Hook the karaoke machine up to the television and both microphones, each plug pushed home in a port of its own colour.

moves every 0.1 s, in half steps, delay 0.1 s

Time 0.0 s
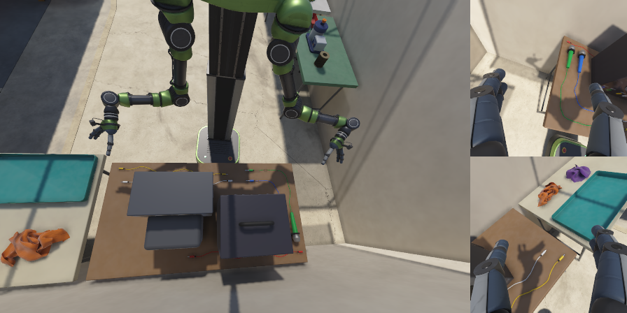C568 R359726337453555431425516564126t500425646i512574647m488574647e449716420 L684727333501565424405476478126t500575645i512426647m488426647e619703407

R499500501 L499498501
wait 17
Rt500501500i500499500m500499500 L499498504500500497500t500499500i500501500m500501500
R501496501507498504500t500509500i500491500m500491500 L496494504501496490500t500491500i500509500m500509500
R504490499517496511500t500512500i500488500m500488500 L494492506506492480500t500488500i500512500m500512500
R507482493531490522500t500511500i500489500m500489500 L487484507511490463500t500489500i500511500m500511500
R511476489543486531500t500510499i500490499m500490499 L483480511518490450500t500489500i500511500m500511500
R514468486550480538500t500511500i500489500m500489500 L479472516521492442500t500489500i500511500m500511500
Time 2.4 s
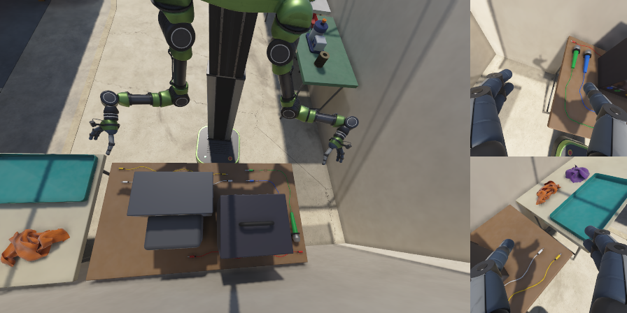C568 R360725337451558435423506563109t500436646i512562647m488562647e449716420 L684726334511566426404487474110t500564646i512437647m488437647e614705408

R518464484551476539500t500511500i500489500m500489500 L479470519525494440500t500489500i500511500m500511500
R518462484547468538500t500512500i500488500m500488500 L479468519528496440500t500489500i500511500m500511500
R520460486543462536500t500511497i500489496m500489496 L482468519531500440500t500489498i500511497m500511497
R520462486538458538500t500511493i500489492m500489492 L482468519532502442500t500489494i500511493m500511493
R520462486534458539500t500512486i500487485m500487485 L480468520532506442500t500488488i500512487m500512487
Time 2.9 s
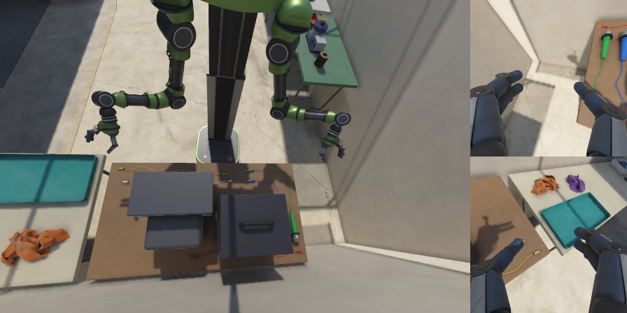C568 R363718333445564447417463542075t500453645i512546646m488546646e443715413 L680720337544567440410534473078t500548646i512453646m488453646e601711409

R521464484527460544500t500512486i500488487m500488487 L480468520534510443500t500488485i500512486m500512486
R521464484522462549500t500511490i500489491m500489491 L480470520534516443500t500489489i500511490m500511490
R520464486517462554500t500511496i500490497m500490497 L483470520532522445500t500489494i500511495m500511495
R521464487517462556500t500505499i500497499m500497499 L483472520532528445500t500490498i500510499m500510499
R521464487519462558500t500507497i500495498m500495498 L485472521534532446500t500495497i500506498m500506498
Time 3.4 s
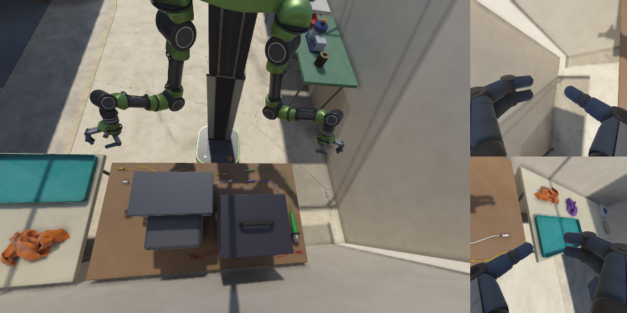C568 R367710329440556442428431507040t500471630i512527631m488527631e443714410 L677713341566556450432573493041t500530630i512472631m488472631e591714411

R521466487522462561500t500503500i500497500m500497500 L485472521536534449500t500497500i500502500m500502500
R520464486527460561500t500507498i500495499m500495499 L486470520539536452500t500494498i500504499m500504499
R520464486533458558500t500514493i500489496m500489496 L485470521542538454500t500486494i500510497m500510497
R518462484540458556500t500503499i500498500m500498500 L486470520545538460500t500498500i500502500m500502500
R518462484543458553500t500508497i500493498m500493498 L486472520545534466500t500503502i500498501m500498501
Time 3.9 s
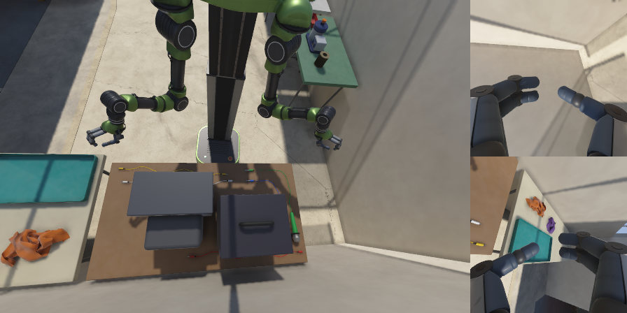C568 R372702326438540432468409476022t500481627i512520629m488520629e447715410 L674707345571544445468590530021t500519627i512481629m488481629e584716414

R520462486546460553500t500493505i500504503m500504503 L487474516544526470500t500507504
R520462486546460553500 L490478513539518474500
R520462486547462552500 L493484510531510483500
R518462484547462552500 L496488507523504489500
R520462486548464545500
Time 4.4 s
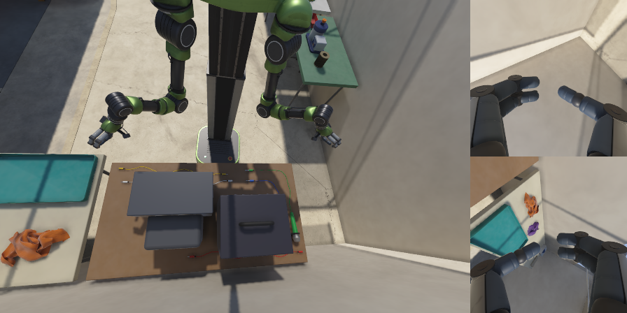C568 R376694322444540427516419443024t500479629i512520630m488520630e447714406 L671702348570546445495580560026t500522629i512479630m488479630e583716413

R521462484551466539500 L497496503
R518460484551468534500
R518460484550468529500
R518460484547468524500
R520460483545468522500
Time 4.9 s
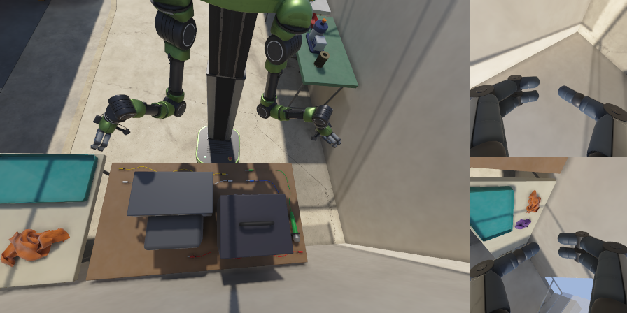C568 R380686318450551431553454428026t500478630i512521631m488521631e446711397 L671701349571547447497577564026t500522629i512479630m488479630e583716412

R518460484543466522500
R518460484540462525500
R518462484536458532500
R520462486531454537500
R520462486530452541500
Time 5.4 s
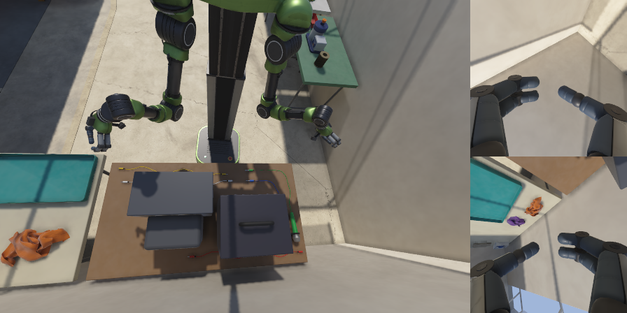C568 R385678314457564437576489436026t500478630i512521631m488521631e444708388 L671701349571547447497577564026t500522629i512479630m488479630e583716412

R520462486529452539500
R518462484534452534500
R517464486538452527500
R513466487544454518500
R510472490545458514500
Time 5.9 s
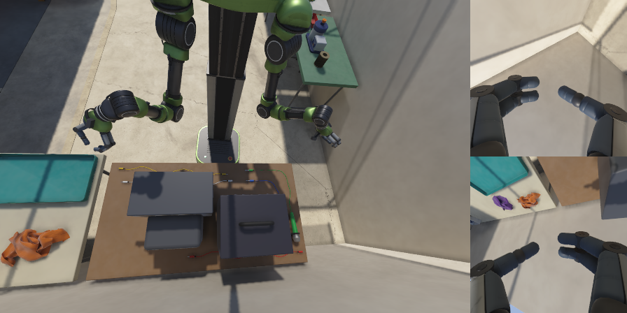C568 R389670311462569438592523469026t500478630i512521631m488521631e445706385 L671701349571547447497577564026t500522629i512479630m488479630e583716412

R507478493538468507500
R504486496527478504500
R503492500516488501500
hold
hold
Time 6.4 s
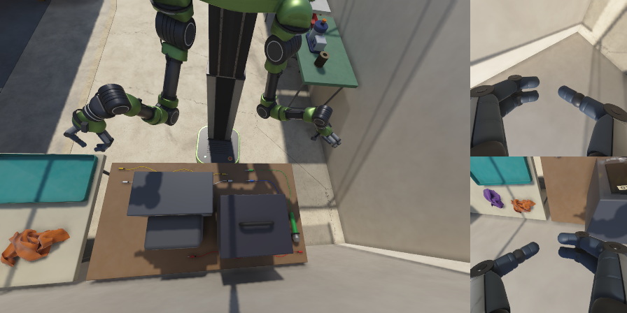C568 R391666309470582450594533498026t500478630i512521631m488521631e441701377 L671701348571547447497577564026t500522629i512479630m488479630e583716412

hold
hold
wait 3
R500498506 L501498504
hold
hold
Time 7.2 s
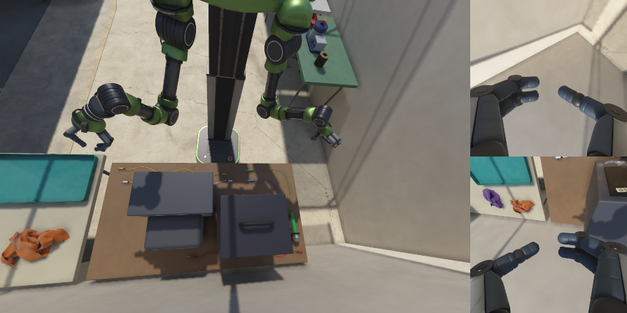C568 R391666309471582451594533499026t500478630i512521631m488521631e440701376 L671701349571547447497577564026t500522629i512479630m488479630e583716412

hold
hold
B501501503
B503504513
B507509527
B510514542
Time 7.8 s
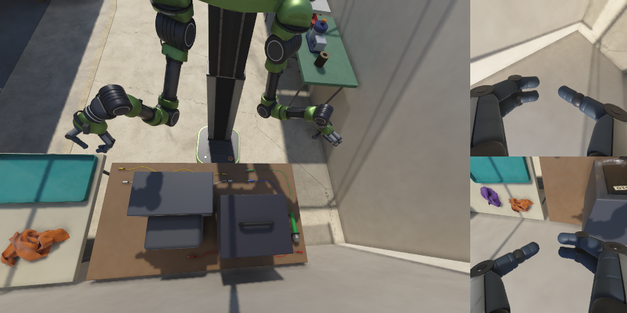C568 R394666306472582450594533501026t500478630i512521631m488521631e442701375 L673700352573546449496577564026t500522629i512479630m488479630e584716413

B513518554
L508506500 B515522564
B517524571
B518526575
B518526577
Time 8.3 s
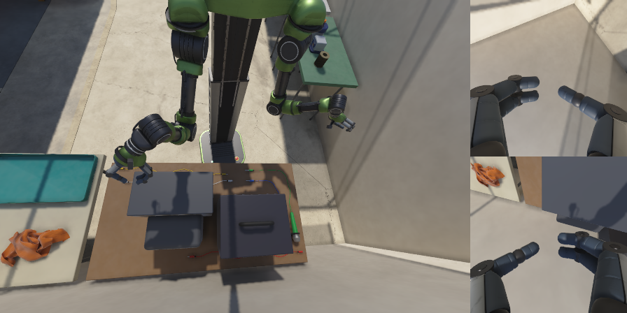C568 R439666275483582445592533522026t500478630i512521631m488521631e467701355 L701701381582547466482577562026t500522629i512479630m488479630e599716420

B518525575
R499498504 B516523570
B514520562
B512517552
B510513539
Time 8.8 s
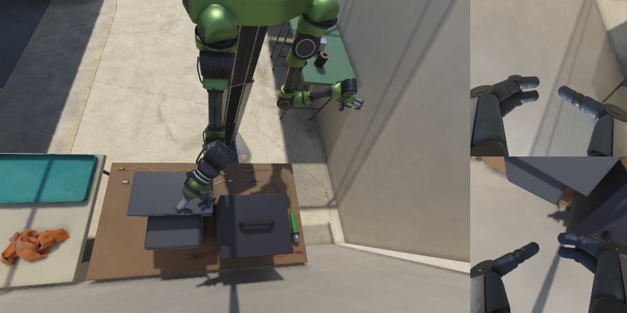C568 R497666253497582443583534544026t500478630i512521631m488521631e505701337 L724701421587547488467577555026t500522629i512479630m488479630e615716434

B506508525
B503503512
B503501510
B507503519
B513505534
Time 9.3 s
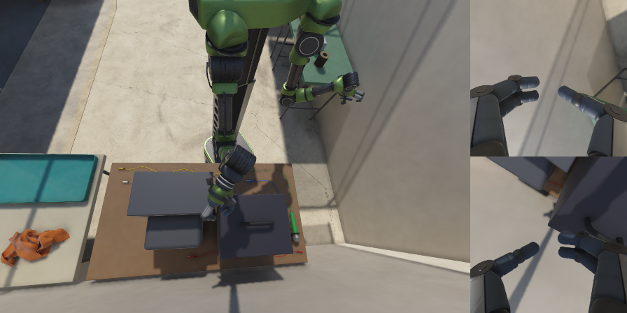C568 R514666249502582443580533550026t500478630i512521631m488521631e518701333 L727701434588547494463577552026t500522629i512479630m488479630e619716440

B518507547
B522509558
B525511567
B528512574
B528512577
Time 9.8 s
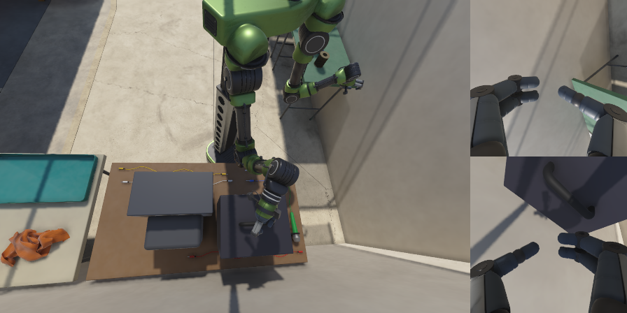C568 R561666239513582444568533565026t500478630i512521631m488521631e545701324 L734701463588547512453577544026t500522629i512479630m488479630e625716447

B528512577
B526512573
B524511567
B521509559
B518507548
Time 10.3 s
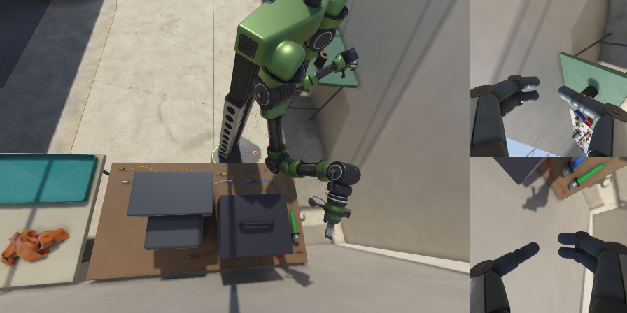C568 R623666242527582450549533581026t500478630i512521631m488521631e586701319 L731701503582547534443577530026t500522629i512479630m488479630e631716459

B513505535
B508503520
hold
hold
hold
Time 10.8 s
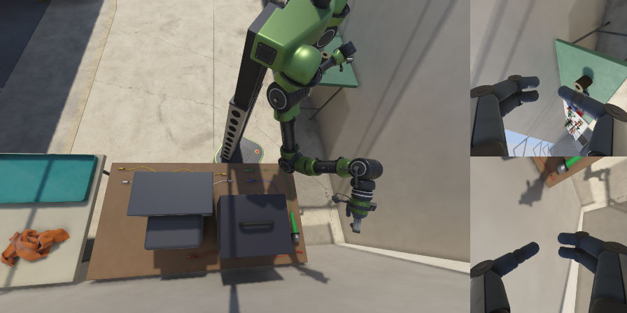C568 R643666247531582452542534584026t500478630i512521631m488521631e604701320 L728701517578547541441577525026t500522629i512479630m488479630e633716465

hold
hold
hold
hold
hold
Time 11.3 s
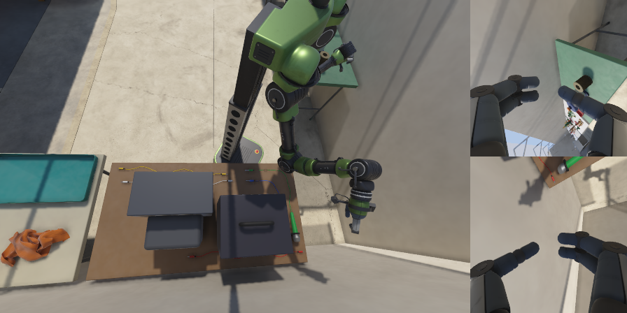C568 R643666246532582452542533585026t500478630i512521631m488521631e604701320 L728701516578547541441577525026t500522629i512479630m488479630e633716464

hold
hold
R497502500 L497502500
R499510501e500510500 L500510500e503510500
R499520501e501520499 L500520500e503522500
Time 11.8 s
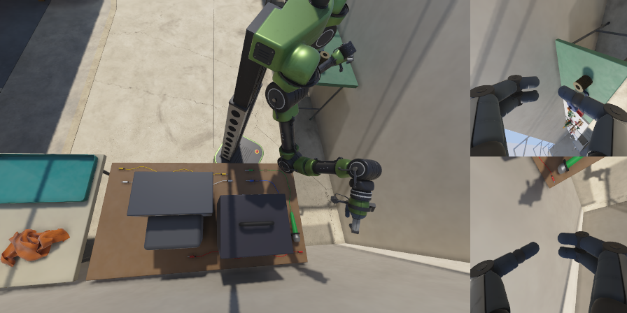C568 R643666246532582452542533585026t500478630i512521631m488521631e604701320 L728701516578547541441577525026t500522629i512479630m488479630e633716464

R499530501e501532499 L499532501e503534500
R499540501e501542499 L499540501e501542501
R497550500e499550501 L496550501e499548499
R497560500e496556504 L496558501e496552499
R497562500e494558506 L497562500e494554497
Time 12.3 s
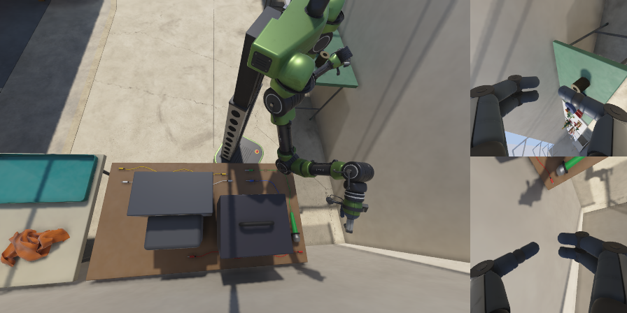C568 R643675246532582452542533585026t500478630i512521631m488521631e603708321 L728710516578547541441577525026t500522629i512479630m488479630e632723464

R499556501e497556503 L499558501e499554499
R499554501e499554501 L499556501e500554500
R499552501e500552500 L499552501e500552500
R497550500e500550500 L499550501e503552500
R497550500e500550500 L497550500e501550501
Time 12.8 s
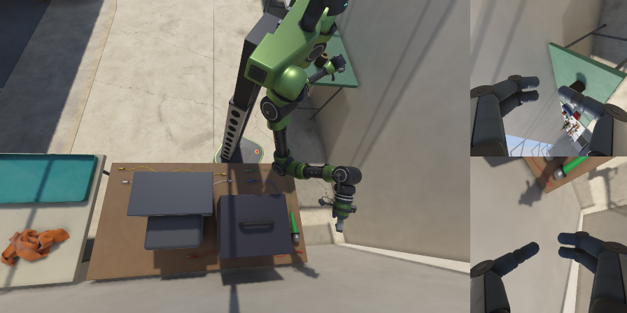C568 R643688246532582452542533585026t500478630i512521631m488521631e603720321 L728722516578547541441577525026t500522629i512479630m488479630e631734464

R496548501e501550499 L497548500e503550500
R497550503e500552500 L497550500e500552500
R499548501e501550499 L499548501e503552500
R499548501e501550499 L499548501e503552500
R497550500e501550499 L499550501e501552501
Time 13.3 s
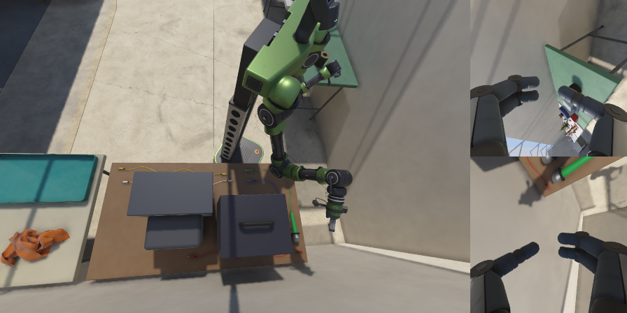C568 R643698247532582452542533585026t500478630i512521631m488521631e603731322 L728733516578547541441577525026t500522629i512479630m488479630e631746464

R497550500e501552499 L499550501e501552501
R497552500e500552500 L497552500e500552500
R499548501e501550499 L497550500e501552501
R499550501e500552500 L497550500e500552500
R499550501e500552500 L499550501e500552500
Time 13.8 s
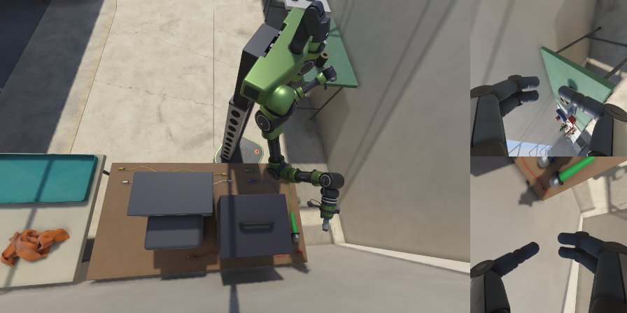C568 R643710246532582452542533585026t500478630i512521631m488521631e603742321 L728745516578547541441577525026t500522629i512479630m488479630e632757464

R499552501e500552500 L499552501e500552500
R497550500e500552500 L499550501e501552501
R497548500e501550499 L499548501e503552500
R497548500e501550499 L499548501e503550500
R499550501e500550500 L497550500e500550500
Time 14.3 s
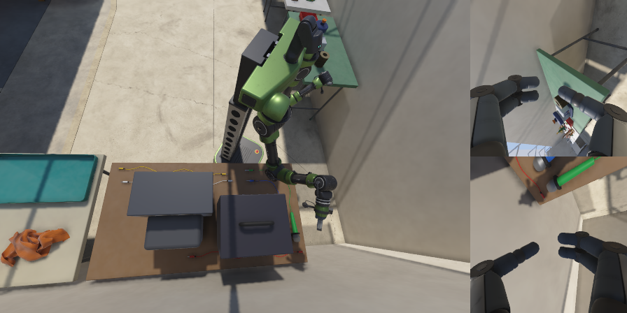C568 R643721246532582452542533585026t500478630i512521631m488521631e603754321 L728756516578547541441577525026t500522629i512479630m488479630e632768464

R499550501e500552500 L497552500e500550500
R499550501e500552500 L497550500e500552500
R497546500e503550497 L499546501e504552501
R497540500e506546494 L499540501e509550503
R497532500e507538493 L499532501e510544504
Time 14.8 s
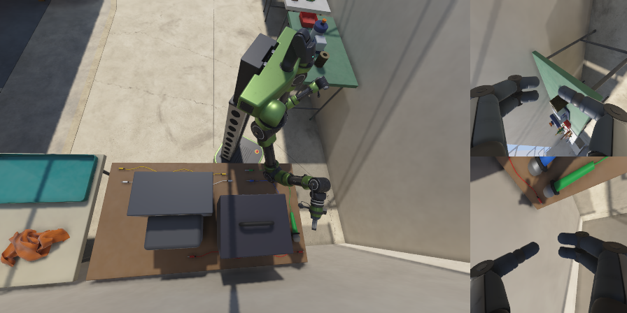C568 R643732246532582452542533585026t500478630i512521631m488521631e603765321 L728766516578547541441577525026t500522629i512479630m488479630e632779464

R499522501e506526494 L499522501e507530501
hold
hold
hold
R499510493504500501500
R501524482509500503500
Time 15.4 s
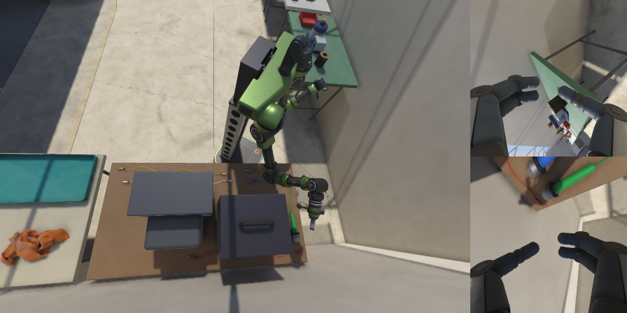C568 R643735246532582452542533585026t500478630i512521631m488521631e604770320 L728770516578547541441577525026t500522629i512479630m488479630e633785465

R507548459516498504500
R514570441520498506500
R515590422524498507500
R519598412525498505500
R519604407527496507500
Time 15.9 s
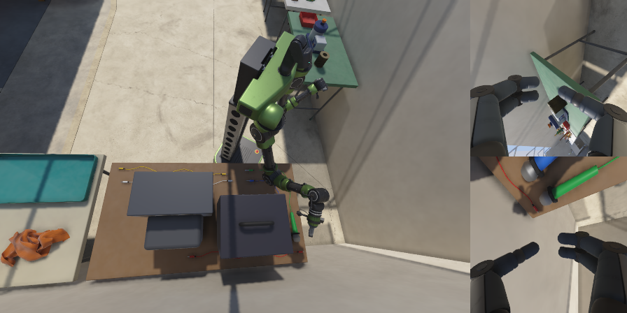C568 R645746237529588462540525588026t500478630i512521631m488521631e602769317 L728770516578547541441577525026t500522629i512479630m488479630e633785465

R521604405525496505500
R521604405525496505500
R521604405525498505500
R519604409524498507500
R519602415524498507500
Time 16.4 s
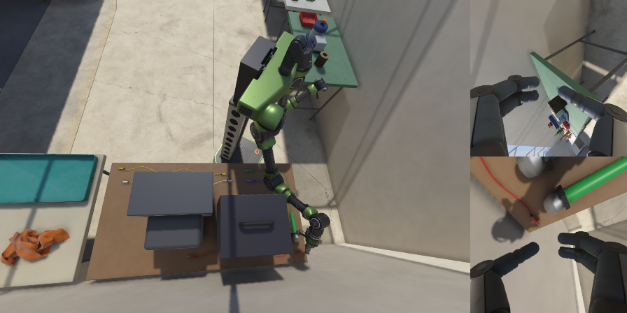C568 R650769217525595482537508593026t500478630i512521631m488521631e602762306 L728770516578547541441577525026t500522629i512479630m488479630e633785465

R515592431521498507500
R511578446518498504500
R505556469
R501538484
R501518496500500500500
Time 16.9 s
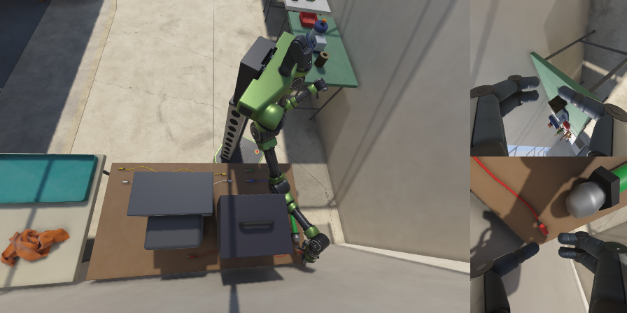C568 R653789203521598498535495593026t500478630i512521631m488521631e605749295 L728770516578547541441577525026t500522629i512479630m488479630e633785465

R500506500
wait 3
R499498501
hold
R499496501
hold
hold
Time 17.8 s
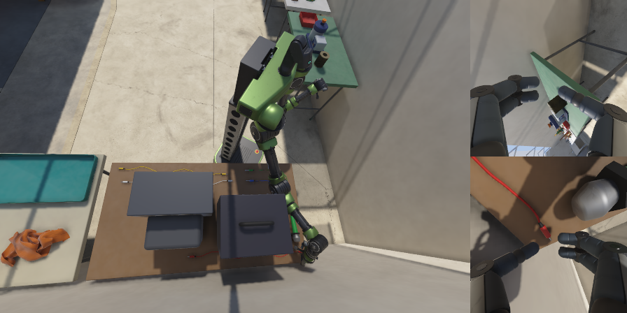C568 R653791202520598498535495593026t500478630i512521631m488521631e605749294 L728770516578547541441577525026t500522629i512479630m488479630e633785465

R503520494500502500500
R506540489500506500500
R506554489
R503552494499506499500
R500544500
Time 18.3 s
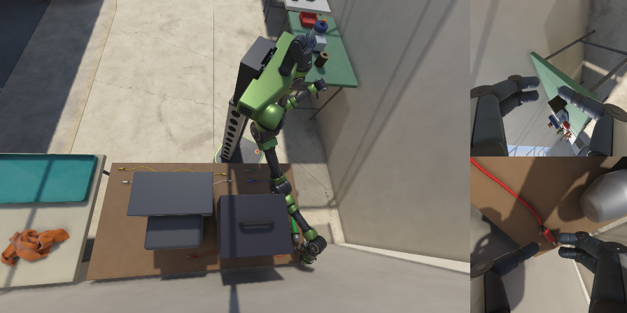C568 R654798201520598498538494593026t500478630i512521631m488521631e606747293 L728770516578547541441577525026t500522629i512479630m488479630e633785465

R499532501
R499518501
hold
hold
Rt500504500i500496500m500496500
Rt500505500i500495500m500495500
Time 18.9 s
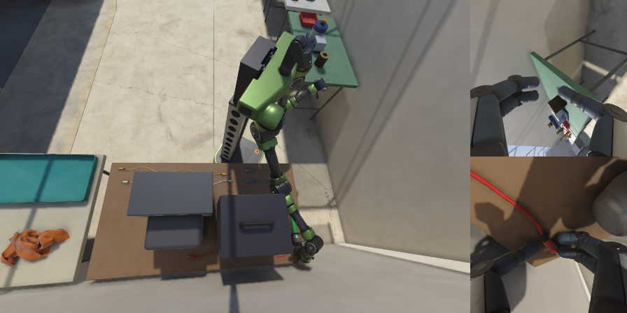C568 R654803200521598497539495592025t500478629i512521631m488521631e606747294 L728770516578547541441577525026t500522629i512479630m488479630e633785464

Ri500495500m500495500
Rt500504500i500495500m500495500
Rt500504501i500495500m500495500
Rt500504501i500495500m500495500
Rt500504501i500495500m500495500
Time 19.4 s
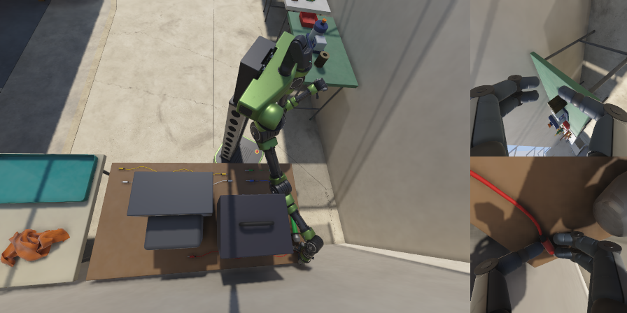C568 R654803200521598497539495592013t500485629i512514631m488515631e606747294 L728770516578547541441577525026t500522629i512479630m488479630e633785464

Rt500505500i500495500m500495500
Rt500499500i500498500m500500499
Rt500506496i500495497m500495497
Rt500513490i500490493m500490493
Rt500518486i500487491m500486491
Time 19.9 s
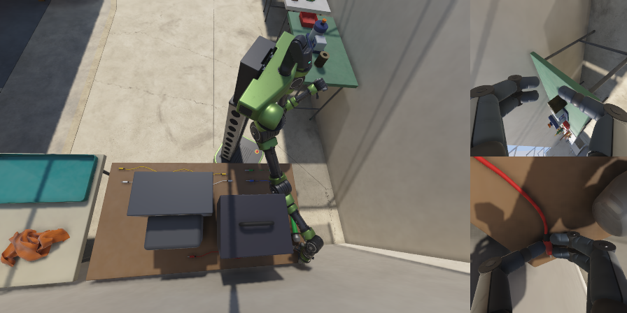C568 R654803200521598497539495592006t500487629i512510631m488511631e606747294 L728770516578547541441577525026t500522629i512479630m488479630e633785465

Rt500516489
Rt500511494i500489493m500489494
Rt500509496i500490495m500490495
hold
Ri500490494m500490494
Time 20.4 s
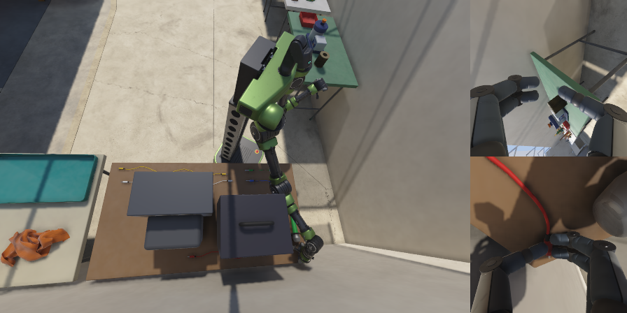C568 R654803200521598497539495592003t500491627i512510630m488511630e606747294 L728770516578547541441577525026t500522629i512479630m488479630e633785465

hold
hold
R499492501 L499494501
R499480501e501480499 L499482501e500482500
R499464501e501462499 L499466501e500466500
R499450501e501446499 L499450501e500450500
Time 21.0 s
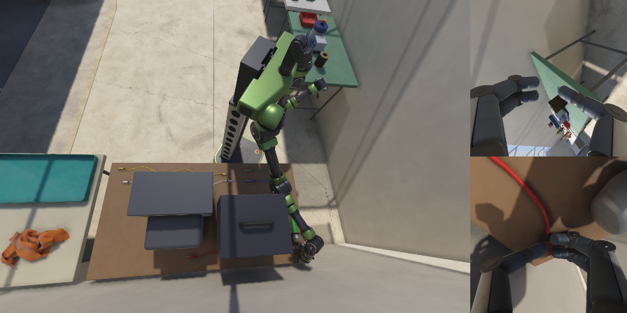C568 R654802200521598497539495592003t500491627i512510631m488510631e606747294 L728768516578547541441577525026t500522629i512479630m488479630e633785465

R497438503e501442499 L499440501e504446501
R497434503e501442499 L499436501e507444501
R499434501t500508496i500489493e503442497 L499436501e507444501
R499440501e503442497 L499442501e504446501
R499442501e503442497 L499446501e503446500
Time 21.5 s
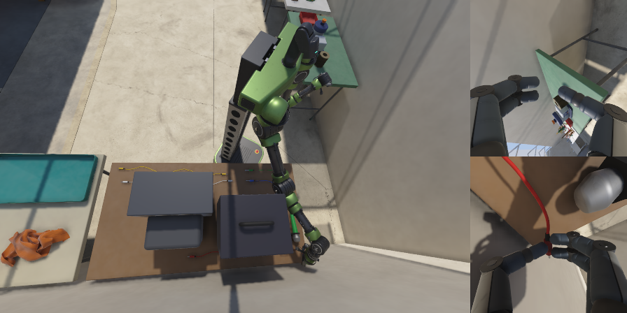C568 R654789200521598497539495592003t500490627i512510631m488510631e606735294 L728755516578547541441577525026t500522629i512479630m488479630e634773465

R499444501e501442499 L499448501e500446500
R499446501e501442499 L499448501e500446500
R499444501e503442497 L499446501e501446501
R500446503e501444499 L499448501e500448500
R500444503e501444499 L499448501e500448500
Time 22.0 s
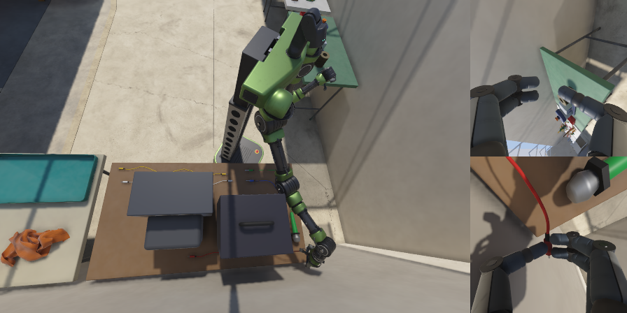C568 R654777200521598497539495592003t500490628i512510631m488510631e606724293 L728744516578547541441577525026t500522629i512479630m488479630e634761465

R499446504e501444499 L499448501e500448500
R497444503e501444499 L497446503e500446500
R497448503e501442499 L497450503e499446499
R499456501e503442497 L497458503e493448496
R499472501t500508497m500489493e503456497 L500474503e494462497
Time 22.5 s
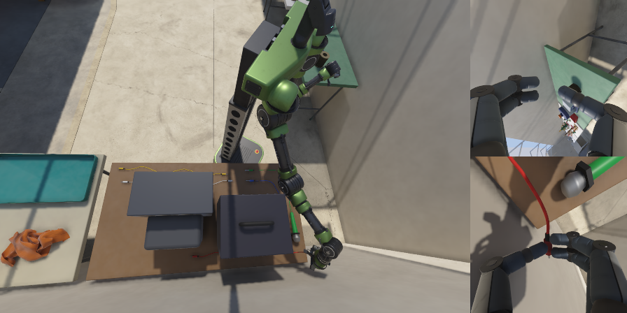C568 R654766200521598497539495592003t500490628i512510631m488510631e606712294 L728733516578547541441577525026t500522629i512479630m488479630e634750465

hold
L499496501
hold
hold
hold
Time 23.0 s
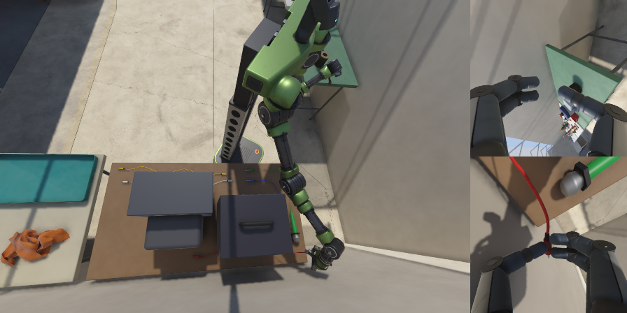C568 R654764200521598497539495592003t500490629i512510631m488510631e606707294 L728730516578547541441577525026t500522629i512479630m488479630e632745464

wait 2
R497484509499500499500
R496472518499502496500
R492450540497504492500
R488434564494506489500
R484428591493506484500t500509495i500488491m500489492
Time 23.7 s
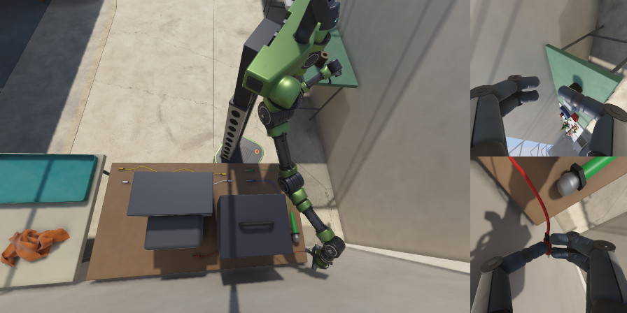C568 R654760203523597496540495592003t500490629i512510631m488510631e605711296 L728730516578547541441577525026t500522629i512479630m488479630e633745464

R480432612493506484500t500511493i500487490m500488491
R480444626494506483500t500513492i500486489m500487490
R478456633496506484500t500513492i500485489m500486490
R477472637496506484500
R476482639496506484500
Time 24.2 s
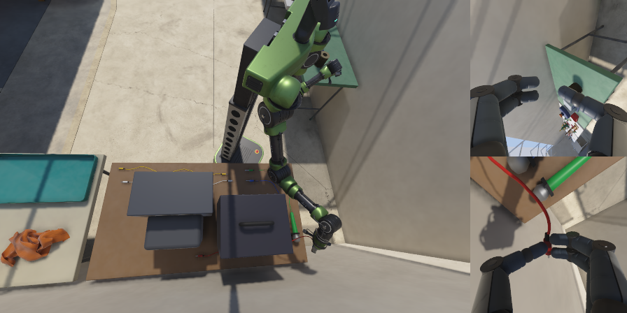C568 R650747225534594489544495590003t500490628i512510630m488510630e597729314 L728730516578547541441577525026t500522629i512479630m488479630e633745464

R477492640496506484500
R476498639496506484500
R476506639497506483500
R476514639497506483500
R476520639497506483500
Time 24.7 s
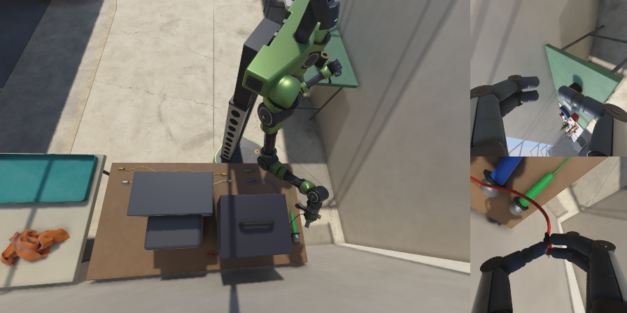C568 R646745255544588483547494588003t500490628i512510630m488510630e586742337 L728730516578547541441577525026t500522629i512479630m488479630e633745464

R477522637496506484500
R476526636494506483500
R476530633496506482500
R476534633497506483500
R477536632497506483500t500511494i500486490m500487491
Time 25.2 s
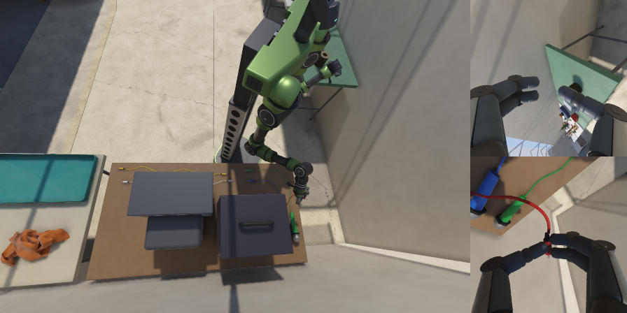C568 R641750284553581477551491586003t500490628i512510630m488510630e565746363 L728730516578547541441577525026t500522629i512479630m488479630e633745464

R477540632497504483500t500507497i500489492m500490493
R476542630497504483500t500508496i500488491m500489492
R474544626497504483500t500507497i500489492m500490493
R475542619496504482500t500509496i500488491m500489492
R480540603497504480500t500510495i500487490m500488491
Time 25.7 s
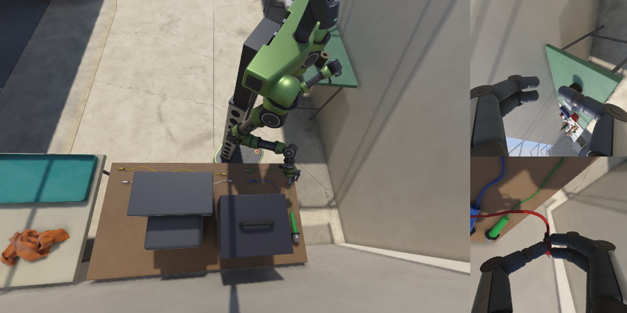C568 R637758313562574472553488584003t500490628i512510630m488510630e534739374 L728730516578547541441577525026t500522629i512479630m488479630e633745464

R484534585498504482500t500512493i500486489m500487490
R489526559500504486500t500513492i500485488m500486489
R493518538500502492500t500509495i500487490m500489491
R496508521t500507497i500489491m500490492
hold
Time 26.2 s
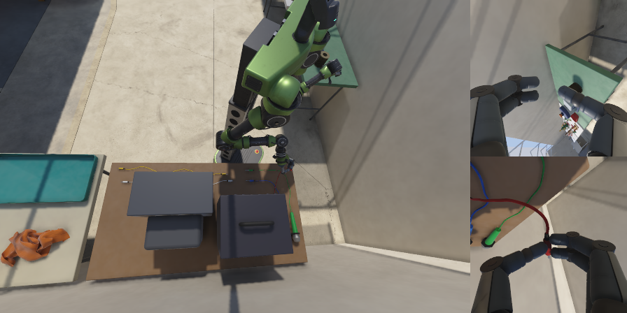C568 R634765330569565468554483583003t500490628i512510630m488510630e519732357 L728730516578547541441577525026t500522629i512479630m488479630e633745464

R497500503m500490493
hold
hold
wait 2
R499500499
hold
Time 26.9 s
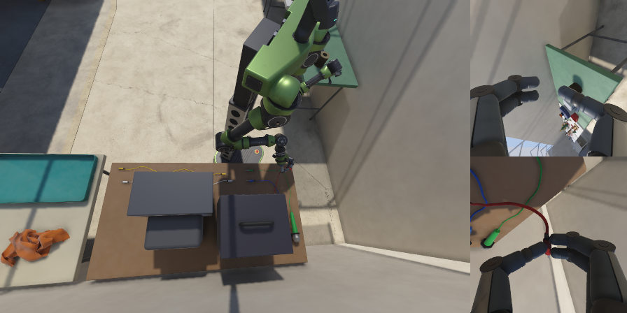C568 R633765331569565469554483583003t500489629i512510630m488510630e518732356 L728730516578547541441577525026t500522629i512479630m488479630e633745464

hold
hold
B499499498
B496498490
B492495479
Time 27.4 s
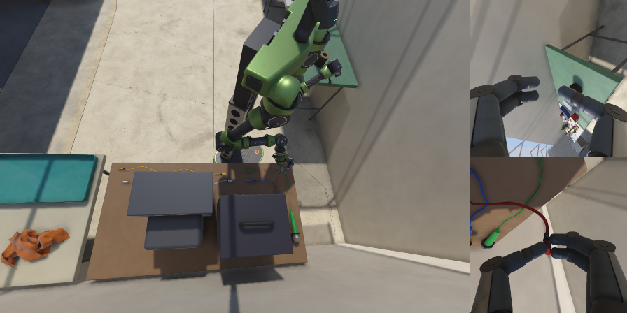C568 R633766331569565468554483582003t500489629i512510630m488510630e518732356 L728730516578547541441577525026t500522629i512479630m488479630e633745464

B487493468
B482490458
B478488448
R496500499499500499500 B474486439
R497500500 B471485432
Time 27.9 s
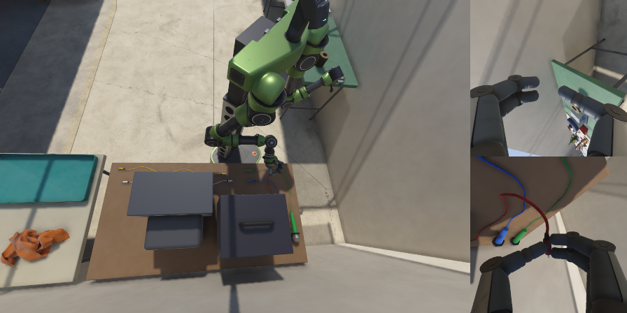C568 R610766323564565459565483574003t500489629i512510630m488510630e502732364 L731730492583547529445577534026t500522629i512479630m488479630e630745457

B469484426
B468484422
B466483419
B465483418
B465482418
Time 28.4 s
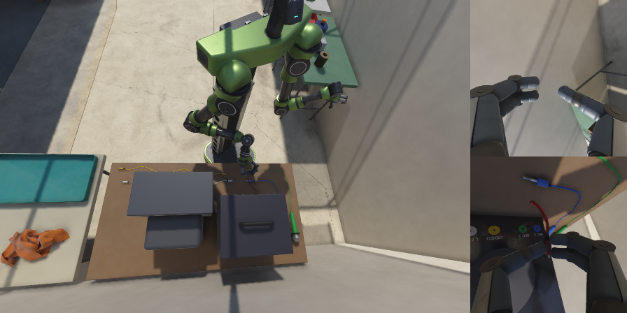C568 R564766318550565442583483553003t500489629i512510630m488510630e472732386 L727730448588547505457577547026t500522629i512479630m488479630e620745442

B467483420
Rt500511492i500494498m500493497 B468484424
Rt500510493i500495501m500495500 B470485429
Rt500511492i500494499m500494498 B473486435
Rt500512492i500492498m500492497 B477487443
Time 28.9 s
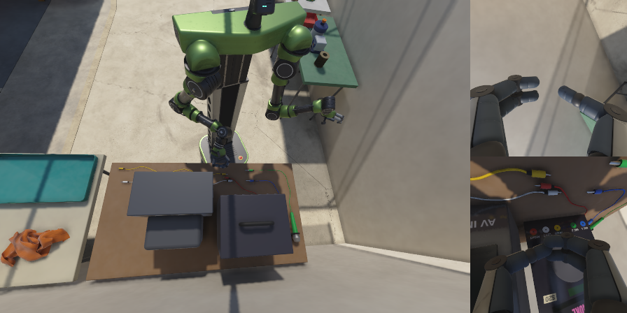C568 R517766327532564431594483528000t500496625i512502626m488502626e448732418 L710730407586547481471577557026t500522629i512479630m488479630e605745430

Ri500492497 B508505521
Rt500512492i500492497m500492497
Rt500512491i500492496m500492496
Ri500492496
hold
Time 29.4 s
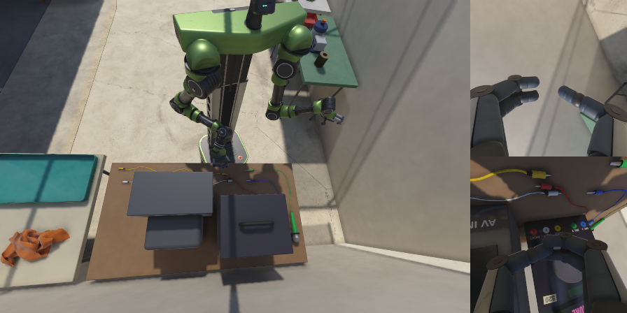C568 R523766325533565432594484530000t500498626i512501627m488501627e448733418 L714732408586548482470576557026t500522629i512479630m488479630e605745430

Rt500511490
Rt500510490i500493496m500493496
hold
Ri500494496
Rt500509491i500494497m500494497
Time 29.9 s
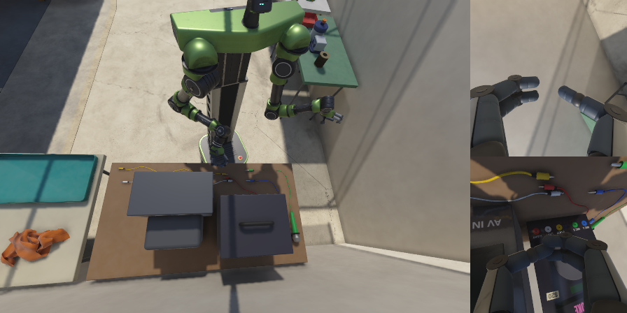C568 R519765327533564431594483530000t500497625i512501626m488501627e447732419 L710730409587546482471577557026t500522629i512479630m488479630e604745430

Ri500495497
Rt500509491
Rt500509491m500495497
Rt500508491i500496498
Rm500496497
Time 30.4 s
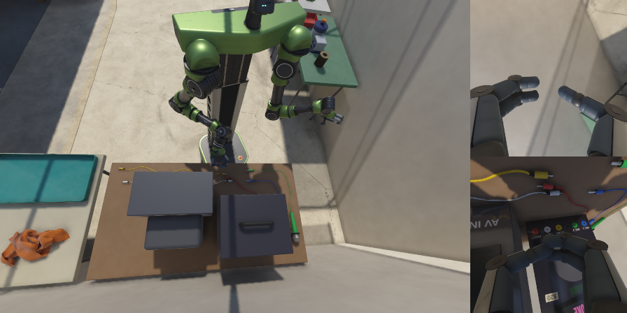C568 R520766326533564431594483529000t500497625i512501626m488501626e447732419 L711730409587547482471577557026t500522629i512479630m488479630e605745430

R500496500t500505494i500498500m500498499 L500496500
R500484500t500502497i500501502m500501501e500484500 L500484500e500484500
R499466501t500498499i500504503m500504503e500466500 L499466501e500466500
R499454501t500495502i500507505m500507505e500450500 L497452503e497452500
R499454501t500494502i500507504e500452500 L497454503e497452500
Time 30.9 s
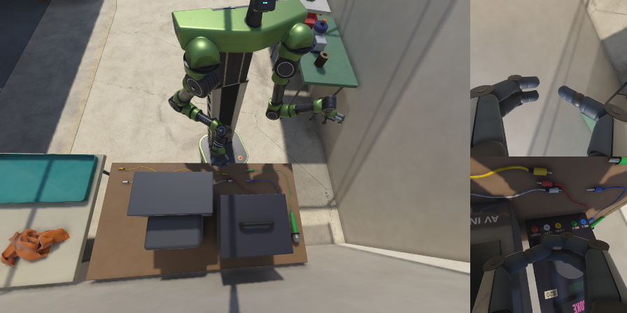C568 R520762326533565431594483529000t500494625i512503627m488503627e447730419 L711727409587547482471577557026t500522629i512479630m488479630e605743430

R499468501t500496502i500505503m500505503e500464500 L499466501e499466501
Rt500505498i500497498m500497498
Rt500496503i500500501m500500501
Rt500498503i500499501m500499501
Rt500498503m500500501
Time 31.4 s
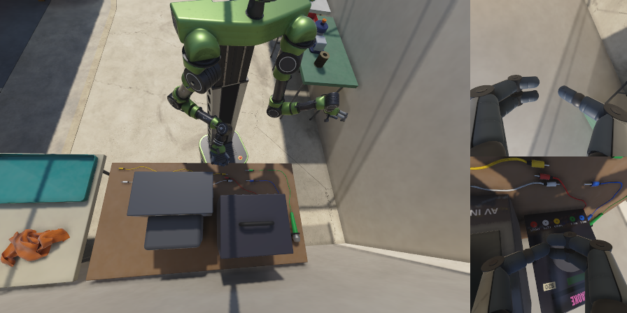C568 R520757326533565431594483529000t500491627i512507630m488507630e447723419 L711722409587547482471577557026t500522629i512479630m488479630e605736430

Ri500499500m500499500
Rt500502501m500498500
R500500500501496504500t500491501i500511500m500511500
R503506497503490511500t500486501i500516500m500516500
R508516491507478521500i500514500 L499500501
R515528487512466534500
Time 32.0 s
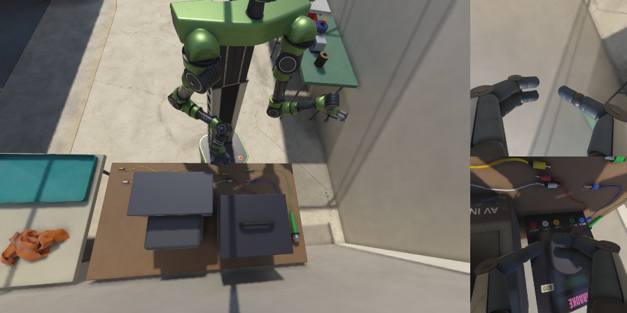C568 R520758326533567433594486533018t500481630i512517631m488517631e448723419 L711721409587547482471577557026t500522629i512479630m488479630e605736430

R522538480514454542500t500498500i500502500m500502500
R525544477517448545500
R528550474519444544500
R527552476519442541500
R527554476520438537500
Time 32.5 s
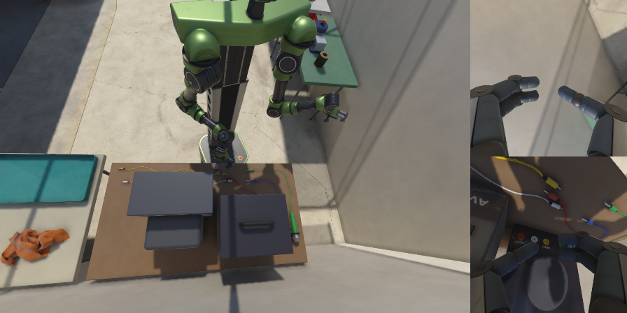C568 R526767322530583454577507563027t500477630i512521631m488521631e458728418 L711722409587547482471577557026t500522629i512479630m488479630e605736430

R527554476519436532500
R527554476520434528500
R527554476520434525500
R524554476521432521500
R522554477523432517500
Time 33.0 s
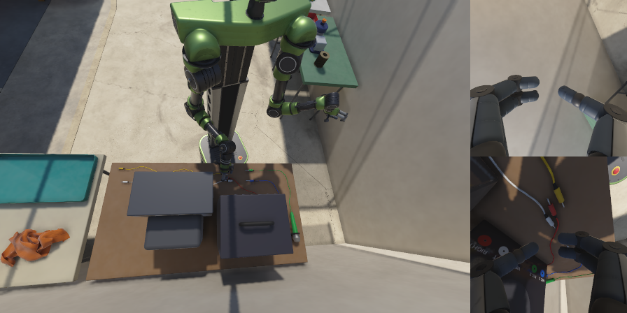C568 R532780317525595481537509593027t500477630i512521631m488521631e470733413 L711722409587547482471577557026t500522629i512479630m488479630e604736430

R518550481521436513500
R514544486518444510500
R508534491514460506500
R504522496509476503500
R500512500
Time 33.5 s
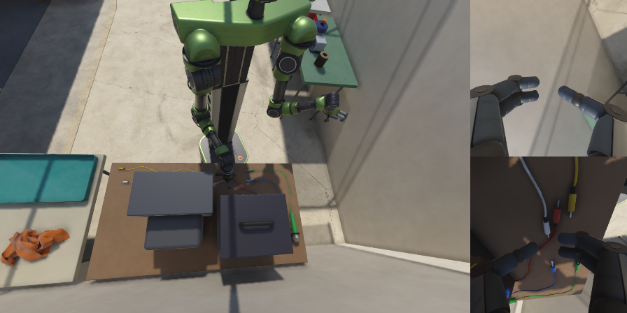C568 R535790314520598505496496600027t500477630i512521631m488521631e480736405 L711722409587547482471577557026t500522629i512479630m488479630e605736430

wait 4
R499500501
hold
R497500503
hold
hold
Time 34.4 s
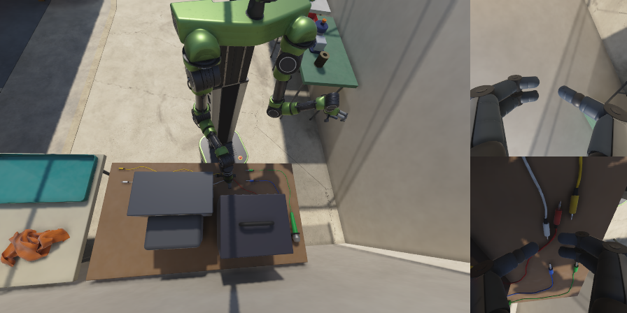C568 R535791314519598506494495600027t500477630i512521631m488521631e481736404 L711722409587547482471577557026t500522629i512479630m488479630e604736430

hold
R513516493
R525532488
R528546486500502500500
R520548491
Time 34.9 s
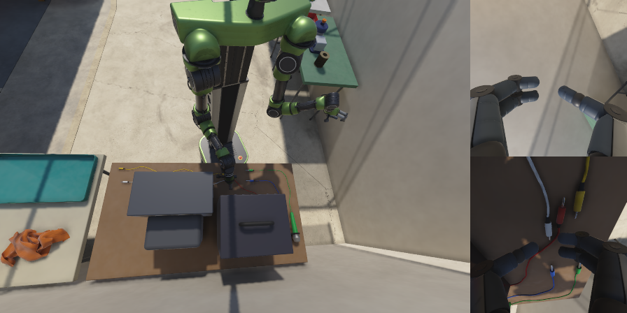C568 R538794313519598506494495600027t500477630i512521631m488521631e482737402 L711722409587547482471577557026t500522629i512479630m488479630e604736430

R510540496
R503530500
R499518501
hold
R499502496
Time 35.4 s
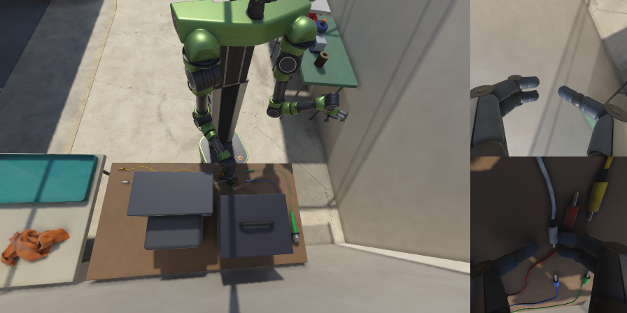C568 R540802312519598506495495600027t500477630i512521631m488521631e483737399 L711722409587547482471577557026t500522629i512479630m488479630e604736430

R499500490
R500498480
R498498473
R500498469
R500498472
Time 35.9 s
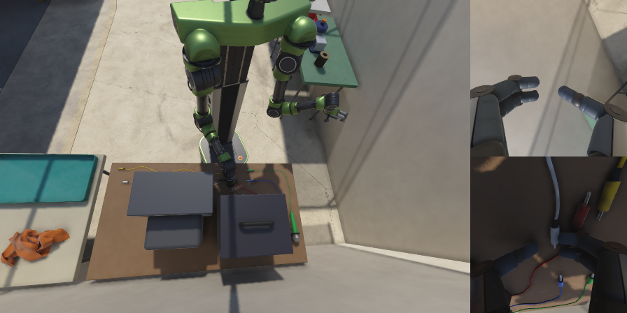C568 R540802308519598506495495600027t500477630i512521631m488521631e484737397 L711722409587547482471577557026t500522629i512479630m488479630e604736430

R500492483
R497484497500502500500
R490480507500514500500
R482480510500528500500
R476482510500538500500
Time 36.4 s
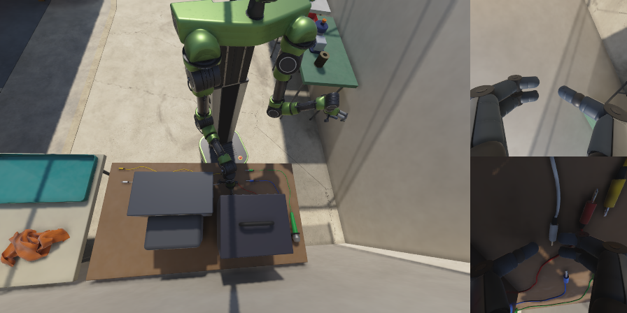C568 R540800306520598505499495600027t500477630i512521631m488521631e486737395 L711722409587547482471577557026t500522629i512479630m488479630e604736430

R476482510500538500500
R483486509500528500500
hold
hold
hold
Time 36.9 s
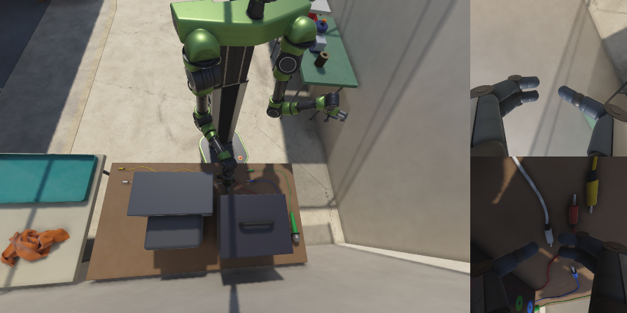C568 R536797307520598501520495598027t500477630i512521631m488521631e484737398 L711722409587547482471577557026t500522629i512479630m488479630e604736430

hold
R496508499499494499500t500502499i500499499m500498499
R494518497499488499500t500506497i500496498m500496498
R494524497500486500500t500503499i500498499m500498499
R496524499500488500500t500506497i500495498m500496498
R497522500t500499502i500500501m500501501
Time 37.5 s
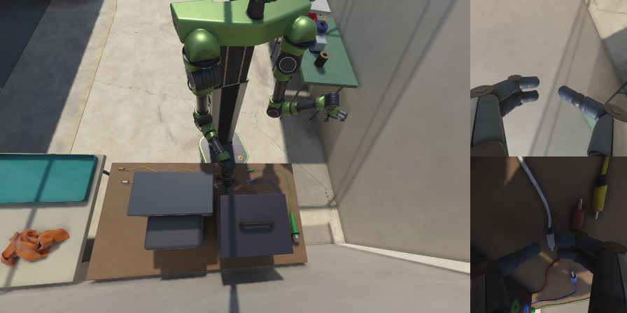C568 R536800307521598502514495599020t500481628i512519630m488518630e484737398 L711722409587547482471577557026t500522629i512479630m488479630e604736430

R499522501i500501501
R499516501t500497502
hold
hold
Rt500504500i500497501m500496500
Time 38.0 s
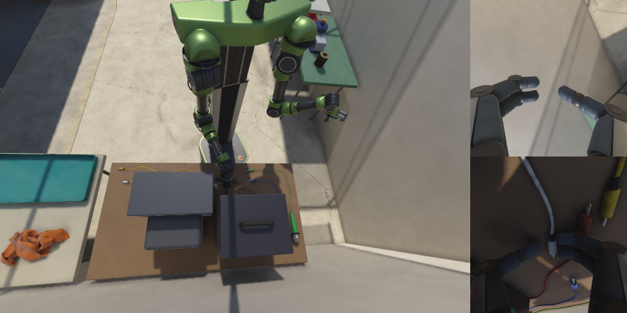C568 R536803307521598503512495599021t500480629i512519630m488519631e484737398 L711722409587547482471577557026t500522629i512479630m488479630e604736430

Rt500505500i500496500m500495500
Rt500505500i500496500m500495500
Rt500505500i500495500m500495500
Rt500505500i500495500m500495500
Rt500505500i500495500m500495500
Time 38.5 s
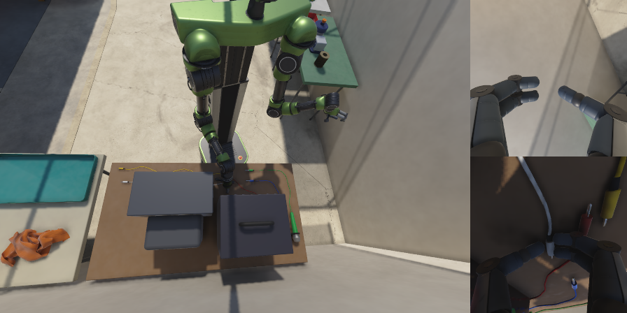C568 R535803307520598503512495599010t500486629i512514630m488513631e484737398 L711722409587547482471577557026t500522629i512479630m488479630e604736430

Rt500505500i500495500m500498500
Rt500503498i500498498m500498498
Ri500498498m500497498
hold
Rt500503498i500497498m500496498
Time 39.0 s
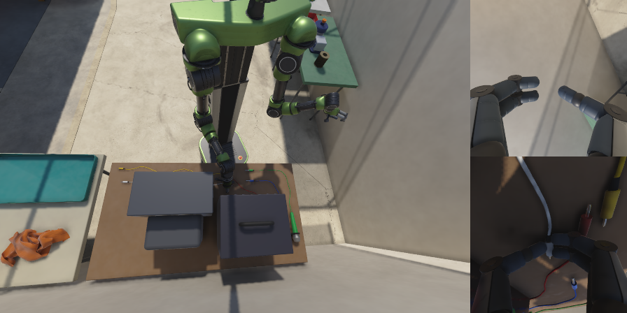C568 R535803307520598503512495599005t500489629i512511630m488512631e484737398 L711722409587547482471577557026t500522629i512479630m488479630e604736430

hold
Rt500504498i500496498m500495498
hold
Rt500505497i500495498
R499496501t500506497m500494497
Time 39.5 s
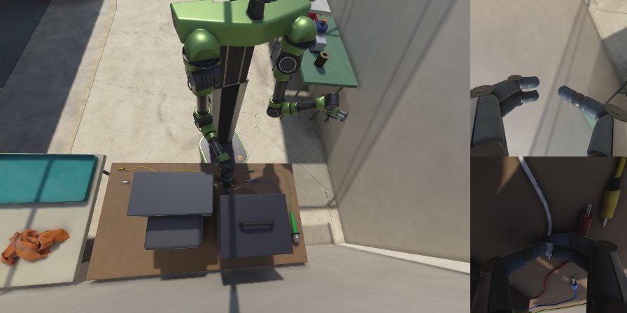C568 R536803307521598503512495599005t500489629i512511630m488511631e484737398 L711722409587547482471577557026t500522629i512479630m488479630e604736430

R499490501500502500500
R499480501501510501500
R499470499500524503500t500507497i500494497m500493496
R500462497500540506500
R499458496501554507500t500507496i500493496m500492495
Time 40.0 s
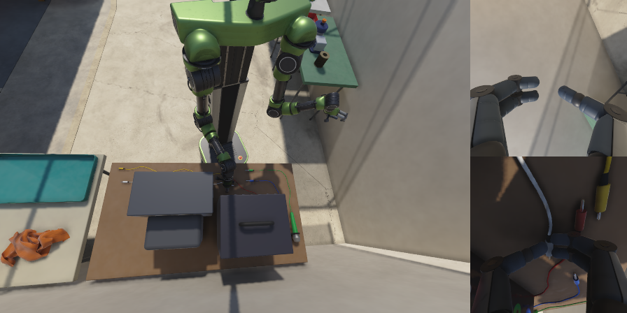C568 R535800307520598501520495598004t500490628i512511630m488511631e484737398 L711722409587547482471577557026t500522629i512479630m488479630e604736430

R500456492500562508500
R500456489499566507500t500508495i500491495m500491494
R500458483497566506500
R501464479499566504500
R501472470497566503500t500508496i500490495m500489494
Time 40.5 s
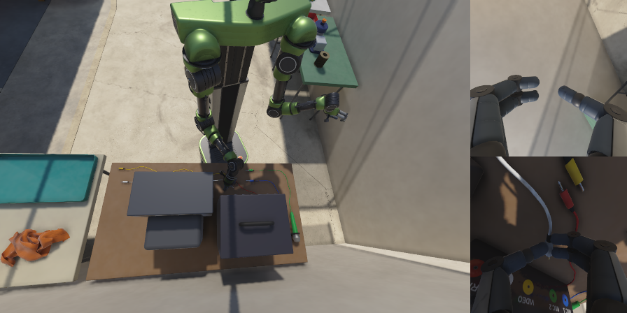C568 R536791304514599493562497578003t500491627i512511631m488511631e487738393 L711722409587547482471577557026t500522629i512479630m488479630e604736430

R501480465497566503500
R501492462496564501500t500509495i500489494m500489493
R501502459494564500500
R501510462494564500500t500510494i500489493m500488492
R500514463493560499500
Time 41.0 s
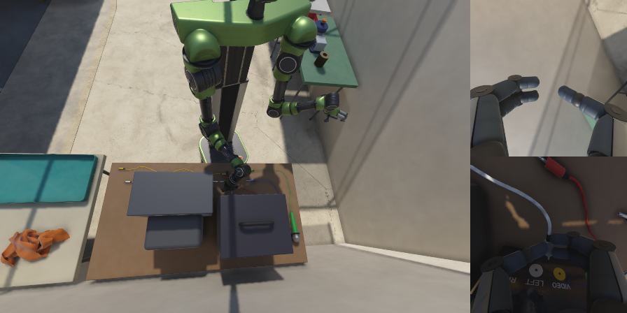C568 R536789296507599484592500540002t500491627i512511631m488511631e495737382 L711722409587547482471577557026t500522629i512479630m488479630e604736430

R500514469494548500500t500511493i500488492m500487491
R500512475496534499500
R500506483
R499504490499508499500t500512493i500487491m500486490
R499502496
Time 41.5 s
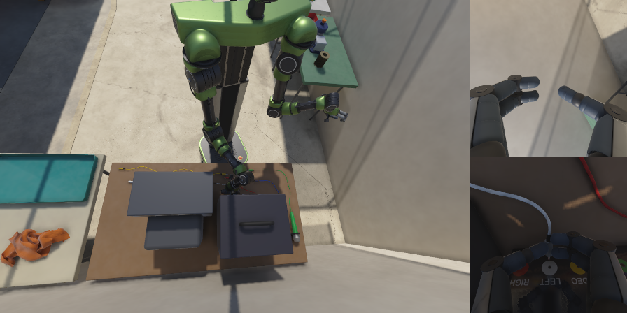C568 R536791290503598480599500512002t500491627i512511631m488511631e501735373 L711722409587547482471577557026t500522629i512479630m488479630e604736430

R499500499
Rt500513492i500486490m500485489
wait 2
R498496487503496500500
R500496475506494500500
R501496470
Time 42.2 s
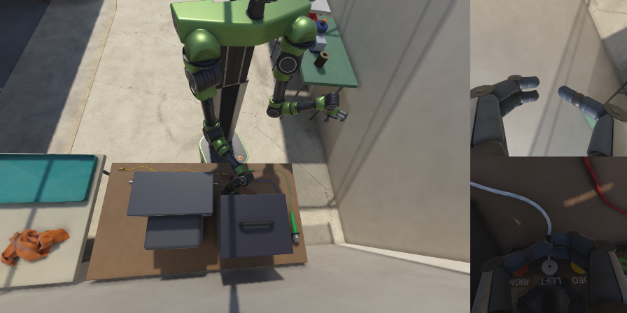C568 R536791288503598480599500513002t500491627i512510631m488511631e502735372 L711722409587547482471577557026t500522629i512479630m488479630e604736430

R501498476
R500498477501498501500
R500498477
R498498484
hold
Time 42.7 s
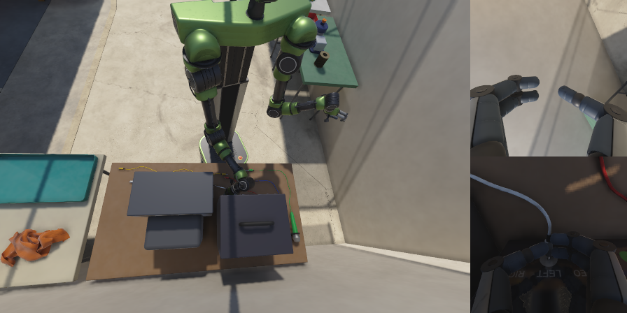C568 R537791283502598483599500515002t500491627i512510631m488511631e504733367 L711722409587547482471577557026t500522629i512479630m488479630e604736430

R499498496t500512493i500485489m500484488
hold
hold
R500496489
R498496482
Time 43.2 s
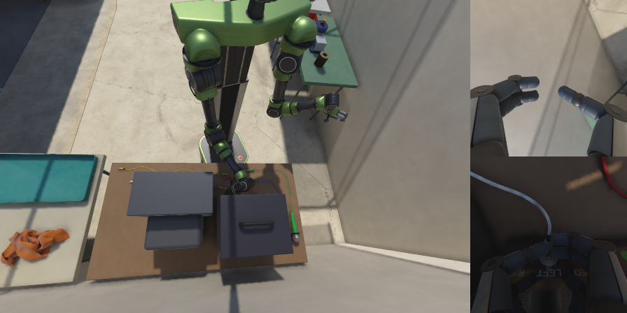C568 R537791282502598483599500515002t500491627i512510631m488510631e505733366 L711722409587547482471577557026t500522629i512479630m488479630e604736430

R500496475
R500496475
R500498477
hold
Rt500515489i500486491m500486491
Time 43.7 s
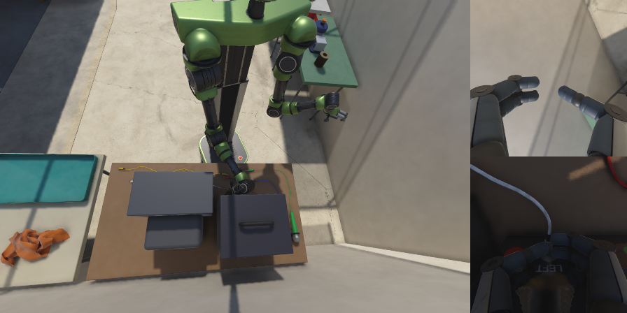C568 R537791280502599483599500515002t500491627i512510631m488511631e506732364 L711722409587547482471577557026t500522629i512479630m488479630e604736430

hold
hold
R499498496
R500498503t500511493i500489494m500489494
R499498504t500504498i500496498m500496498
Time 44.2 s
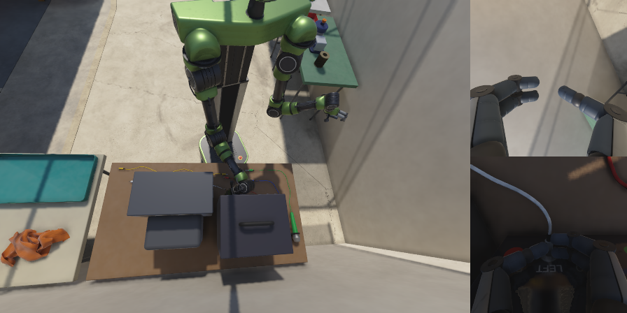C568 R537791280502598483599500515002t500491627i512511631m488511631e506732364 L711722409587547482471577557026t500522629i512479630m488479630e604736430

Rt500499500i500501500m500501500
Rt500498500i500502500m500502500
Rt500496500i500503500m500504500
Rt500496500i500504500m500505500
Rt500491502i500507500m500507500
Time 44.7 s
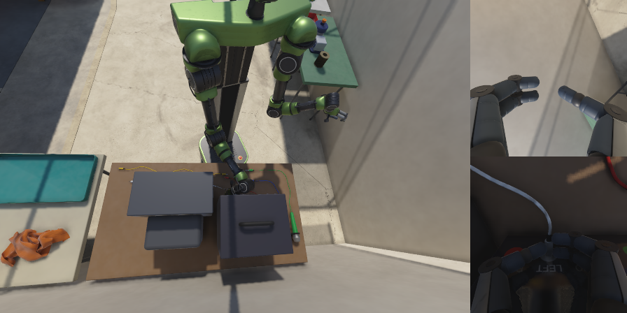C568 R537791280502598482599500515008t500488627i512513631m488513631e505732365 L711722409587547482471577557026t500522629i512479630m488479630e604736430

Rt500492502
hold
hold
R499498504t500497501i500502500m500502500 L496498501
R497492514 L487502496508506500500
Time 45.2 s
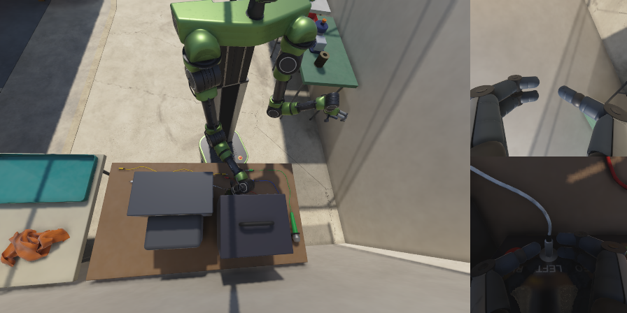C568 R537791280502598483599500515022t500480629i512520631m488519631e505732365 L711722409587547482471577557026t500522629i512479630m488479630e604736430

R499484533 L474506489520512500500
R503470562496488504500t500499500 L450516476538522501500
R509456593490474510500 L425524465552530504500
R511436617480456520500 L404532455561536507500
R504420627475446526500 L394536451562540508500
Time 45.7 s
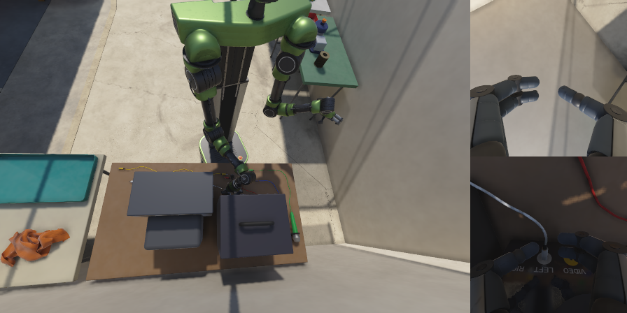C568 R538785291501598479597504523026t500478630i512521631m488521631e502735373 L702725404583552482479561577026t500522629i512479630m488479630e599737431

R483406623472444531500 L389538447561542509500
R456396611472448534500 L388540446559544508500
R427392588472458537500 L388540446558548507500
R404392566475470537500 L388540446557552508500
R384400543480486537500 L388540446555554509500
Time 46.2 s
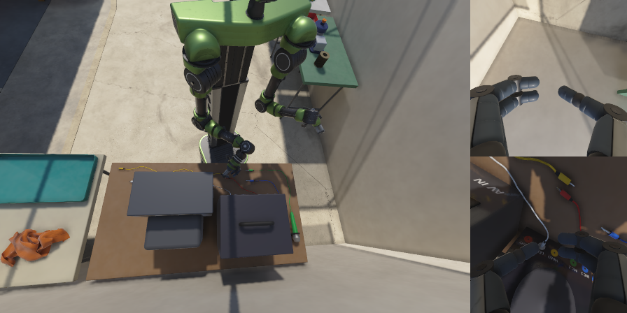C568 R531764314489590458578534553026t500478630i512521631m488521631e483737394 L678734392574565483506519598026t500522629i512479630m488479630e586737438

R371410525485500535500 L389540444552556510500
R359426510490514535500 L391540446551560508500
R352440500496526535500 L391540446550562510500
R346454494500536534500 L389540447547564510500
R344466493504544532500 L391540446545564511500
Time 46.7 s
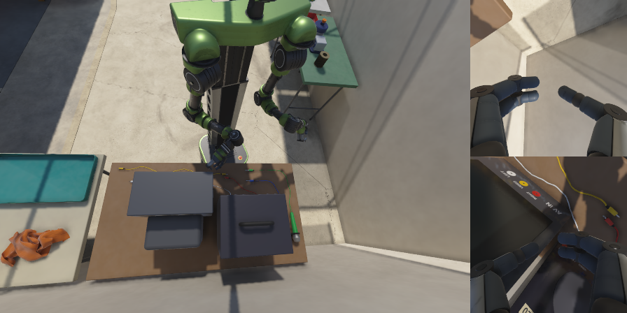C568 R501747318465581452569556546026t500478630i512521631m488521631e469734406 L654743380562576482547483587026t500522629i512479630m488479630e584736450

R342478496509548528500 L389542444544564512500
R340488500512550525500 L391540443544564512500
R339494507513552521500 L388540443541564512500
R337498514513552518500 L388538443540562514500
R338498522511550517500 L388538443538558515500
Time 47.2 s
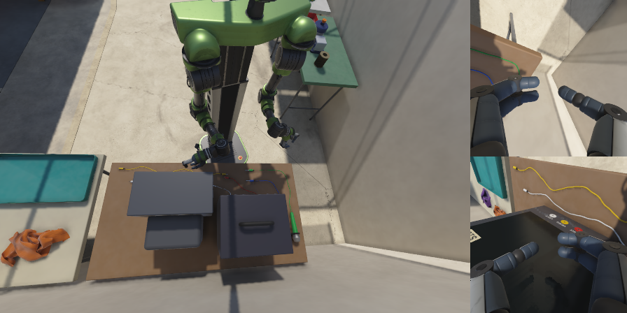C568 R467743318438575476570566526026t500478630i512521631m488521631e477734412 L630752369547586483581465546026t500522629i512479630m488479630e589736452

R339498529511548514500 L389538441537556517500
R342498541510544513500 L389538441537554517500
R343498551509542511500 L389538441537554517500
R346496562507538510500 L386536441534556517500
R349494570506534511500 L388536443530560518500
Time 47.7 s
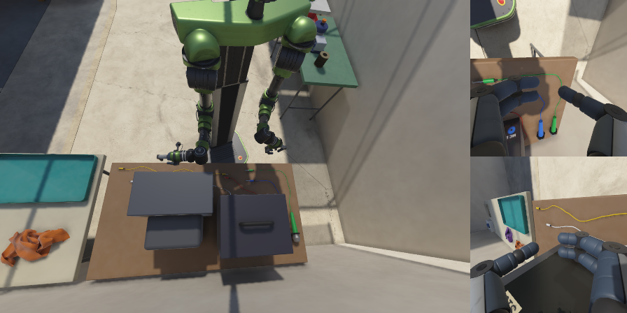C568 R433742327428569505570571508026t500478630i512521631m488521631e489735410 L606761356532594493595467499026t500522629i512479630m488479630e591737442

R355494579503530511500 L386534444526564520500
R361492587500526511500 L388534446523566522500
R366494596494520514500 L388532446519568524500
R372500601489514517500 L389532444516570524500
R386526593475500517500 L388532443513572524500
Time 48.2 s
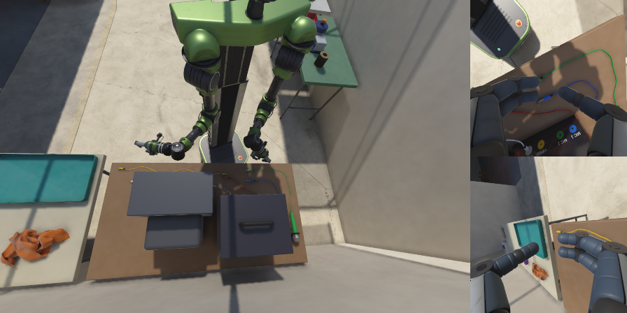C568 R402741345426564519564576495026t500478630i512521631m488521631e497736406 L581768344517599500585485449026t500522629i512479630m488479630e588737431

R409556576459486513500 L388532443510572524500
R451594541445474505500 L389534444509570525500
R492616509438470495500 L389534444506570528500
R521616487442474488500 L389536444503570528500
R532600481452482483500 L391538443500570528500
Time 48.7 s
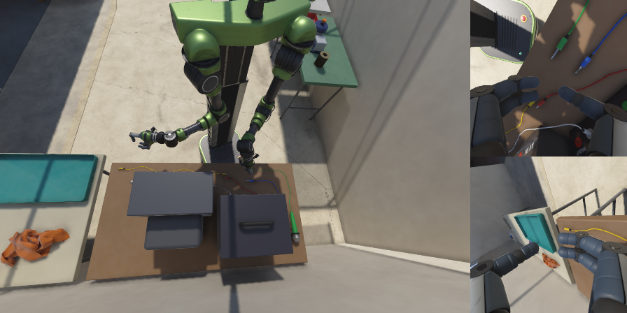C568 R389757354423562489563574477026t500478630i512521631m488521631e511733408 L556776332501600504548503412026t500522629i512479630m488479630e584737422

R528572486466490486500 L395542444499570527500
R521546493477494489500 L401544447497570528500
R511522497 L418546458496560527500
L438544467495548523500
R501502501 L462538479494530517500
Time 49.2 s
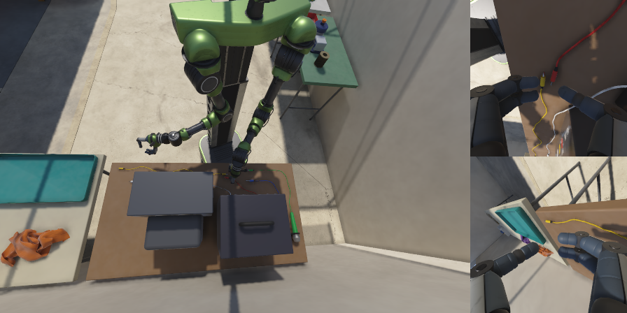C568 R394770351429564471571563467026t500478630i512521631m488521631e517731409 L534786321486599508498508400026t500522629i512479630m488479630e579734413

L480528489496516510500
L494516497
L500506500499502501500
hold
hold
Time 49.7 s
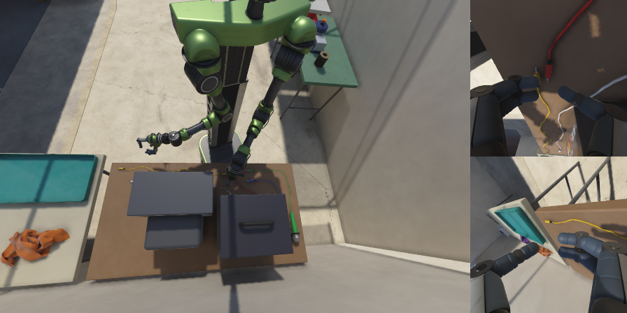C568 R394770351429564471571563467026t500478630i512521631m488521631e517731409 L530791319481598508487505401026t500522629i512479630m488479630e579734410

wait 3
L501498504
R503498503
hold
hold
R500498503
hold
L501502501
L503520500t500496498i500503499m500503499
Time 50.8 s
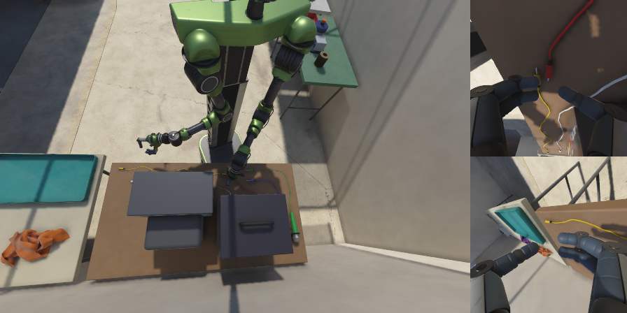C568 R394770351429564471571563467026t500478630i512521631m488521631e517731409 L530790319481598508487505401026t500522629i512479630m488479630e579734411

L503538497500498500500t500498500i500502500m500502500
L503550497t500495498i500504499m500504499
L503550497t500501501i500499501m500499501
L503542500499498501500t500501501i500500501m500500501
L503530503i500499501m500499501
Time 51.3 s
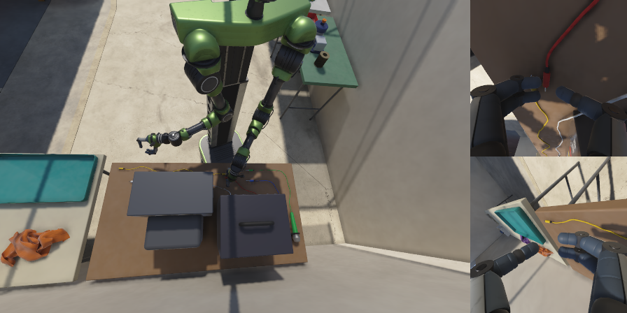C568 R394770351429564471571563467026t500478630i512521631m488521631e517731409 L531798318481598508488506401020t500519628i512482630m488482630e578733409

L501518504
L501508501
L499502490
L498498479500500500500
L497500480
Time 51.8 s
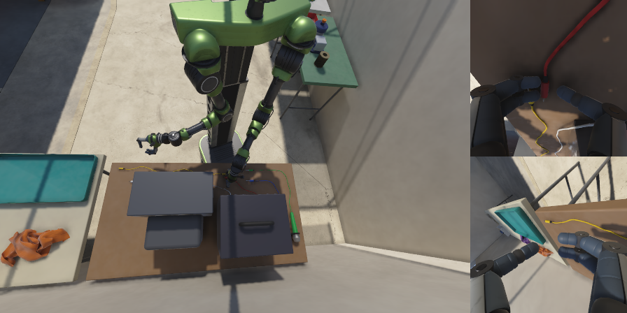C568 R394770351429564471571563467026t500478630i512521631m488521631e517731409 L531802318480598507489505401023t500520629i512481631m488481631e578733409

L500502492
L500504506
L502504513
L502502513
hold
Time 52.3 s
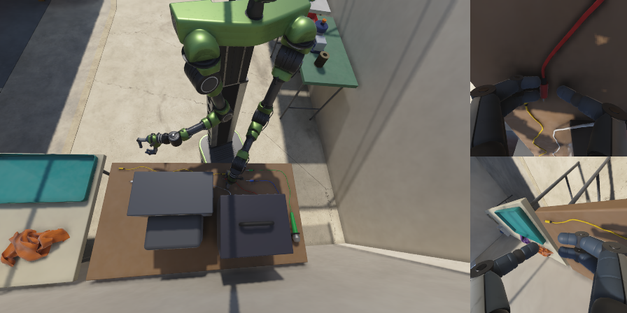C568 R394770351429564471571563467026t500478630i512521631m488521631e517731409 L531803316481598507489505401023t500520629i512481631m488481631e578733407

hold
Lt500496500i500504500m500504500
Lt500495500i500505500m500505500
Li500505500m500505500
Lt500495500i500505500m500505500
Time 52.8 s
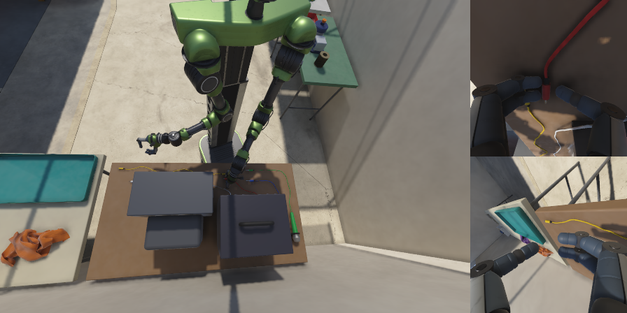C568 R394770351429564471571563467026t500478630i512521631m488521631e517731409 L531803316481598507489505401017t500518629i512483631m488483631e578733408

Lt500496500i500505500m500505500
Lt500496500i500505500m500505500
Lt500496500i500505500m500505500
Lt500501500i500500499m500505500
Lt500497498i500503498m500503498
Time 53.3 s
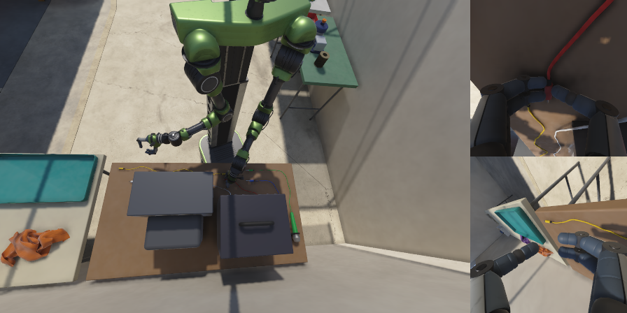C568 R394770351429564471571563467026t500478630i512521631m488521631e517731409 L531803316481598507489505401006t500512629i512489631m488490631e578733408

Lt500490493i500508495m500507495
Lt500483488i500512493m500511492
Lt500483488i500513492m500513491
Li500514492
Lm500514491
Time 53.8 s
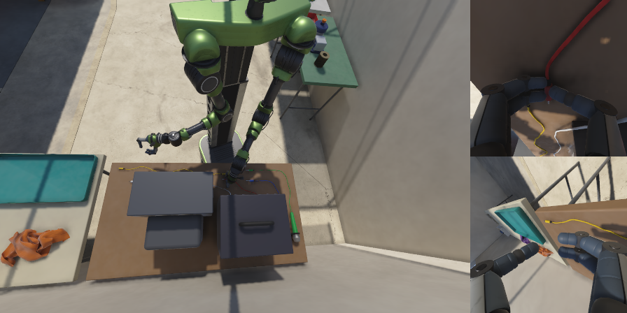C568 R394770351429564471571563467026t500478630i512521631m488521631e517731409 L531803316481598507489505401002t500509626i512490630m488490631e578733408

hold
hold
L501490501
L501478501
L500456503
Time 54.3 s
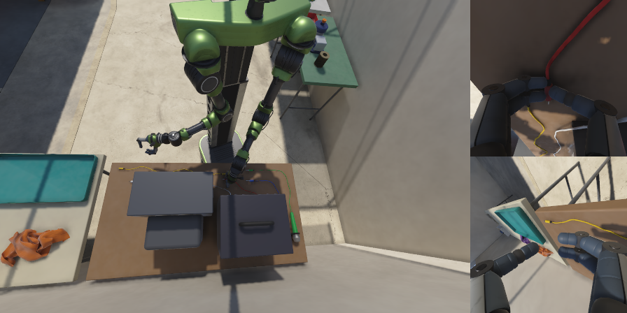C568 R394770351429564471571563467026t500478630i512521631m488521631e517731409 L531803316481598507489505401002t500509626i512490631m488490631e578733408

L501436504
L503416506497500500500
L506408511494498500500
L513408521483492503500
L520414537472486506500
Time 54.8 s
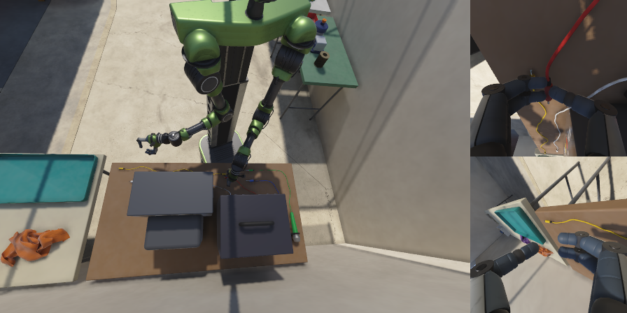C568 R394770351429564471571563467026t500478630i512521631m488521631e517731409 L531789317480598506489504401002t500509626i512490631m488490631e579734410

L532426554460480509500
L539438569453476513500
L547454580449476515500
L552466584448476516500
L552476584449476517500
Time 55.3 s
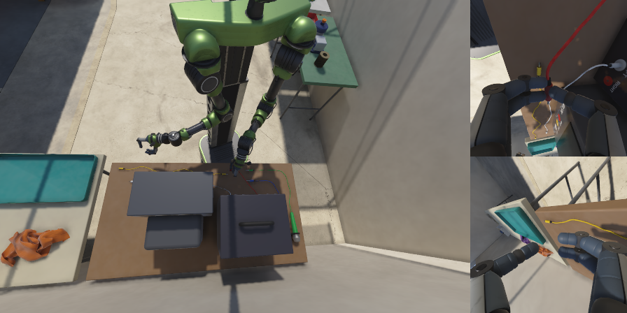C568 R394770351429564471571563467026t500478630i512521631m488521631e517731409 L538774327475594476504476403002t500509626i512490631m488490631e589738434

L549482582449478520500
L543488573452480520500
L533492563455482520500
L523496545463486517500
L513498530473492513500
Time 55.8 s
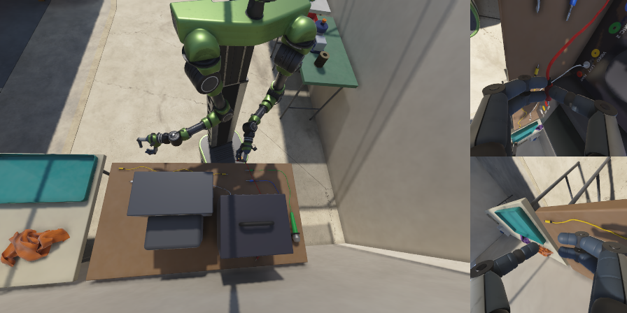C568 R394769351429564471571563467026t500478630i512521631m488521631e517731409 L548770342471574440525445420002t500509626i512490631m488490631e608732461

L506498514483496509500
hold
hold
hold
hold
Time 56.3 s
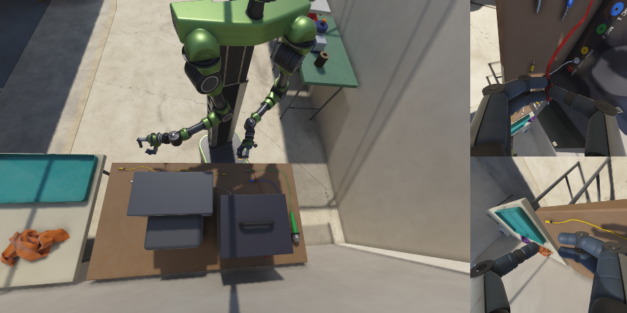C568 R394769351429564471571563467026t500478630i512521631m488521631e517731409 L550769346469564430532437429002t500509626i512490631m488490631e613729465

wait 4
L500500500
hold
hold
B499499500
B498496500
B496491499
B492483497
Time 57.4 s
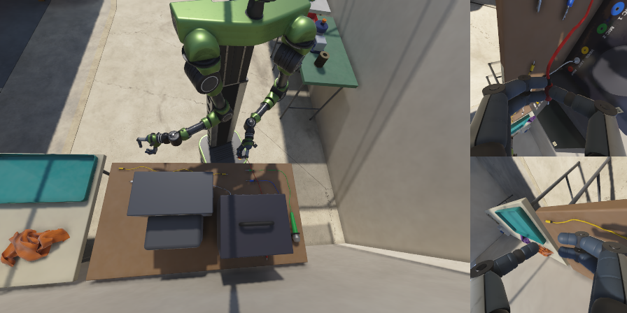C568 R393769351429564471570563467026t500478630i512521631m488521631e516731409 L549769346469564430532438429002t500509626i512490631m488490631e612730465

B489475495
B485467494
L492498500 B483461494
B480455493
B477450491
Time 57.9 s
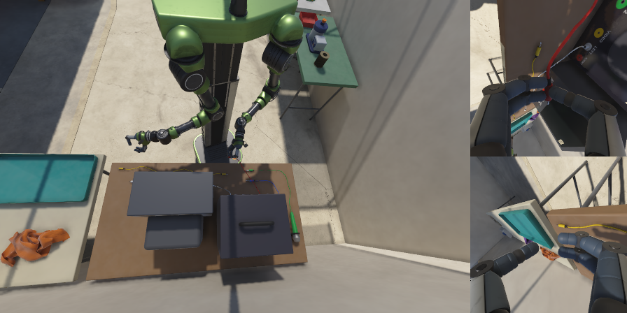C568 R374769354429564472570563466026t500478630i512521631m488521631e500731409 L530769345467564431530437428002t500509626i512490631m488490631e597730464

B475445490
B473441490
B472437490
B470435489
B470433488
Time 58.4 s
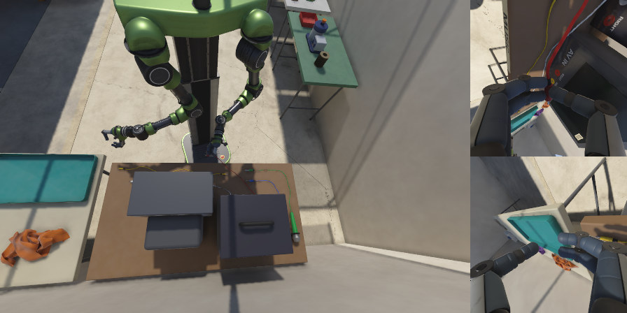C568 R338769361428564475569563463026t500478630i512521631m488521631e468731411 L494769346465564432528438427002t500509626i512490631m488490631e566730462

B470433488
B470433488
B470434489
B471436489
B472439490
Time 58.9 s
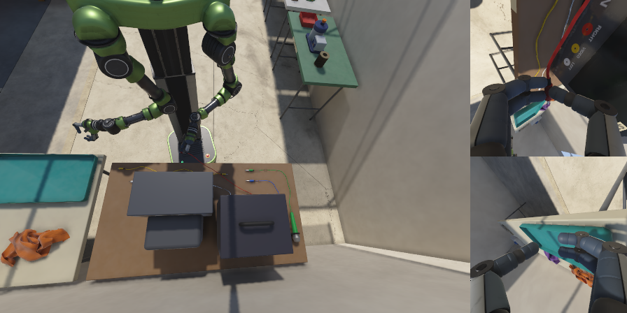C568 R297770370427564478567563461026t500478630i512521631m488521631e429731415 L451769349462564433525437426002t500509626i512490631m488490631e529730461

B474443490
B476447491
B479453492
L503500500500500500500 B481458493
B484465494
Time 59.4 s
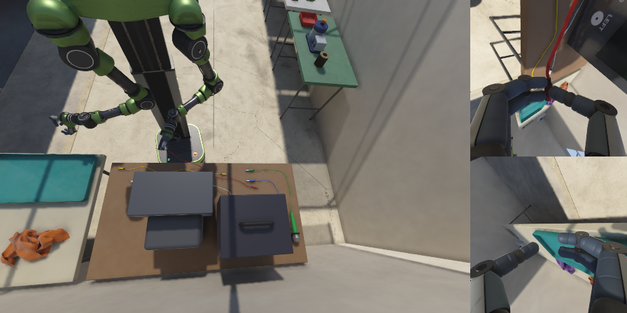C568 R264770378426564480566563458026t500478630i512521631m488521631e396731419 L418769352460564435522437425002t500509626i512490631m488490631e498730462

B487472495
B491479496
L506500500 B494486498
hold
hold
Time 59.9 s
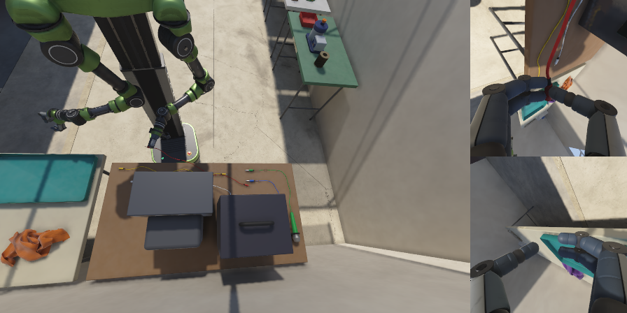C568 R250770382426564481565563457026t500478630i512521631m488521631e381731422 L403769354459564435521437425002t500509626i512490631m488490631e484730463

hold
hold
hold
hold
L506500497506496503500
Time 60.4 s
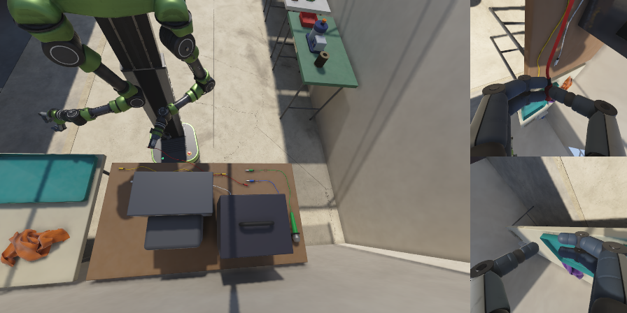C568 R251769382426564481565563457026t500478630i512521631m488521631e381731422 L405769354459564435521437425002t500509626i512490631m488490631e484730463

L518500490514488506500
L541500476524478510500
L559502466535468512500
L575504458540462514500
L583508456543458514500
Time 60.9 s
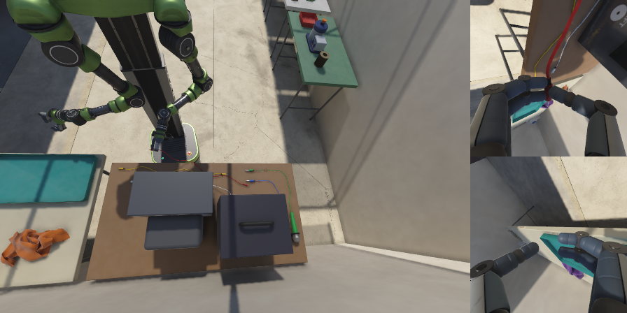C568 R251769382426564481565563457026t500478630i512521631m488521631e381731422 L412770350464571440535451420002t500509626i512490631m488490631e480730464

L587510454541456512500
L590514454540456511500
L589514456538454510500
L589516456537454508500
L589518456537452505500
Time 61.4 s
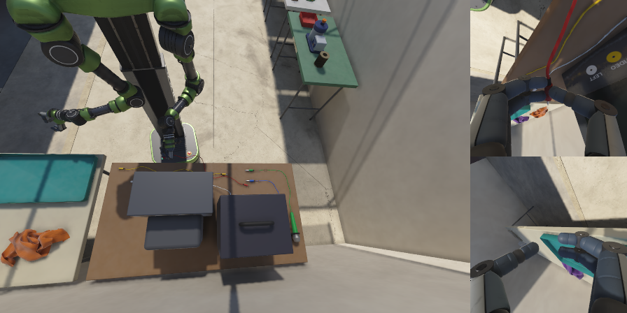C568 R251769382426564481565563457026t500478630i512521631m488521631e381731422 L431773340474585454564479426002t500509626i512490631m488490631e466734460

L590520454535450504500
L589522453534448503500
L587526454533448501500
L586528453533446498500
L585532454530446496500
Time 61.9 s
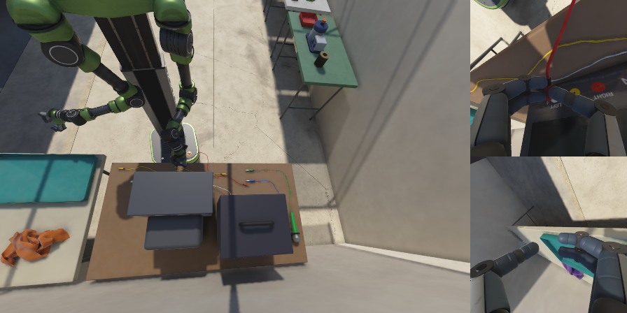C568 R251770382426564481565563457026t500478630i512521631m488521631e381731422 L450778330485594469588498452002t500509626i512490631m488490631e458737442

L577538453528448494500
L569544453525450494500
L553544457520460494500
L536540463514472494500
L520530472507484496500
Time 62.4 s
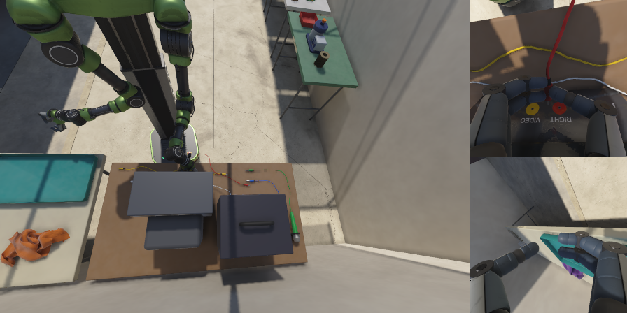C568 R251770382426564481565563457026t500478630i512521631m488521631e381731422 L466788320496599485599502486002t500509626i512490631m488490631e455736419

L508518480
hold
L500502497
hold
hold
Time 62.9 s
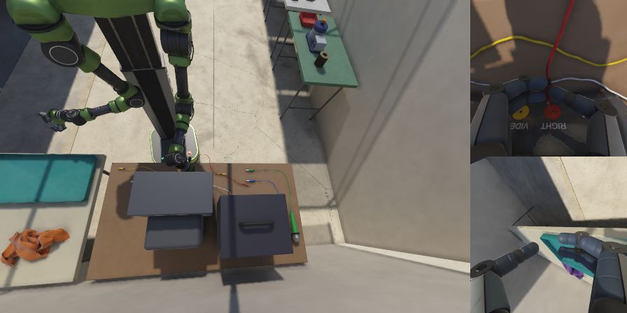C568 R251770382426564481565563457026t500478630i512521631m488521631e381731422 L467791317499599487600500491002t500509626i512490631m488490631e455734412

hold
L506498489
L511500477503498500500
L511498472
L507498476
L503498477
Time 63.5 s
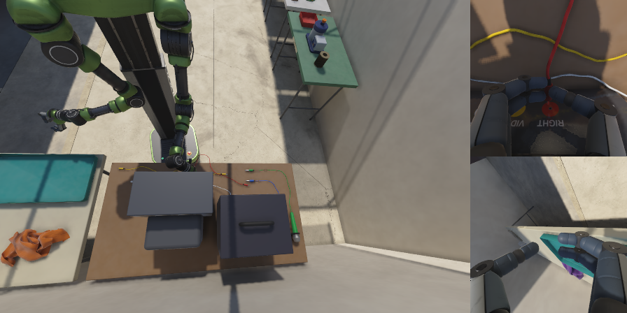C568 R251770382426564481565563457026t500478630i512521631m488521631e381731422 L469791313499599488600500492002t500509626i512490631m488490631e455733408

L501498479
L501498484
hold
hold
hold
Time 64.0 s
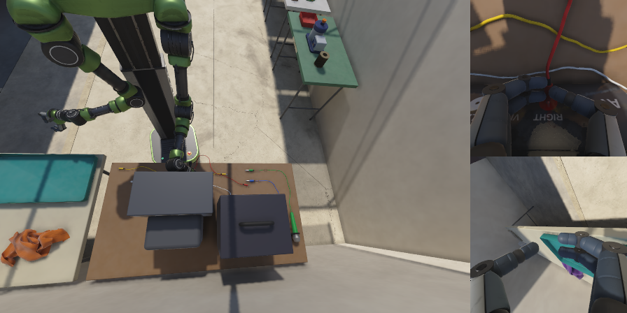C568 R251769382426564481565563457026t500478630i512521631m488521631e381731422 L469791310499599488600500492002t500509626i512490631m488490631e455732404

L499496490
L498494484
L500494477
L500496477
L500496477
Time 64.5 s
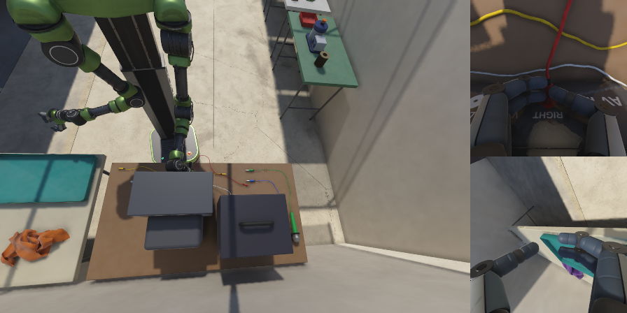C568 R251769382426564481565563457026t500478630i512521631m488521631e381731422 L469791308499599489600500492002t500509626i512490631m488490631e455731402

L498498484
L500498486
hold
hold
L500498494
L500498503t500486491
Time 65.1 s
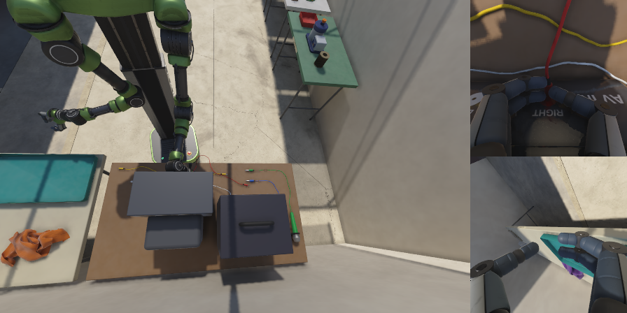C568 R251769383426564481565563457026t500478630i512521631m488521631e381731422 L469791307499599488600500493002t500509626i512490631m488490631e455730401

L499498504t500492494i500509493m500509493
Lt500502500i500499497m500499497
Lt500510503i500492499m500492499
L500498503t500512504i500491500m500491500
Lt500512504i500491501m500491501
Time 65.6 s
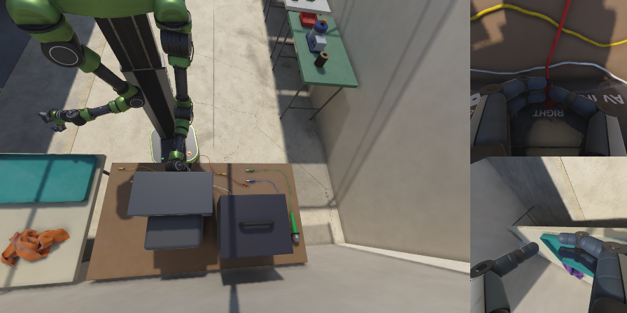C568 R251770382426564481565563457026t500478630i512521631m488521631e381731422 L469791307499599488600500492006t500511626i512488630m488488629e455731402

Lt500505502i500496501m500496501
Lt500501500i500499500
L500498503t500501499i500499500m500498500
L497492511
L493484521t500501500
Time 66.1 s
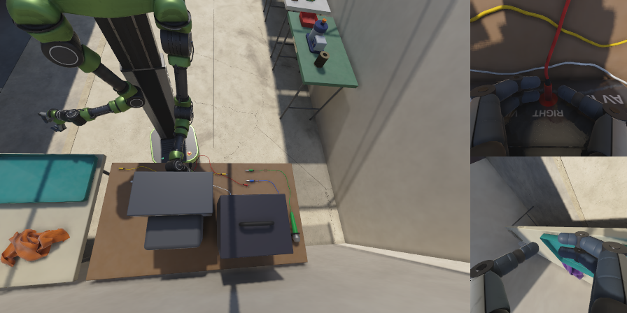C568 R251770382426564481565563457026t500478630i512521631m488521631e381731422 L469791308499599488600500492025t500522629i512480631m488480631e455731402

L478472537494502500500i500499500
L458464551486506497500
L434460558469514495500
L414460556453522490500
L400466547441528486500
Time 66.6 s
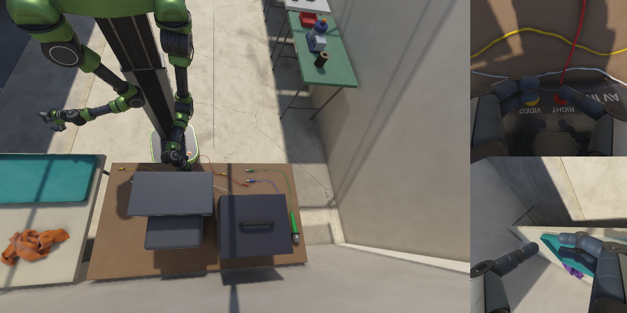C568 R251770382426564481565563457026t500478630i512521631m488521631e381731422 L461785316500597477599497487027t500522630i512479631m488479631e454735414

L393470538435530486500
L388478528433534485500
L387482518435536486500
L386486511442544488500
L385490505452554489500
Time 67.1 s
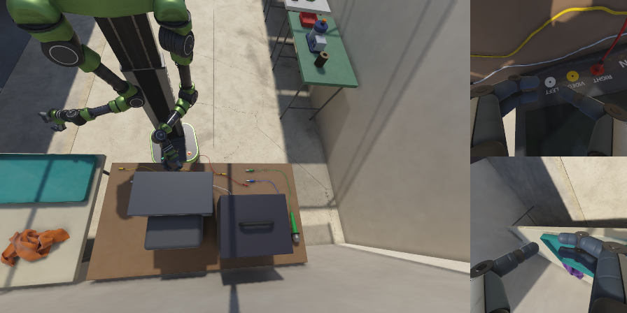C568 R251770382426564481565563457026t500478630i512521631m488521631e381731422 L438779322500576435593476471027t500522630i512479631m488479631e458738440

L387494498467564490500
L387498490483570489500
L388500482498570484500
L390502475510568479500
L389504467524560473500
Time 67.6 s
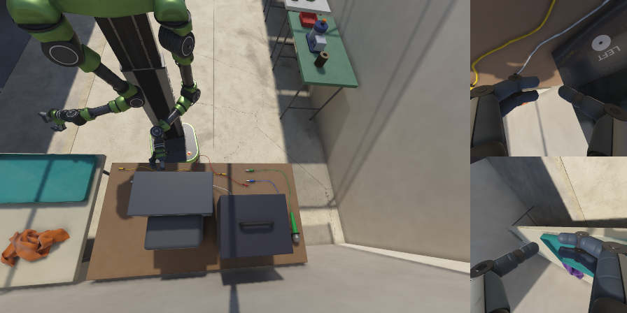C568 R251769382426564481565563457026t500478630i512521631m488521631e381731422 L413778320473566430568461437027t500522630i512479631m488479631e461737444

L389506461537552469500
L388508457548546469500
L391514457554542468500
L396522457558542470500
L404530458558540473500
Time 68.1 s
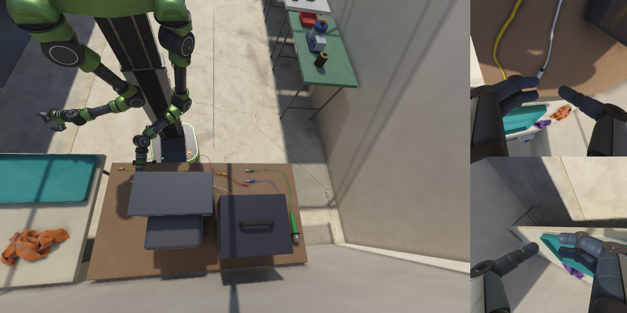C568 R251770382426564481565563457026t500478630i512521631m488521631e381731422 L389781312470589465532474409027t500522630i512479631m488479631e449736424

L421536464552534478500
L442536474544528484500
L467532485530518490500
L486524494
L497514500
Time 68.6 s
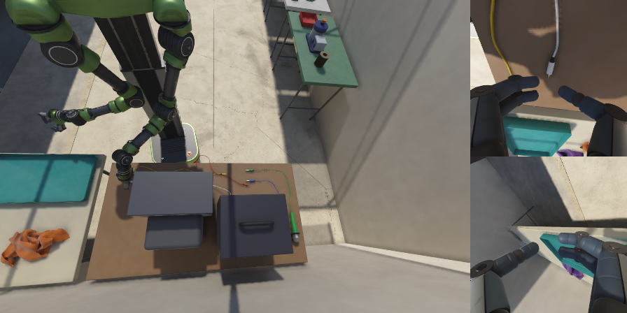C568 R250770382426564481565563458026t500478630i512521631m488521631e381731422 L375789306479598502509504400027t500522630i512479631m488479631e431725396

hold
hold
L501498501500500500500
hold
L501502501
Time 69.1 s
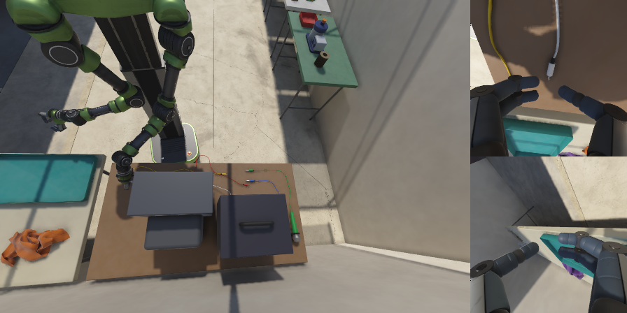C568 R251770382426564481565563457026t500478630i512521631m488521631e381731422 L375790306480598503508505400027t500522630i512479631m488479631e430724395

L507522501500506500500t500496498i500503499m500503499
L511544503500512500500t500498500i500502500m500502500
L513558501501514501500t500495498i500504499m500504499
L507556501501512501500t500501500i500500501m500500501
L504544501t500501500
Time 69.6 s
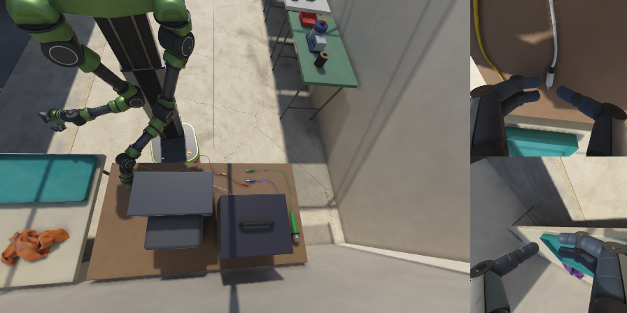C568 R251770382426564481565563457026t500478630i512521631m488521631e381731422 L376798306480598505502506400020t500519628i512482630m488481630e430723393

L503532503t500502501i500499500
L501518504
hold
hold
L501500501t500497500i500504500m500505499
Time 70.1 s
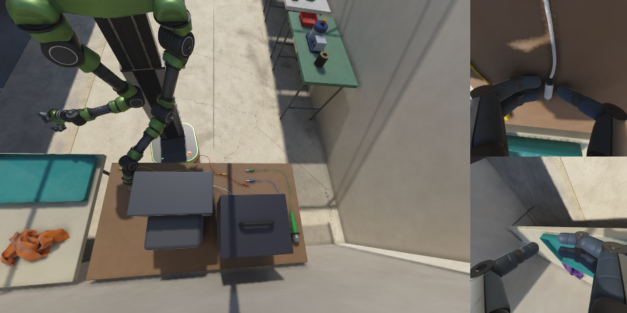C568 R250770382426564481565563457026t500478630i512521631m488521631e381731422 L376803306480598506500506400023t500520629i512481630m488481631e430722391

Lt500496500i500505500
Lt500496501m500505500
Lt500496501i500505500m500505500
Lt500496500i500505500m500505500
Lt500495500i500505500m500505500
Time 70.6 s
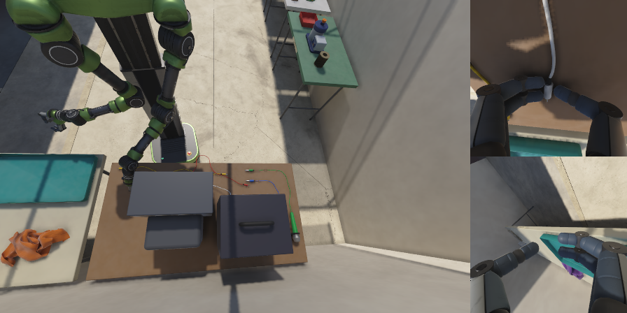C568 R250770382426564481565563457026t500478630i512521631m488521631e381731422 L376803306480598506500506400012t500515629i512486630m488487631e430722391

Lt500495500i500505500m500505500
Lt500501500i500499500m500505500
Lt500497498i500503498m500503498
Lt500490493i500508495m500507495
Lt500484488i500513492m500511492
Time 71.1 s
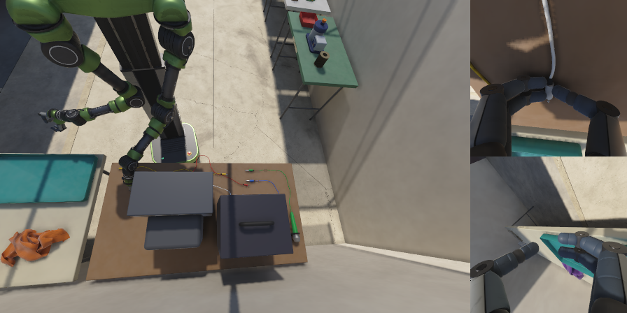C568 R251770382426564481565563457026t500478630i512521631m488521631e381731422 L376803306480598506500506400006t500513629i512489630m488491631e430722391

Lt500484488i500513492m500513491
Lt500486491i500514492m500514491
hold
hold
Lt500487492
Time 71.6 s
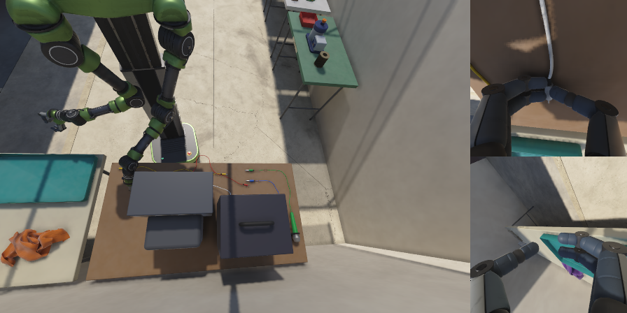C568 R250770382426564481565563457026t500478630i512521631m488521631e381731422 L376803306480598506500506400003t500510626i512490630m488490631e430722391

hold
L503496503
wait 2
L501498501
Lt500487493i500514491m500515490
hold
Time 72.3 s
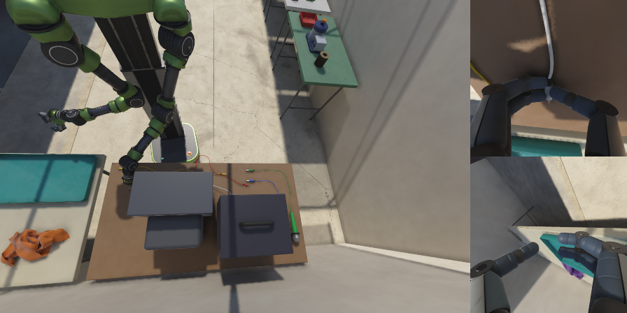C568 R251770382426564481565563457026t500478630i512521631m488521631e381731422 L377803306480598506500506400003t500510626i512490630m488490631e430722392

hold
L503488503
L506476506499498499500
L514456514500490497500
L524442527501478496500
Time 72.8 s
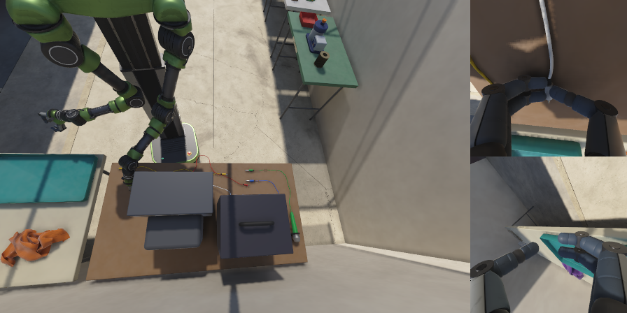C568 R250770382426564481565563457026t500478630i512521631m488521631e381731422 L377802306480598505500506400003t500510627i512490630m488490631e430722392

L541434538503460494500
L557436548503446491500t500488493m500515488
L572444549501438490500
L582452547501436490500
L592462540501434493500
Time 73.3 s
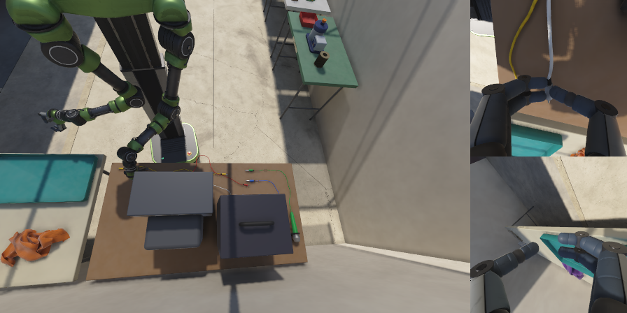C568 R251770382426564481565563457026t500478630i512521631m488521631e381731422 L386789313483599501529506405003t500510627i512490630m488490631e436729403

L596468533501434493500
L602476525501434493500
L603482520499434493500
L606488515497434494500
L606494512497434494500
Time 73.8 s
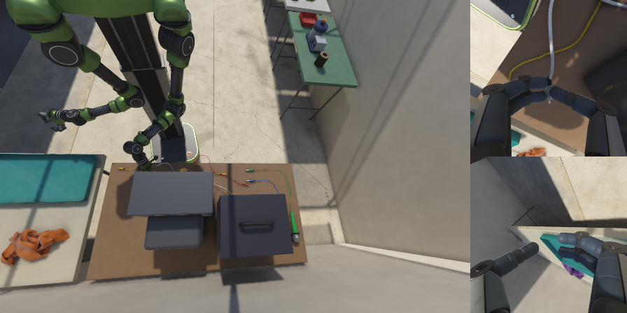C568 R251770382426564481565563457026t500478630i512521631m488521631e381731422 L406782320489599494571504430003t500510627i512490630m488490631e442733411

L606498506497436497500t500488494i500515490
L605506505497436497500
L600518498496436499500
L590528491494440500500
L568538483494452500500
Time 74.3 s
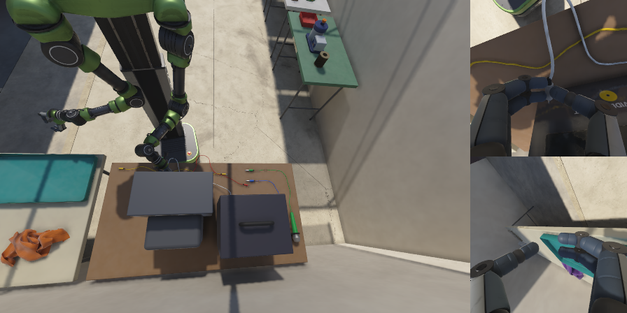C568 R251770382426564481565563457026t500478630i512521631m488521631e381731422 L429783321495599488596501471003t500510627i512490631m488491631e447734413

L544540478496466499500
L522532477
L510520482
hold
hold
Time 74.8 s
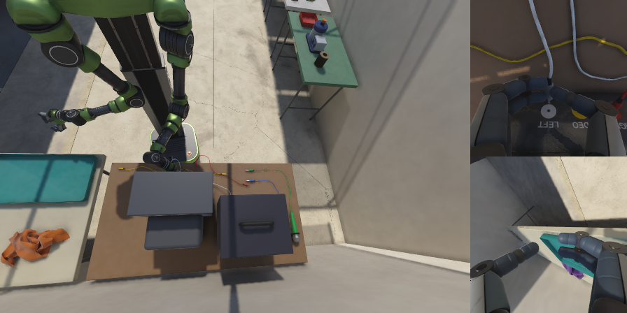C568 R251770382426564481565563457026t500478630i512521631m488521631e381731422 L439790316499599484600500495003t500510627i512490631m488491631e448733408

hold
Lt500489495i500515489m500516488
hold
L500500500
L498502487
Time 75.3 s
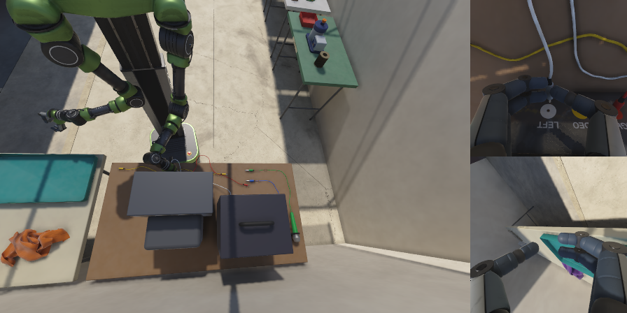C568 R251770382426564481565563457026t500478630i512521631m488521631e381731422 L439791315499599484600500495003t500511628i512491631m488491630e448733408

L498502476500502500500
L500500472
L500498475500502500500
L503498477
L501498476
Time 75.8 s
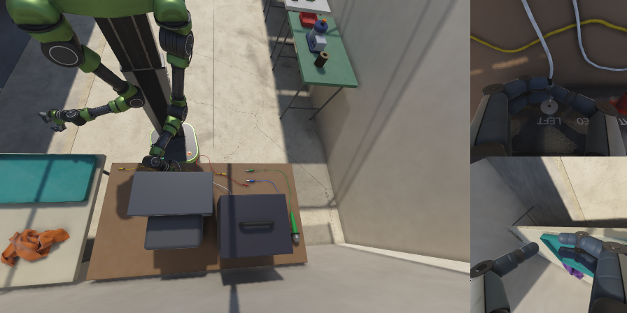C568 R251770382426564481565563457026t500478630i512521631m488521631e381731422 L439791311499599485600500494003t500511628i512491631m488491630e447731403

hold
hold
hold
L500498492
hold
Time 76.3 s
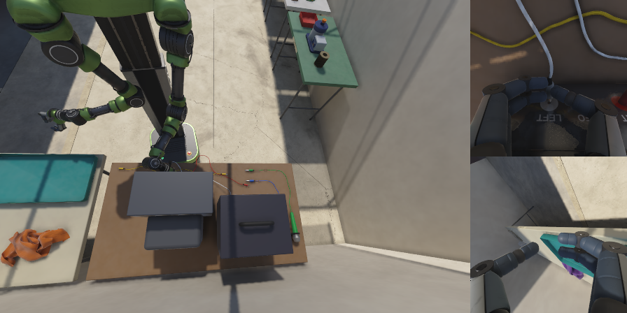C568 R251770382426564481565563457026t500478630i512521631m488521631e381731422 L439791309499599485600500494003t500511628i512491631m488491630e446730401

hold
hold
hold
hold
hold
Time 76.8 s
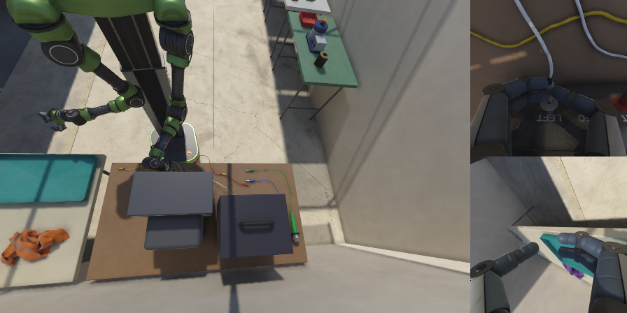C568 R251770382426564481565563457026t500478630i512521631m488521631e381731422 L439791309499599485600500494003t500511628i512491631m488491630e446730401

hold
L500498503
L499498510
L499500513497502500500
L499502510
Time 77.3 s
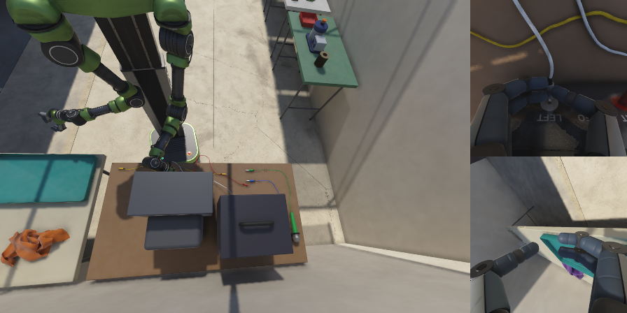C568 R251770382426564481565563457026t500478630i512521631m488521631e381731422 L439791309499599484600500494003t500511628i512491631m488491630e446730402

L499502504
L500500497
L501500487
L503500480
L501498484
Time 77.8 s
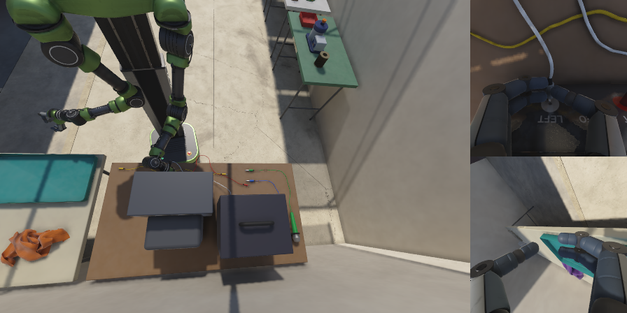C568 R251770382426564481565563457026t500478630i512521631m488521631e381731422 L439792309499599484600500493003t500511628i512491631m488491630e446731402

L501496484
hold
hold
hold
Lt500484488i500513491m500513492
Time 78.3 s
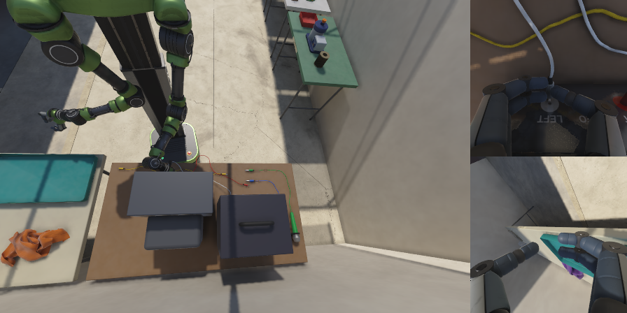C568 R251769383426564481565563457026t500478630i512521631m488521631e381731422 L439792309499599484600500493003t500511628i512491631m488491630e446730401

L500498494
L500498506
L499498513496498501500
L497496511494494500500
L499494507493494501500t500486491
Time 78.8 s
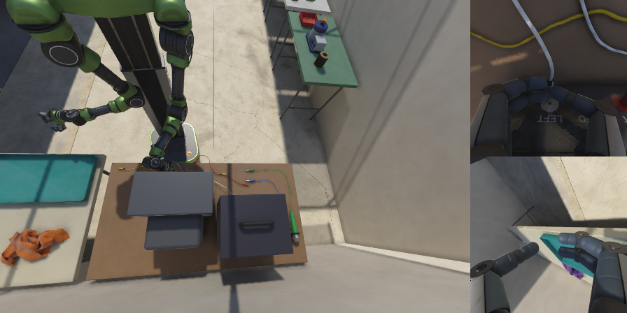C568 R251770382426564481565563457026t500478630i512521631m488521631e381731422 L439792309499598482600500494000t500507626i512489632m488497627e446731402

L500492500i500516491m500504499
L501496493t500493497i500513493m500501501
L503498483
L501498482t500496499i500508497m500500501
L501498487i500507497
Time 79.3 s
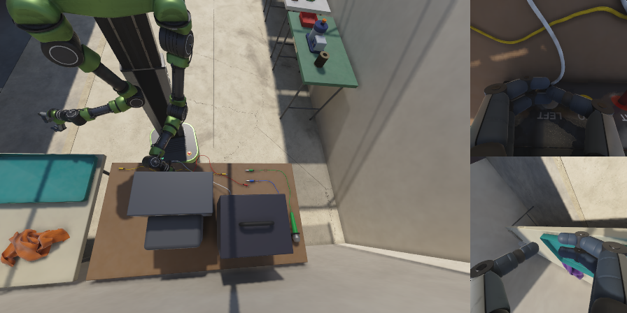C568 R251770382426564481565563457026t500478630i512521631m488521631e381731422 L439791308499598480600500496000t500506626i512493630m488499627e446731403

L500498494t500494497i500508496m500502499
Lt500492495i500509495m500504498
Lt500490494i500510494m500506497
Lt500489493i500512493m500507497
Lt500487491i500513492m500508496
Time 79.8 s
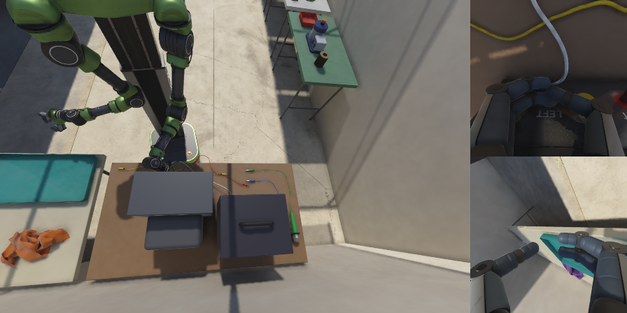C568 R251770382426564481565563457026t500478630i512521631m488521631e381731422 L439791307499598480600501496000t500505626i512494630m488499627e446730401

Lt500486490i500514491m500508495
Li500515491m500508495
hold
hold
hold
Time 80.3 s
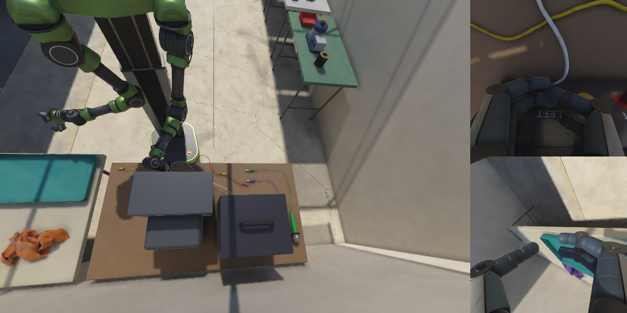C568 R251770382426564481565563457026t500478630i512521631m488521631e381731422 L439791307499598480600500496000t500505627i512493631m488501627e446730401

hold
hold
hold
hold
hold
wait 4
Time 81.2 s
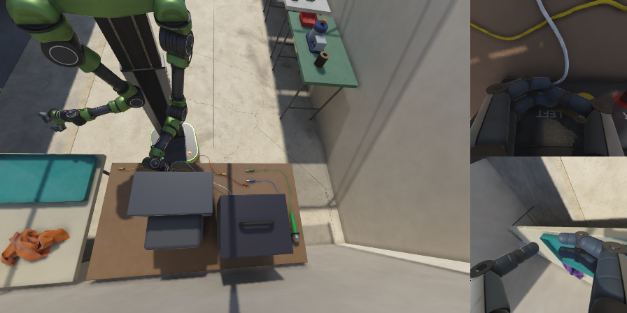C568 R251770382426564481565563457026t500478630i512521631m488521631e381731422 L439791307499598480600500496000t500505627i512493631m488501627e446730401

hold
hold
hold
hold
hold
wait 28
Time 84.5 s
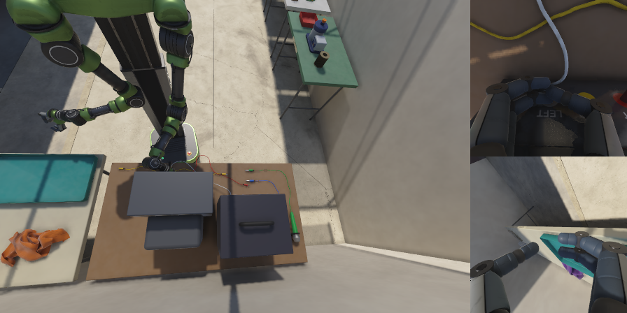C568 R251770382426564481565563457026t500478630i512521631m488521631e381731422 L439791307499598480600500496000t500505627i512493631m488501627e446730401

hold
hold
hold
hold
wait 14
L500488506
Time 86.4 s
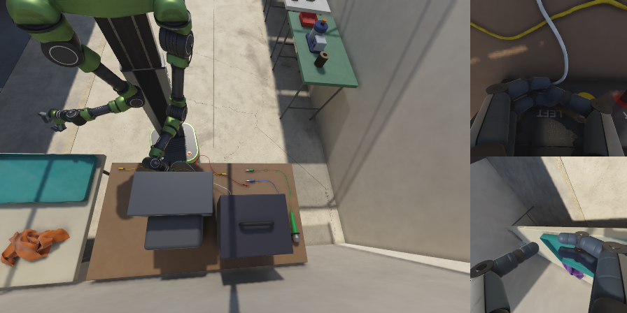C568 R251770382426564481565563457026t500478630i512521631m488521631e381731422 L439791307499598480600500496000t500505627i512493631m488501627e446730401

L499478510
L500470520t500493494i500508494m500500498
L499468530t500507500i500495498m500488502
L500470540t500516502i500486500m500481503
L499474544t500519504i500485501m500481504
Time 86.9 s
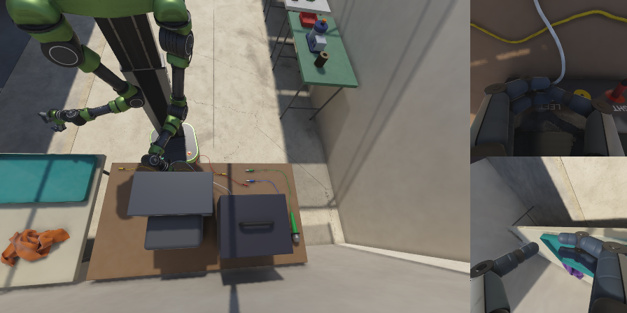C568 R251770382426564481565563457026t500478630i512521631m488521631e381731422 L438786310499598480600501496000t500507626i512492630m488496627e447731404

L499482541t500515503i500486501m500484503
L499488533t500506501i500494500m500492501
Lt500501500i500499500m500497500
hold
L500498503t500499500
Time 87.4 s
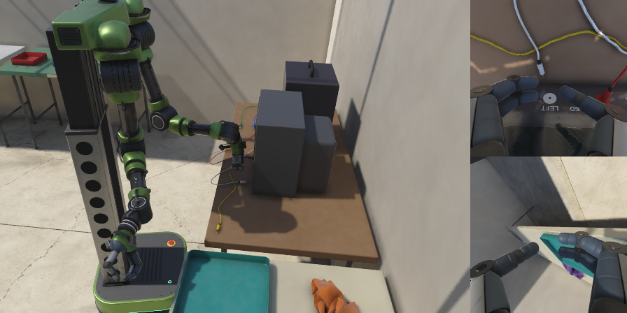C534 R420739430507564424552563558026t500478630i512521631m488521631e401700565 L514752606520598495520501598028t500523630i512478630m488478631e423703630

hold
hold
L500508493500494500500t500498499i500501499m500501499
L502520487498486499500t500493497i500505498m500505498
L506544477497474500500t500497498i500502499m500502499
L510562473494468501500t500493496i500506498m500506498
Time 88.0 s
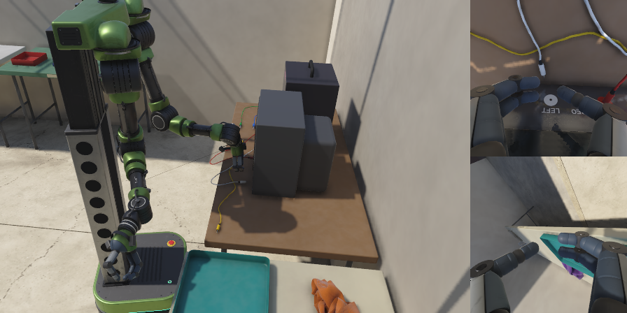C534 R420739430507564424552563558026t500478630i512521631m488521631e401700565 L514754604520598496515501599021t500519628i512481629m488481629e424702629

L509574477494464501500t500502502i500499501m500500501
L505570486494466501500
L499556494496474499500i500498502
L498538499
L497528500498494499500
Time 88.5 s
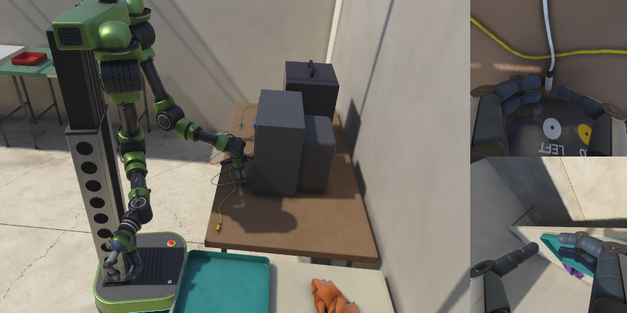C534 R420739430507564424552563558026t500478630i512521631m488521631e401700565 L516769600520598498492504600022t500520629i512481630m488482630e431699625

L497522500
L497516500
hold
hold
L499500502t500496500i500504500m500504500
Lt500495500i500505500
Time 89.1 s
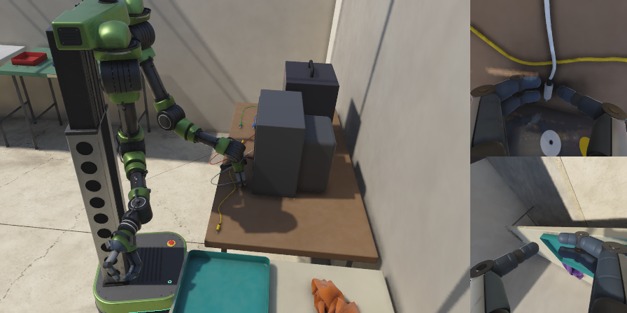C534 R420739430507564424552563558026t500478630i512521631m488521631e401700565 L516772600521598497490505599022t500520629i512481631m488481630e432699624

Li500505500m500505500
Lt500495501i500505500m500505501
Lt500496501i500505500
Lt500495500i500505500m500505500
Lt500499500i500502500m500506500
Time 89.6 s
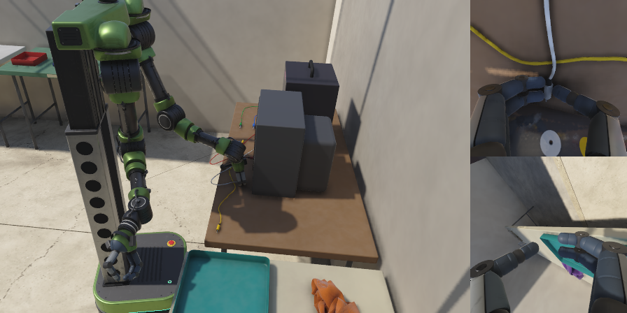C534 R420739430507564424552563558026t500478630i512521631m488521631e401700565 L516772600520598497490505599009t500513630i512487631m488487631e432699624

Lt500497498i500503498m500503498
Lt500490493i500508495m500507495
Lt500484488i500513492m500511492
Lt500483487i500513492m500513491
Lt500485490i500514492m500514491
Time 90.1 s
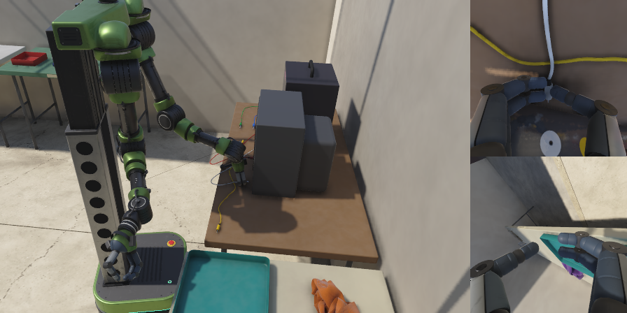C534 R420739430507564424552563558026t500478630i512521631m488521631e401700565 L516772600520598497490505599003t500510627i512489630m488489631e432699624

hold
hold
L497482500
L490462503500502500500
L473432510503518502500
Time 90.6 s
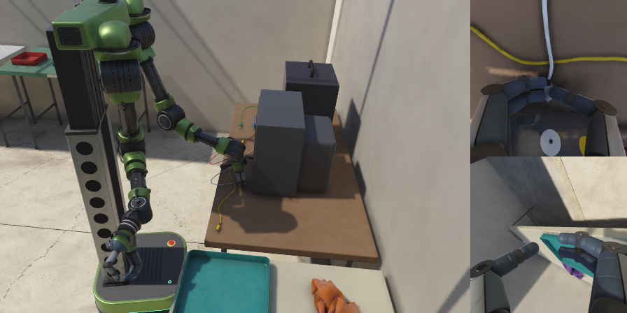C534 R420739430507564424552563558026t500478630i512521631m488521631e401700565 L516771600520598497490505599002t500509626i512489630m488489631e432699624

L457416519505534503500
L469432529509544504500
L495464538508544503500
L518494530506532502500
L527506517
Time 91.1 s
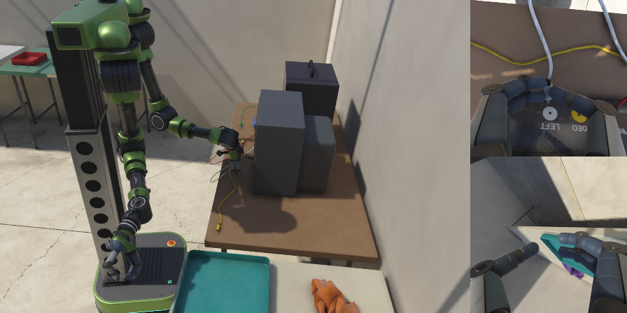C534 R420739430507564424552563558026t500478630i512521631m488521631e401700565 L512759605517598497515501599002t500509626i512489630m488489631e423702629

L519508504502506501500
L510504500
hold
hold
hold
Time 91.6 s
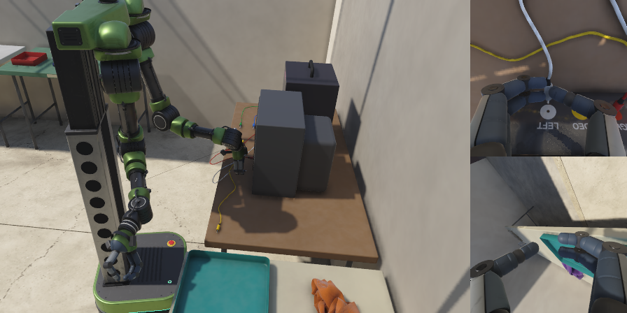C534 R420739430507564424552563558026t500478630i512521631m488521631e401700565 L515760606517599497520500598002t500509626i512489630m488489631e425702629

L513498499
L526500499499500502500
L531498498
L528500498
L524498497
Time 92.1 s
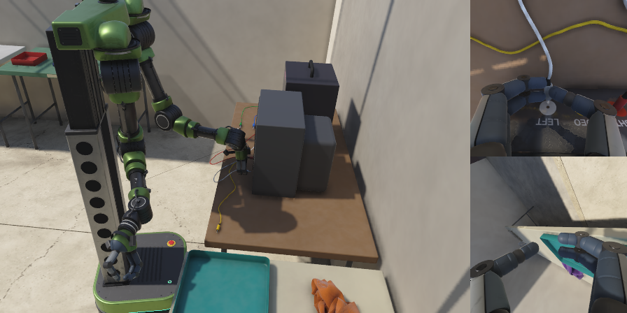C534 R420739430507564424552563558026t500478630i512521631m488521631e401700565 L519760606516599497520500598002t500509626i512489630m488489631e428701628

L524498497
L516498499
hold
hold
hold
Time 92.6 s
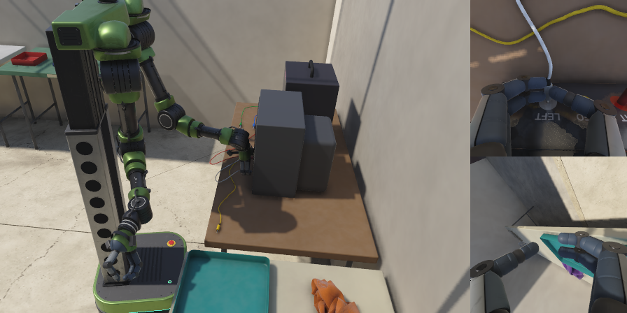C534 R420739430507564424552563558026t500478630i512521631m488521631e401700565 L522760605515599497520500598002t500509626i512489630m488489631e432699626

L511496498
L518496498
L526496499
L526498499
hold
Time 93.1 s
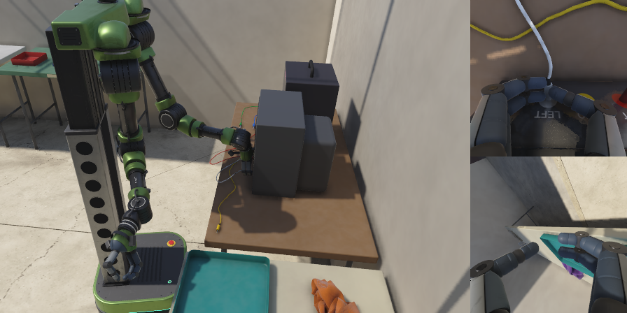C534 R420739430507564424552563558026t500478630i512521631m488521631e401700565 L524760605515599497520500598002t500508626i512489631m488489631e434698626

L518500498
hold
L513500499
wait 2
L504498501
L497498500t500489493i500511494m500511494
L494498501t500496498i500504498m500504498
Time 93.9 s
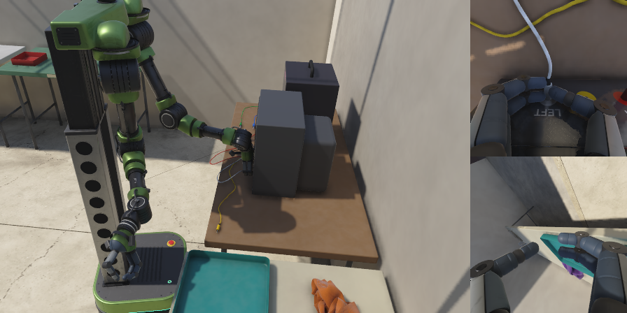C534 R420739430507564424552563558026t500478630i512521631m488521631e401700565 L525760605516599497520500598002t500508626i512489631m488489631e435698625

Lt500501500i500499500m500499500
Lt500502500i500498500m500498500
Lt500503500i500497500m500496500
Lt500504500i500496500m500496500
Lt500509502i500493500m500493500
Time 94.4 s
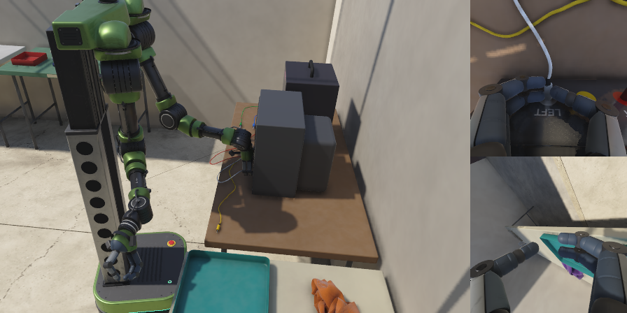C534 R420739430507564424552563558026t500478630i512521631m488521631e401700565 L525760605516599496520500598007t500511627i512487631m488487631e434698626

Lt500509502
Lt500506502i500497500
hold
L496498502t500503501i500498500m500498500
R496500502 L487490505
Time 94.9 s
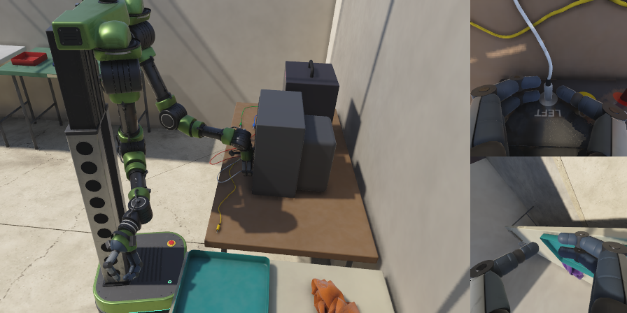C534 R420739430507564424552563558026t500478630i512521631m488521631e401700565 L525760605516599497520500598022t500520629i512481631m488481631e434698626

R494500501 L472480512
R493500503 L450464536501500498500
R493500503 L433450565505500496500
L429442602511500491500
L435442628518500486500m500500499
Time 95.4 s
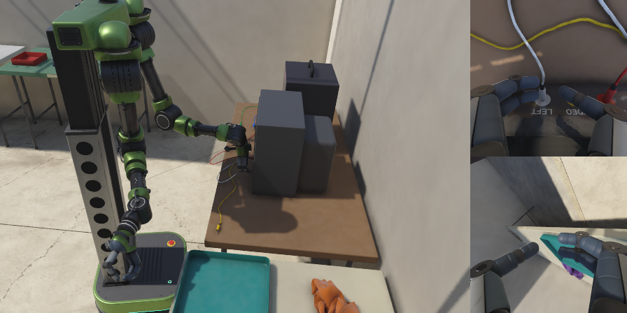C534 R420739430507564424552563558026t500478630i512521631m488521631e402700565 L518755610517599497520499598026t500522629i512479631m488479631e426702630

L446450644521500481500
L457458653524500480500
L464466656524500480500
L469472660526500481500
L473478661527500480500
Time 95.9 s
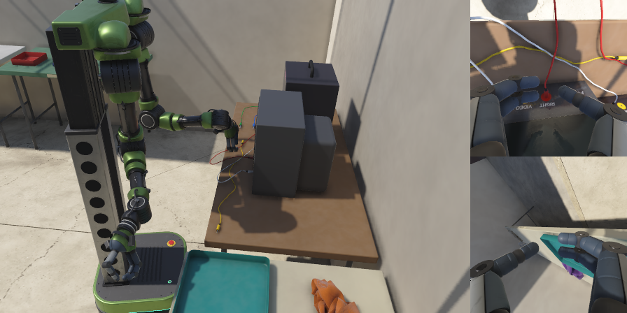C534 R419739431507564424552563558026t500478630i512521631m488521631e402700565 L507745640529595511519483597026t500522629i512479631m488479630e406706640

L474484663527500480500
L472488662525500479500
L472490662525500479500
L468492662527500480500
L466492660527500480500
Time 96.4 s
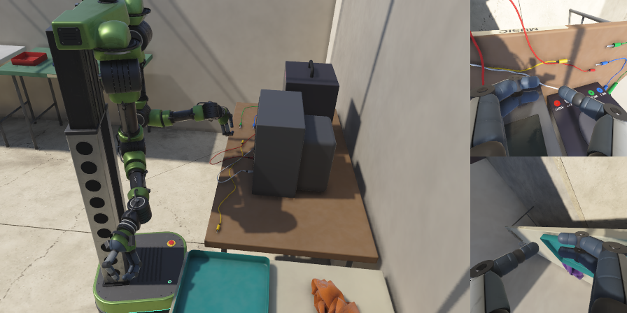C534 R419739431507564424552563558026t500478630i512521631m488521631e402700565 L502741676542587527515464592026t500522629i512479631m488479630e390706642

L464492656527500480500
L463494651525498479500
L466494630525498479500
L469496608524498480500
L478498575520500485500
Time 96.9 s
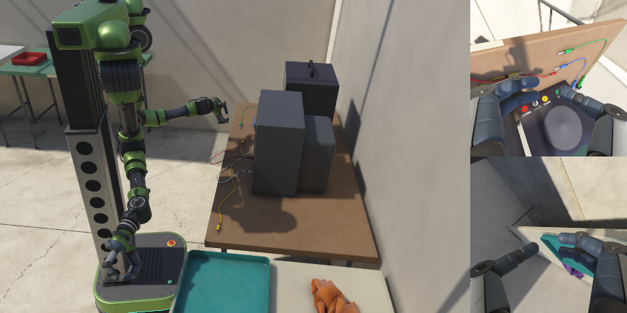C534 R419739431507564424552563558026t500478630i512521631m488521631e402700565 L495739709554573542508446584026t500522629i512479631m488479630e385705636

L484500550514500490500
L491500526
hold
hold
hold
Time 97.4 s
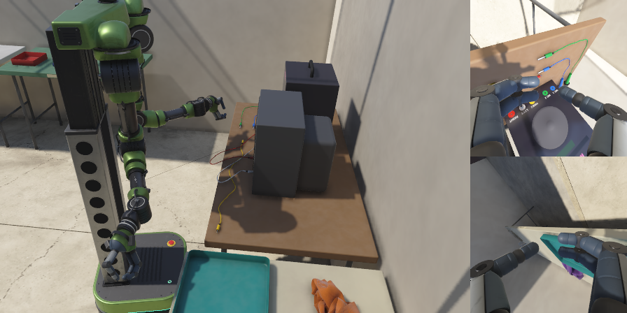C534 R419739431507564424552563558026t500478630i512521631m488521631e402700565 L492739720559565549504438578026t500522629i512479631m488479630e385705634

hold
hold
L500500497
R500500500
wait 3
B500501500
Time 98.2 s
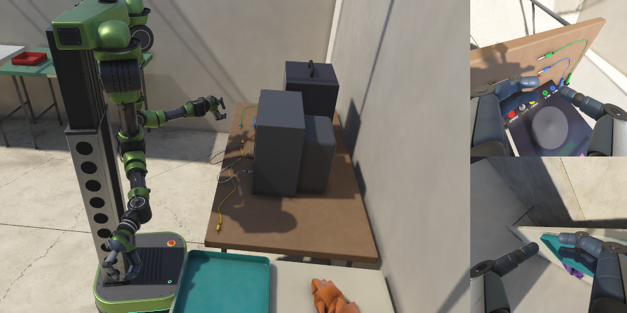C534 R420739431507564424552563558026t500478630i512521631m488521631e402700565 L492739720559565549504438578026t500522629i512479631m488479630e385705634

B502504499
B504511497
B507520495
B509528493
B512535492
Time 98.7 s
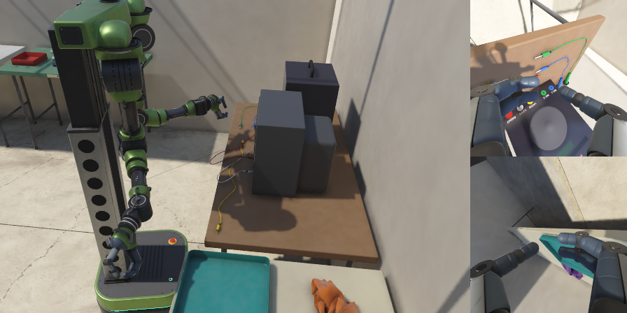C534 R419739435506565424553562557026t500478630i512521631m488521631e402700570 L495738724559564548505437578026t500522629i512479631m488479630e387705639

B514542490
B517549488
R500500500 B519554487
B521559486
B522563485
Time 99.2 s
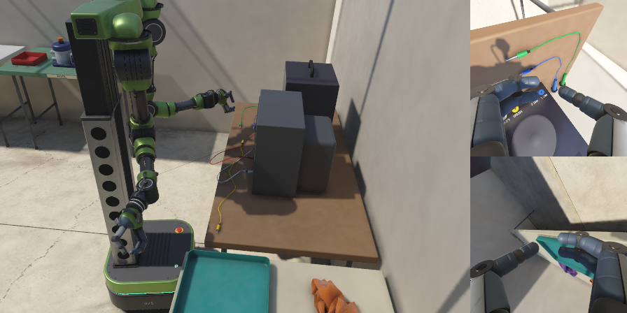C534 R419739460503564424555563555026t500478630i512521631m488521631e407700592 L506738745561565546508437578026t500522629i512479631m488479630e394705662

B523566483
B524568483
B525569483
B525569483
B524568483
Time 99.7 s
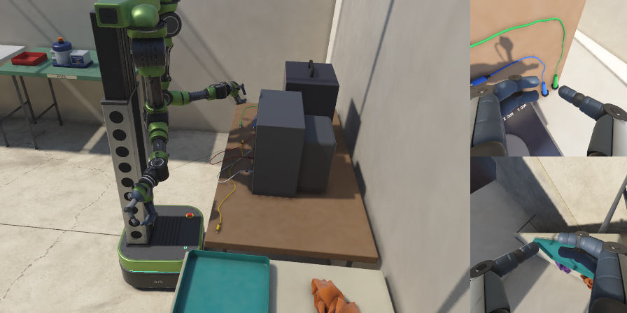C534 R420739494499564423558563552026t500478630i512521631m488521631e417700627 L525739774564565542513438577026t500522629i512479631m488479630e408705697

B523567484
B522564484
B521560485
B519555486
L498496496501500498500 B517550488
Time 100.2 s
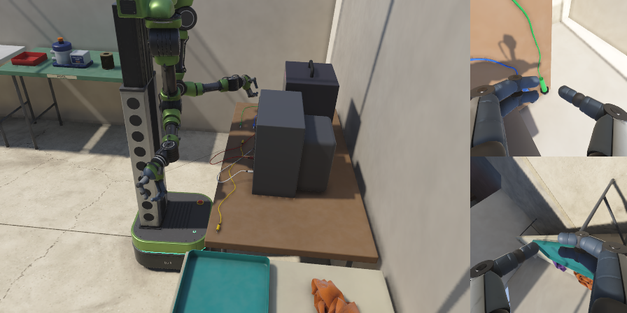C534 R424739527494564423561563548026t500478630i512521631m488521631e428700660 L544739800566565538517438576026t500522629i512479631m488479630e423705731

L498496496 B515544489
B513537491
B511529493
B508521495
B505514497
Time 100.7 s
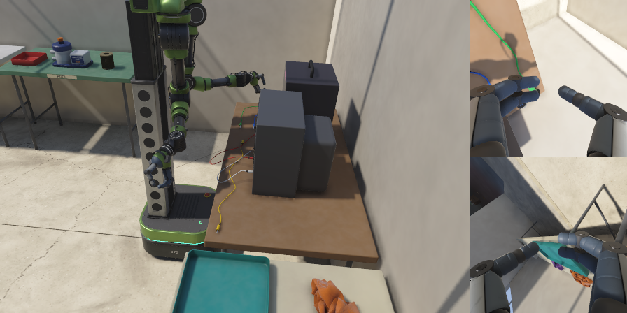C534 R427739547492564424563563546026t500478630i512521631m488521631e436700681 L556739815568564536519437576026t500522629i512479631m488479630e433705751

hold
hold
hold
hold
hold
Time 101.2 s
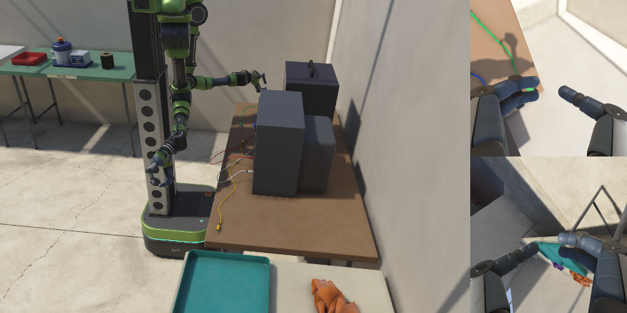C534 R427739548491564424563563546026t500478630i512521631m488521631e437700684 L557738816568564536520437575026t500522629i512479631m488479630e435705755

hold
R510494493502502501500
R527490480502504504500
R563488467507506507500
R598488467513506512500
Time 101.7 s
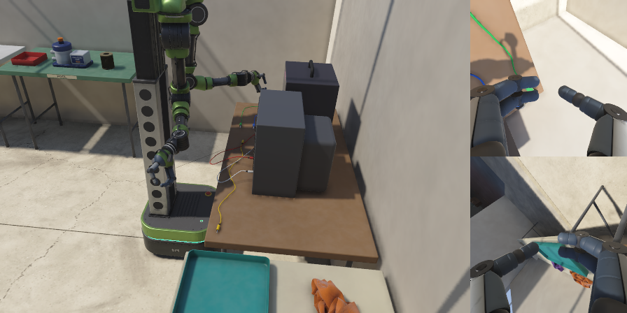C534 R430738547489565424563563545026t500478630i512521631m488521631e436701682 L557739817568564536520437575026t500522629i512479631m488479630e435705755

R631496488522504514500
R648504520530502517500
R648514557533498519500
R639516585534494522500
R621518609534488522500
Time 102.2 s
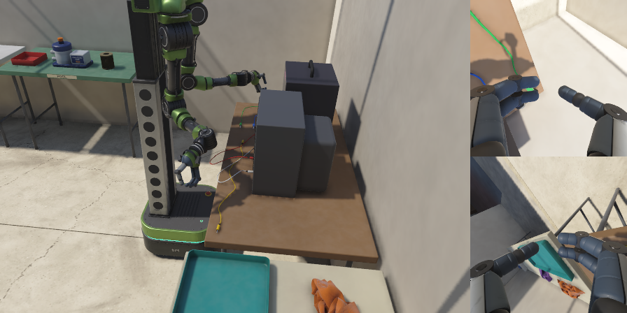C534 R458738549479575437556562555026t500478630i512521631m488521631e429705666 L557739817568564536520437575026t500522629i512479631m488479630e435705755

R605514625531484522500
R590510636529480521500
R577508644528476520500
R565504650527470517500
R555498653527466514500
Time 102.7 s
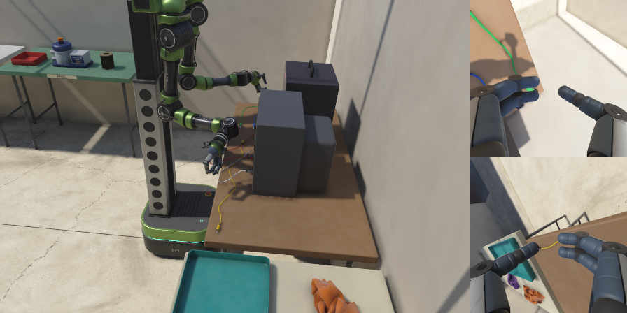C534 R480741577473583451538556574026t500478630i512521631m488521631e425705658 L558739817568564536520437575026t500522629i512479631m488479630e435705755

R547494657528460513500
R545490657527454510500
R542488658530446507500
R542486658532440503500
R543486656533436502500
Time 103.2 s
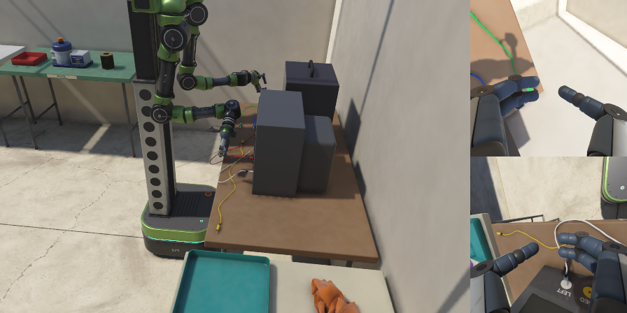C534 R491740612481589460505542591026t500478630i512521631m488521631e417704651 L557739817568564536520437575026t500522629i512479631m488479630e435705755

R544488655534434500500
R547492654534434497500
R550498654534434497500
R551502655534434497500
R554506654533436499500
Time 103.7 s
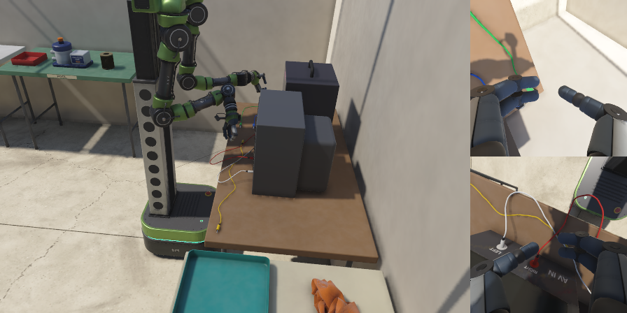C534 R502738645497597476460521589026t500478630i512521631m488521631e418704642 L557739817568564536520437575026t500522629i512479631m488479630e435705755

R554512654531438498500
R555516653528442498500
R555522653528446498500
R558524652527448497500
R562530650526452499500
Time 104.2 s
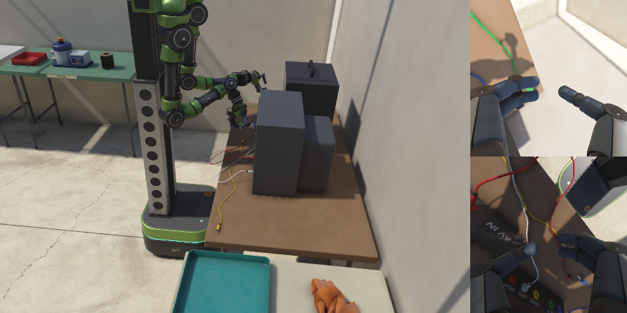C534 R513742679502600496425504566026t500478630i512521631m488521631e429706643 L558739817568564536520437575026t500522629i512479631m488479630e435705755

R566532648524454497500
R571536644521458498500
R576538641521462498500
R581540634520466497500
R584542624518470498500
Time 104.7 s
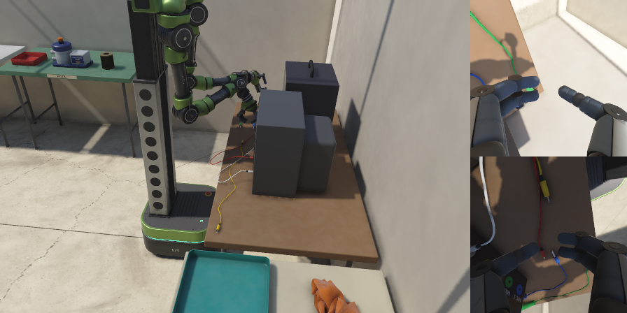C534 R528750711501599512408496539026t500478630i512521631m488521631e445706655 L558739817568564536520437575026t500522629i512479631m488479630e435705755

R575540601515476496500
R563538577512482497500
R540534544
R522530518
R506520502
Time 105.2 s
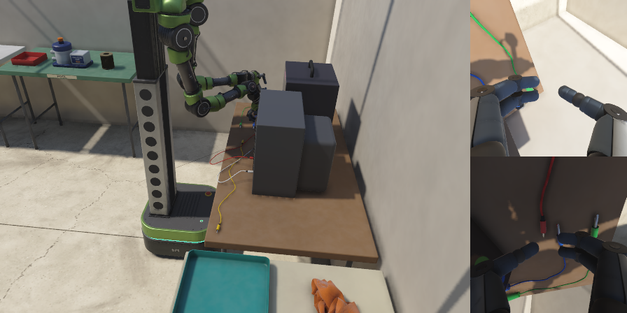C534 R541758730499598519403494524026t500478630i512521631m488521631e459703667 L558739817568564536520437575026t500522629i512479631m488479630e435705755

hold
hold
R500500497
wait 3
R498498496
hold
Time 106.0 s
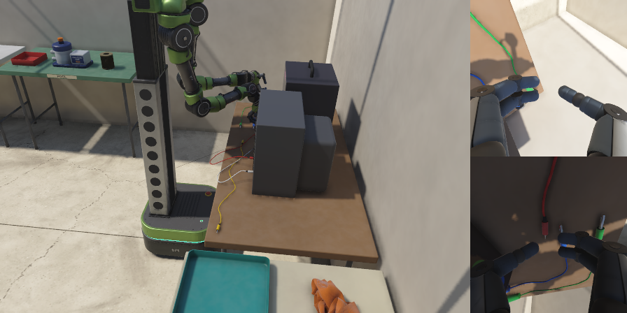C534 R542760730500598520403495524026t500478630i512521631m488521631e459703667 L558739817568564536520437575026t500522629i512479631m488479630e435705755

R498498496
hold
hold
R503520492500508500500t500501499i500498499m500498499
R508540489500514500500t500505498i500496498m500496498
R508554489502516501500t500502499i500498499m500498499
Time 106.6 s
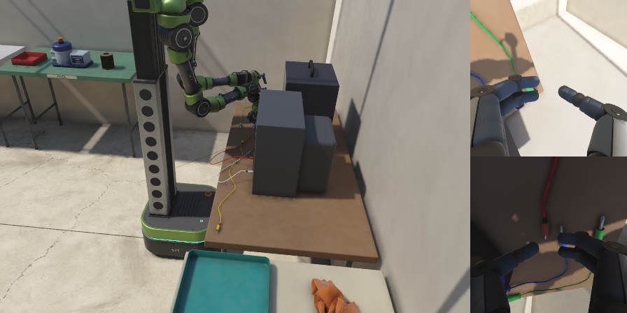C534 R542761730500598520403495525026t500478629i512521631m488521631e459703667 L558739817568564536520437575026t500522629i512479631m488479630e435705755

R506552492502512501500t500505498i500496498m500496498
R501542496t500499502i500501501m500501501
R498532496t500499502
R497518498
Rt500499500
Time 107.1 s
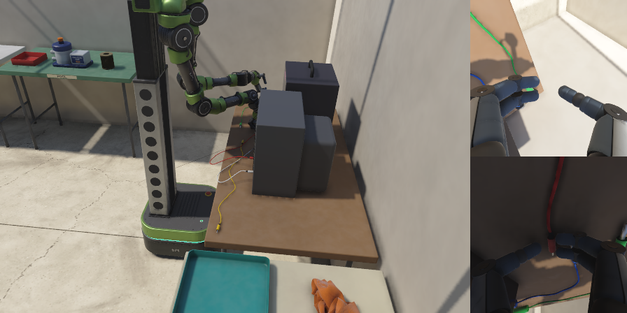C534 R543771728501598521406494532020t500481629i512518630m488518630e460703668 L558739817568564536520437575026t500522629i512479631m488479630e435705755

hold
Rt500504500i500496500m500496500
Ri500495500m500495500
R498500499t500504501i500495500m500495500
Rt500505500i500495500m500495500
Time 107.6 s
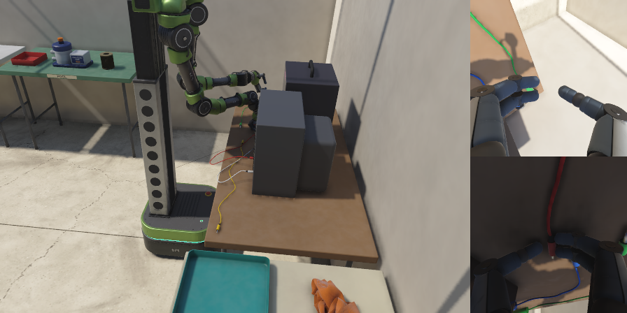C534 R543772728501598521406494532015t500484629i512516631m488516631e460703668 L558739817568564536520437575026t500522629i512479631m488479630e435705755

Rt500505500i500495500m500495500
Rt500505500i500495500m500495500
Rt500505500i500495500m500500499
Rt500501500i500499500m500499500
Rt500506495i500495496m500494496
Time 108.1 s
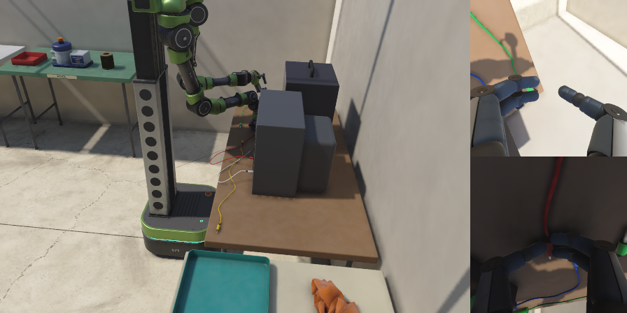C534 R543772728501598521406494532005t500489630i512511631m488512631e460703668 L557739817568564536520437575026t500522629i512479631m488479630e435705755

Rt500512490i500490493m500488493
Rt500517487i500486491m500485491
Rt500515489
hold
hold
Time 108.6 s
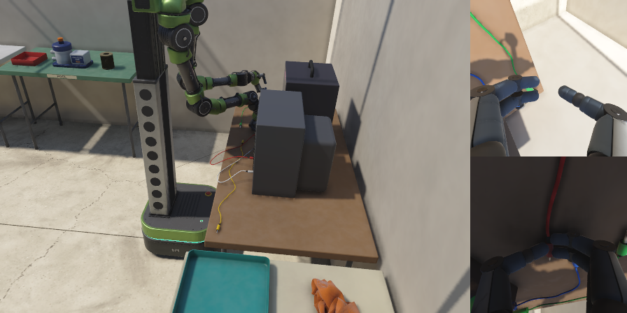C534 R543772728501598521406494532002t500492626i512510630m488511631e460703668 L558739817568564536520437575026t500522629i512479631m488479630e435705755

R498490499
R500480497500502500500
R500460493497510500500
R502444484493522500500
R503434468490538500500
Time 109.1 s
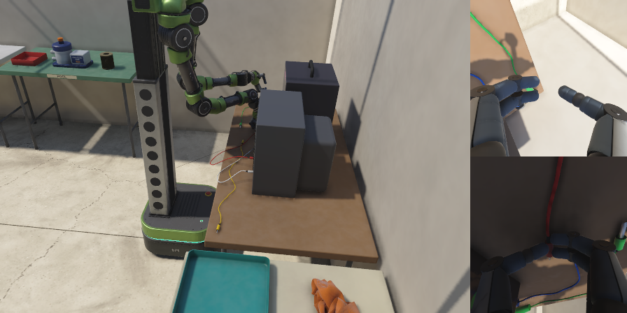C534 R544768727502598520407494535002t500492626i512510631m488511631e460703667 L558739817568564536520437575026t500522629i512479631m488479630e435705755

R507434453487550501500
R507442439486558500500
R508450430484562498500
R507462421484564498500
R508472417485564497500
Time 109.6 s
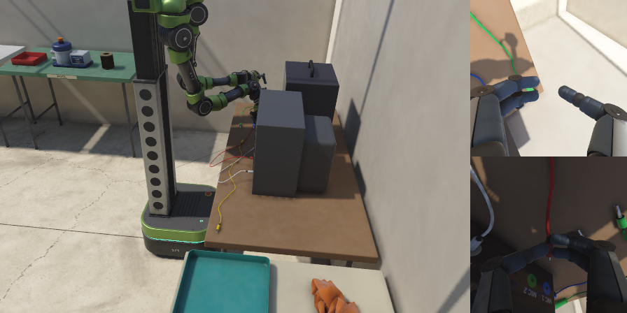C534 R545756716508599509427500568002t500492626i512510631m488511631e461702668 L558739817568564536520437575026t500522629i512479631m488479630e435705755

R507482414486562495500
R507488411487562491500
R508496413488562489500
R510504414489562487500
R514516419489560487500
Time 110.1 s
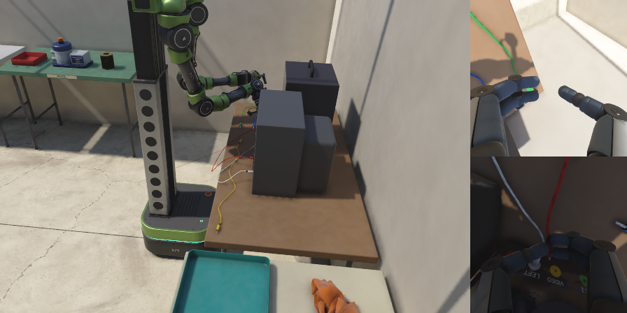C534 R548753697514599495467510594002t500492626i512510631m488511631e463702667 L558739817568564536520437575026t500522629i512479631m488479630e435705755

R518526427489556487500
R524532446491544489500
R526532467494532491500
R523526485
R516516492500508497500
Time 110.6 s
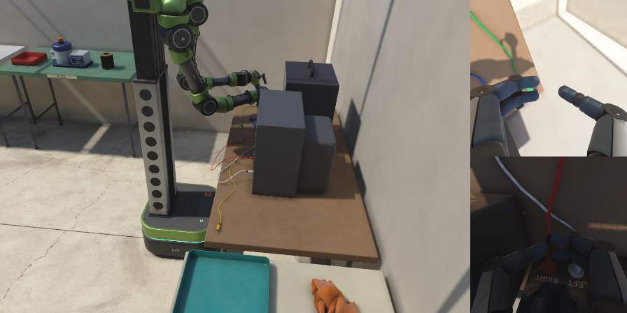C534 R553759685518597483502517599002t500492626i512510631m488511631e468701667 L558739817568564536520437575026t500522629i512479631m488479630e435705755

R510506497
hold
hold
hold
R511498498
R524498497500500503500
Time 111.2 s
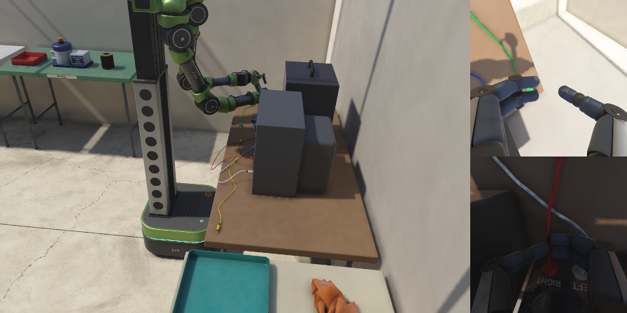C534 R555760684519597483504517598002t500492626i512510631m488511631e470700668 L557739817568564536520437575026t500522629i512479631m488479630e435705755

R528498498
R526498499
R522498496
R522498496
hold
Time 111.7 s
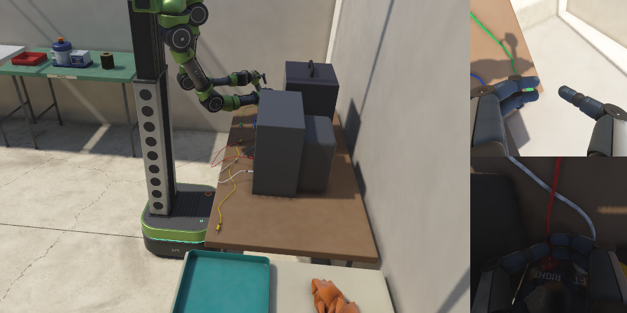C534 R560760684517597483503517598002t500492626i512510631m488511631e476697670 L558739817568564536520437575026t500522629i512479631m488479630e435705755

R507498497
hold
hold
R508496499
R517496497
R522496496
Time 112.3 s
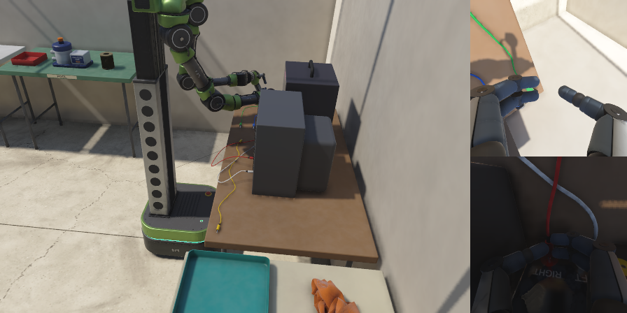C534 R562760684517597483503517598002t500492626i512510631m488511631e477696670 L557739817568564536520437575026t500522629i512479631m488479630e435705755

R524496497
R521496498
R514500498
hold
hold
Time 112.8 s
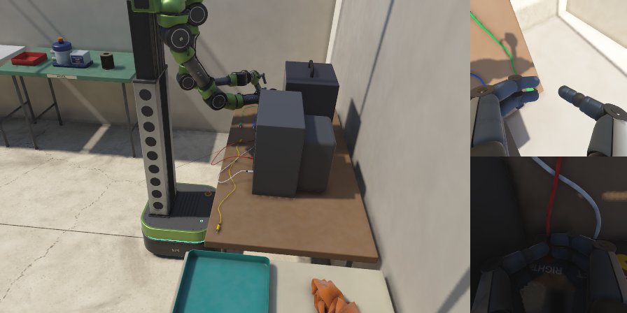C534 R564760683517597482503517598002t500492626i512511631m488511631e480695671 L557739817568564536520437575026t500522629i512479631m488479630e435705755

hold
R504500498
R496500499t500513491
Rt500508495i500491494m500491494
Rt500497501i500501498m500500498
Rt500489503i500508500m500507500
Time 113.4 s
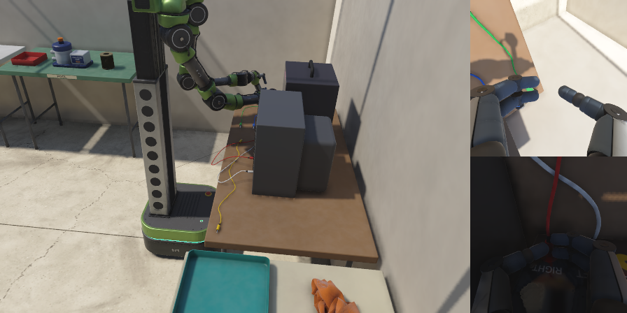C534 R564760683517597483503517598002t500491626i512511630m488511631e479695671 L558739817568564536520437575026t500522629i512479631m488479630e435705755

Rt500488504i500509500m500509500
R497500498t500488504i500509501
Rt500495501i500504500m500504500
Rt500499500i500501500
R496496499t500499499i500501500m500504500
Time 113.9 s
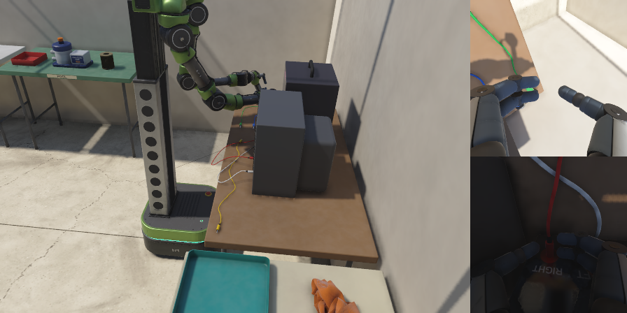C534 R564760683517597483503517598024t500478630i512520630m488519630e479695671 L558739817568564536520437575026t500522629i512479631m488479630e435705755

R484492501t500499500m500504501
R470484503498498499500m500504501
R455468507496488492500
R446452510494474484500
R440436519489456475500m500499500
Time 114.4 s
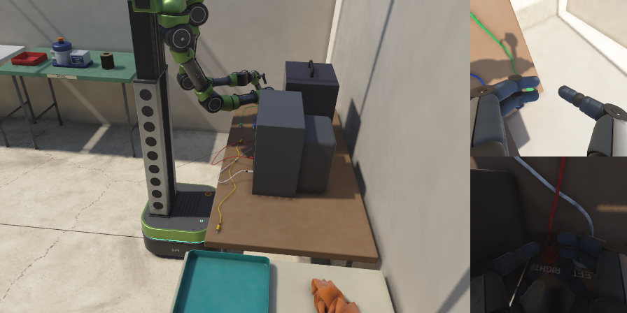C534 R559757684520596482500518598026t500478630i512521630m488522631e475698670 L558739817568564536520437575026t500522629i512479631m488479630e435705755

R436430528484440471500
R423436538483430473500
R413448546486424482500
R407466544498422496500
R410484536510422510500
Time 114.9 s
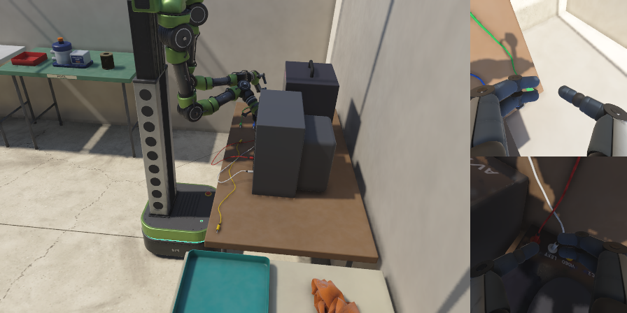C534 R544744692543589489460530587026t500478630i512521630m488521631e450706659 L557739817568564536520437575026t500522629i512479631m488479630e435705755

R418502515523426524500
R425516498526432533500
R421536487519434538500
R413554487509436539500
R417564489499444532500
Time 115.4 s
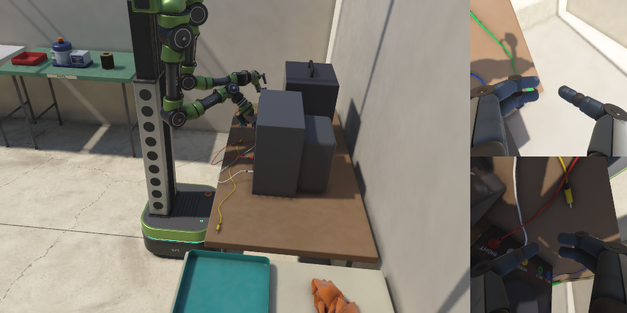C534 R526747695521596520417507556026t500478630i512521630m488521631e432706644 L558739817568564536520437575026t500522629i512479631m488479630e435705755

R429564493494456525500
R454554496494472515500
R477542498
R491524499500496503500
hold
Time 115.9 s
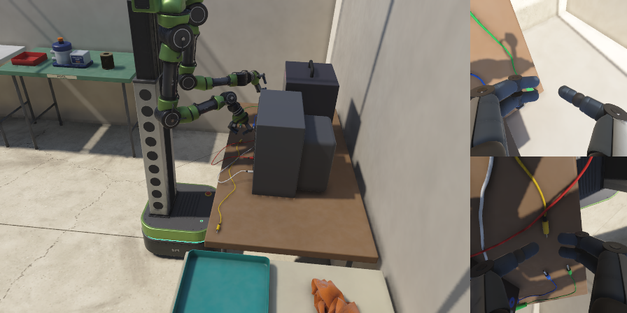C534 R514759694502598520406495533026t500478630i512521630m488521631e425705640 L557739817568564536520437575026t500522629i512479631m488479630e435705755

hold
hold
R498522499500502500500
R498544499498506499500t500504498i500498499m500497499
R497556498t500502500i500498500m500498500
R498552499t500505498i500497499m500497499
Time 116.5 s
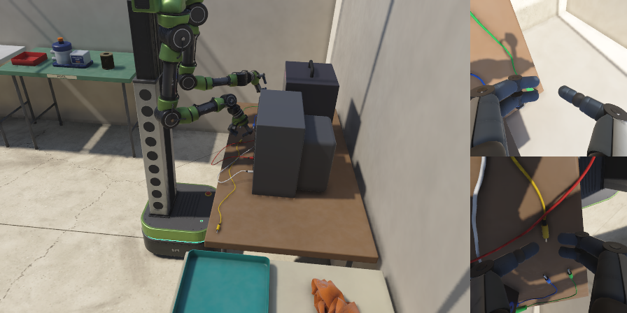C534 R514763694502598521406495534025t500478629i512521630m488521631e425705640 L557739817568564536520437575026t500522629i512479631m488479630e435705755

R498542499500502500500t500499500i500500501m500499500
R498532499
R498520499t500498501
hold
hold
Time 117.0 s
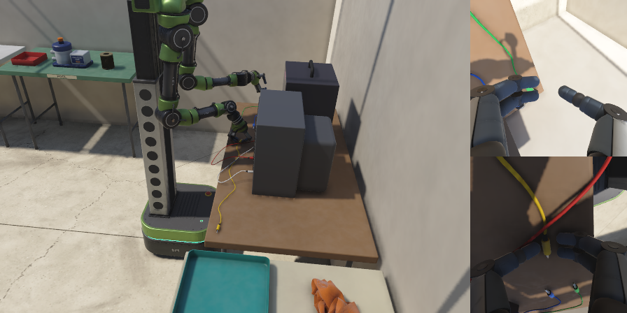C534 R514772693502598520407495536022t500480629i512519631m488519630e425705641 L558739817568564536520437575026t500522629i512479631m488479630e435705755

R497500500t500503501i500495500m500496500
Rt500504501m500495500
Ri500495500
Rt500505500i500495499m500495500
Rt500505500i500495499m500495500
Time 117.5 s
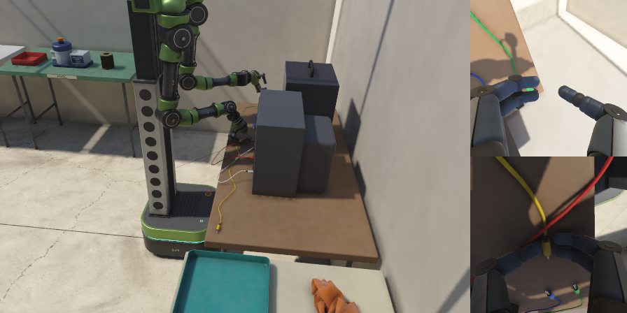C534 R514772693502598520407495536015t500483629i512515631m488515630e426705641 L558739817568564536520437575026t500522629i512479631m488479630e435705755

Rt500505500i500495500m500495500
Rt500504500i500495500m500495500
Rt500501500i500499500m500499500
Rt500507496i500494497m500494497
Rt500514490i500489493m500489493
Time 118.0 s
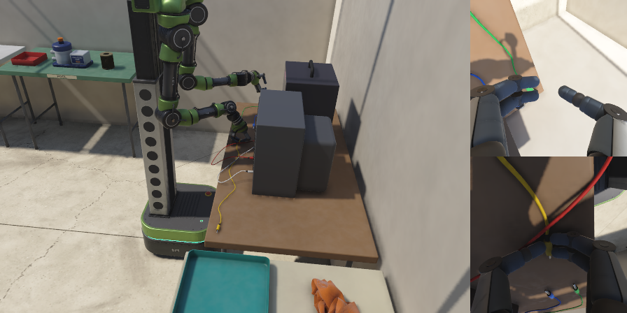C534 R514772694502598520407495536006t500488630i512511631m488511631e426705641 L557739817568564536520437575026t500522629i512479631m488479630e435705755

Rt500518486i500486491m500485491
Rt500516488
Rt500515490
hold
hold
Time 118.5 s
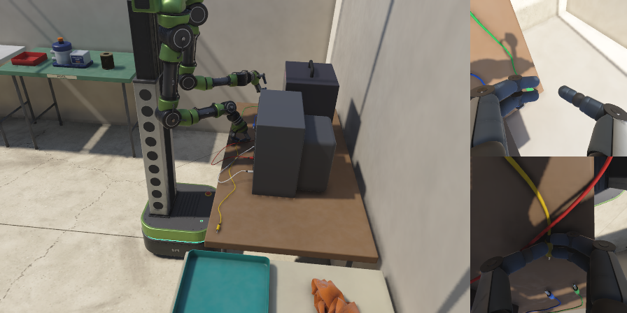C534 R514772693502598520407495536002t500491626i512510631m488510631e426705641 L558739817568564536520437575026t500522629i512479631m488479630e435705755

hold
hold
hold
R499500502
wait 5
R500492500
R500480500500502500500
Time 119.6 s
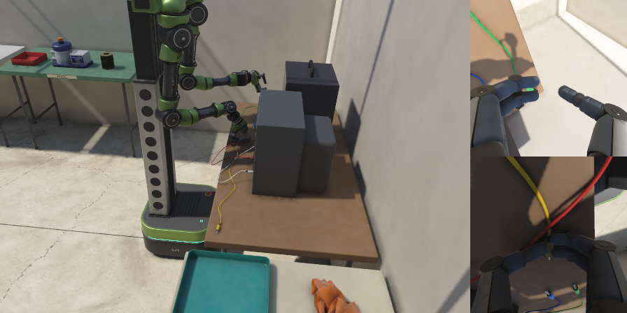C534 R514772694502598520407495536002t500491626i512510631m488511631e426705641 L557739817568564536520437575026t500522629i512479631m488479630e435705755

R506462502500510500500
R513444507497522500500
R527434514494536501500
R541432522494548501500
R553440528494556501500
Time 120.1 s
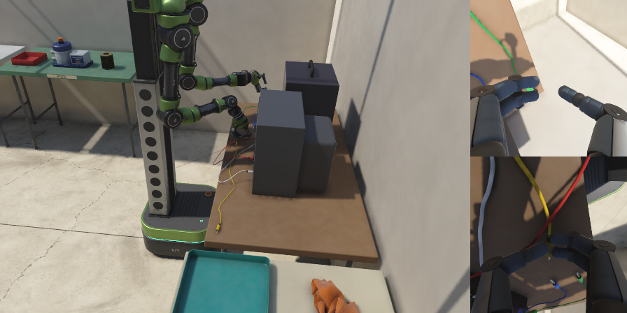C534 R516764695504598519411495546002t500491626i512510631m488511631e428706642 L557739817568564536520437575026t500522629i512479631m488479630e435705755

R563450533494560501500
R569462537493560500500
R572472540494560498500
R575480539495560497500
R575486539497560498500
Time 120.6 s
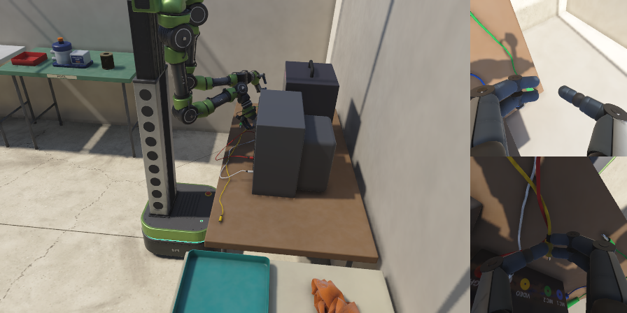C534 R530754702511599511439498579002t500491626i512510631m488511631e446706656 L558739817568564536520437575026t500522629i512479631m488479630e435705755

R577494540498560496500
R575504539498560496500
R574516534499558494500
R567526526500554493500
R557532516502544494500
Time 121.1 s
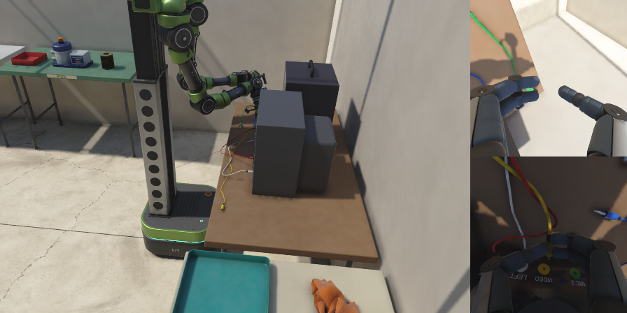C534 R547754710517599503480500598002t500491626i512510631m488511631e467700672 L558739817568564536520437575026t500522629i512479631m488479630e435705755

R544532507501532496500
R530524502
R520514500
hold
R504500498501500498500
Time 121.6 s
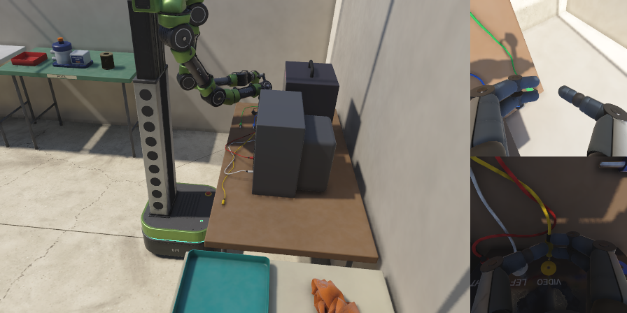C534 R557760712520598499502501600002t500491626i512511631m488511631e478693679 L558739817568564536520437575026t500522629i512479631m488479630e435705755

hold
hold
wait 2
R497498498
hold
hold
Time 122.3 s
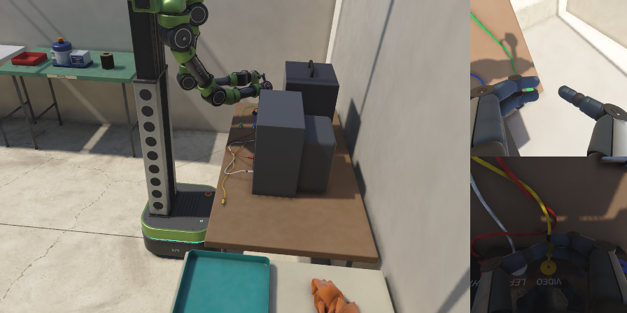C534 R558760712520598499502500600002t500491626i512511631m488511631e478693679 L558739817568564536520437575026t500522629i512479631m488479630e435705755

R497498498
hold
hold
hold
hold
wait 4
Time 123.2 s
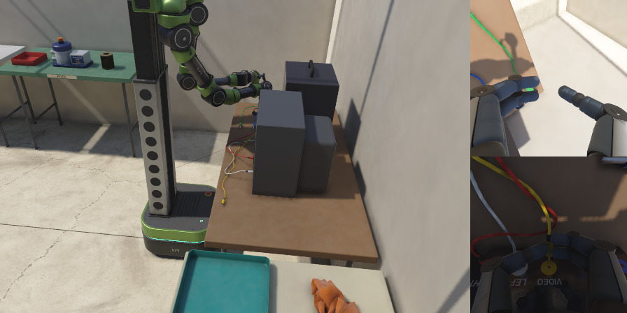C534 R557760712520598499502500600002t500492626i512511631m488511631e478694679 L558739817568564536520437575026t500522629i512479631m488479630e435705755

hold
hold
hold
hold
hold
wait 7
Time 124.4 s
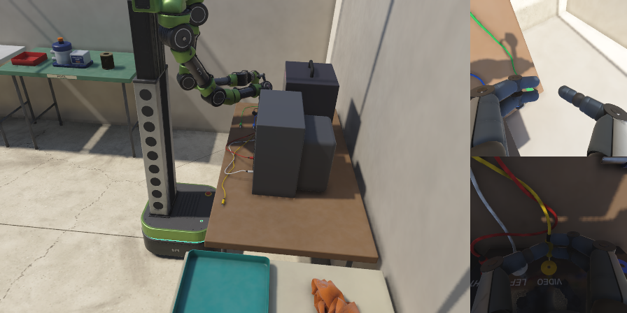C534 R557760712520598499502500600002t500492626i512511631m488511631e478694679 L558739817568564536520437575026t500522629i512479631m488479630e435705755

R501498498
R512500497500502500500
R523500495500504500500
R527500493
R526498494
R522500496
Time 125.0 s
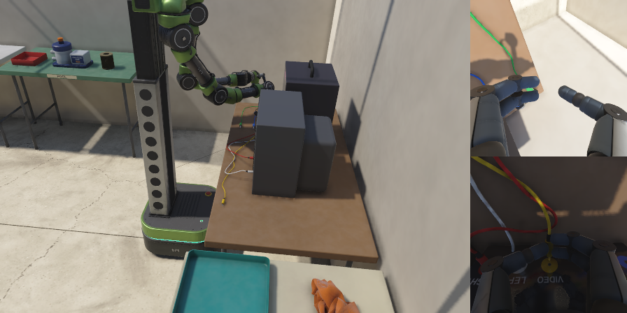C534 R561760712520598499504500600002t500492626i512511631m488511631e481692680 L558739817568564536520437575026t500522629i512479631m488479630e435705755

R522498496500500500500
R515498496
hold
hold
hold
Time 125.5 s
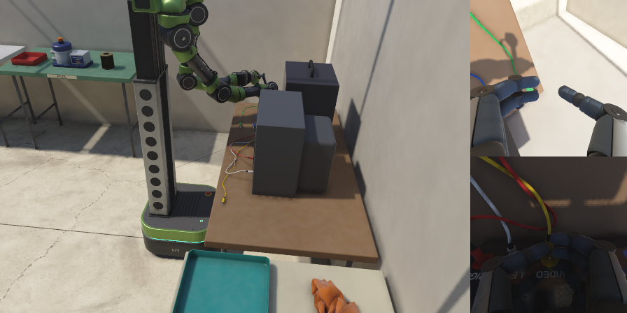C534 R565761711520598499504501600002t500492626i512511631m488511631e484689681 L557739817568564536520437575026t500522629i512479631m488479630e435705755

hold
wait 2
R508494499
R517492497
R524492497
R525494496
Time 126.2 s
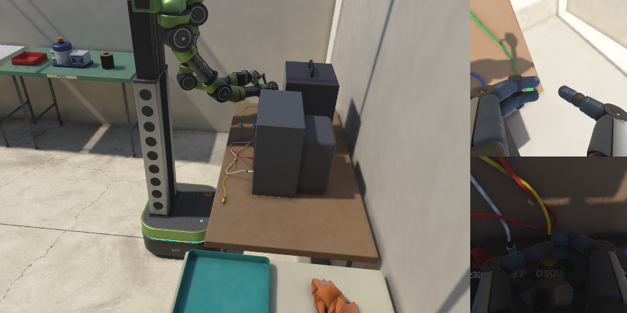C534 R566760711520598499504501600002t500492626i512511631m488511632e485688682 L557739817568564536520437575026t500522629i512479631m488479630e435705755

R522496496
hold
hold
hold
R504498498
R497498498t500511494i500489494m500488493
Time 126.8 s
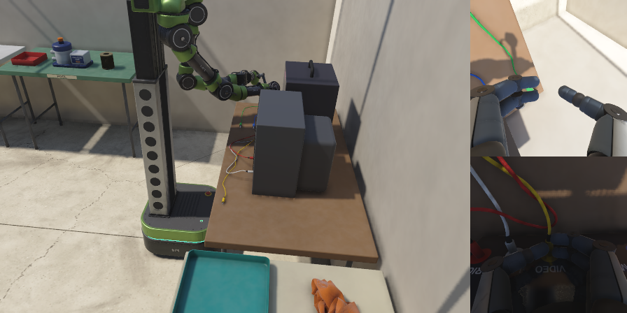C534 R567760711519598499503501600002t500492626i512511631m488511632e487687682 L557739817568564536520437575026t500522629i512479631m488479630e435705755

R496498499t500504498i500496498m500496498
Rt500499500i500501500m500501500
Rt500498500i500502500m500502500
R497500498t500496500i500503500m500504500
Rt500495500i500504500m500504500
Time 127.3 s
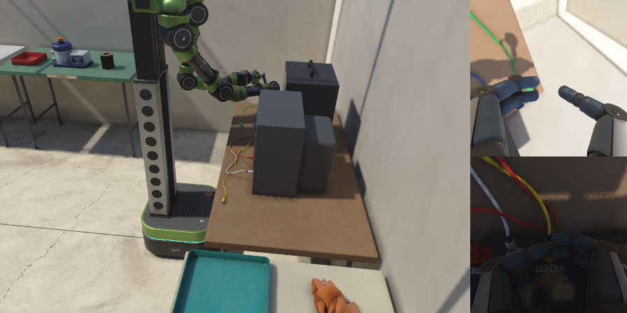C534 R567760711520598499504500600004t500491626i512512631m488512632e486688682 L558739817568564536520437575026t500522629i512479631m488479630e435705755

Rt500490501i500508499m500507499
Rt500492502
Ri500504500
Rt500498502i500501500
R496496499t500497501i500502500m500502499
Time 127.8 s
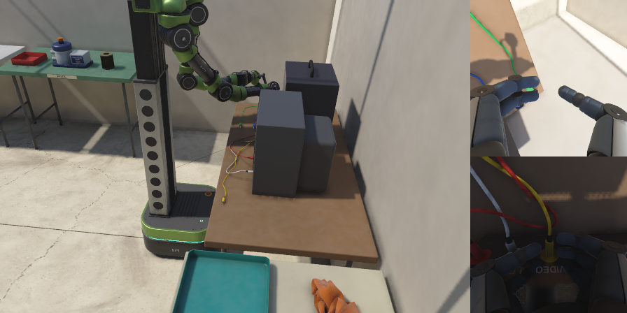C534 R567760711520598499504500600022t500481628i512520631m488519631e486688682 L558739817568564536520437575026t500522629i512479631m488479630e435705755

R484492501i500501500
R470482503500498497500m500501500
R458456514495492489500
R456424527492486477500 L496498495
R462390539488478462500 L494498484501506508500
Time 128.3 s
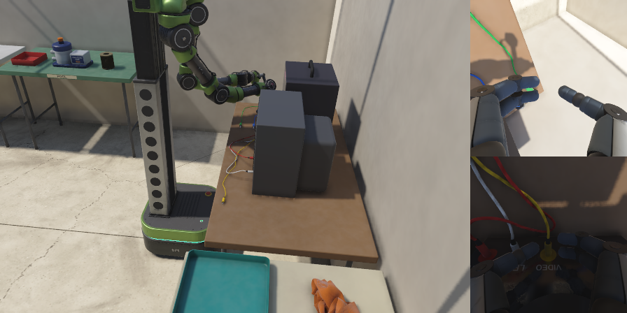C534 R562756712523597498501502600026t500478629i512521631m488521631e482691680 L558739817568564536520437575026t500522629i512479631m488479630e435705755

R473366542485474452500 L488498465502514518500
R477348535484474447500 L482500433502524536500
R478340524486478448500 L472506399501534547500
R475338507487486449500 L466510370498544555500
R473340490488492452500 L460514353496550556500
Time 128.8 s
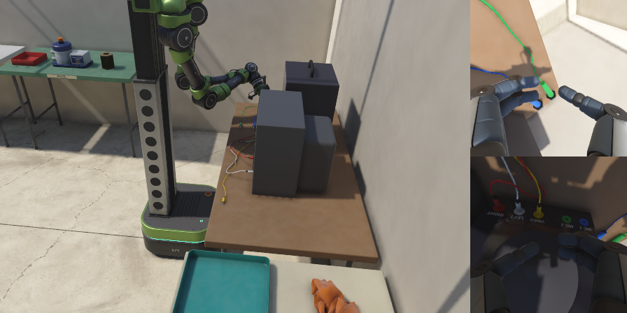C534 R557726720555583495487514598026t500478629i512521631m488521631e467698678 L554740804557577527543444570026t500522629i512479631m488479630e432705755

R473342473489498453500 L460520346492554556500
R473344459491504457500 L460524343489556553500
R476350441492510460500 L459530345484558550500
R478358425494516464500 L457536346481558548500
R480368407494522467500 L461542352479558544500
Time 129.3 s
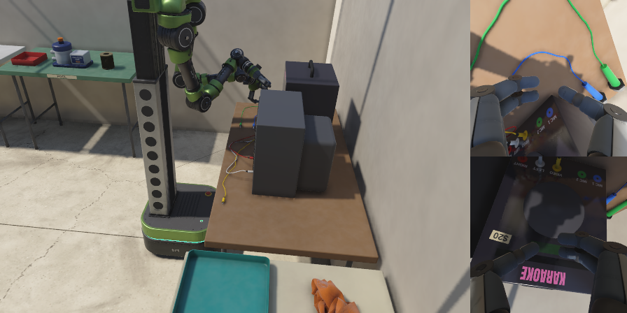C534 R552692712579561490494524597026t500478629i512521631m488521631e459701675 L545745771529596504584473547026t500522629i512479631m488479630e428704759

R485378393497526470500 L463548360475558541500
R490390380499532474500 L469550382476552534500
R494404368499534477500 L475550408476542527500
R497418360501538481500 L483544441483528517500
R500432352503538482500 L489536467
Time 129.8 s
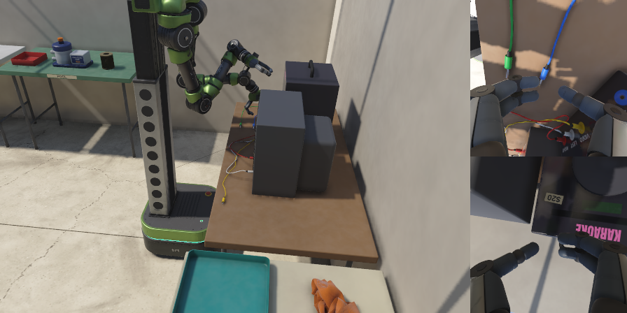C534 R550668688585545472518525595026t500478629i512521631m488521631e460702672 L538756745500598482599502513026t500522629i512479631m488479630e434705762

R501444348503540485500 L495522487
R501456344504540488500
R500466342504538491500
R499474340506538492500
R495482339506536492500
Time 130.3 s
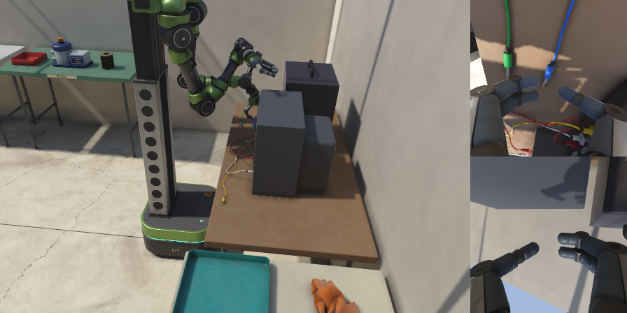C534 R551657654578538450546519587026t500478629i512521631m488521631e465702667 L537760742497598480599505509026t500522629i512479631m488479630e435705762

R492488339506536492500
R485494339506534492500
R479500340506534492500
R472508340507532493500
R465514342507532493500
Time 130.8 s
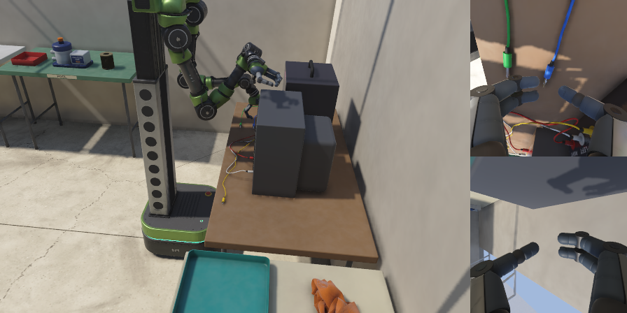C534 R548655619565537433568512573026t500478629i512521631m488521631e469702658 L537760742497598480599505509026t500522629i512479631m488479630e435705762

R457518344507530493500
R450522346507530493500
R442528350509528491500
R436534356509526491500
R427542362510526493500
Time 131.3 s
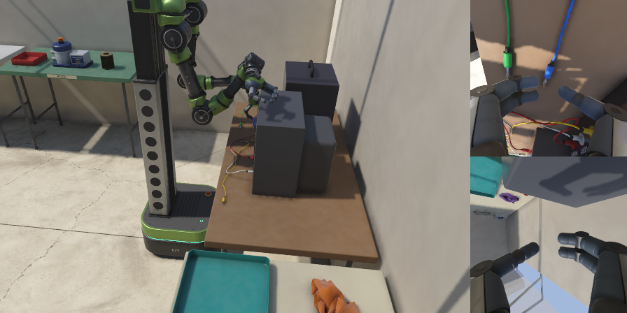C534 R538660585551538423583503556026t500478629i512521631m488521631e467702647 L537760742497598480599505509026t500522629i512479631m488479630e435705762

R421548367510524493500
R414556372511524491500
R411562380511524491500
R406574391513522489500
R402582400514522490500
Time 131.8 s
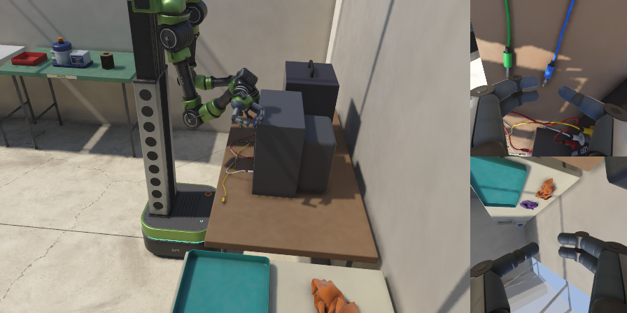C534 R521671557539542418591494541026t500478629i512521631m488521631e459704640 L537760742497598480599505509026t500522629i512479631m488479630e435705762

R401596412515520489500
R402604425517518490500
R407618441517516490500
R414628458519514491500
R426640476519510494500
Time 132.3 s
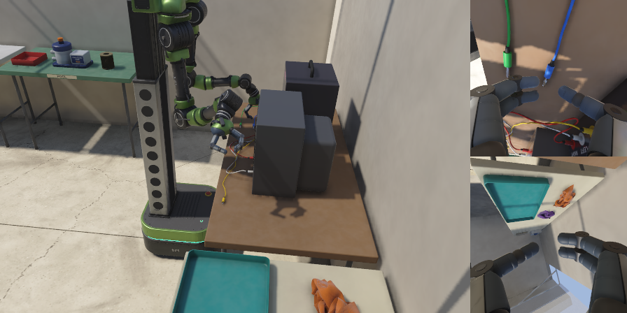C534 R500693539532549419595483527026t500478629i512521631m488521631e448706642 L537760742497598480599505509026t500522629i512479631m488479630e435705762

R436646493521508495500
R449648510520504497500
R462644522520500500500
R475626529517498500500
R483602530513496502500
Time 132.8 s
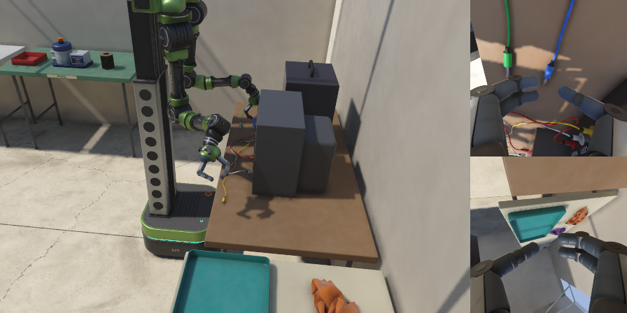C534 R488725539530559426595477521026t500478629i512521631m488521631e438707651 L537760742497598480599505509026t500522629i512479631m488479630e435705762

R490572525510496503500
R494546518
R496524509
hold
hold
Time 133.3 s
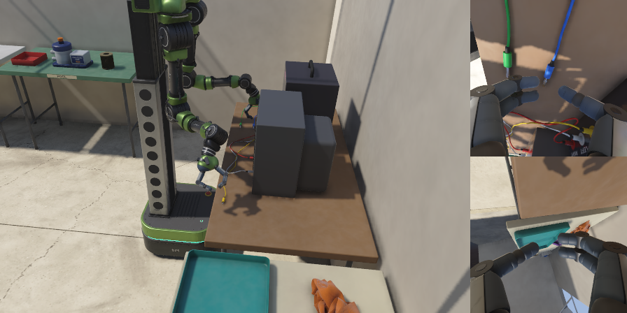C534 R487738543531564430595477521026t500478629i512521631m488521631e435706656 L537760742497598480599505509026t500522629i512479631m488479630e435705762

hold
R499498502
hold
hold
R499498504
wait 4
L496522502499500502500t500499500i500501499
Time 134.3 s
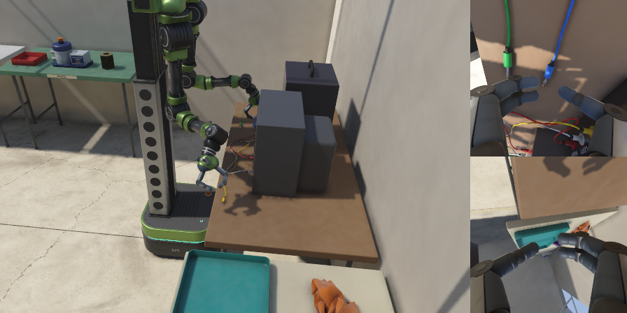C534 R487738544531564430595477521026t500478629i512521631m488521631e435706656 L537760742497598480599505509026t500522629i512479631m488479630e435705762

L495544504
L495558504
L496554502
L497544500
L499532502
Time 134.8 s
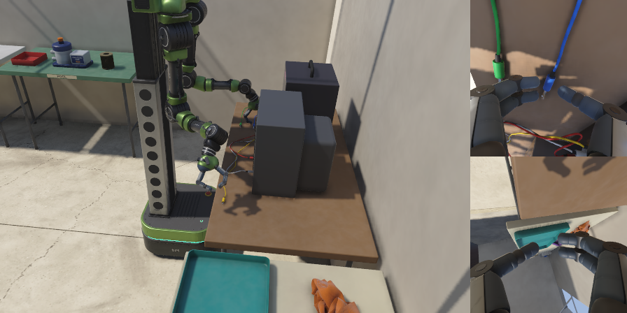C534 R487738544531564430595477521026t500478629i512521631m488521631e435706656 L536769742496598479599506509025t500521629i512480630m488479630e436706762

L499518502
L499508502
hold
L497500500500498500500t500496500i500504500m500504500
Lt500495500i500505500m500505500
hold
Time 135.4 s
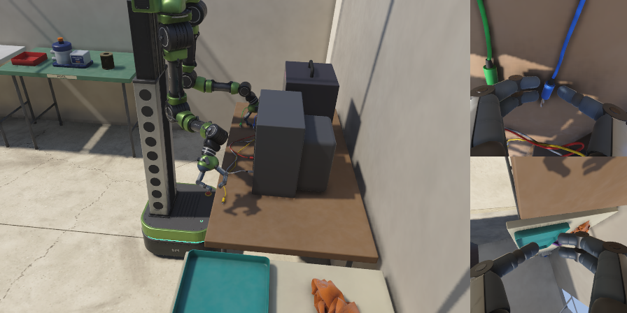C534 R487738544531564430595477521026t500478629i512521631m488521631e435706656 L536772742496598479599506510024t500521629i512480630m488480630e436706761

Lt500496500i500505500m500505500
Lt500496500i500505500m500505500
Lt500496500i500505500m500505500
Lt500498500i500505500m500500501
L499500502t500499500i500501500m500501500
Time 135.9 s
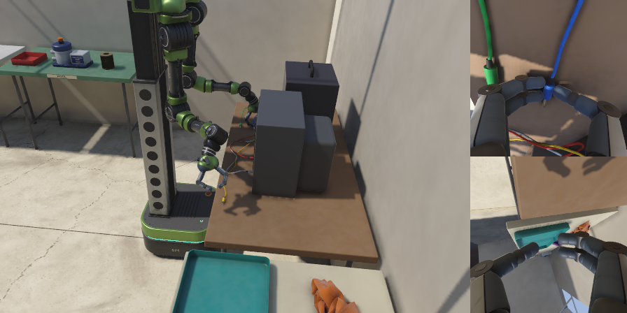C534 R487738544531564430595477521026t500478629i512521631m488521631e435706656 L536772742496598479599506510010t500514629i512487631m488486631e436706762

Lt500493496i500505497m500506497
Lt500487491i500509494m500511494
Lt500483487i500513491m500514491
Lt500485489
Lt500487492i500515491m500513492
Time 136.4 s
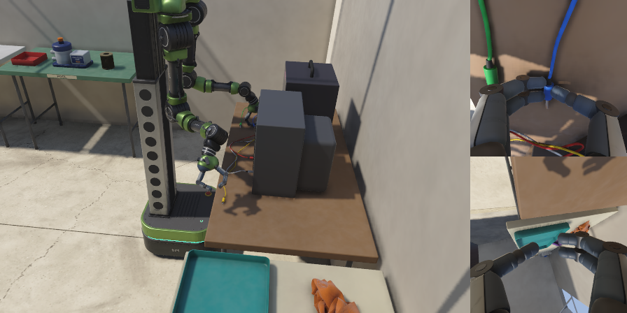C534 R487738544531564430595477521026t500478629i512521631m488521631e435706656 L536772742496598479599506510005t500510626i512488630m488488630e436706762

Lt500490495i500512493m500511494
Lt500492497i500511494m500510495
hold
hold
L497494500
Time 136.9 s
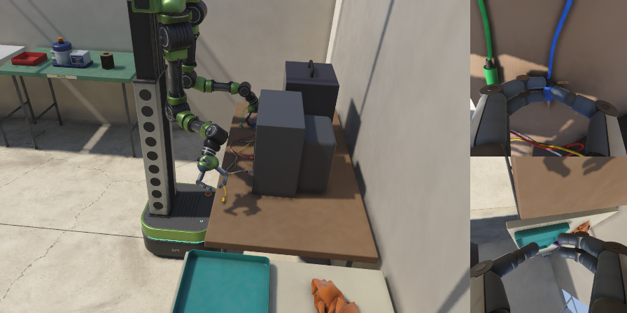C534 R487738544531564430595477521026t500478629i512521631m488521631e435706656 L536772742496598479599506510005t500510627i512488631m488489631e436706762

L497488500
L500478500500490500500
L502468501504478501500
L503458502506462502500
L508454503508450503500
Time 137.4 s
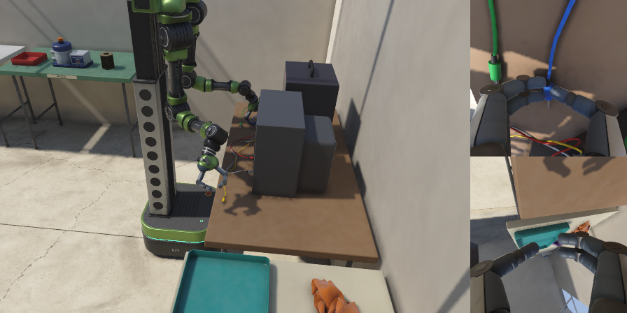C534 R487738544531564430595477521026t500478629i512521631m488521631e435706656 L537769742497598480599506515005t500510627i512488631m488489631e435706762

L512452504508444503500
L518454506509440501500
L524460507507440500500t500492497i500512492m500510493
L532466511506438499500
L537474514506438499500
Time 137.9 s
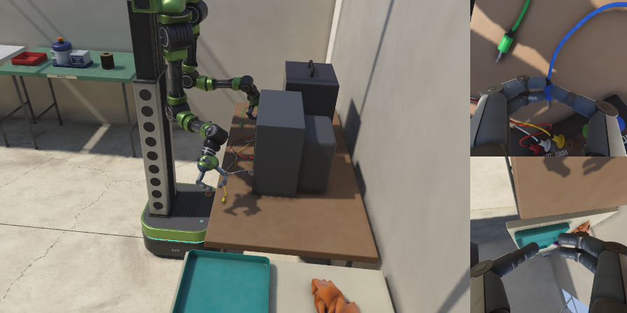C534 R487738544531564430595477521026t500478629i512521631m488521631e435706656 L540760743503599485585505553005t500510627i512488631m488489631e439706763

L541482515506438499500
L544494514504440498500
L542502513504440498500
L542510510502442497500
L540514506502444497500
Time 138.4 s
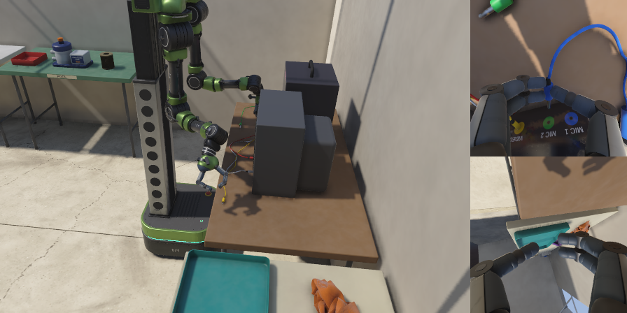C534 R487738544531564430595477521026t500478629i512521631m488521631e435706656 L549757746509599491552503585005t500511628i512488631m488489631e451707760

L535516503502456497500
L527512500501468498500
L518508498
L511504498498492499500
L504502501
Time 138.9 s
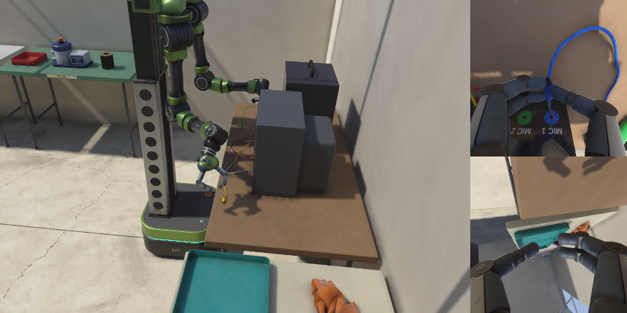C534 R487738544531564430595477521026t500478629i512521631m488521631e435706656 L556760747513599496524501597005t500511628i512488631m488489631e462706756

hold
hold
Lt500493497i500512491
hold
hold
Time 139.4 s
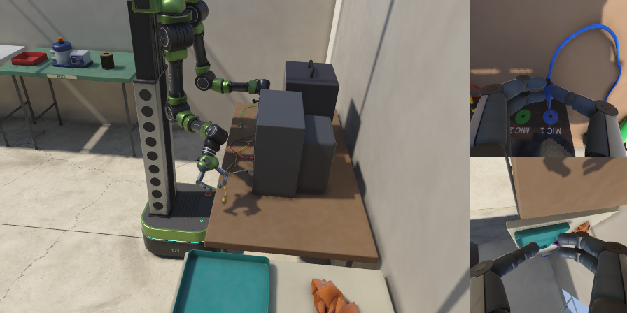C534 R487738544531564430595477521026t500478629i512521631m488521631e435706656 L557760747514599496523501597005t500511628i512488631m488489631e463706756

hold
hold
L497500500
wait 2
L512496501503500500500
L525494503503498500500
L529494501
L526496501
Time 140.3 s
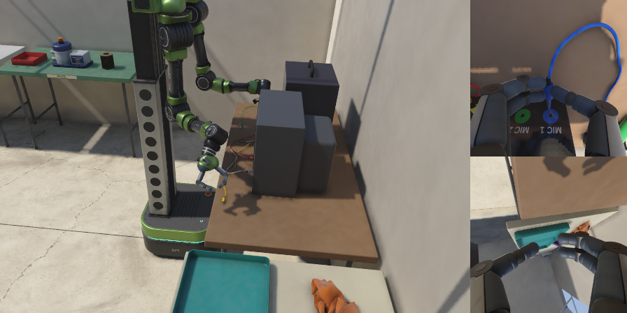C534 R487738544531564430595477521026t500478629i512521631m488521631e435706656 L559760747514599497523500597005t500511628i512488631m488489631e464705756

L523498499
L526496499500500500500
L518498498t500493498m500511492
L510498500
hold
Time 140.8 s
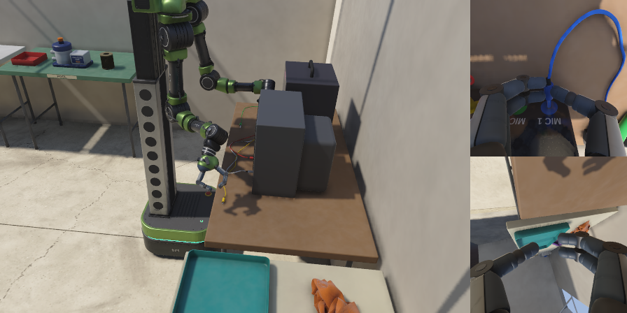C534 R487738544531564430595477521026t500478629i512521631m488521631e435706656 L565760747513599497522500598005t500511628i512488631m488489631e470704754

hold
L507498500
L517498500
L526498499
L528498498t500491496i500513491
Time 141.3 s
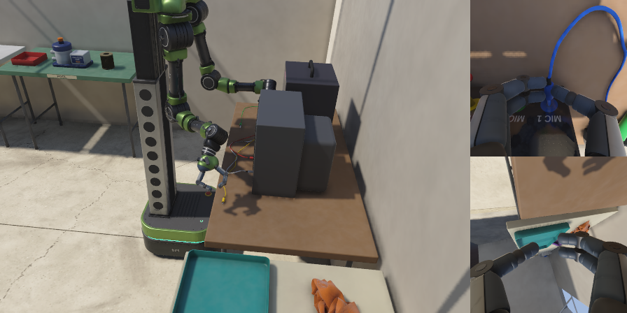C534 R487738544531564430595477521026t500478629i512521631m488521631e435706656 L566760747513599497522500598006t500512629i512489631m488489630e472704754

L532496496t500490494i500514489m500512491
L534496497t500488493i500515489m500513491
L528496498t500487492i500516488m500514490
L520498500
Lt500488493
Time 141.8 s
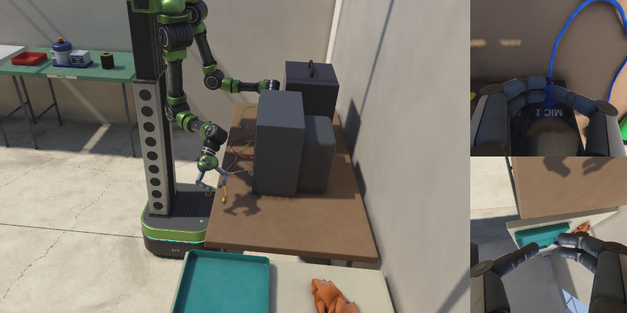C534 R487738544531564430595477521026t500478629i512521631m488521631e435706656 L570760746513599497522500598005t500511628i512488631m488489630e476703753

Lt500489494
hold
hold
L503498500
L496498502t500491496i500513491m500511493
L494498501t500497499i500505497m500504498
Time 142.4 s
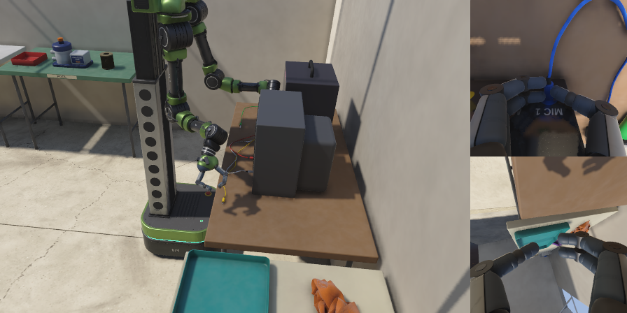C534 R487738544531564430595477521026t500478629i512521631m488521631e435706656 L571760746513599497522500598005t500511628i512488631m488489630e477703753

Lt500501500i500499500m500499500
Lt500502500i500498500m500498500
Lt500503500i500497500m500496500
L497500500t500504500i500496500m500495500
Lt500507501i500494500m500494500
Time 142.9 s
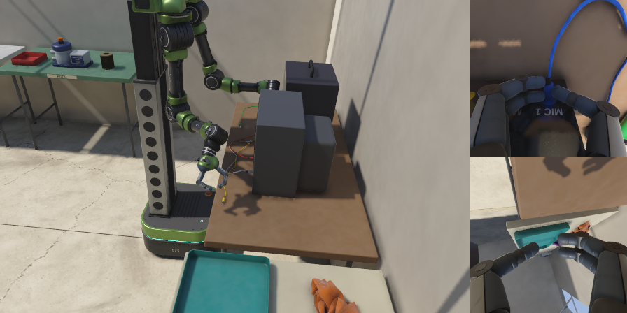C534 R487738544531564430595477521026t500478629i512521631m488521631e435706656 L570760746514599497522500598009t500513628i512486631m488487630e476703753

hold
hold
hold
L496498502t500503500i500498499m500497500
L492494501
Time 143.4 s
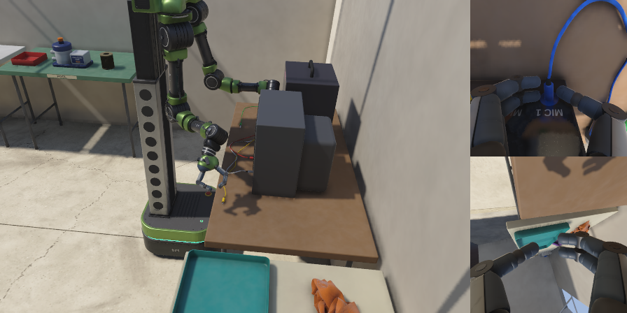C534 R487738544531564430595477521026t500478629i512521631m488521631e435706656 L570760746513599497522500598022t500520629i512481631m488481630e476703753

L482488502i500498500
L464476502499504494500
L446466503499512487500
L429458503500524476500
L418456501502536462500
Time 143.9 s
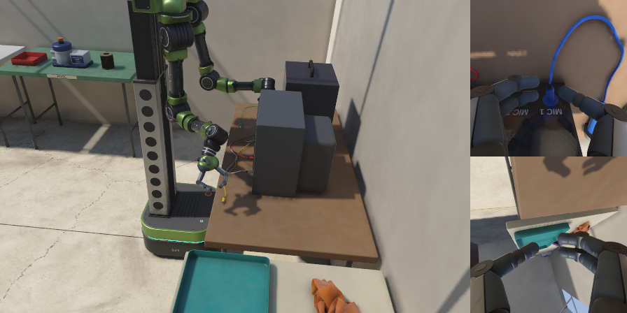C534 R487738544531564430595477521026t500478629i512521631m488521631e435706656 L564756746518598496526499597027t500522629i512479631m488479630e469705755

L411458498505546455500
L407462495509554453500
L407468492514560460500
L405476491518566471500
L405488491520568485500
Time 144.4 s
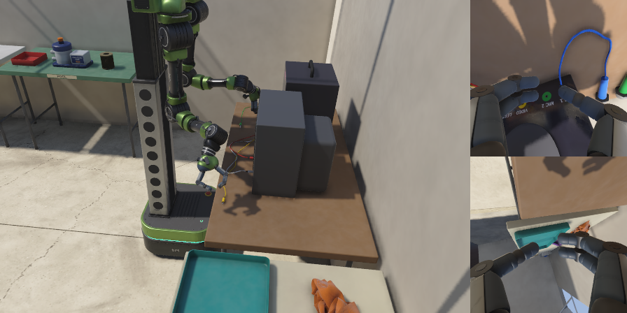C534 R487738544531564430595477521026t500478629i512521631m488521631e435706656 L546748745544589490556481581027t500522629i512479631m488479630e434705766

L407500492521570498500
L409512494518568513500
L413522494515564528500
L422532496511560540500
L432540495506554546500
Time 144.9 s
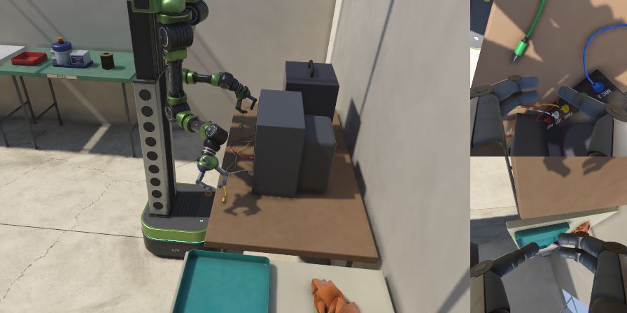C534 R487738544531564430595477521026t500478629i512521631m488521631e435706656 L526749743531594483589478541027t500522629i512479631m488479630e412698773

L451546497503548544500
L465546497499538539500
L481538499499526526500
L490526500
L496514502499506504500
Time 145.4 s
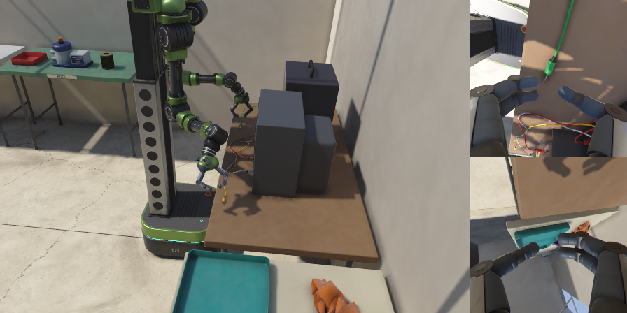C534 R487738544531564430595477521026t500478629i512521631m488521631e435706656 L516758743499598480599504512027t500522629i512479631m488479630e414699766

hold
hold
hold
L501522506
L502544511499500502500t500498499i500502499m500502499
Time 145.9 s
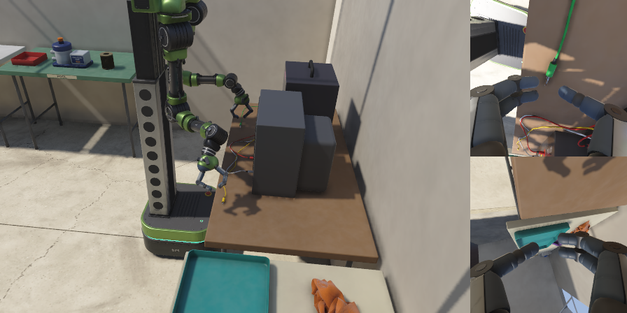C534 R487738544531564430595477521026t500478629i512521631m488521631e435706656 L516760743498598480599505511027t500522629i512479631m488479630e415700765

L501558513t500500501i500501500m500501500
L500556510t500497499i500503499m500502499
L499546504t500500501i500500501m500500501
L499534502
L499518502
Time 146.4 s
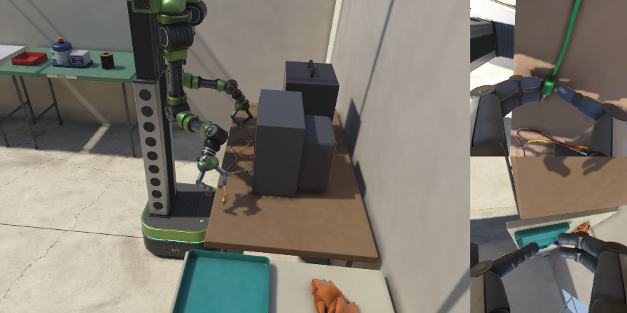C534 R487738544531564430595477521026t500478629i512521631m488521631e435706656 L517771745497598479599506511024t500521629i512480631m488480630e416700764

L499508502
Li500500499
Lt500496500i500505499m500505499
Li500506500m500505500
Lt500495500i500505500m500505500
Lt500496500i500505500m500505500
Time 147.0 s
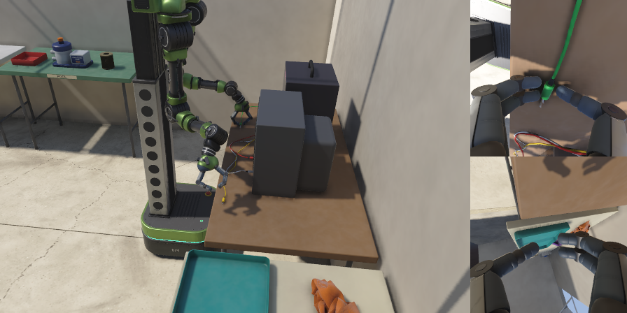C534 R487738544531564430595477521026t500478629i512521631m488521631e435706656 L517772745497598479599505511019t500518629i512483631m488482631e417701764

Lt500496501i500505500m500505500
Lt500496501i500505500m500505500
Lt500501501i500505500m500499500
Lt500497498i500502498m500503498
Lt500490493i500507495m500508495
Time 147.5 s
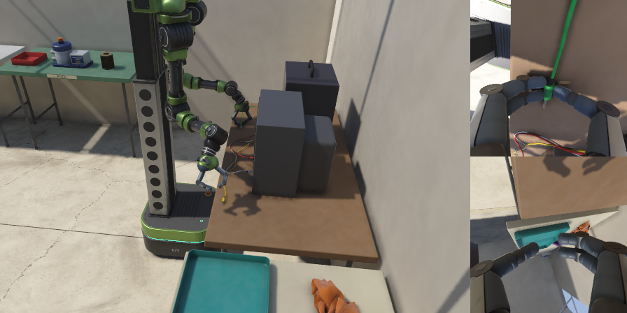C534 R487738544531564430595477521026t500478629i512521631m488521631e435706656 L517772745497598479599505511010t500514630i512488631m488487631e417701764

Lt500484488i500511492m500513492
Lt500483488i500513492m500514492
Lt500489494i500511494m500510495
Lt500492496i500510495m500509495
hold
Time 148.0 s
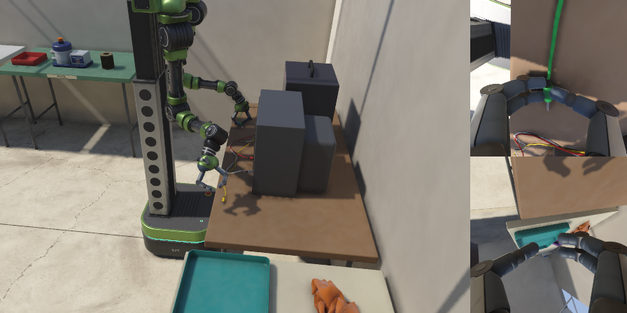C534 R487738544531564430595477521026t500478629i512521631m488521631e435706656 L517773745497598479599506511004t500510625i512489630m488488630e417701764

hold
L500492500
L500484500
L504466498503490500500
L510452497504478501500
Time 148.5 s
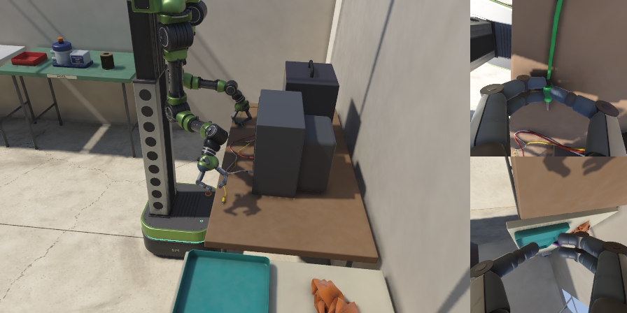C534 R487738544531564430595477521026t500478629i512521631m488521631e435706656 L517771745497598479599505511005t500510626i512489631m488488630e417701764

L520440492506462502500
L531438491508450503500
L547442487508442503500
L557450482507440500500t500491495i500511494m500510494
L564460479506438499500t500489494i500512493m500512494
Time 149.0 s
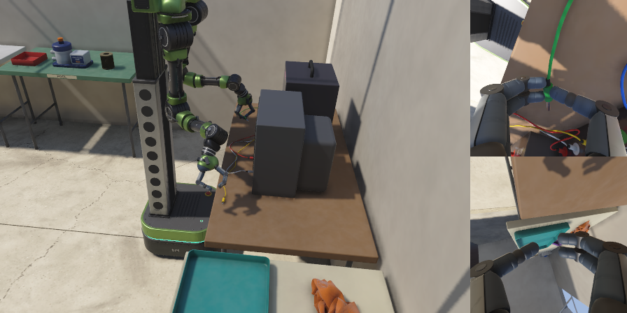C534 R487738544531564430595477521026t500478629i512521631m488521631e435706656 L523759743501599484591506542004t500510626i512489631m488488630e422702767

L568470477506438499500t500488492i500513492m500513492
L571480477506438499500t500491495i500511494m500510494
L572488475506440499500
L571496477504440498500t500491496i500510495m500510495
L571504477502440497500
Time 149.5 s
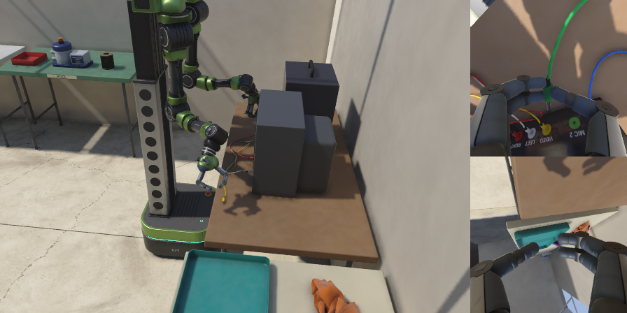C534 R487738544531564430595477521026t500478629i512521631m488521631e435706656 L538754738508599490563503578004t500510626i512489631m488488630e441706763

L568516480501440496500i500510494
L563524484501444496500
L551528490501456496500
L539528494501468496500
L527520497
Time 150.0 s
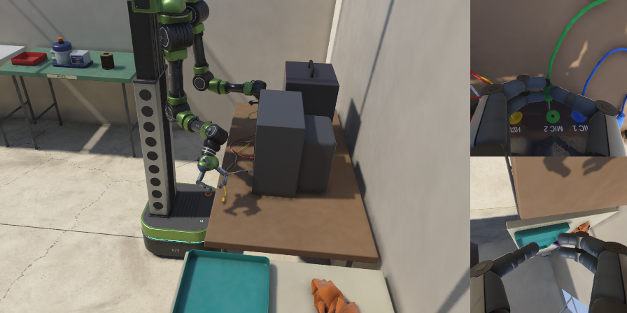C534 R487738544531564430595477521026t500478629i512521631m488521631e435706656 L552758734514599496527501596004t500510626i512489631m488488631e460706755

L518512498
L510504500500498500500
hold
hold
hold
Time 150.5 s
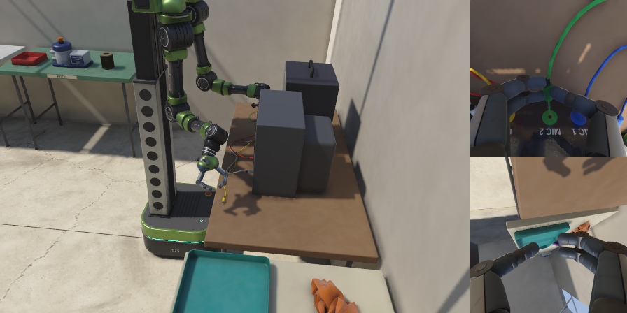C534 R487738544531564430595477521026t500478629i512521631m488521631e435706656 L556761734515599497522500598004t500510626i512489631m488488631e465705753

L512498501
L523498502500502500500
L529498501
L524498500
L523498499
L524498497
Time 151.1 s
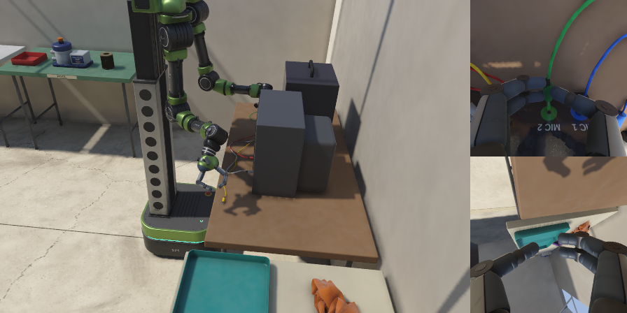C534 R487738544531564430595477521026t500478629i512521631m488521631e435706656 L560761734514599497523500597004t500510626i512489631m488488631e468704752

L518498498
hold
hold
hold
hold
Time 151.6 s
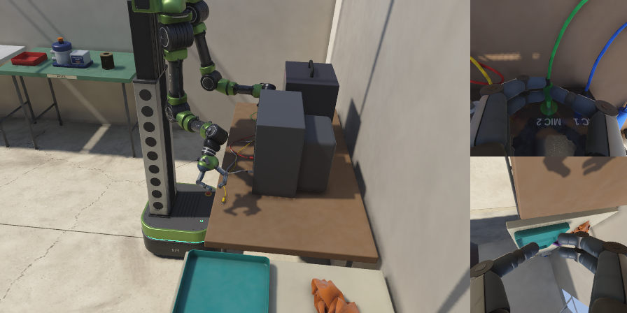C534 R487738544531564430595477521026t500478629i512521631m488521631e435706656 L563760733514599497523500597004t500510626i512489631m488489631e472704751

L509498501
L517496500
L526496499
L528496498t500490494i500512493m500511493
L531496498t500488492i500513492m500512492
L531496498t500487491i500515491m500514491
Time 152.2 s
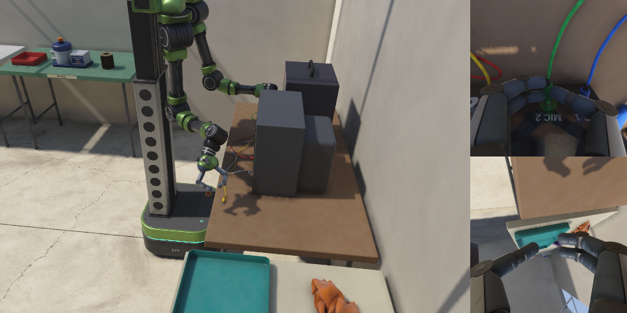C534 R487738544531564430595477521026t500478629i512521631m488521631e435706656 L566760733514599497523500597004t500510626i512488631m488488631e475703750

L527496500t500486491
L518498498
hold
hold
hold
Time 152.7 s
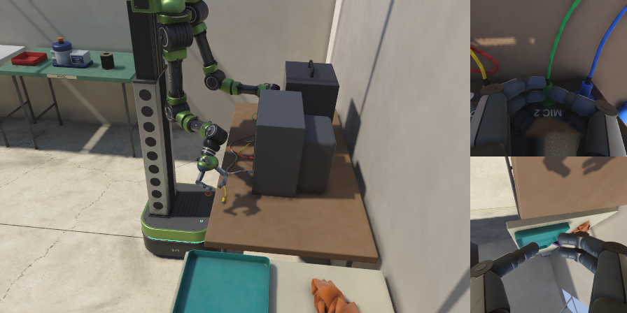C534 R487738544531564430595477521026t500478629i512521631m488521631e435706656 L569760733514599497523500597004t500509626i512488631m488488631e478702749

L504498501
L496500502t500487491
Lt500492495i500510494m500509494
Lt500502500i500500497m500500497
L497498500t500510503i500493499m500493499
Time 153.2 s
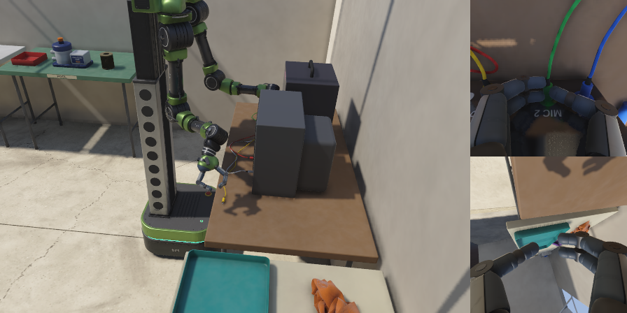C534 R487738544531564430595477521026t500478629i512521631m488521631e435706656 L569761733515599497523500597004t500510626i512488631m488488631e477702749

L497498500t500511504i500492500m500492500
Lt500511504i500492501m500492501
Lt500505502i500496501m500497501
Lt500501500i500499500
R498500503502500501500 L496498502t500501499i500499500m500498500
R502504511509498504500 L490494503
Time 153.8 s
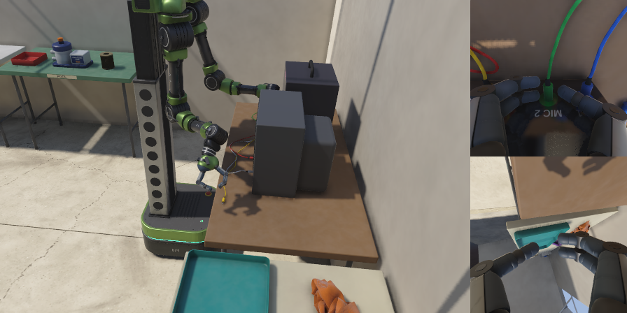C534 R487738544531564430595477521026t500478629i512521631m488521631e435706656 L569760733514599497523500597024t500521630i512480631m488480631e477702749

R506512522520498510500 L483488503t500501500
R515526540536496518500 L466474503498500496500
R523544561547494527500 L452462502495500487500
R530560575557492531500 L440450501491500469500
R529568580561492531500 L437442499485500452500
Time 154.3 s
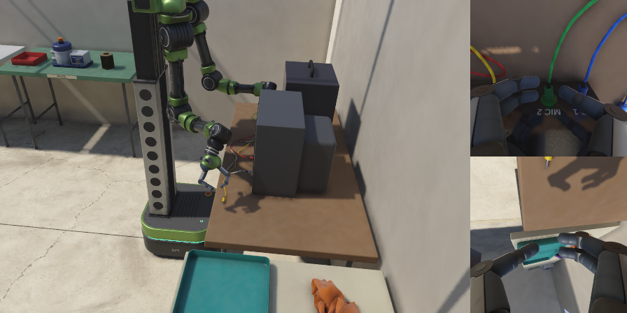C534 R489743550526578443597482519026t500478629i512521631m488521631e438707652 L564757733517598496523500597027t500522630i512479631m488479630e471704751

R525566567558494529500 L436438496481500440500
R520560554550494523500 L440436494479500436500
R513546534534496514500 L450444494479500436500
R508534520519498508500 L460452494480500439500
R501518508 L471466496484500450500
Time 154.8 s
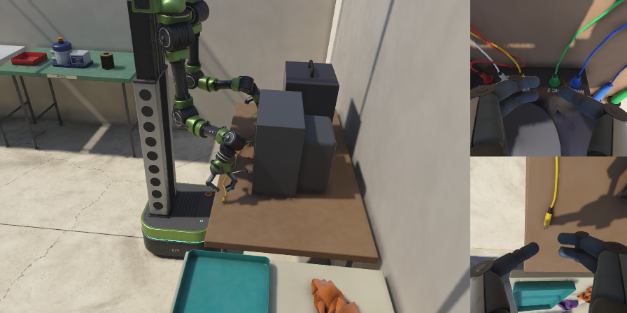C534 R494757564510597478598494520026t500478629i512521631m488521631e446706643 L553744732554583484523503597027t500522630i512479631m488478630e443706764

L480476498488502462500
hold
hold
hold
hold
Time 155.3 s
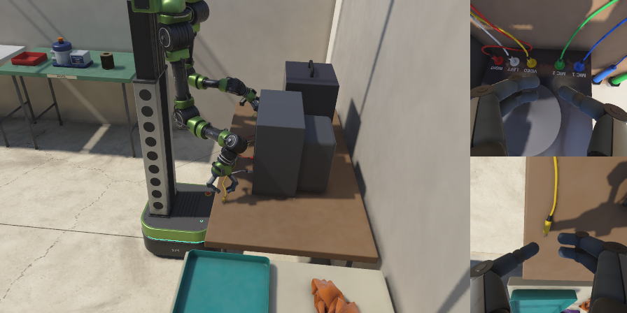C534 R494760565508598481598495520026t500478629i512521631m488521631e447706642 L549739731573565478525505597027t500522630i512479631m488478630e431704772

hold
R500522507501492498500
R500544510501484498500
R499558512501480498500
R500554507
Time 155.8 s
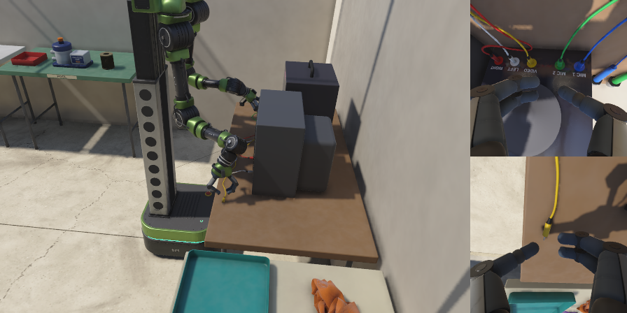C534 R495763566509598482597495523026t500478629i512521631m488521631e447706642 L549739731573565478525505597027t500522630i512479631m488478630e431704772

R499544504500492500500
R499534502
R499518502
hold
hold
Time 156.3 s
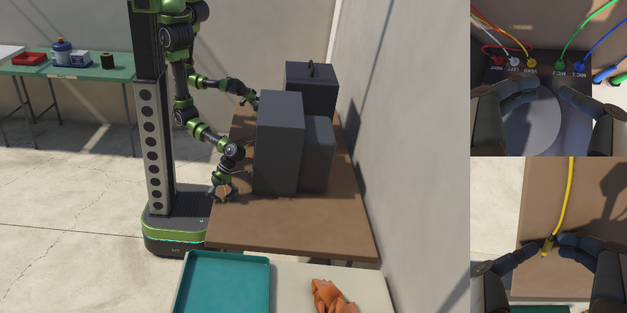C534 R495772566511598483595495530026t500478629i512521631m488521631e446706643 L549739731573565478525505597027t500522630i512479631m488478630e431704772

Rt500504501i500495500m500495500
hold
Rt500504501i500495500m500495500
Rt500504501i500495500m500495500
Rt500505500i500495500m500495500
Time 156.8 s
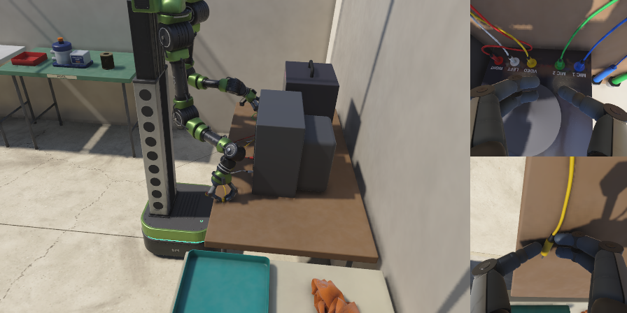C534 R495772567511598483595495530017t500482629i512516631m488516631e446706643 L549739731573565478525505597027t500522630i512479631m488478630e431704772

Rt500505500i500495500m500495500
Rt500505500i500495500m500495500
Rt500499501i500500499m500495500
Ri500501500m500495500
Rt500501500i500499500m500499500
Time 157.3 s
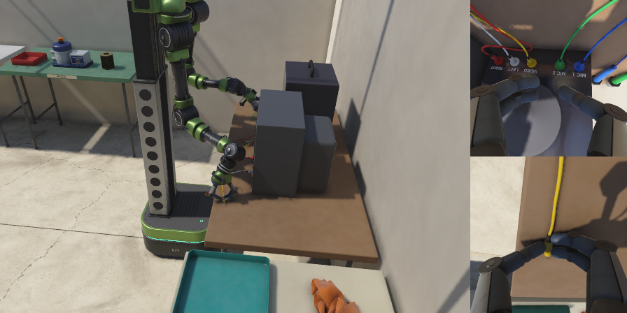C534 R495772567511598483595495530006t500487629i512512631m488510631e446706643 L549739731573565478525505597027t500522630i512479631m488478630e431704772

Rt500508496i500493498m500496497
Rt500515490i500488494m500491493
Rt500518487i500486492m500487491
Ri500486491m500486490
Rt500514490
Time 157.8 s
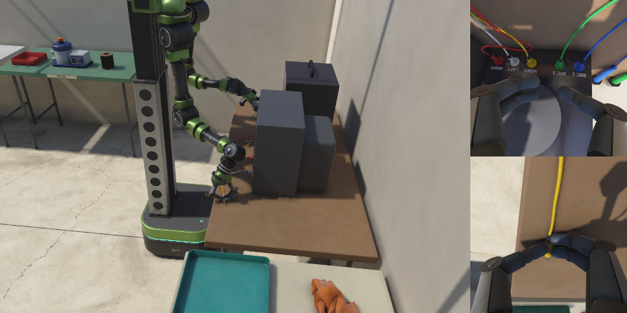C534 R495772567511598483595495530002t500491626i512511630m488510631e446706643 L549739731573565478525505597027t500522630i512479631m488478630e431704772

Ri500486492
hold
hold
hold
hold
R498502499
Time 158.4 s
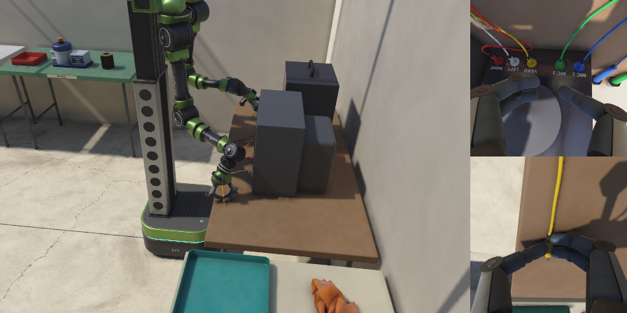C534 R495772567511598483595495530002t500491626i512510630m488510631e446706643 L549739731573565478525505597027t500522630i512479631m488478630e431704772

hold
hold
hold
hold
hold
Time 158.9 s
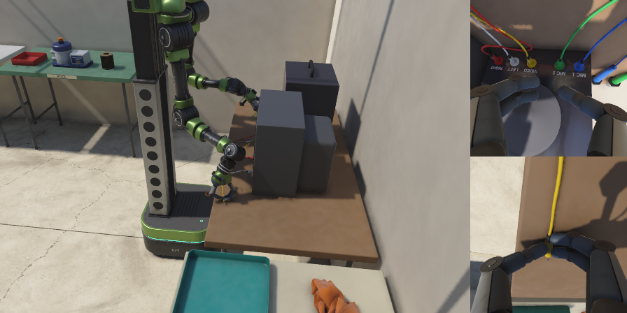C534 R495772567511598483595495530002t500491626i512510630m488510631e446706643 L549739731573565478525505597027t500522630i512479631m488478630e431704772

hold
hold
hold
hold
hold
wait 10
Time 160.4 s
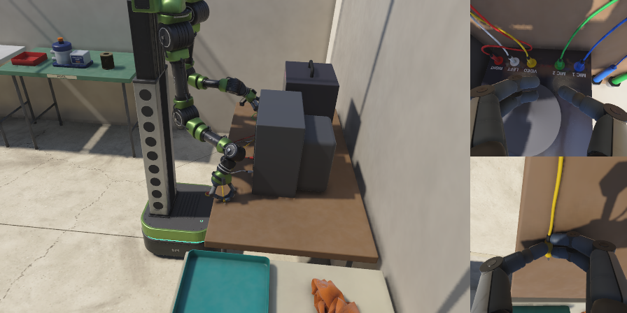C534 R495772567511598483595495530002t500491626i512510630m488510631e446706643 L549739731573565478525505597027t500522630i512479631m488478630e431704772

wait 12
R497490500
R499478504498498499500
R502454514500488500500
R507436527500478503500 L497498500
R514426549501462506500t500513492i500487492m500486491
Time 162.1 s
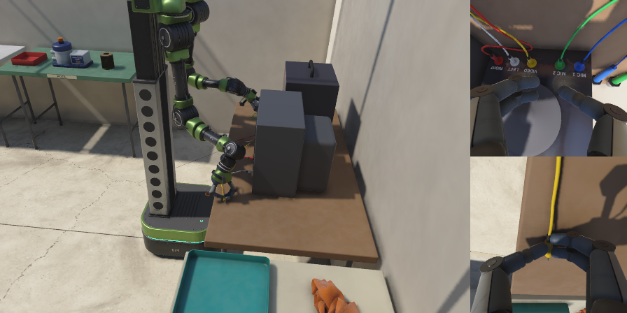C534 R495769567511598483595495531002t500491626i512510631m488510631e445706644 L549739731573565478525505597027t500522630i512479631m488478630e431704772

R521428567501450506500t500513491
R522438582501442506500t500514490i500486491m500485490
R525450592501438506500
R525462599501438506500
R525472602501438506500
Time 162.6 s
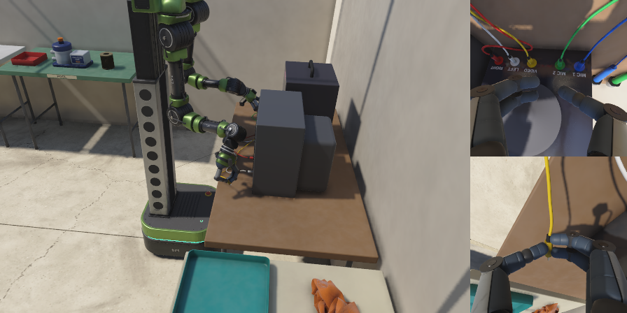C534 R500755581512599488578498562002t500491626i512510631m488510631e438707651 L549739731573565478525505597027t500522630i512479631m488478630e431704772

R524480603502438504500
R526486605503438502500
R528494606502436501500
R529502604502438501500
R532516597500440500500
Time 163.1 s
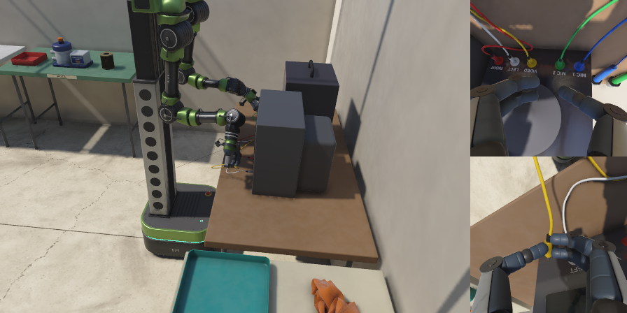C534 R506751604513599494541500591002t500491626i512510631m488510631e426706655 L549739731573565478525505597027t500522630i512479631m488478630e431704772

R534528586501444498500
R535538564503454500500
R534542542503468500500
R529534518501482498500
R523522506t500511493i500489493m500488492
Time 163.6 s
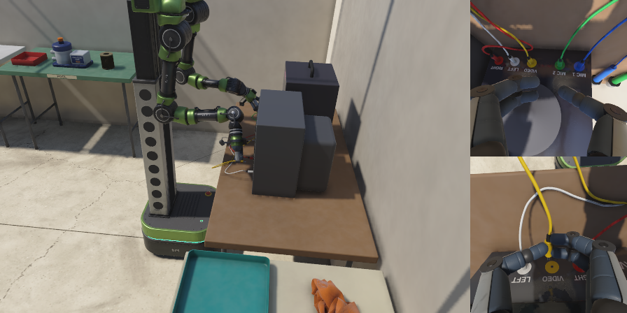C534 R513757621513599500504500600002t500491626i512510631m488510631e422705653 L549739731573565478525505597027t500522630i512479631m488478630e431704772

R512510501t500510494i500490494m500489493
R504502501501500498500
hold
hold
hold
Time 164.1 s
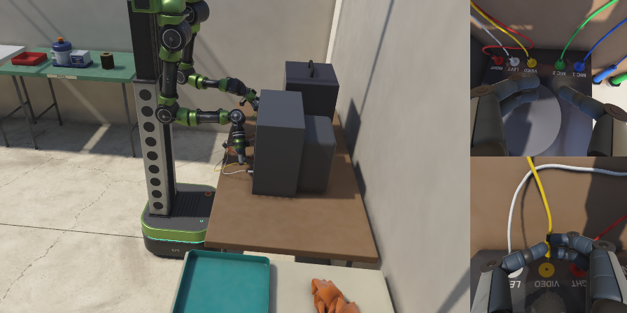C534 R516760622514599501501499600002t500491627i512510631m488510631e423705653 L549739731573565478525505597027t500522630i512479631m488478630e431704772

R498500499
hold
hold
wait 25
R512498497499498502500
R523498495499496504500
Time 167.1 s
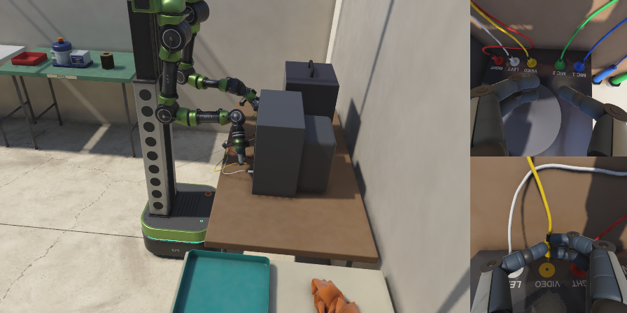C534 R516760621514599501501499600002t500491627i512510631m488510631e423705653 L549739731573565478525505597027t500522630i512479631m488478630e431704772

R533496494
R532498496
R530498497
R527498497
R517498497
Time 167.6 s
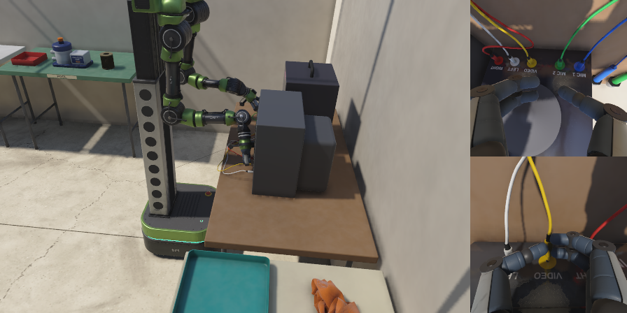C534 R523760620512599501499500600002t500491627i512510631m488510631e430706652 L549739731573565478525505597027t500522630i512479631m488478630e431704772

R508498499
Rt500512493i500489493m500488492
R502498501t500513491i500487492m500486491
Rt500515490i500486491m500485490
hold
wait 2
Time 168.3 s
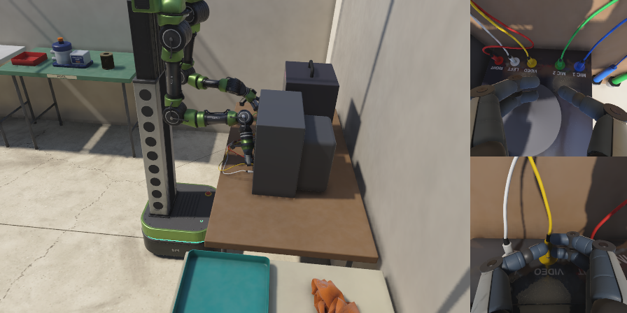C534 R525760620512599501499500600002t500491627i512510631m488510631e433706651 L549739731573565478525505597027t500522630i512479631m488478630e431704772

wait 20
R506498499
R513498499
R520498497
R522498496
R520498497
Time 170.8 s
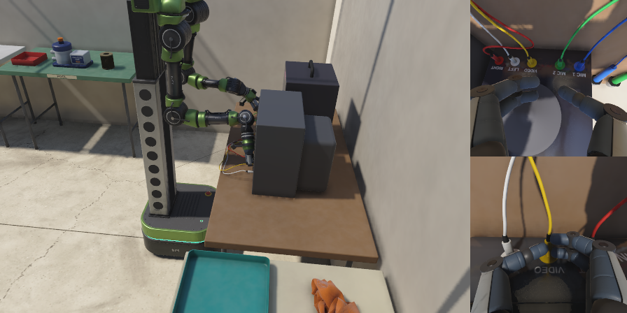C534 R526760620512599501499499600002t500491627i512510631m488510631e434707651 L549738731573564478525505597027t500522630i512479631m488478630e431704772

R516500499
hold
hold
hold
R504498498
R496498499t500511493i500489493m500488493
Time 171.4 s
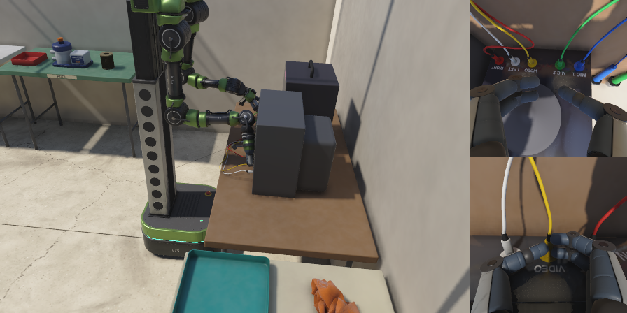C534 R527760619512599501499500600002t500491627i512510631m488510631e435707651 L549738731573564478525505597027t500522630i512479631m488478630e431704772

Rt500504498i500496498m500496498
Rt500499500i500501500m500501500
Rt500498500i500502500m500502500
R497500500t500496500i500503500m500504500
Rt500495500i500504500m500504500
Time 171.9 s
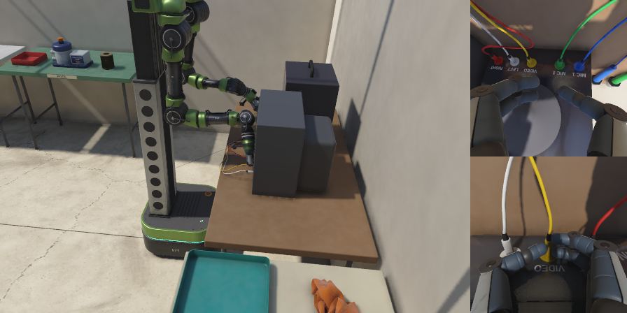C534 R527760619512599501499500600005t500489627i512512632m488512632e434707651 L549739731573565478525505597027t500522630i512479631m488478630e431704772

Rt500491501i500508499m500508499
Rt500493502i500506499m500506499
hold
Ri500501500
R496496499t500495501i500504500m500504500
R487490498t500487501i500512500m500512500
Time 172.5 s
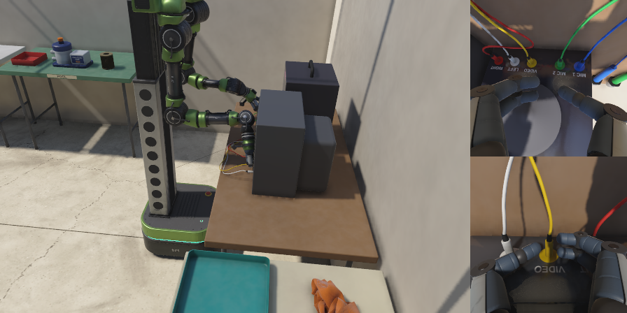C534 R526760619512599501499500600021t500481629i512519631m488519631e434707651 L549739731573565478525505597027t500522630i512479631m488478630e431704772

R475480494t500485504i500515503m500515503
R454460479497504498500
R436438459493508495500
R426420435485518490500i500502501m500502501
R429412417477526484500t500499500
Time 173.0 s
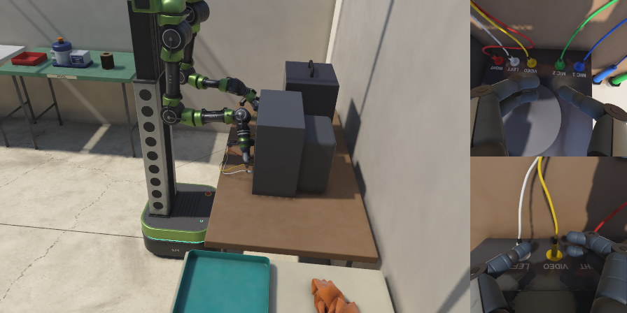C534 R520754616513599499501501600051t500466633i512534633m488534633e428706652 L549739731573565478525505597027t500522630i512479631m488478630e431704772

R436408405474534479500
R445406399470536476500
R454406393471538475500
R462406392471538472500
R469406389473536469500
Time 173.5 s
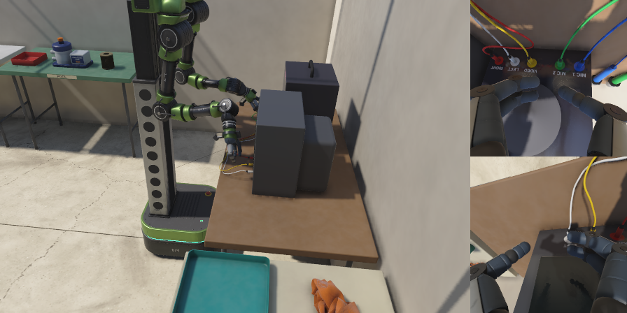C534 R507735596525594477525516595052t500465633i512534634m488534634e420704658 L549739731573565478525505597027t500522630i512479631m488478630e431704772

R476404389473534466500
R482406391473534466500
R489410396474532464500
R494420409477532464500
R499434426478528465500
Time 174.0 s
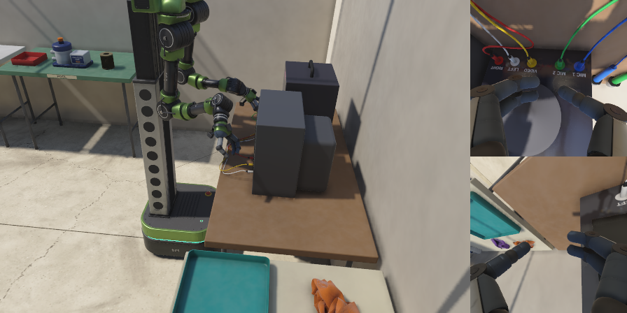C534 R502714572538579452553523581052t500465633i512534634m488534634e426705660 L549739731573565478525505597027t500522630i512479631m488478630e431704772

R500452448484522471500
R499470467488514479500
R499482484
R499492494496504495500
hold
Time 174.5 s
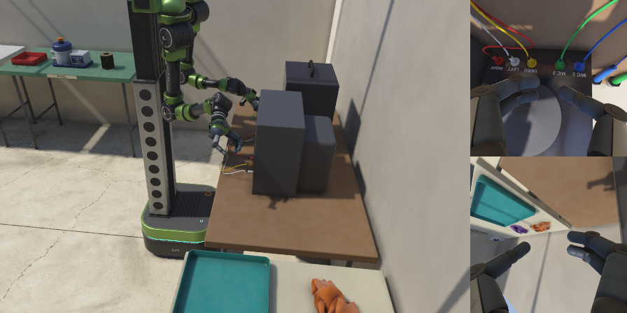C534 R502704560544565438569520570052t500465633i512534634m488534634e430706658 L549739731573565478525505597027t500522630i512479631m488478630e431704772

hold
hold
L480490500504504498500t500508500i500491500m500492500
L457478499507510497500t500513503i500486503m500487503
L415456495513520495500i500488503
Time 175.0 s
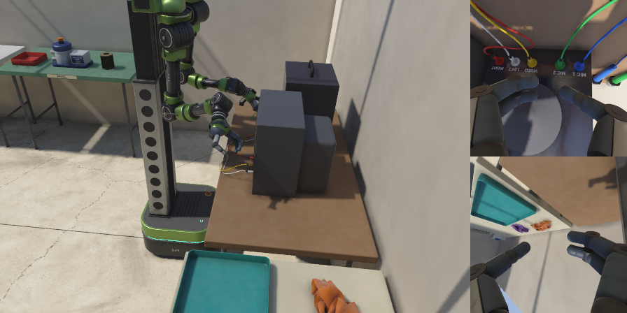C534 R503704559544564437570520569052t500465633i512534634m488534634e430706658 L548738731573564478526504596034t500526630i512475631m488475631e431704772

L384440493516528494500
L369432494519534491500
L377436496519534491500
L405450496516528492500
L436466496512522494500
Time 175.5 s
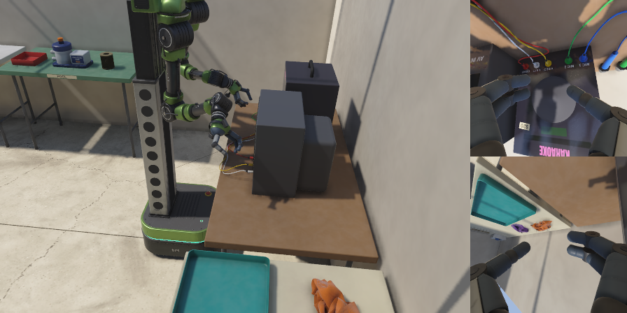C534 R502704560544564437570520569052t500465633i512534634m488534634e430706658 L524726729571564471545490589052t500535633i512466634m488466633e420696792

L468482497
L487492498504506498500
hold
hold
hold
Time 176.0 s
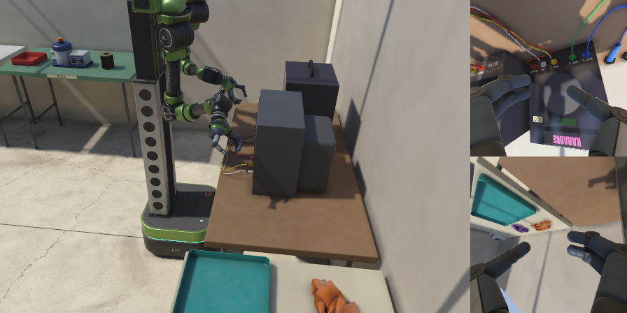C534 R503704560544564437570520569052t500465633i512534634m488534634e430706658 L518722729570564469551485584052t500535633i512466634m488466633e421692802

hold
hold
hold
hold
hold
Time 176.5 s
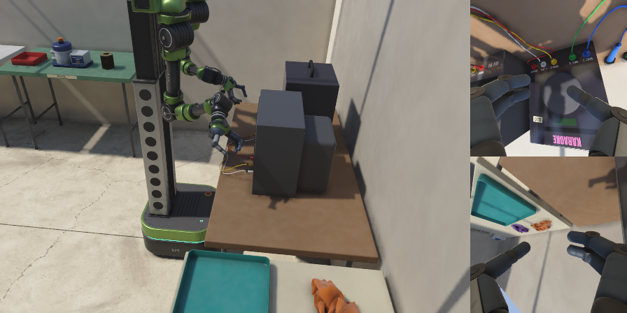C534 R503704560544564437570520569052t500465633i512534634m488534634e430706658 L518722729570564469552485584052t500535633i512466634m488466633e421692802

hold
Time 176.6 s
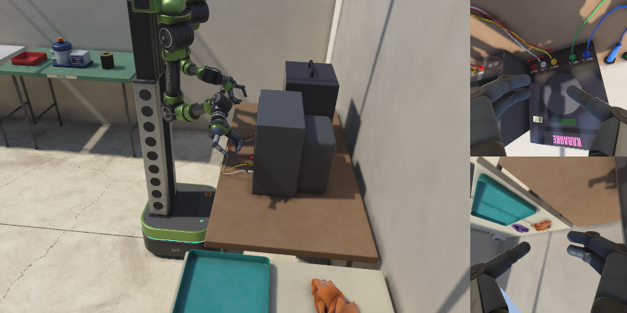C534 R503704560544564437570520569052t500465633i512534634m488534634e430706658 L518722729570564469552485584052t500535633i512466634m488466633e421692802

hold
L500500500
done
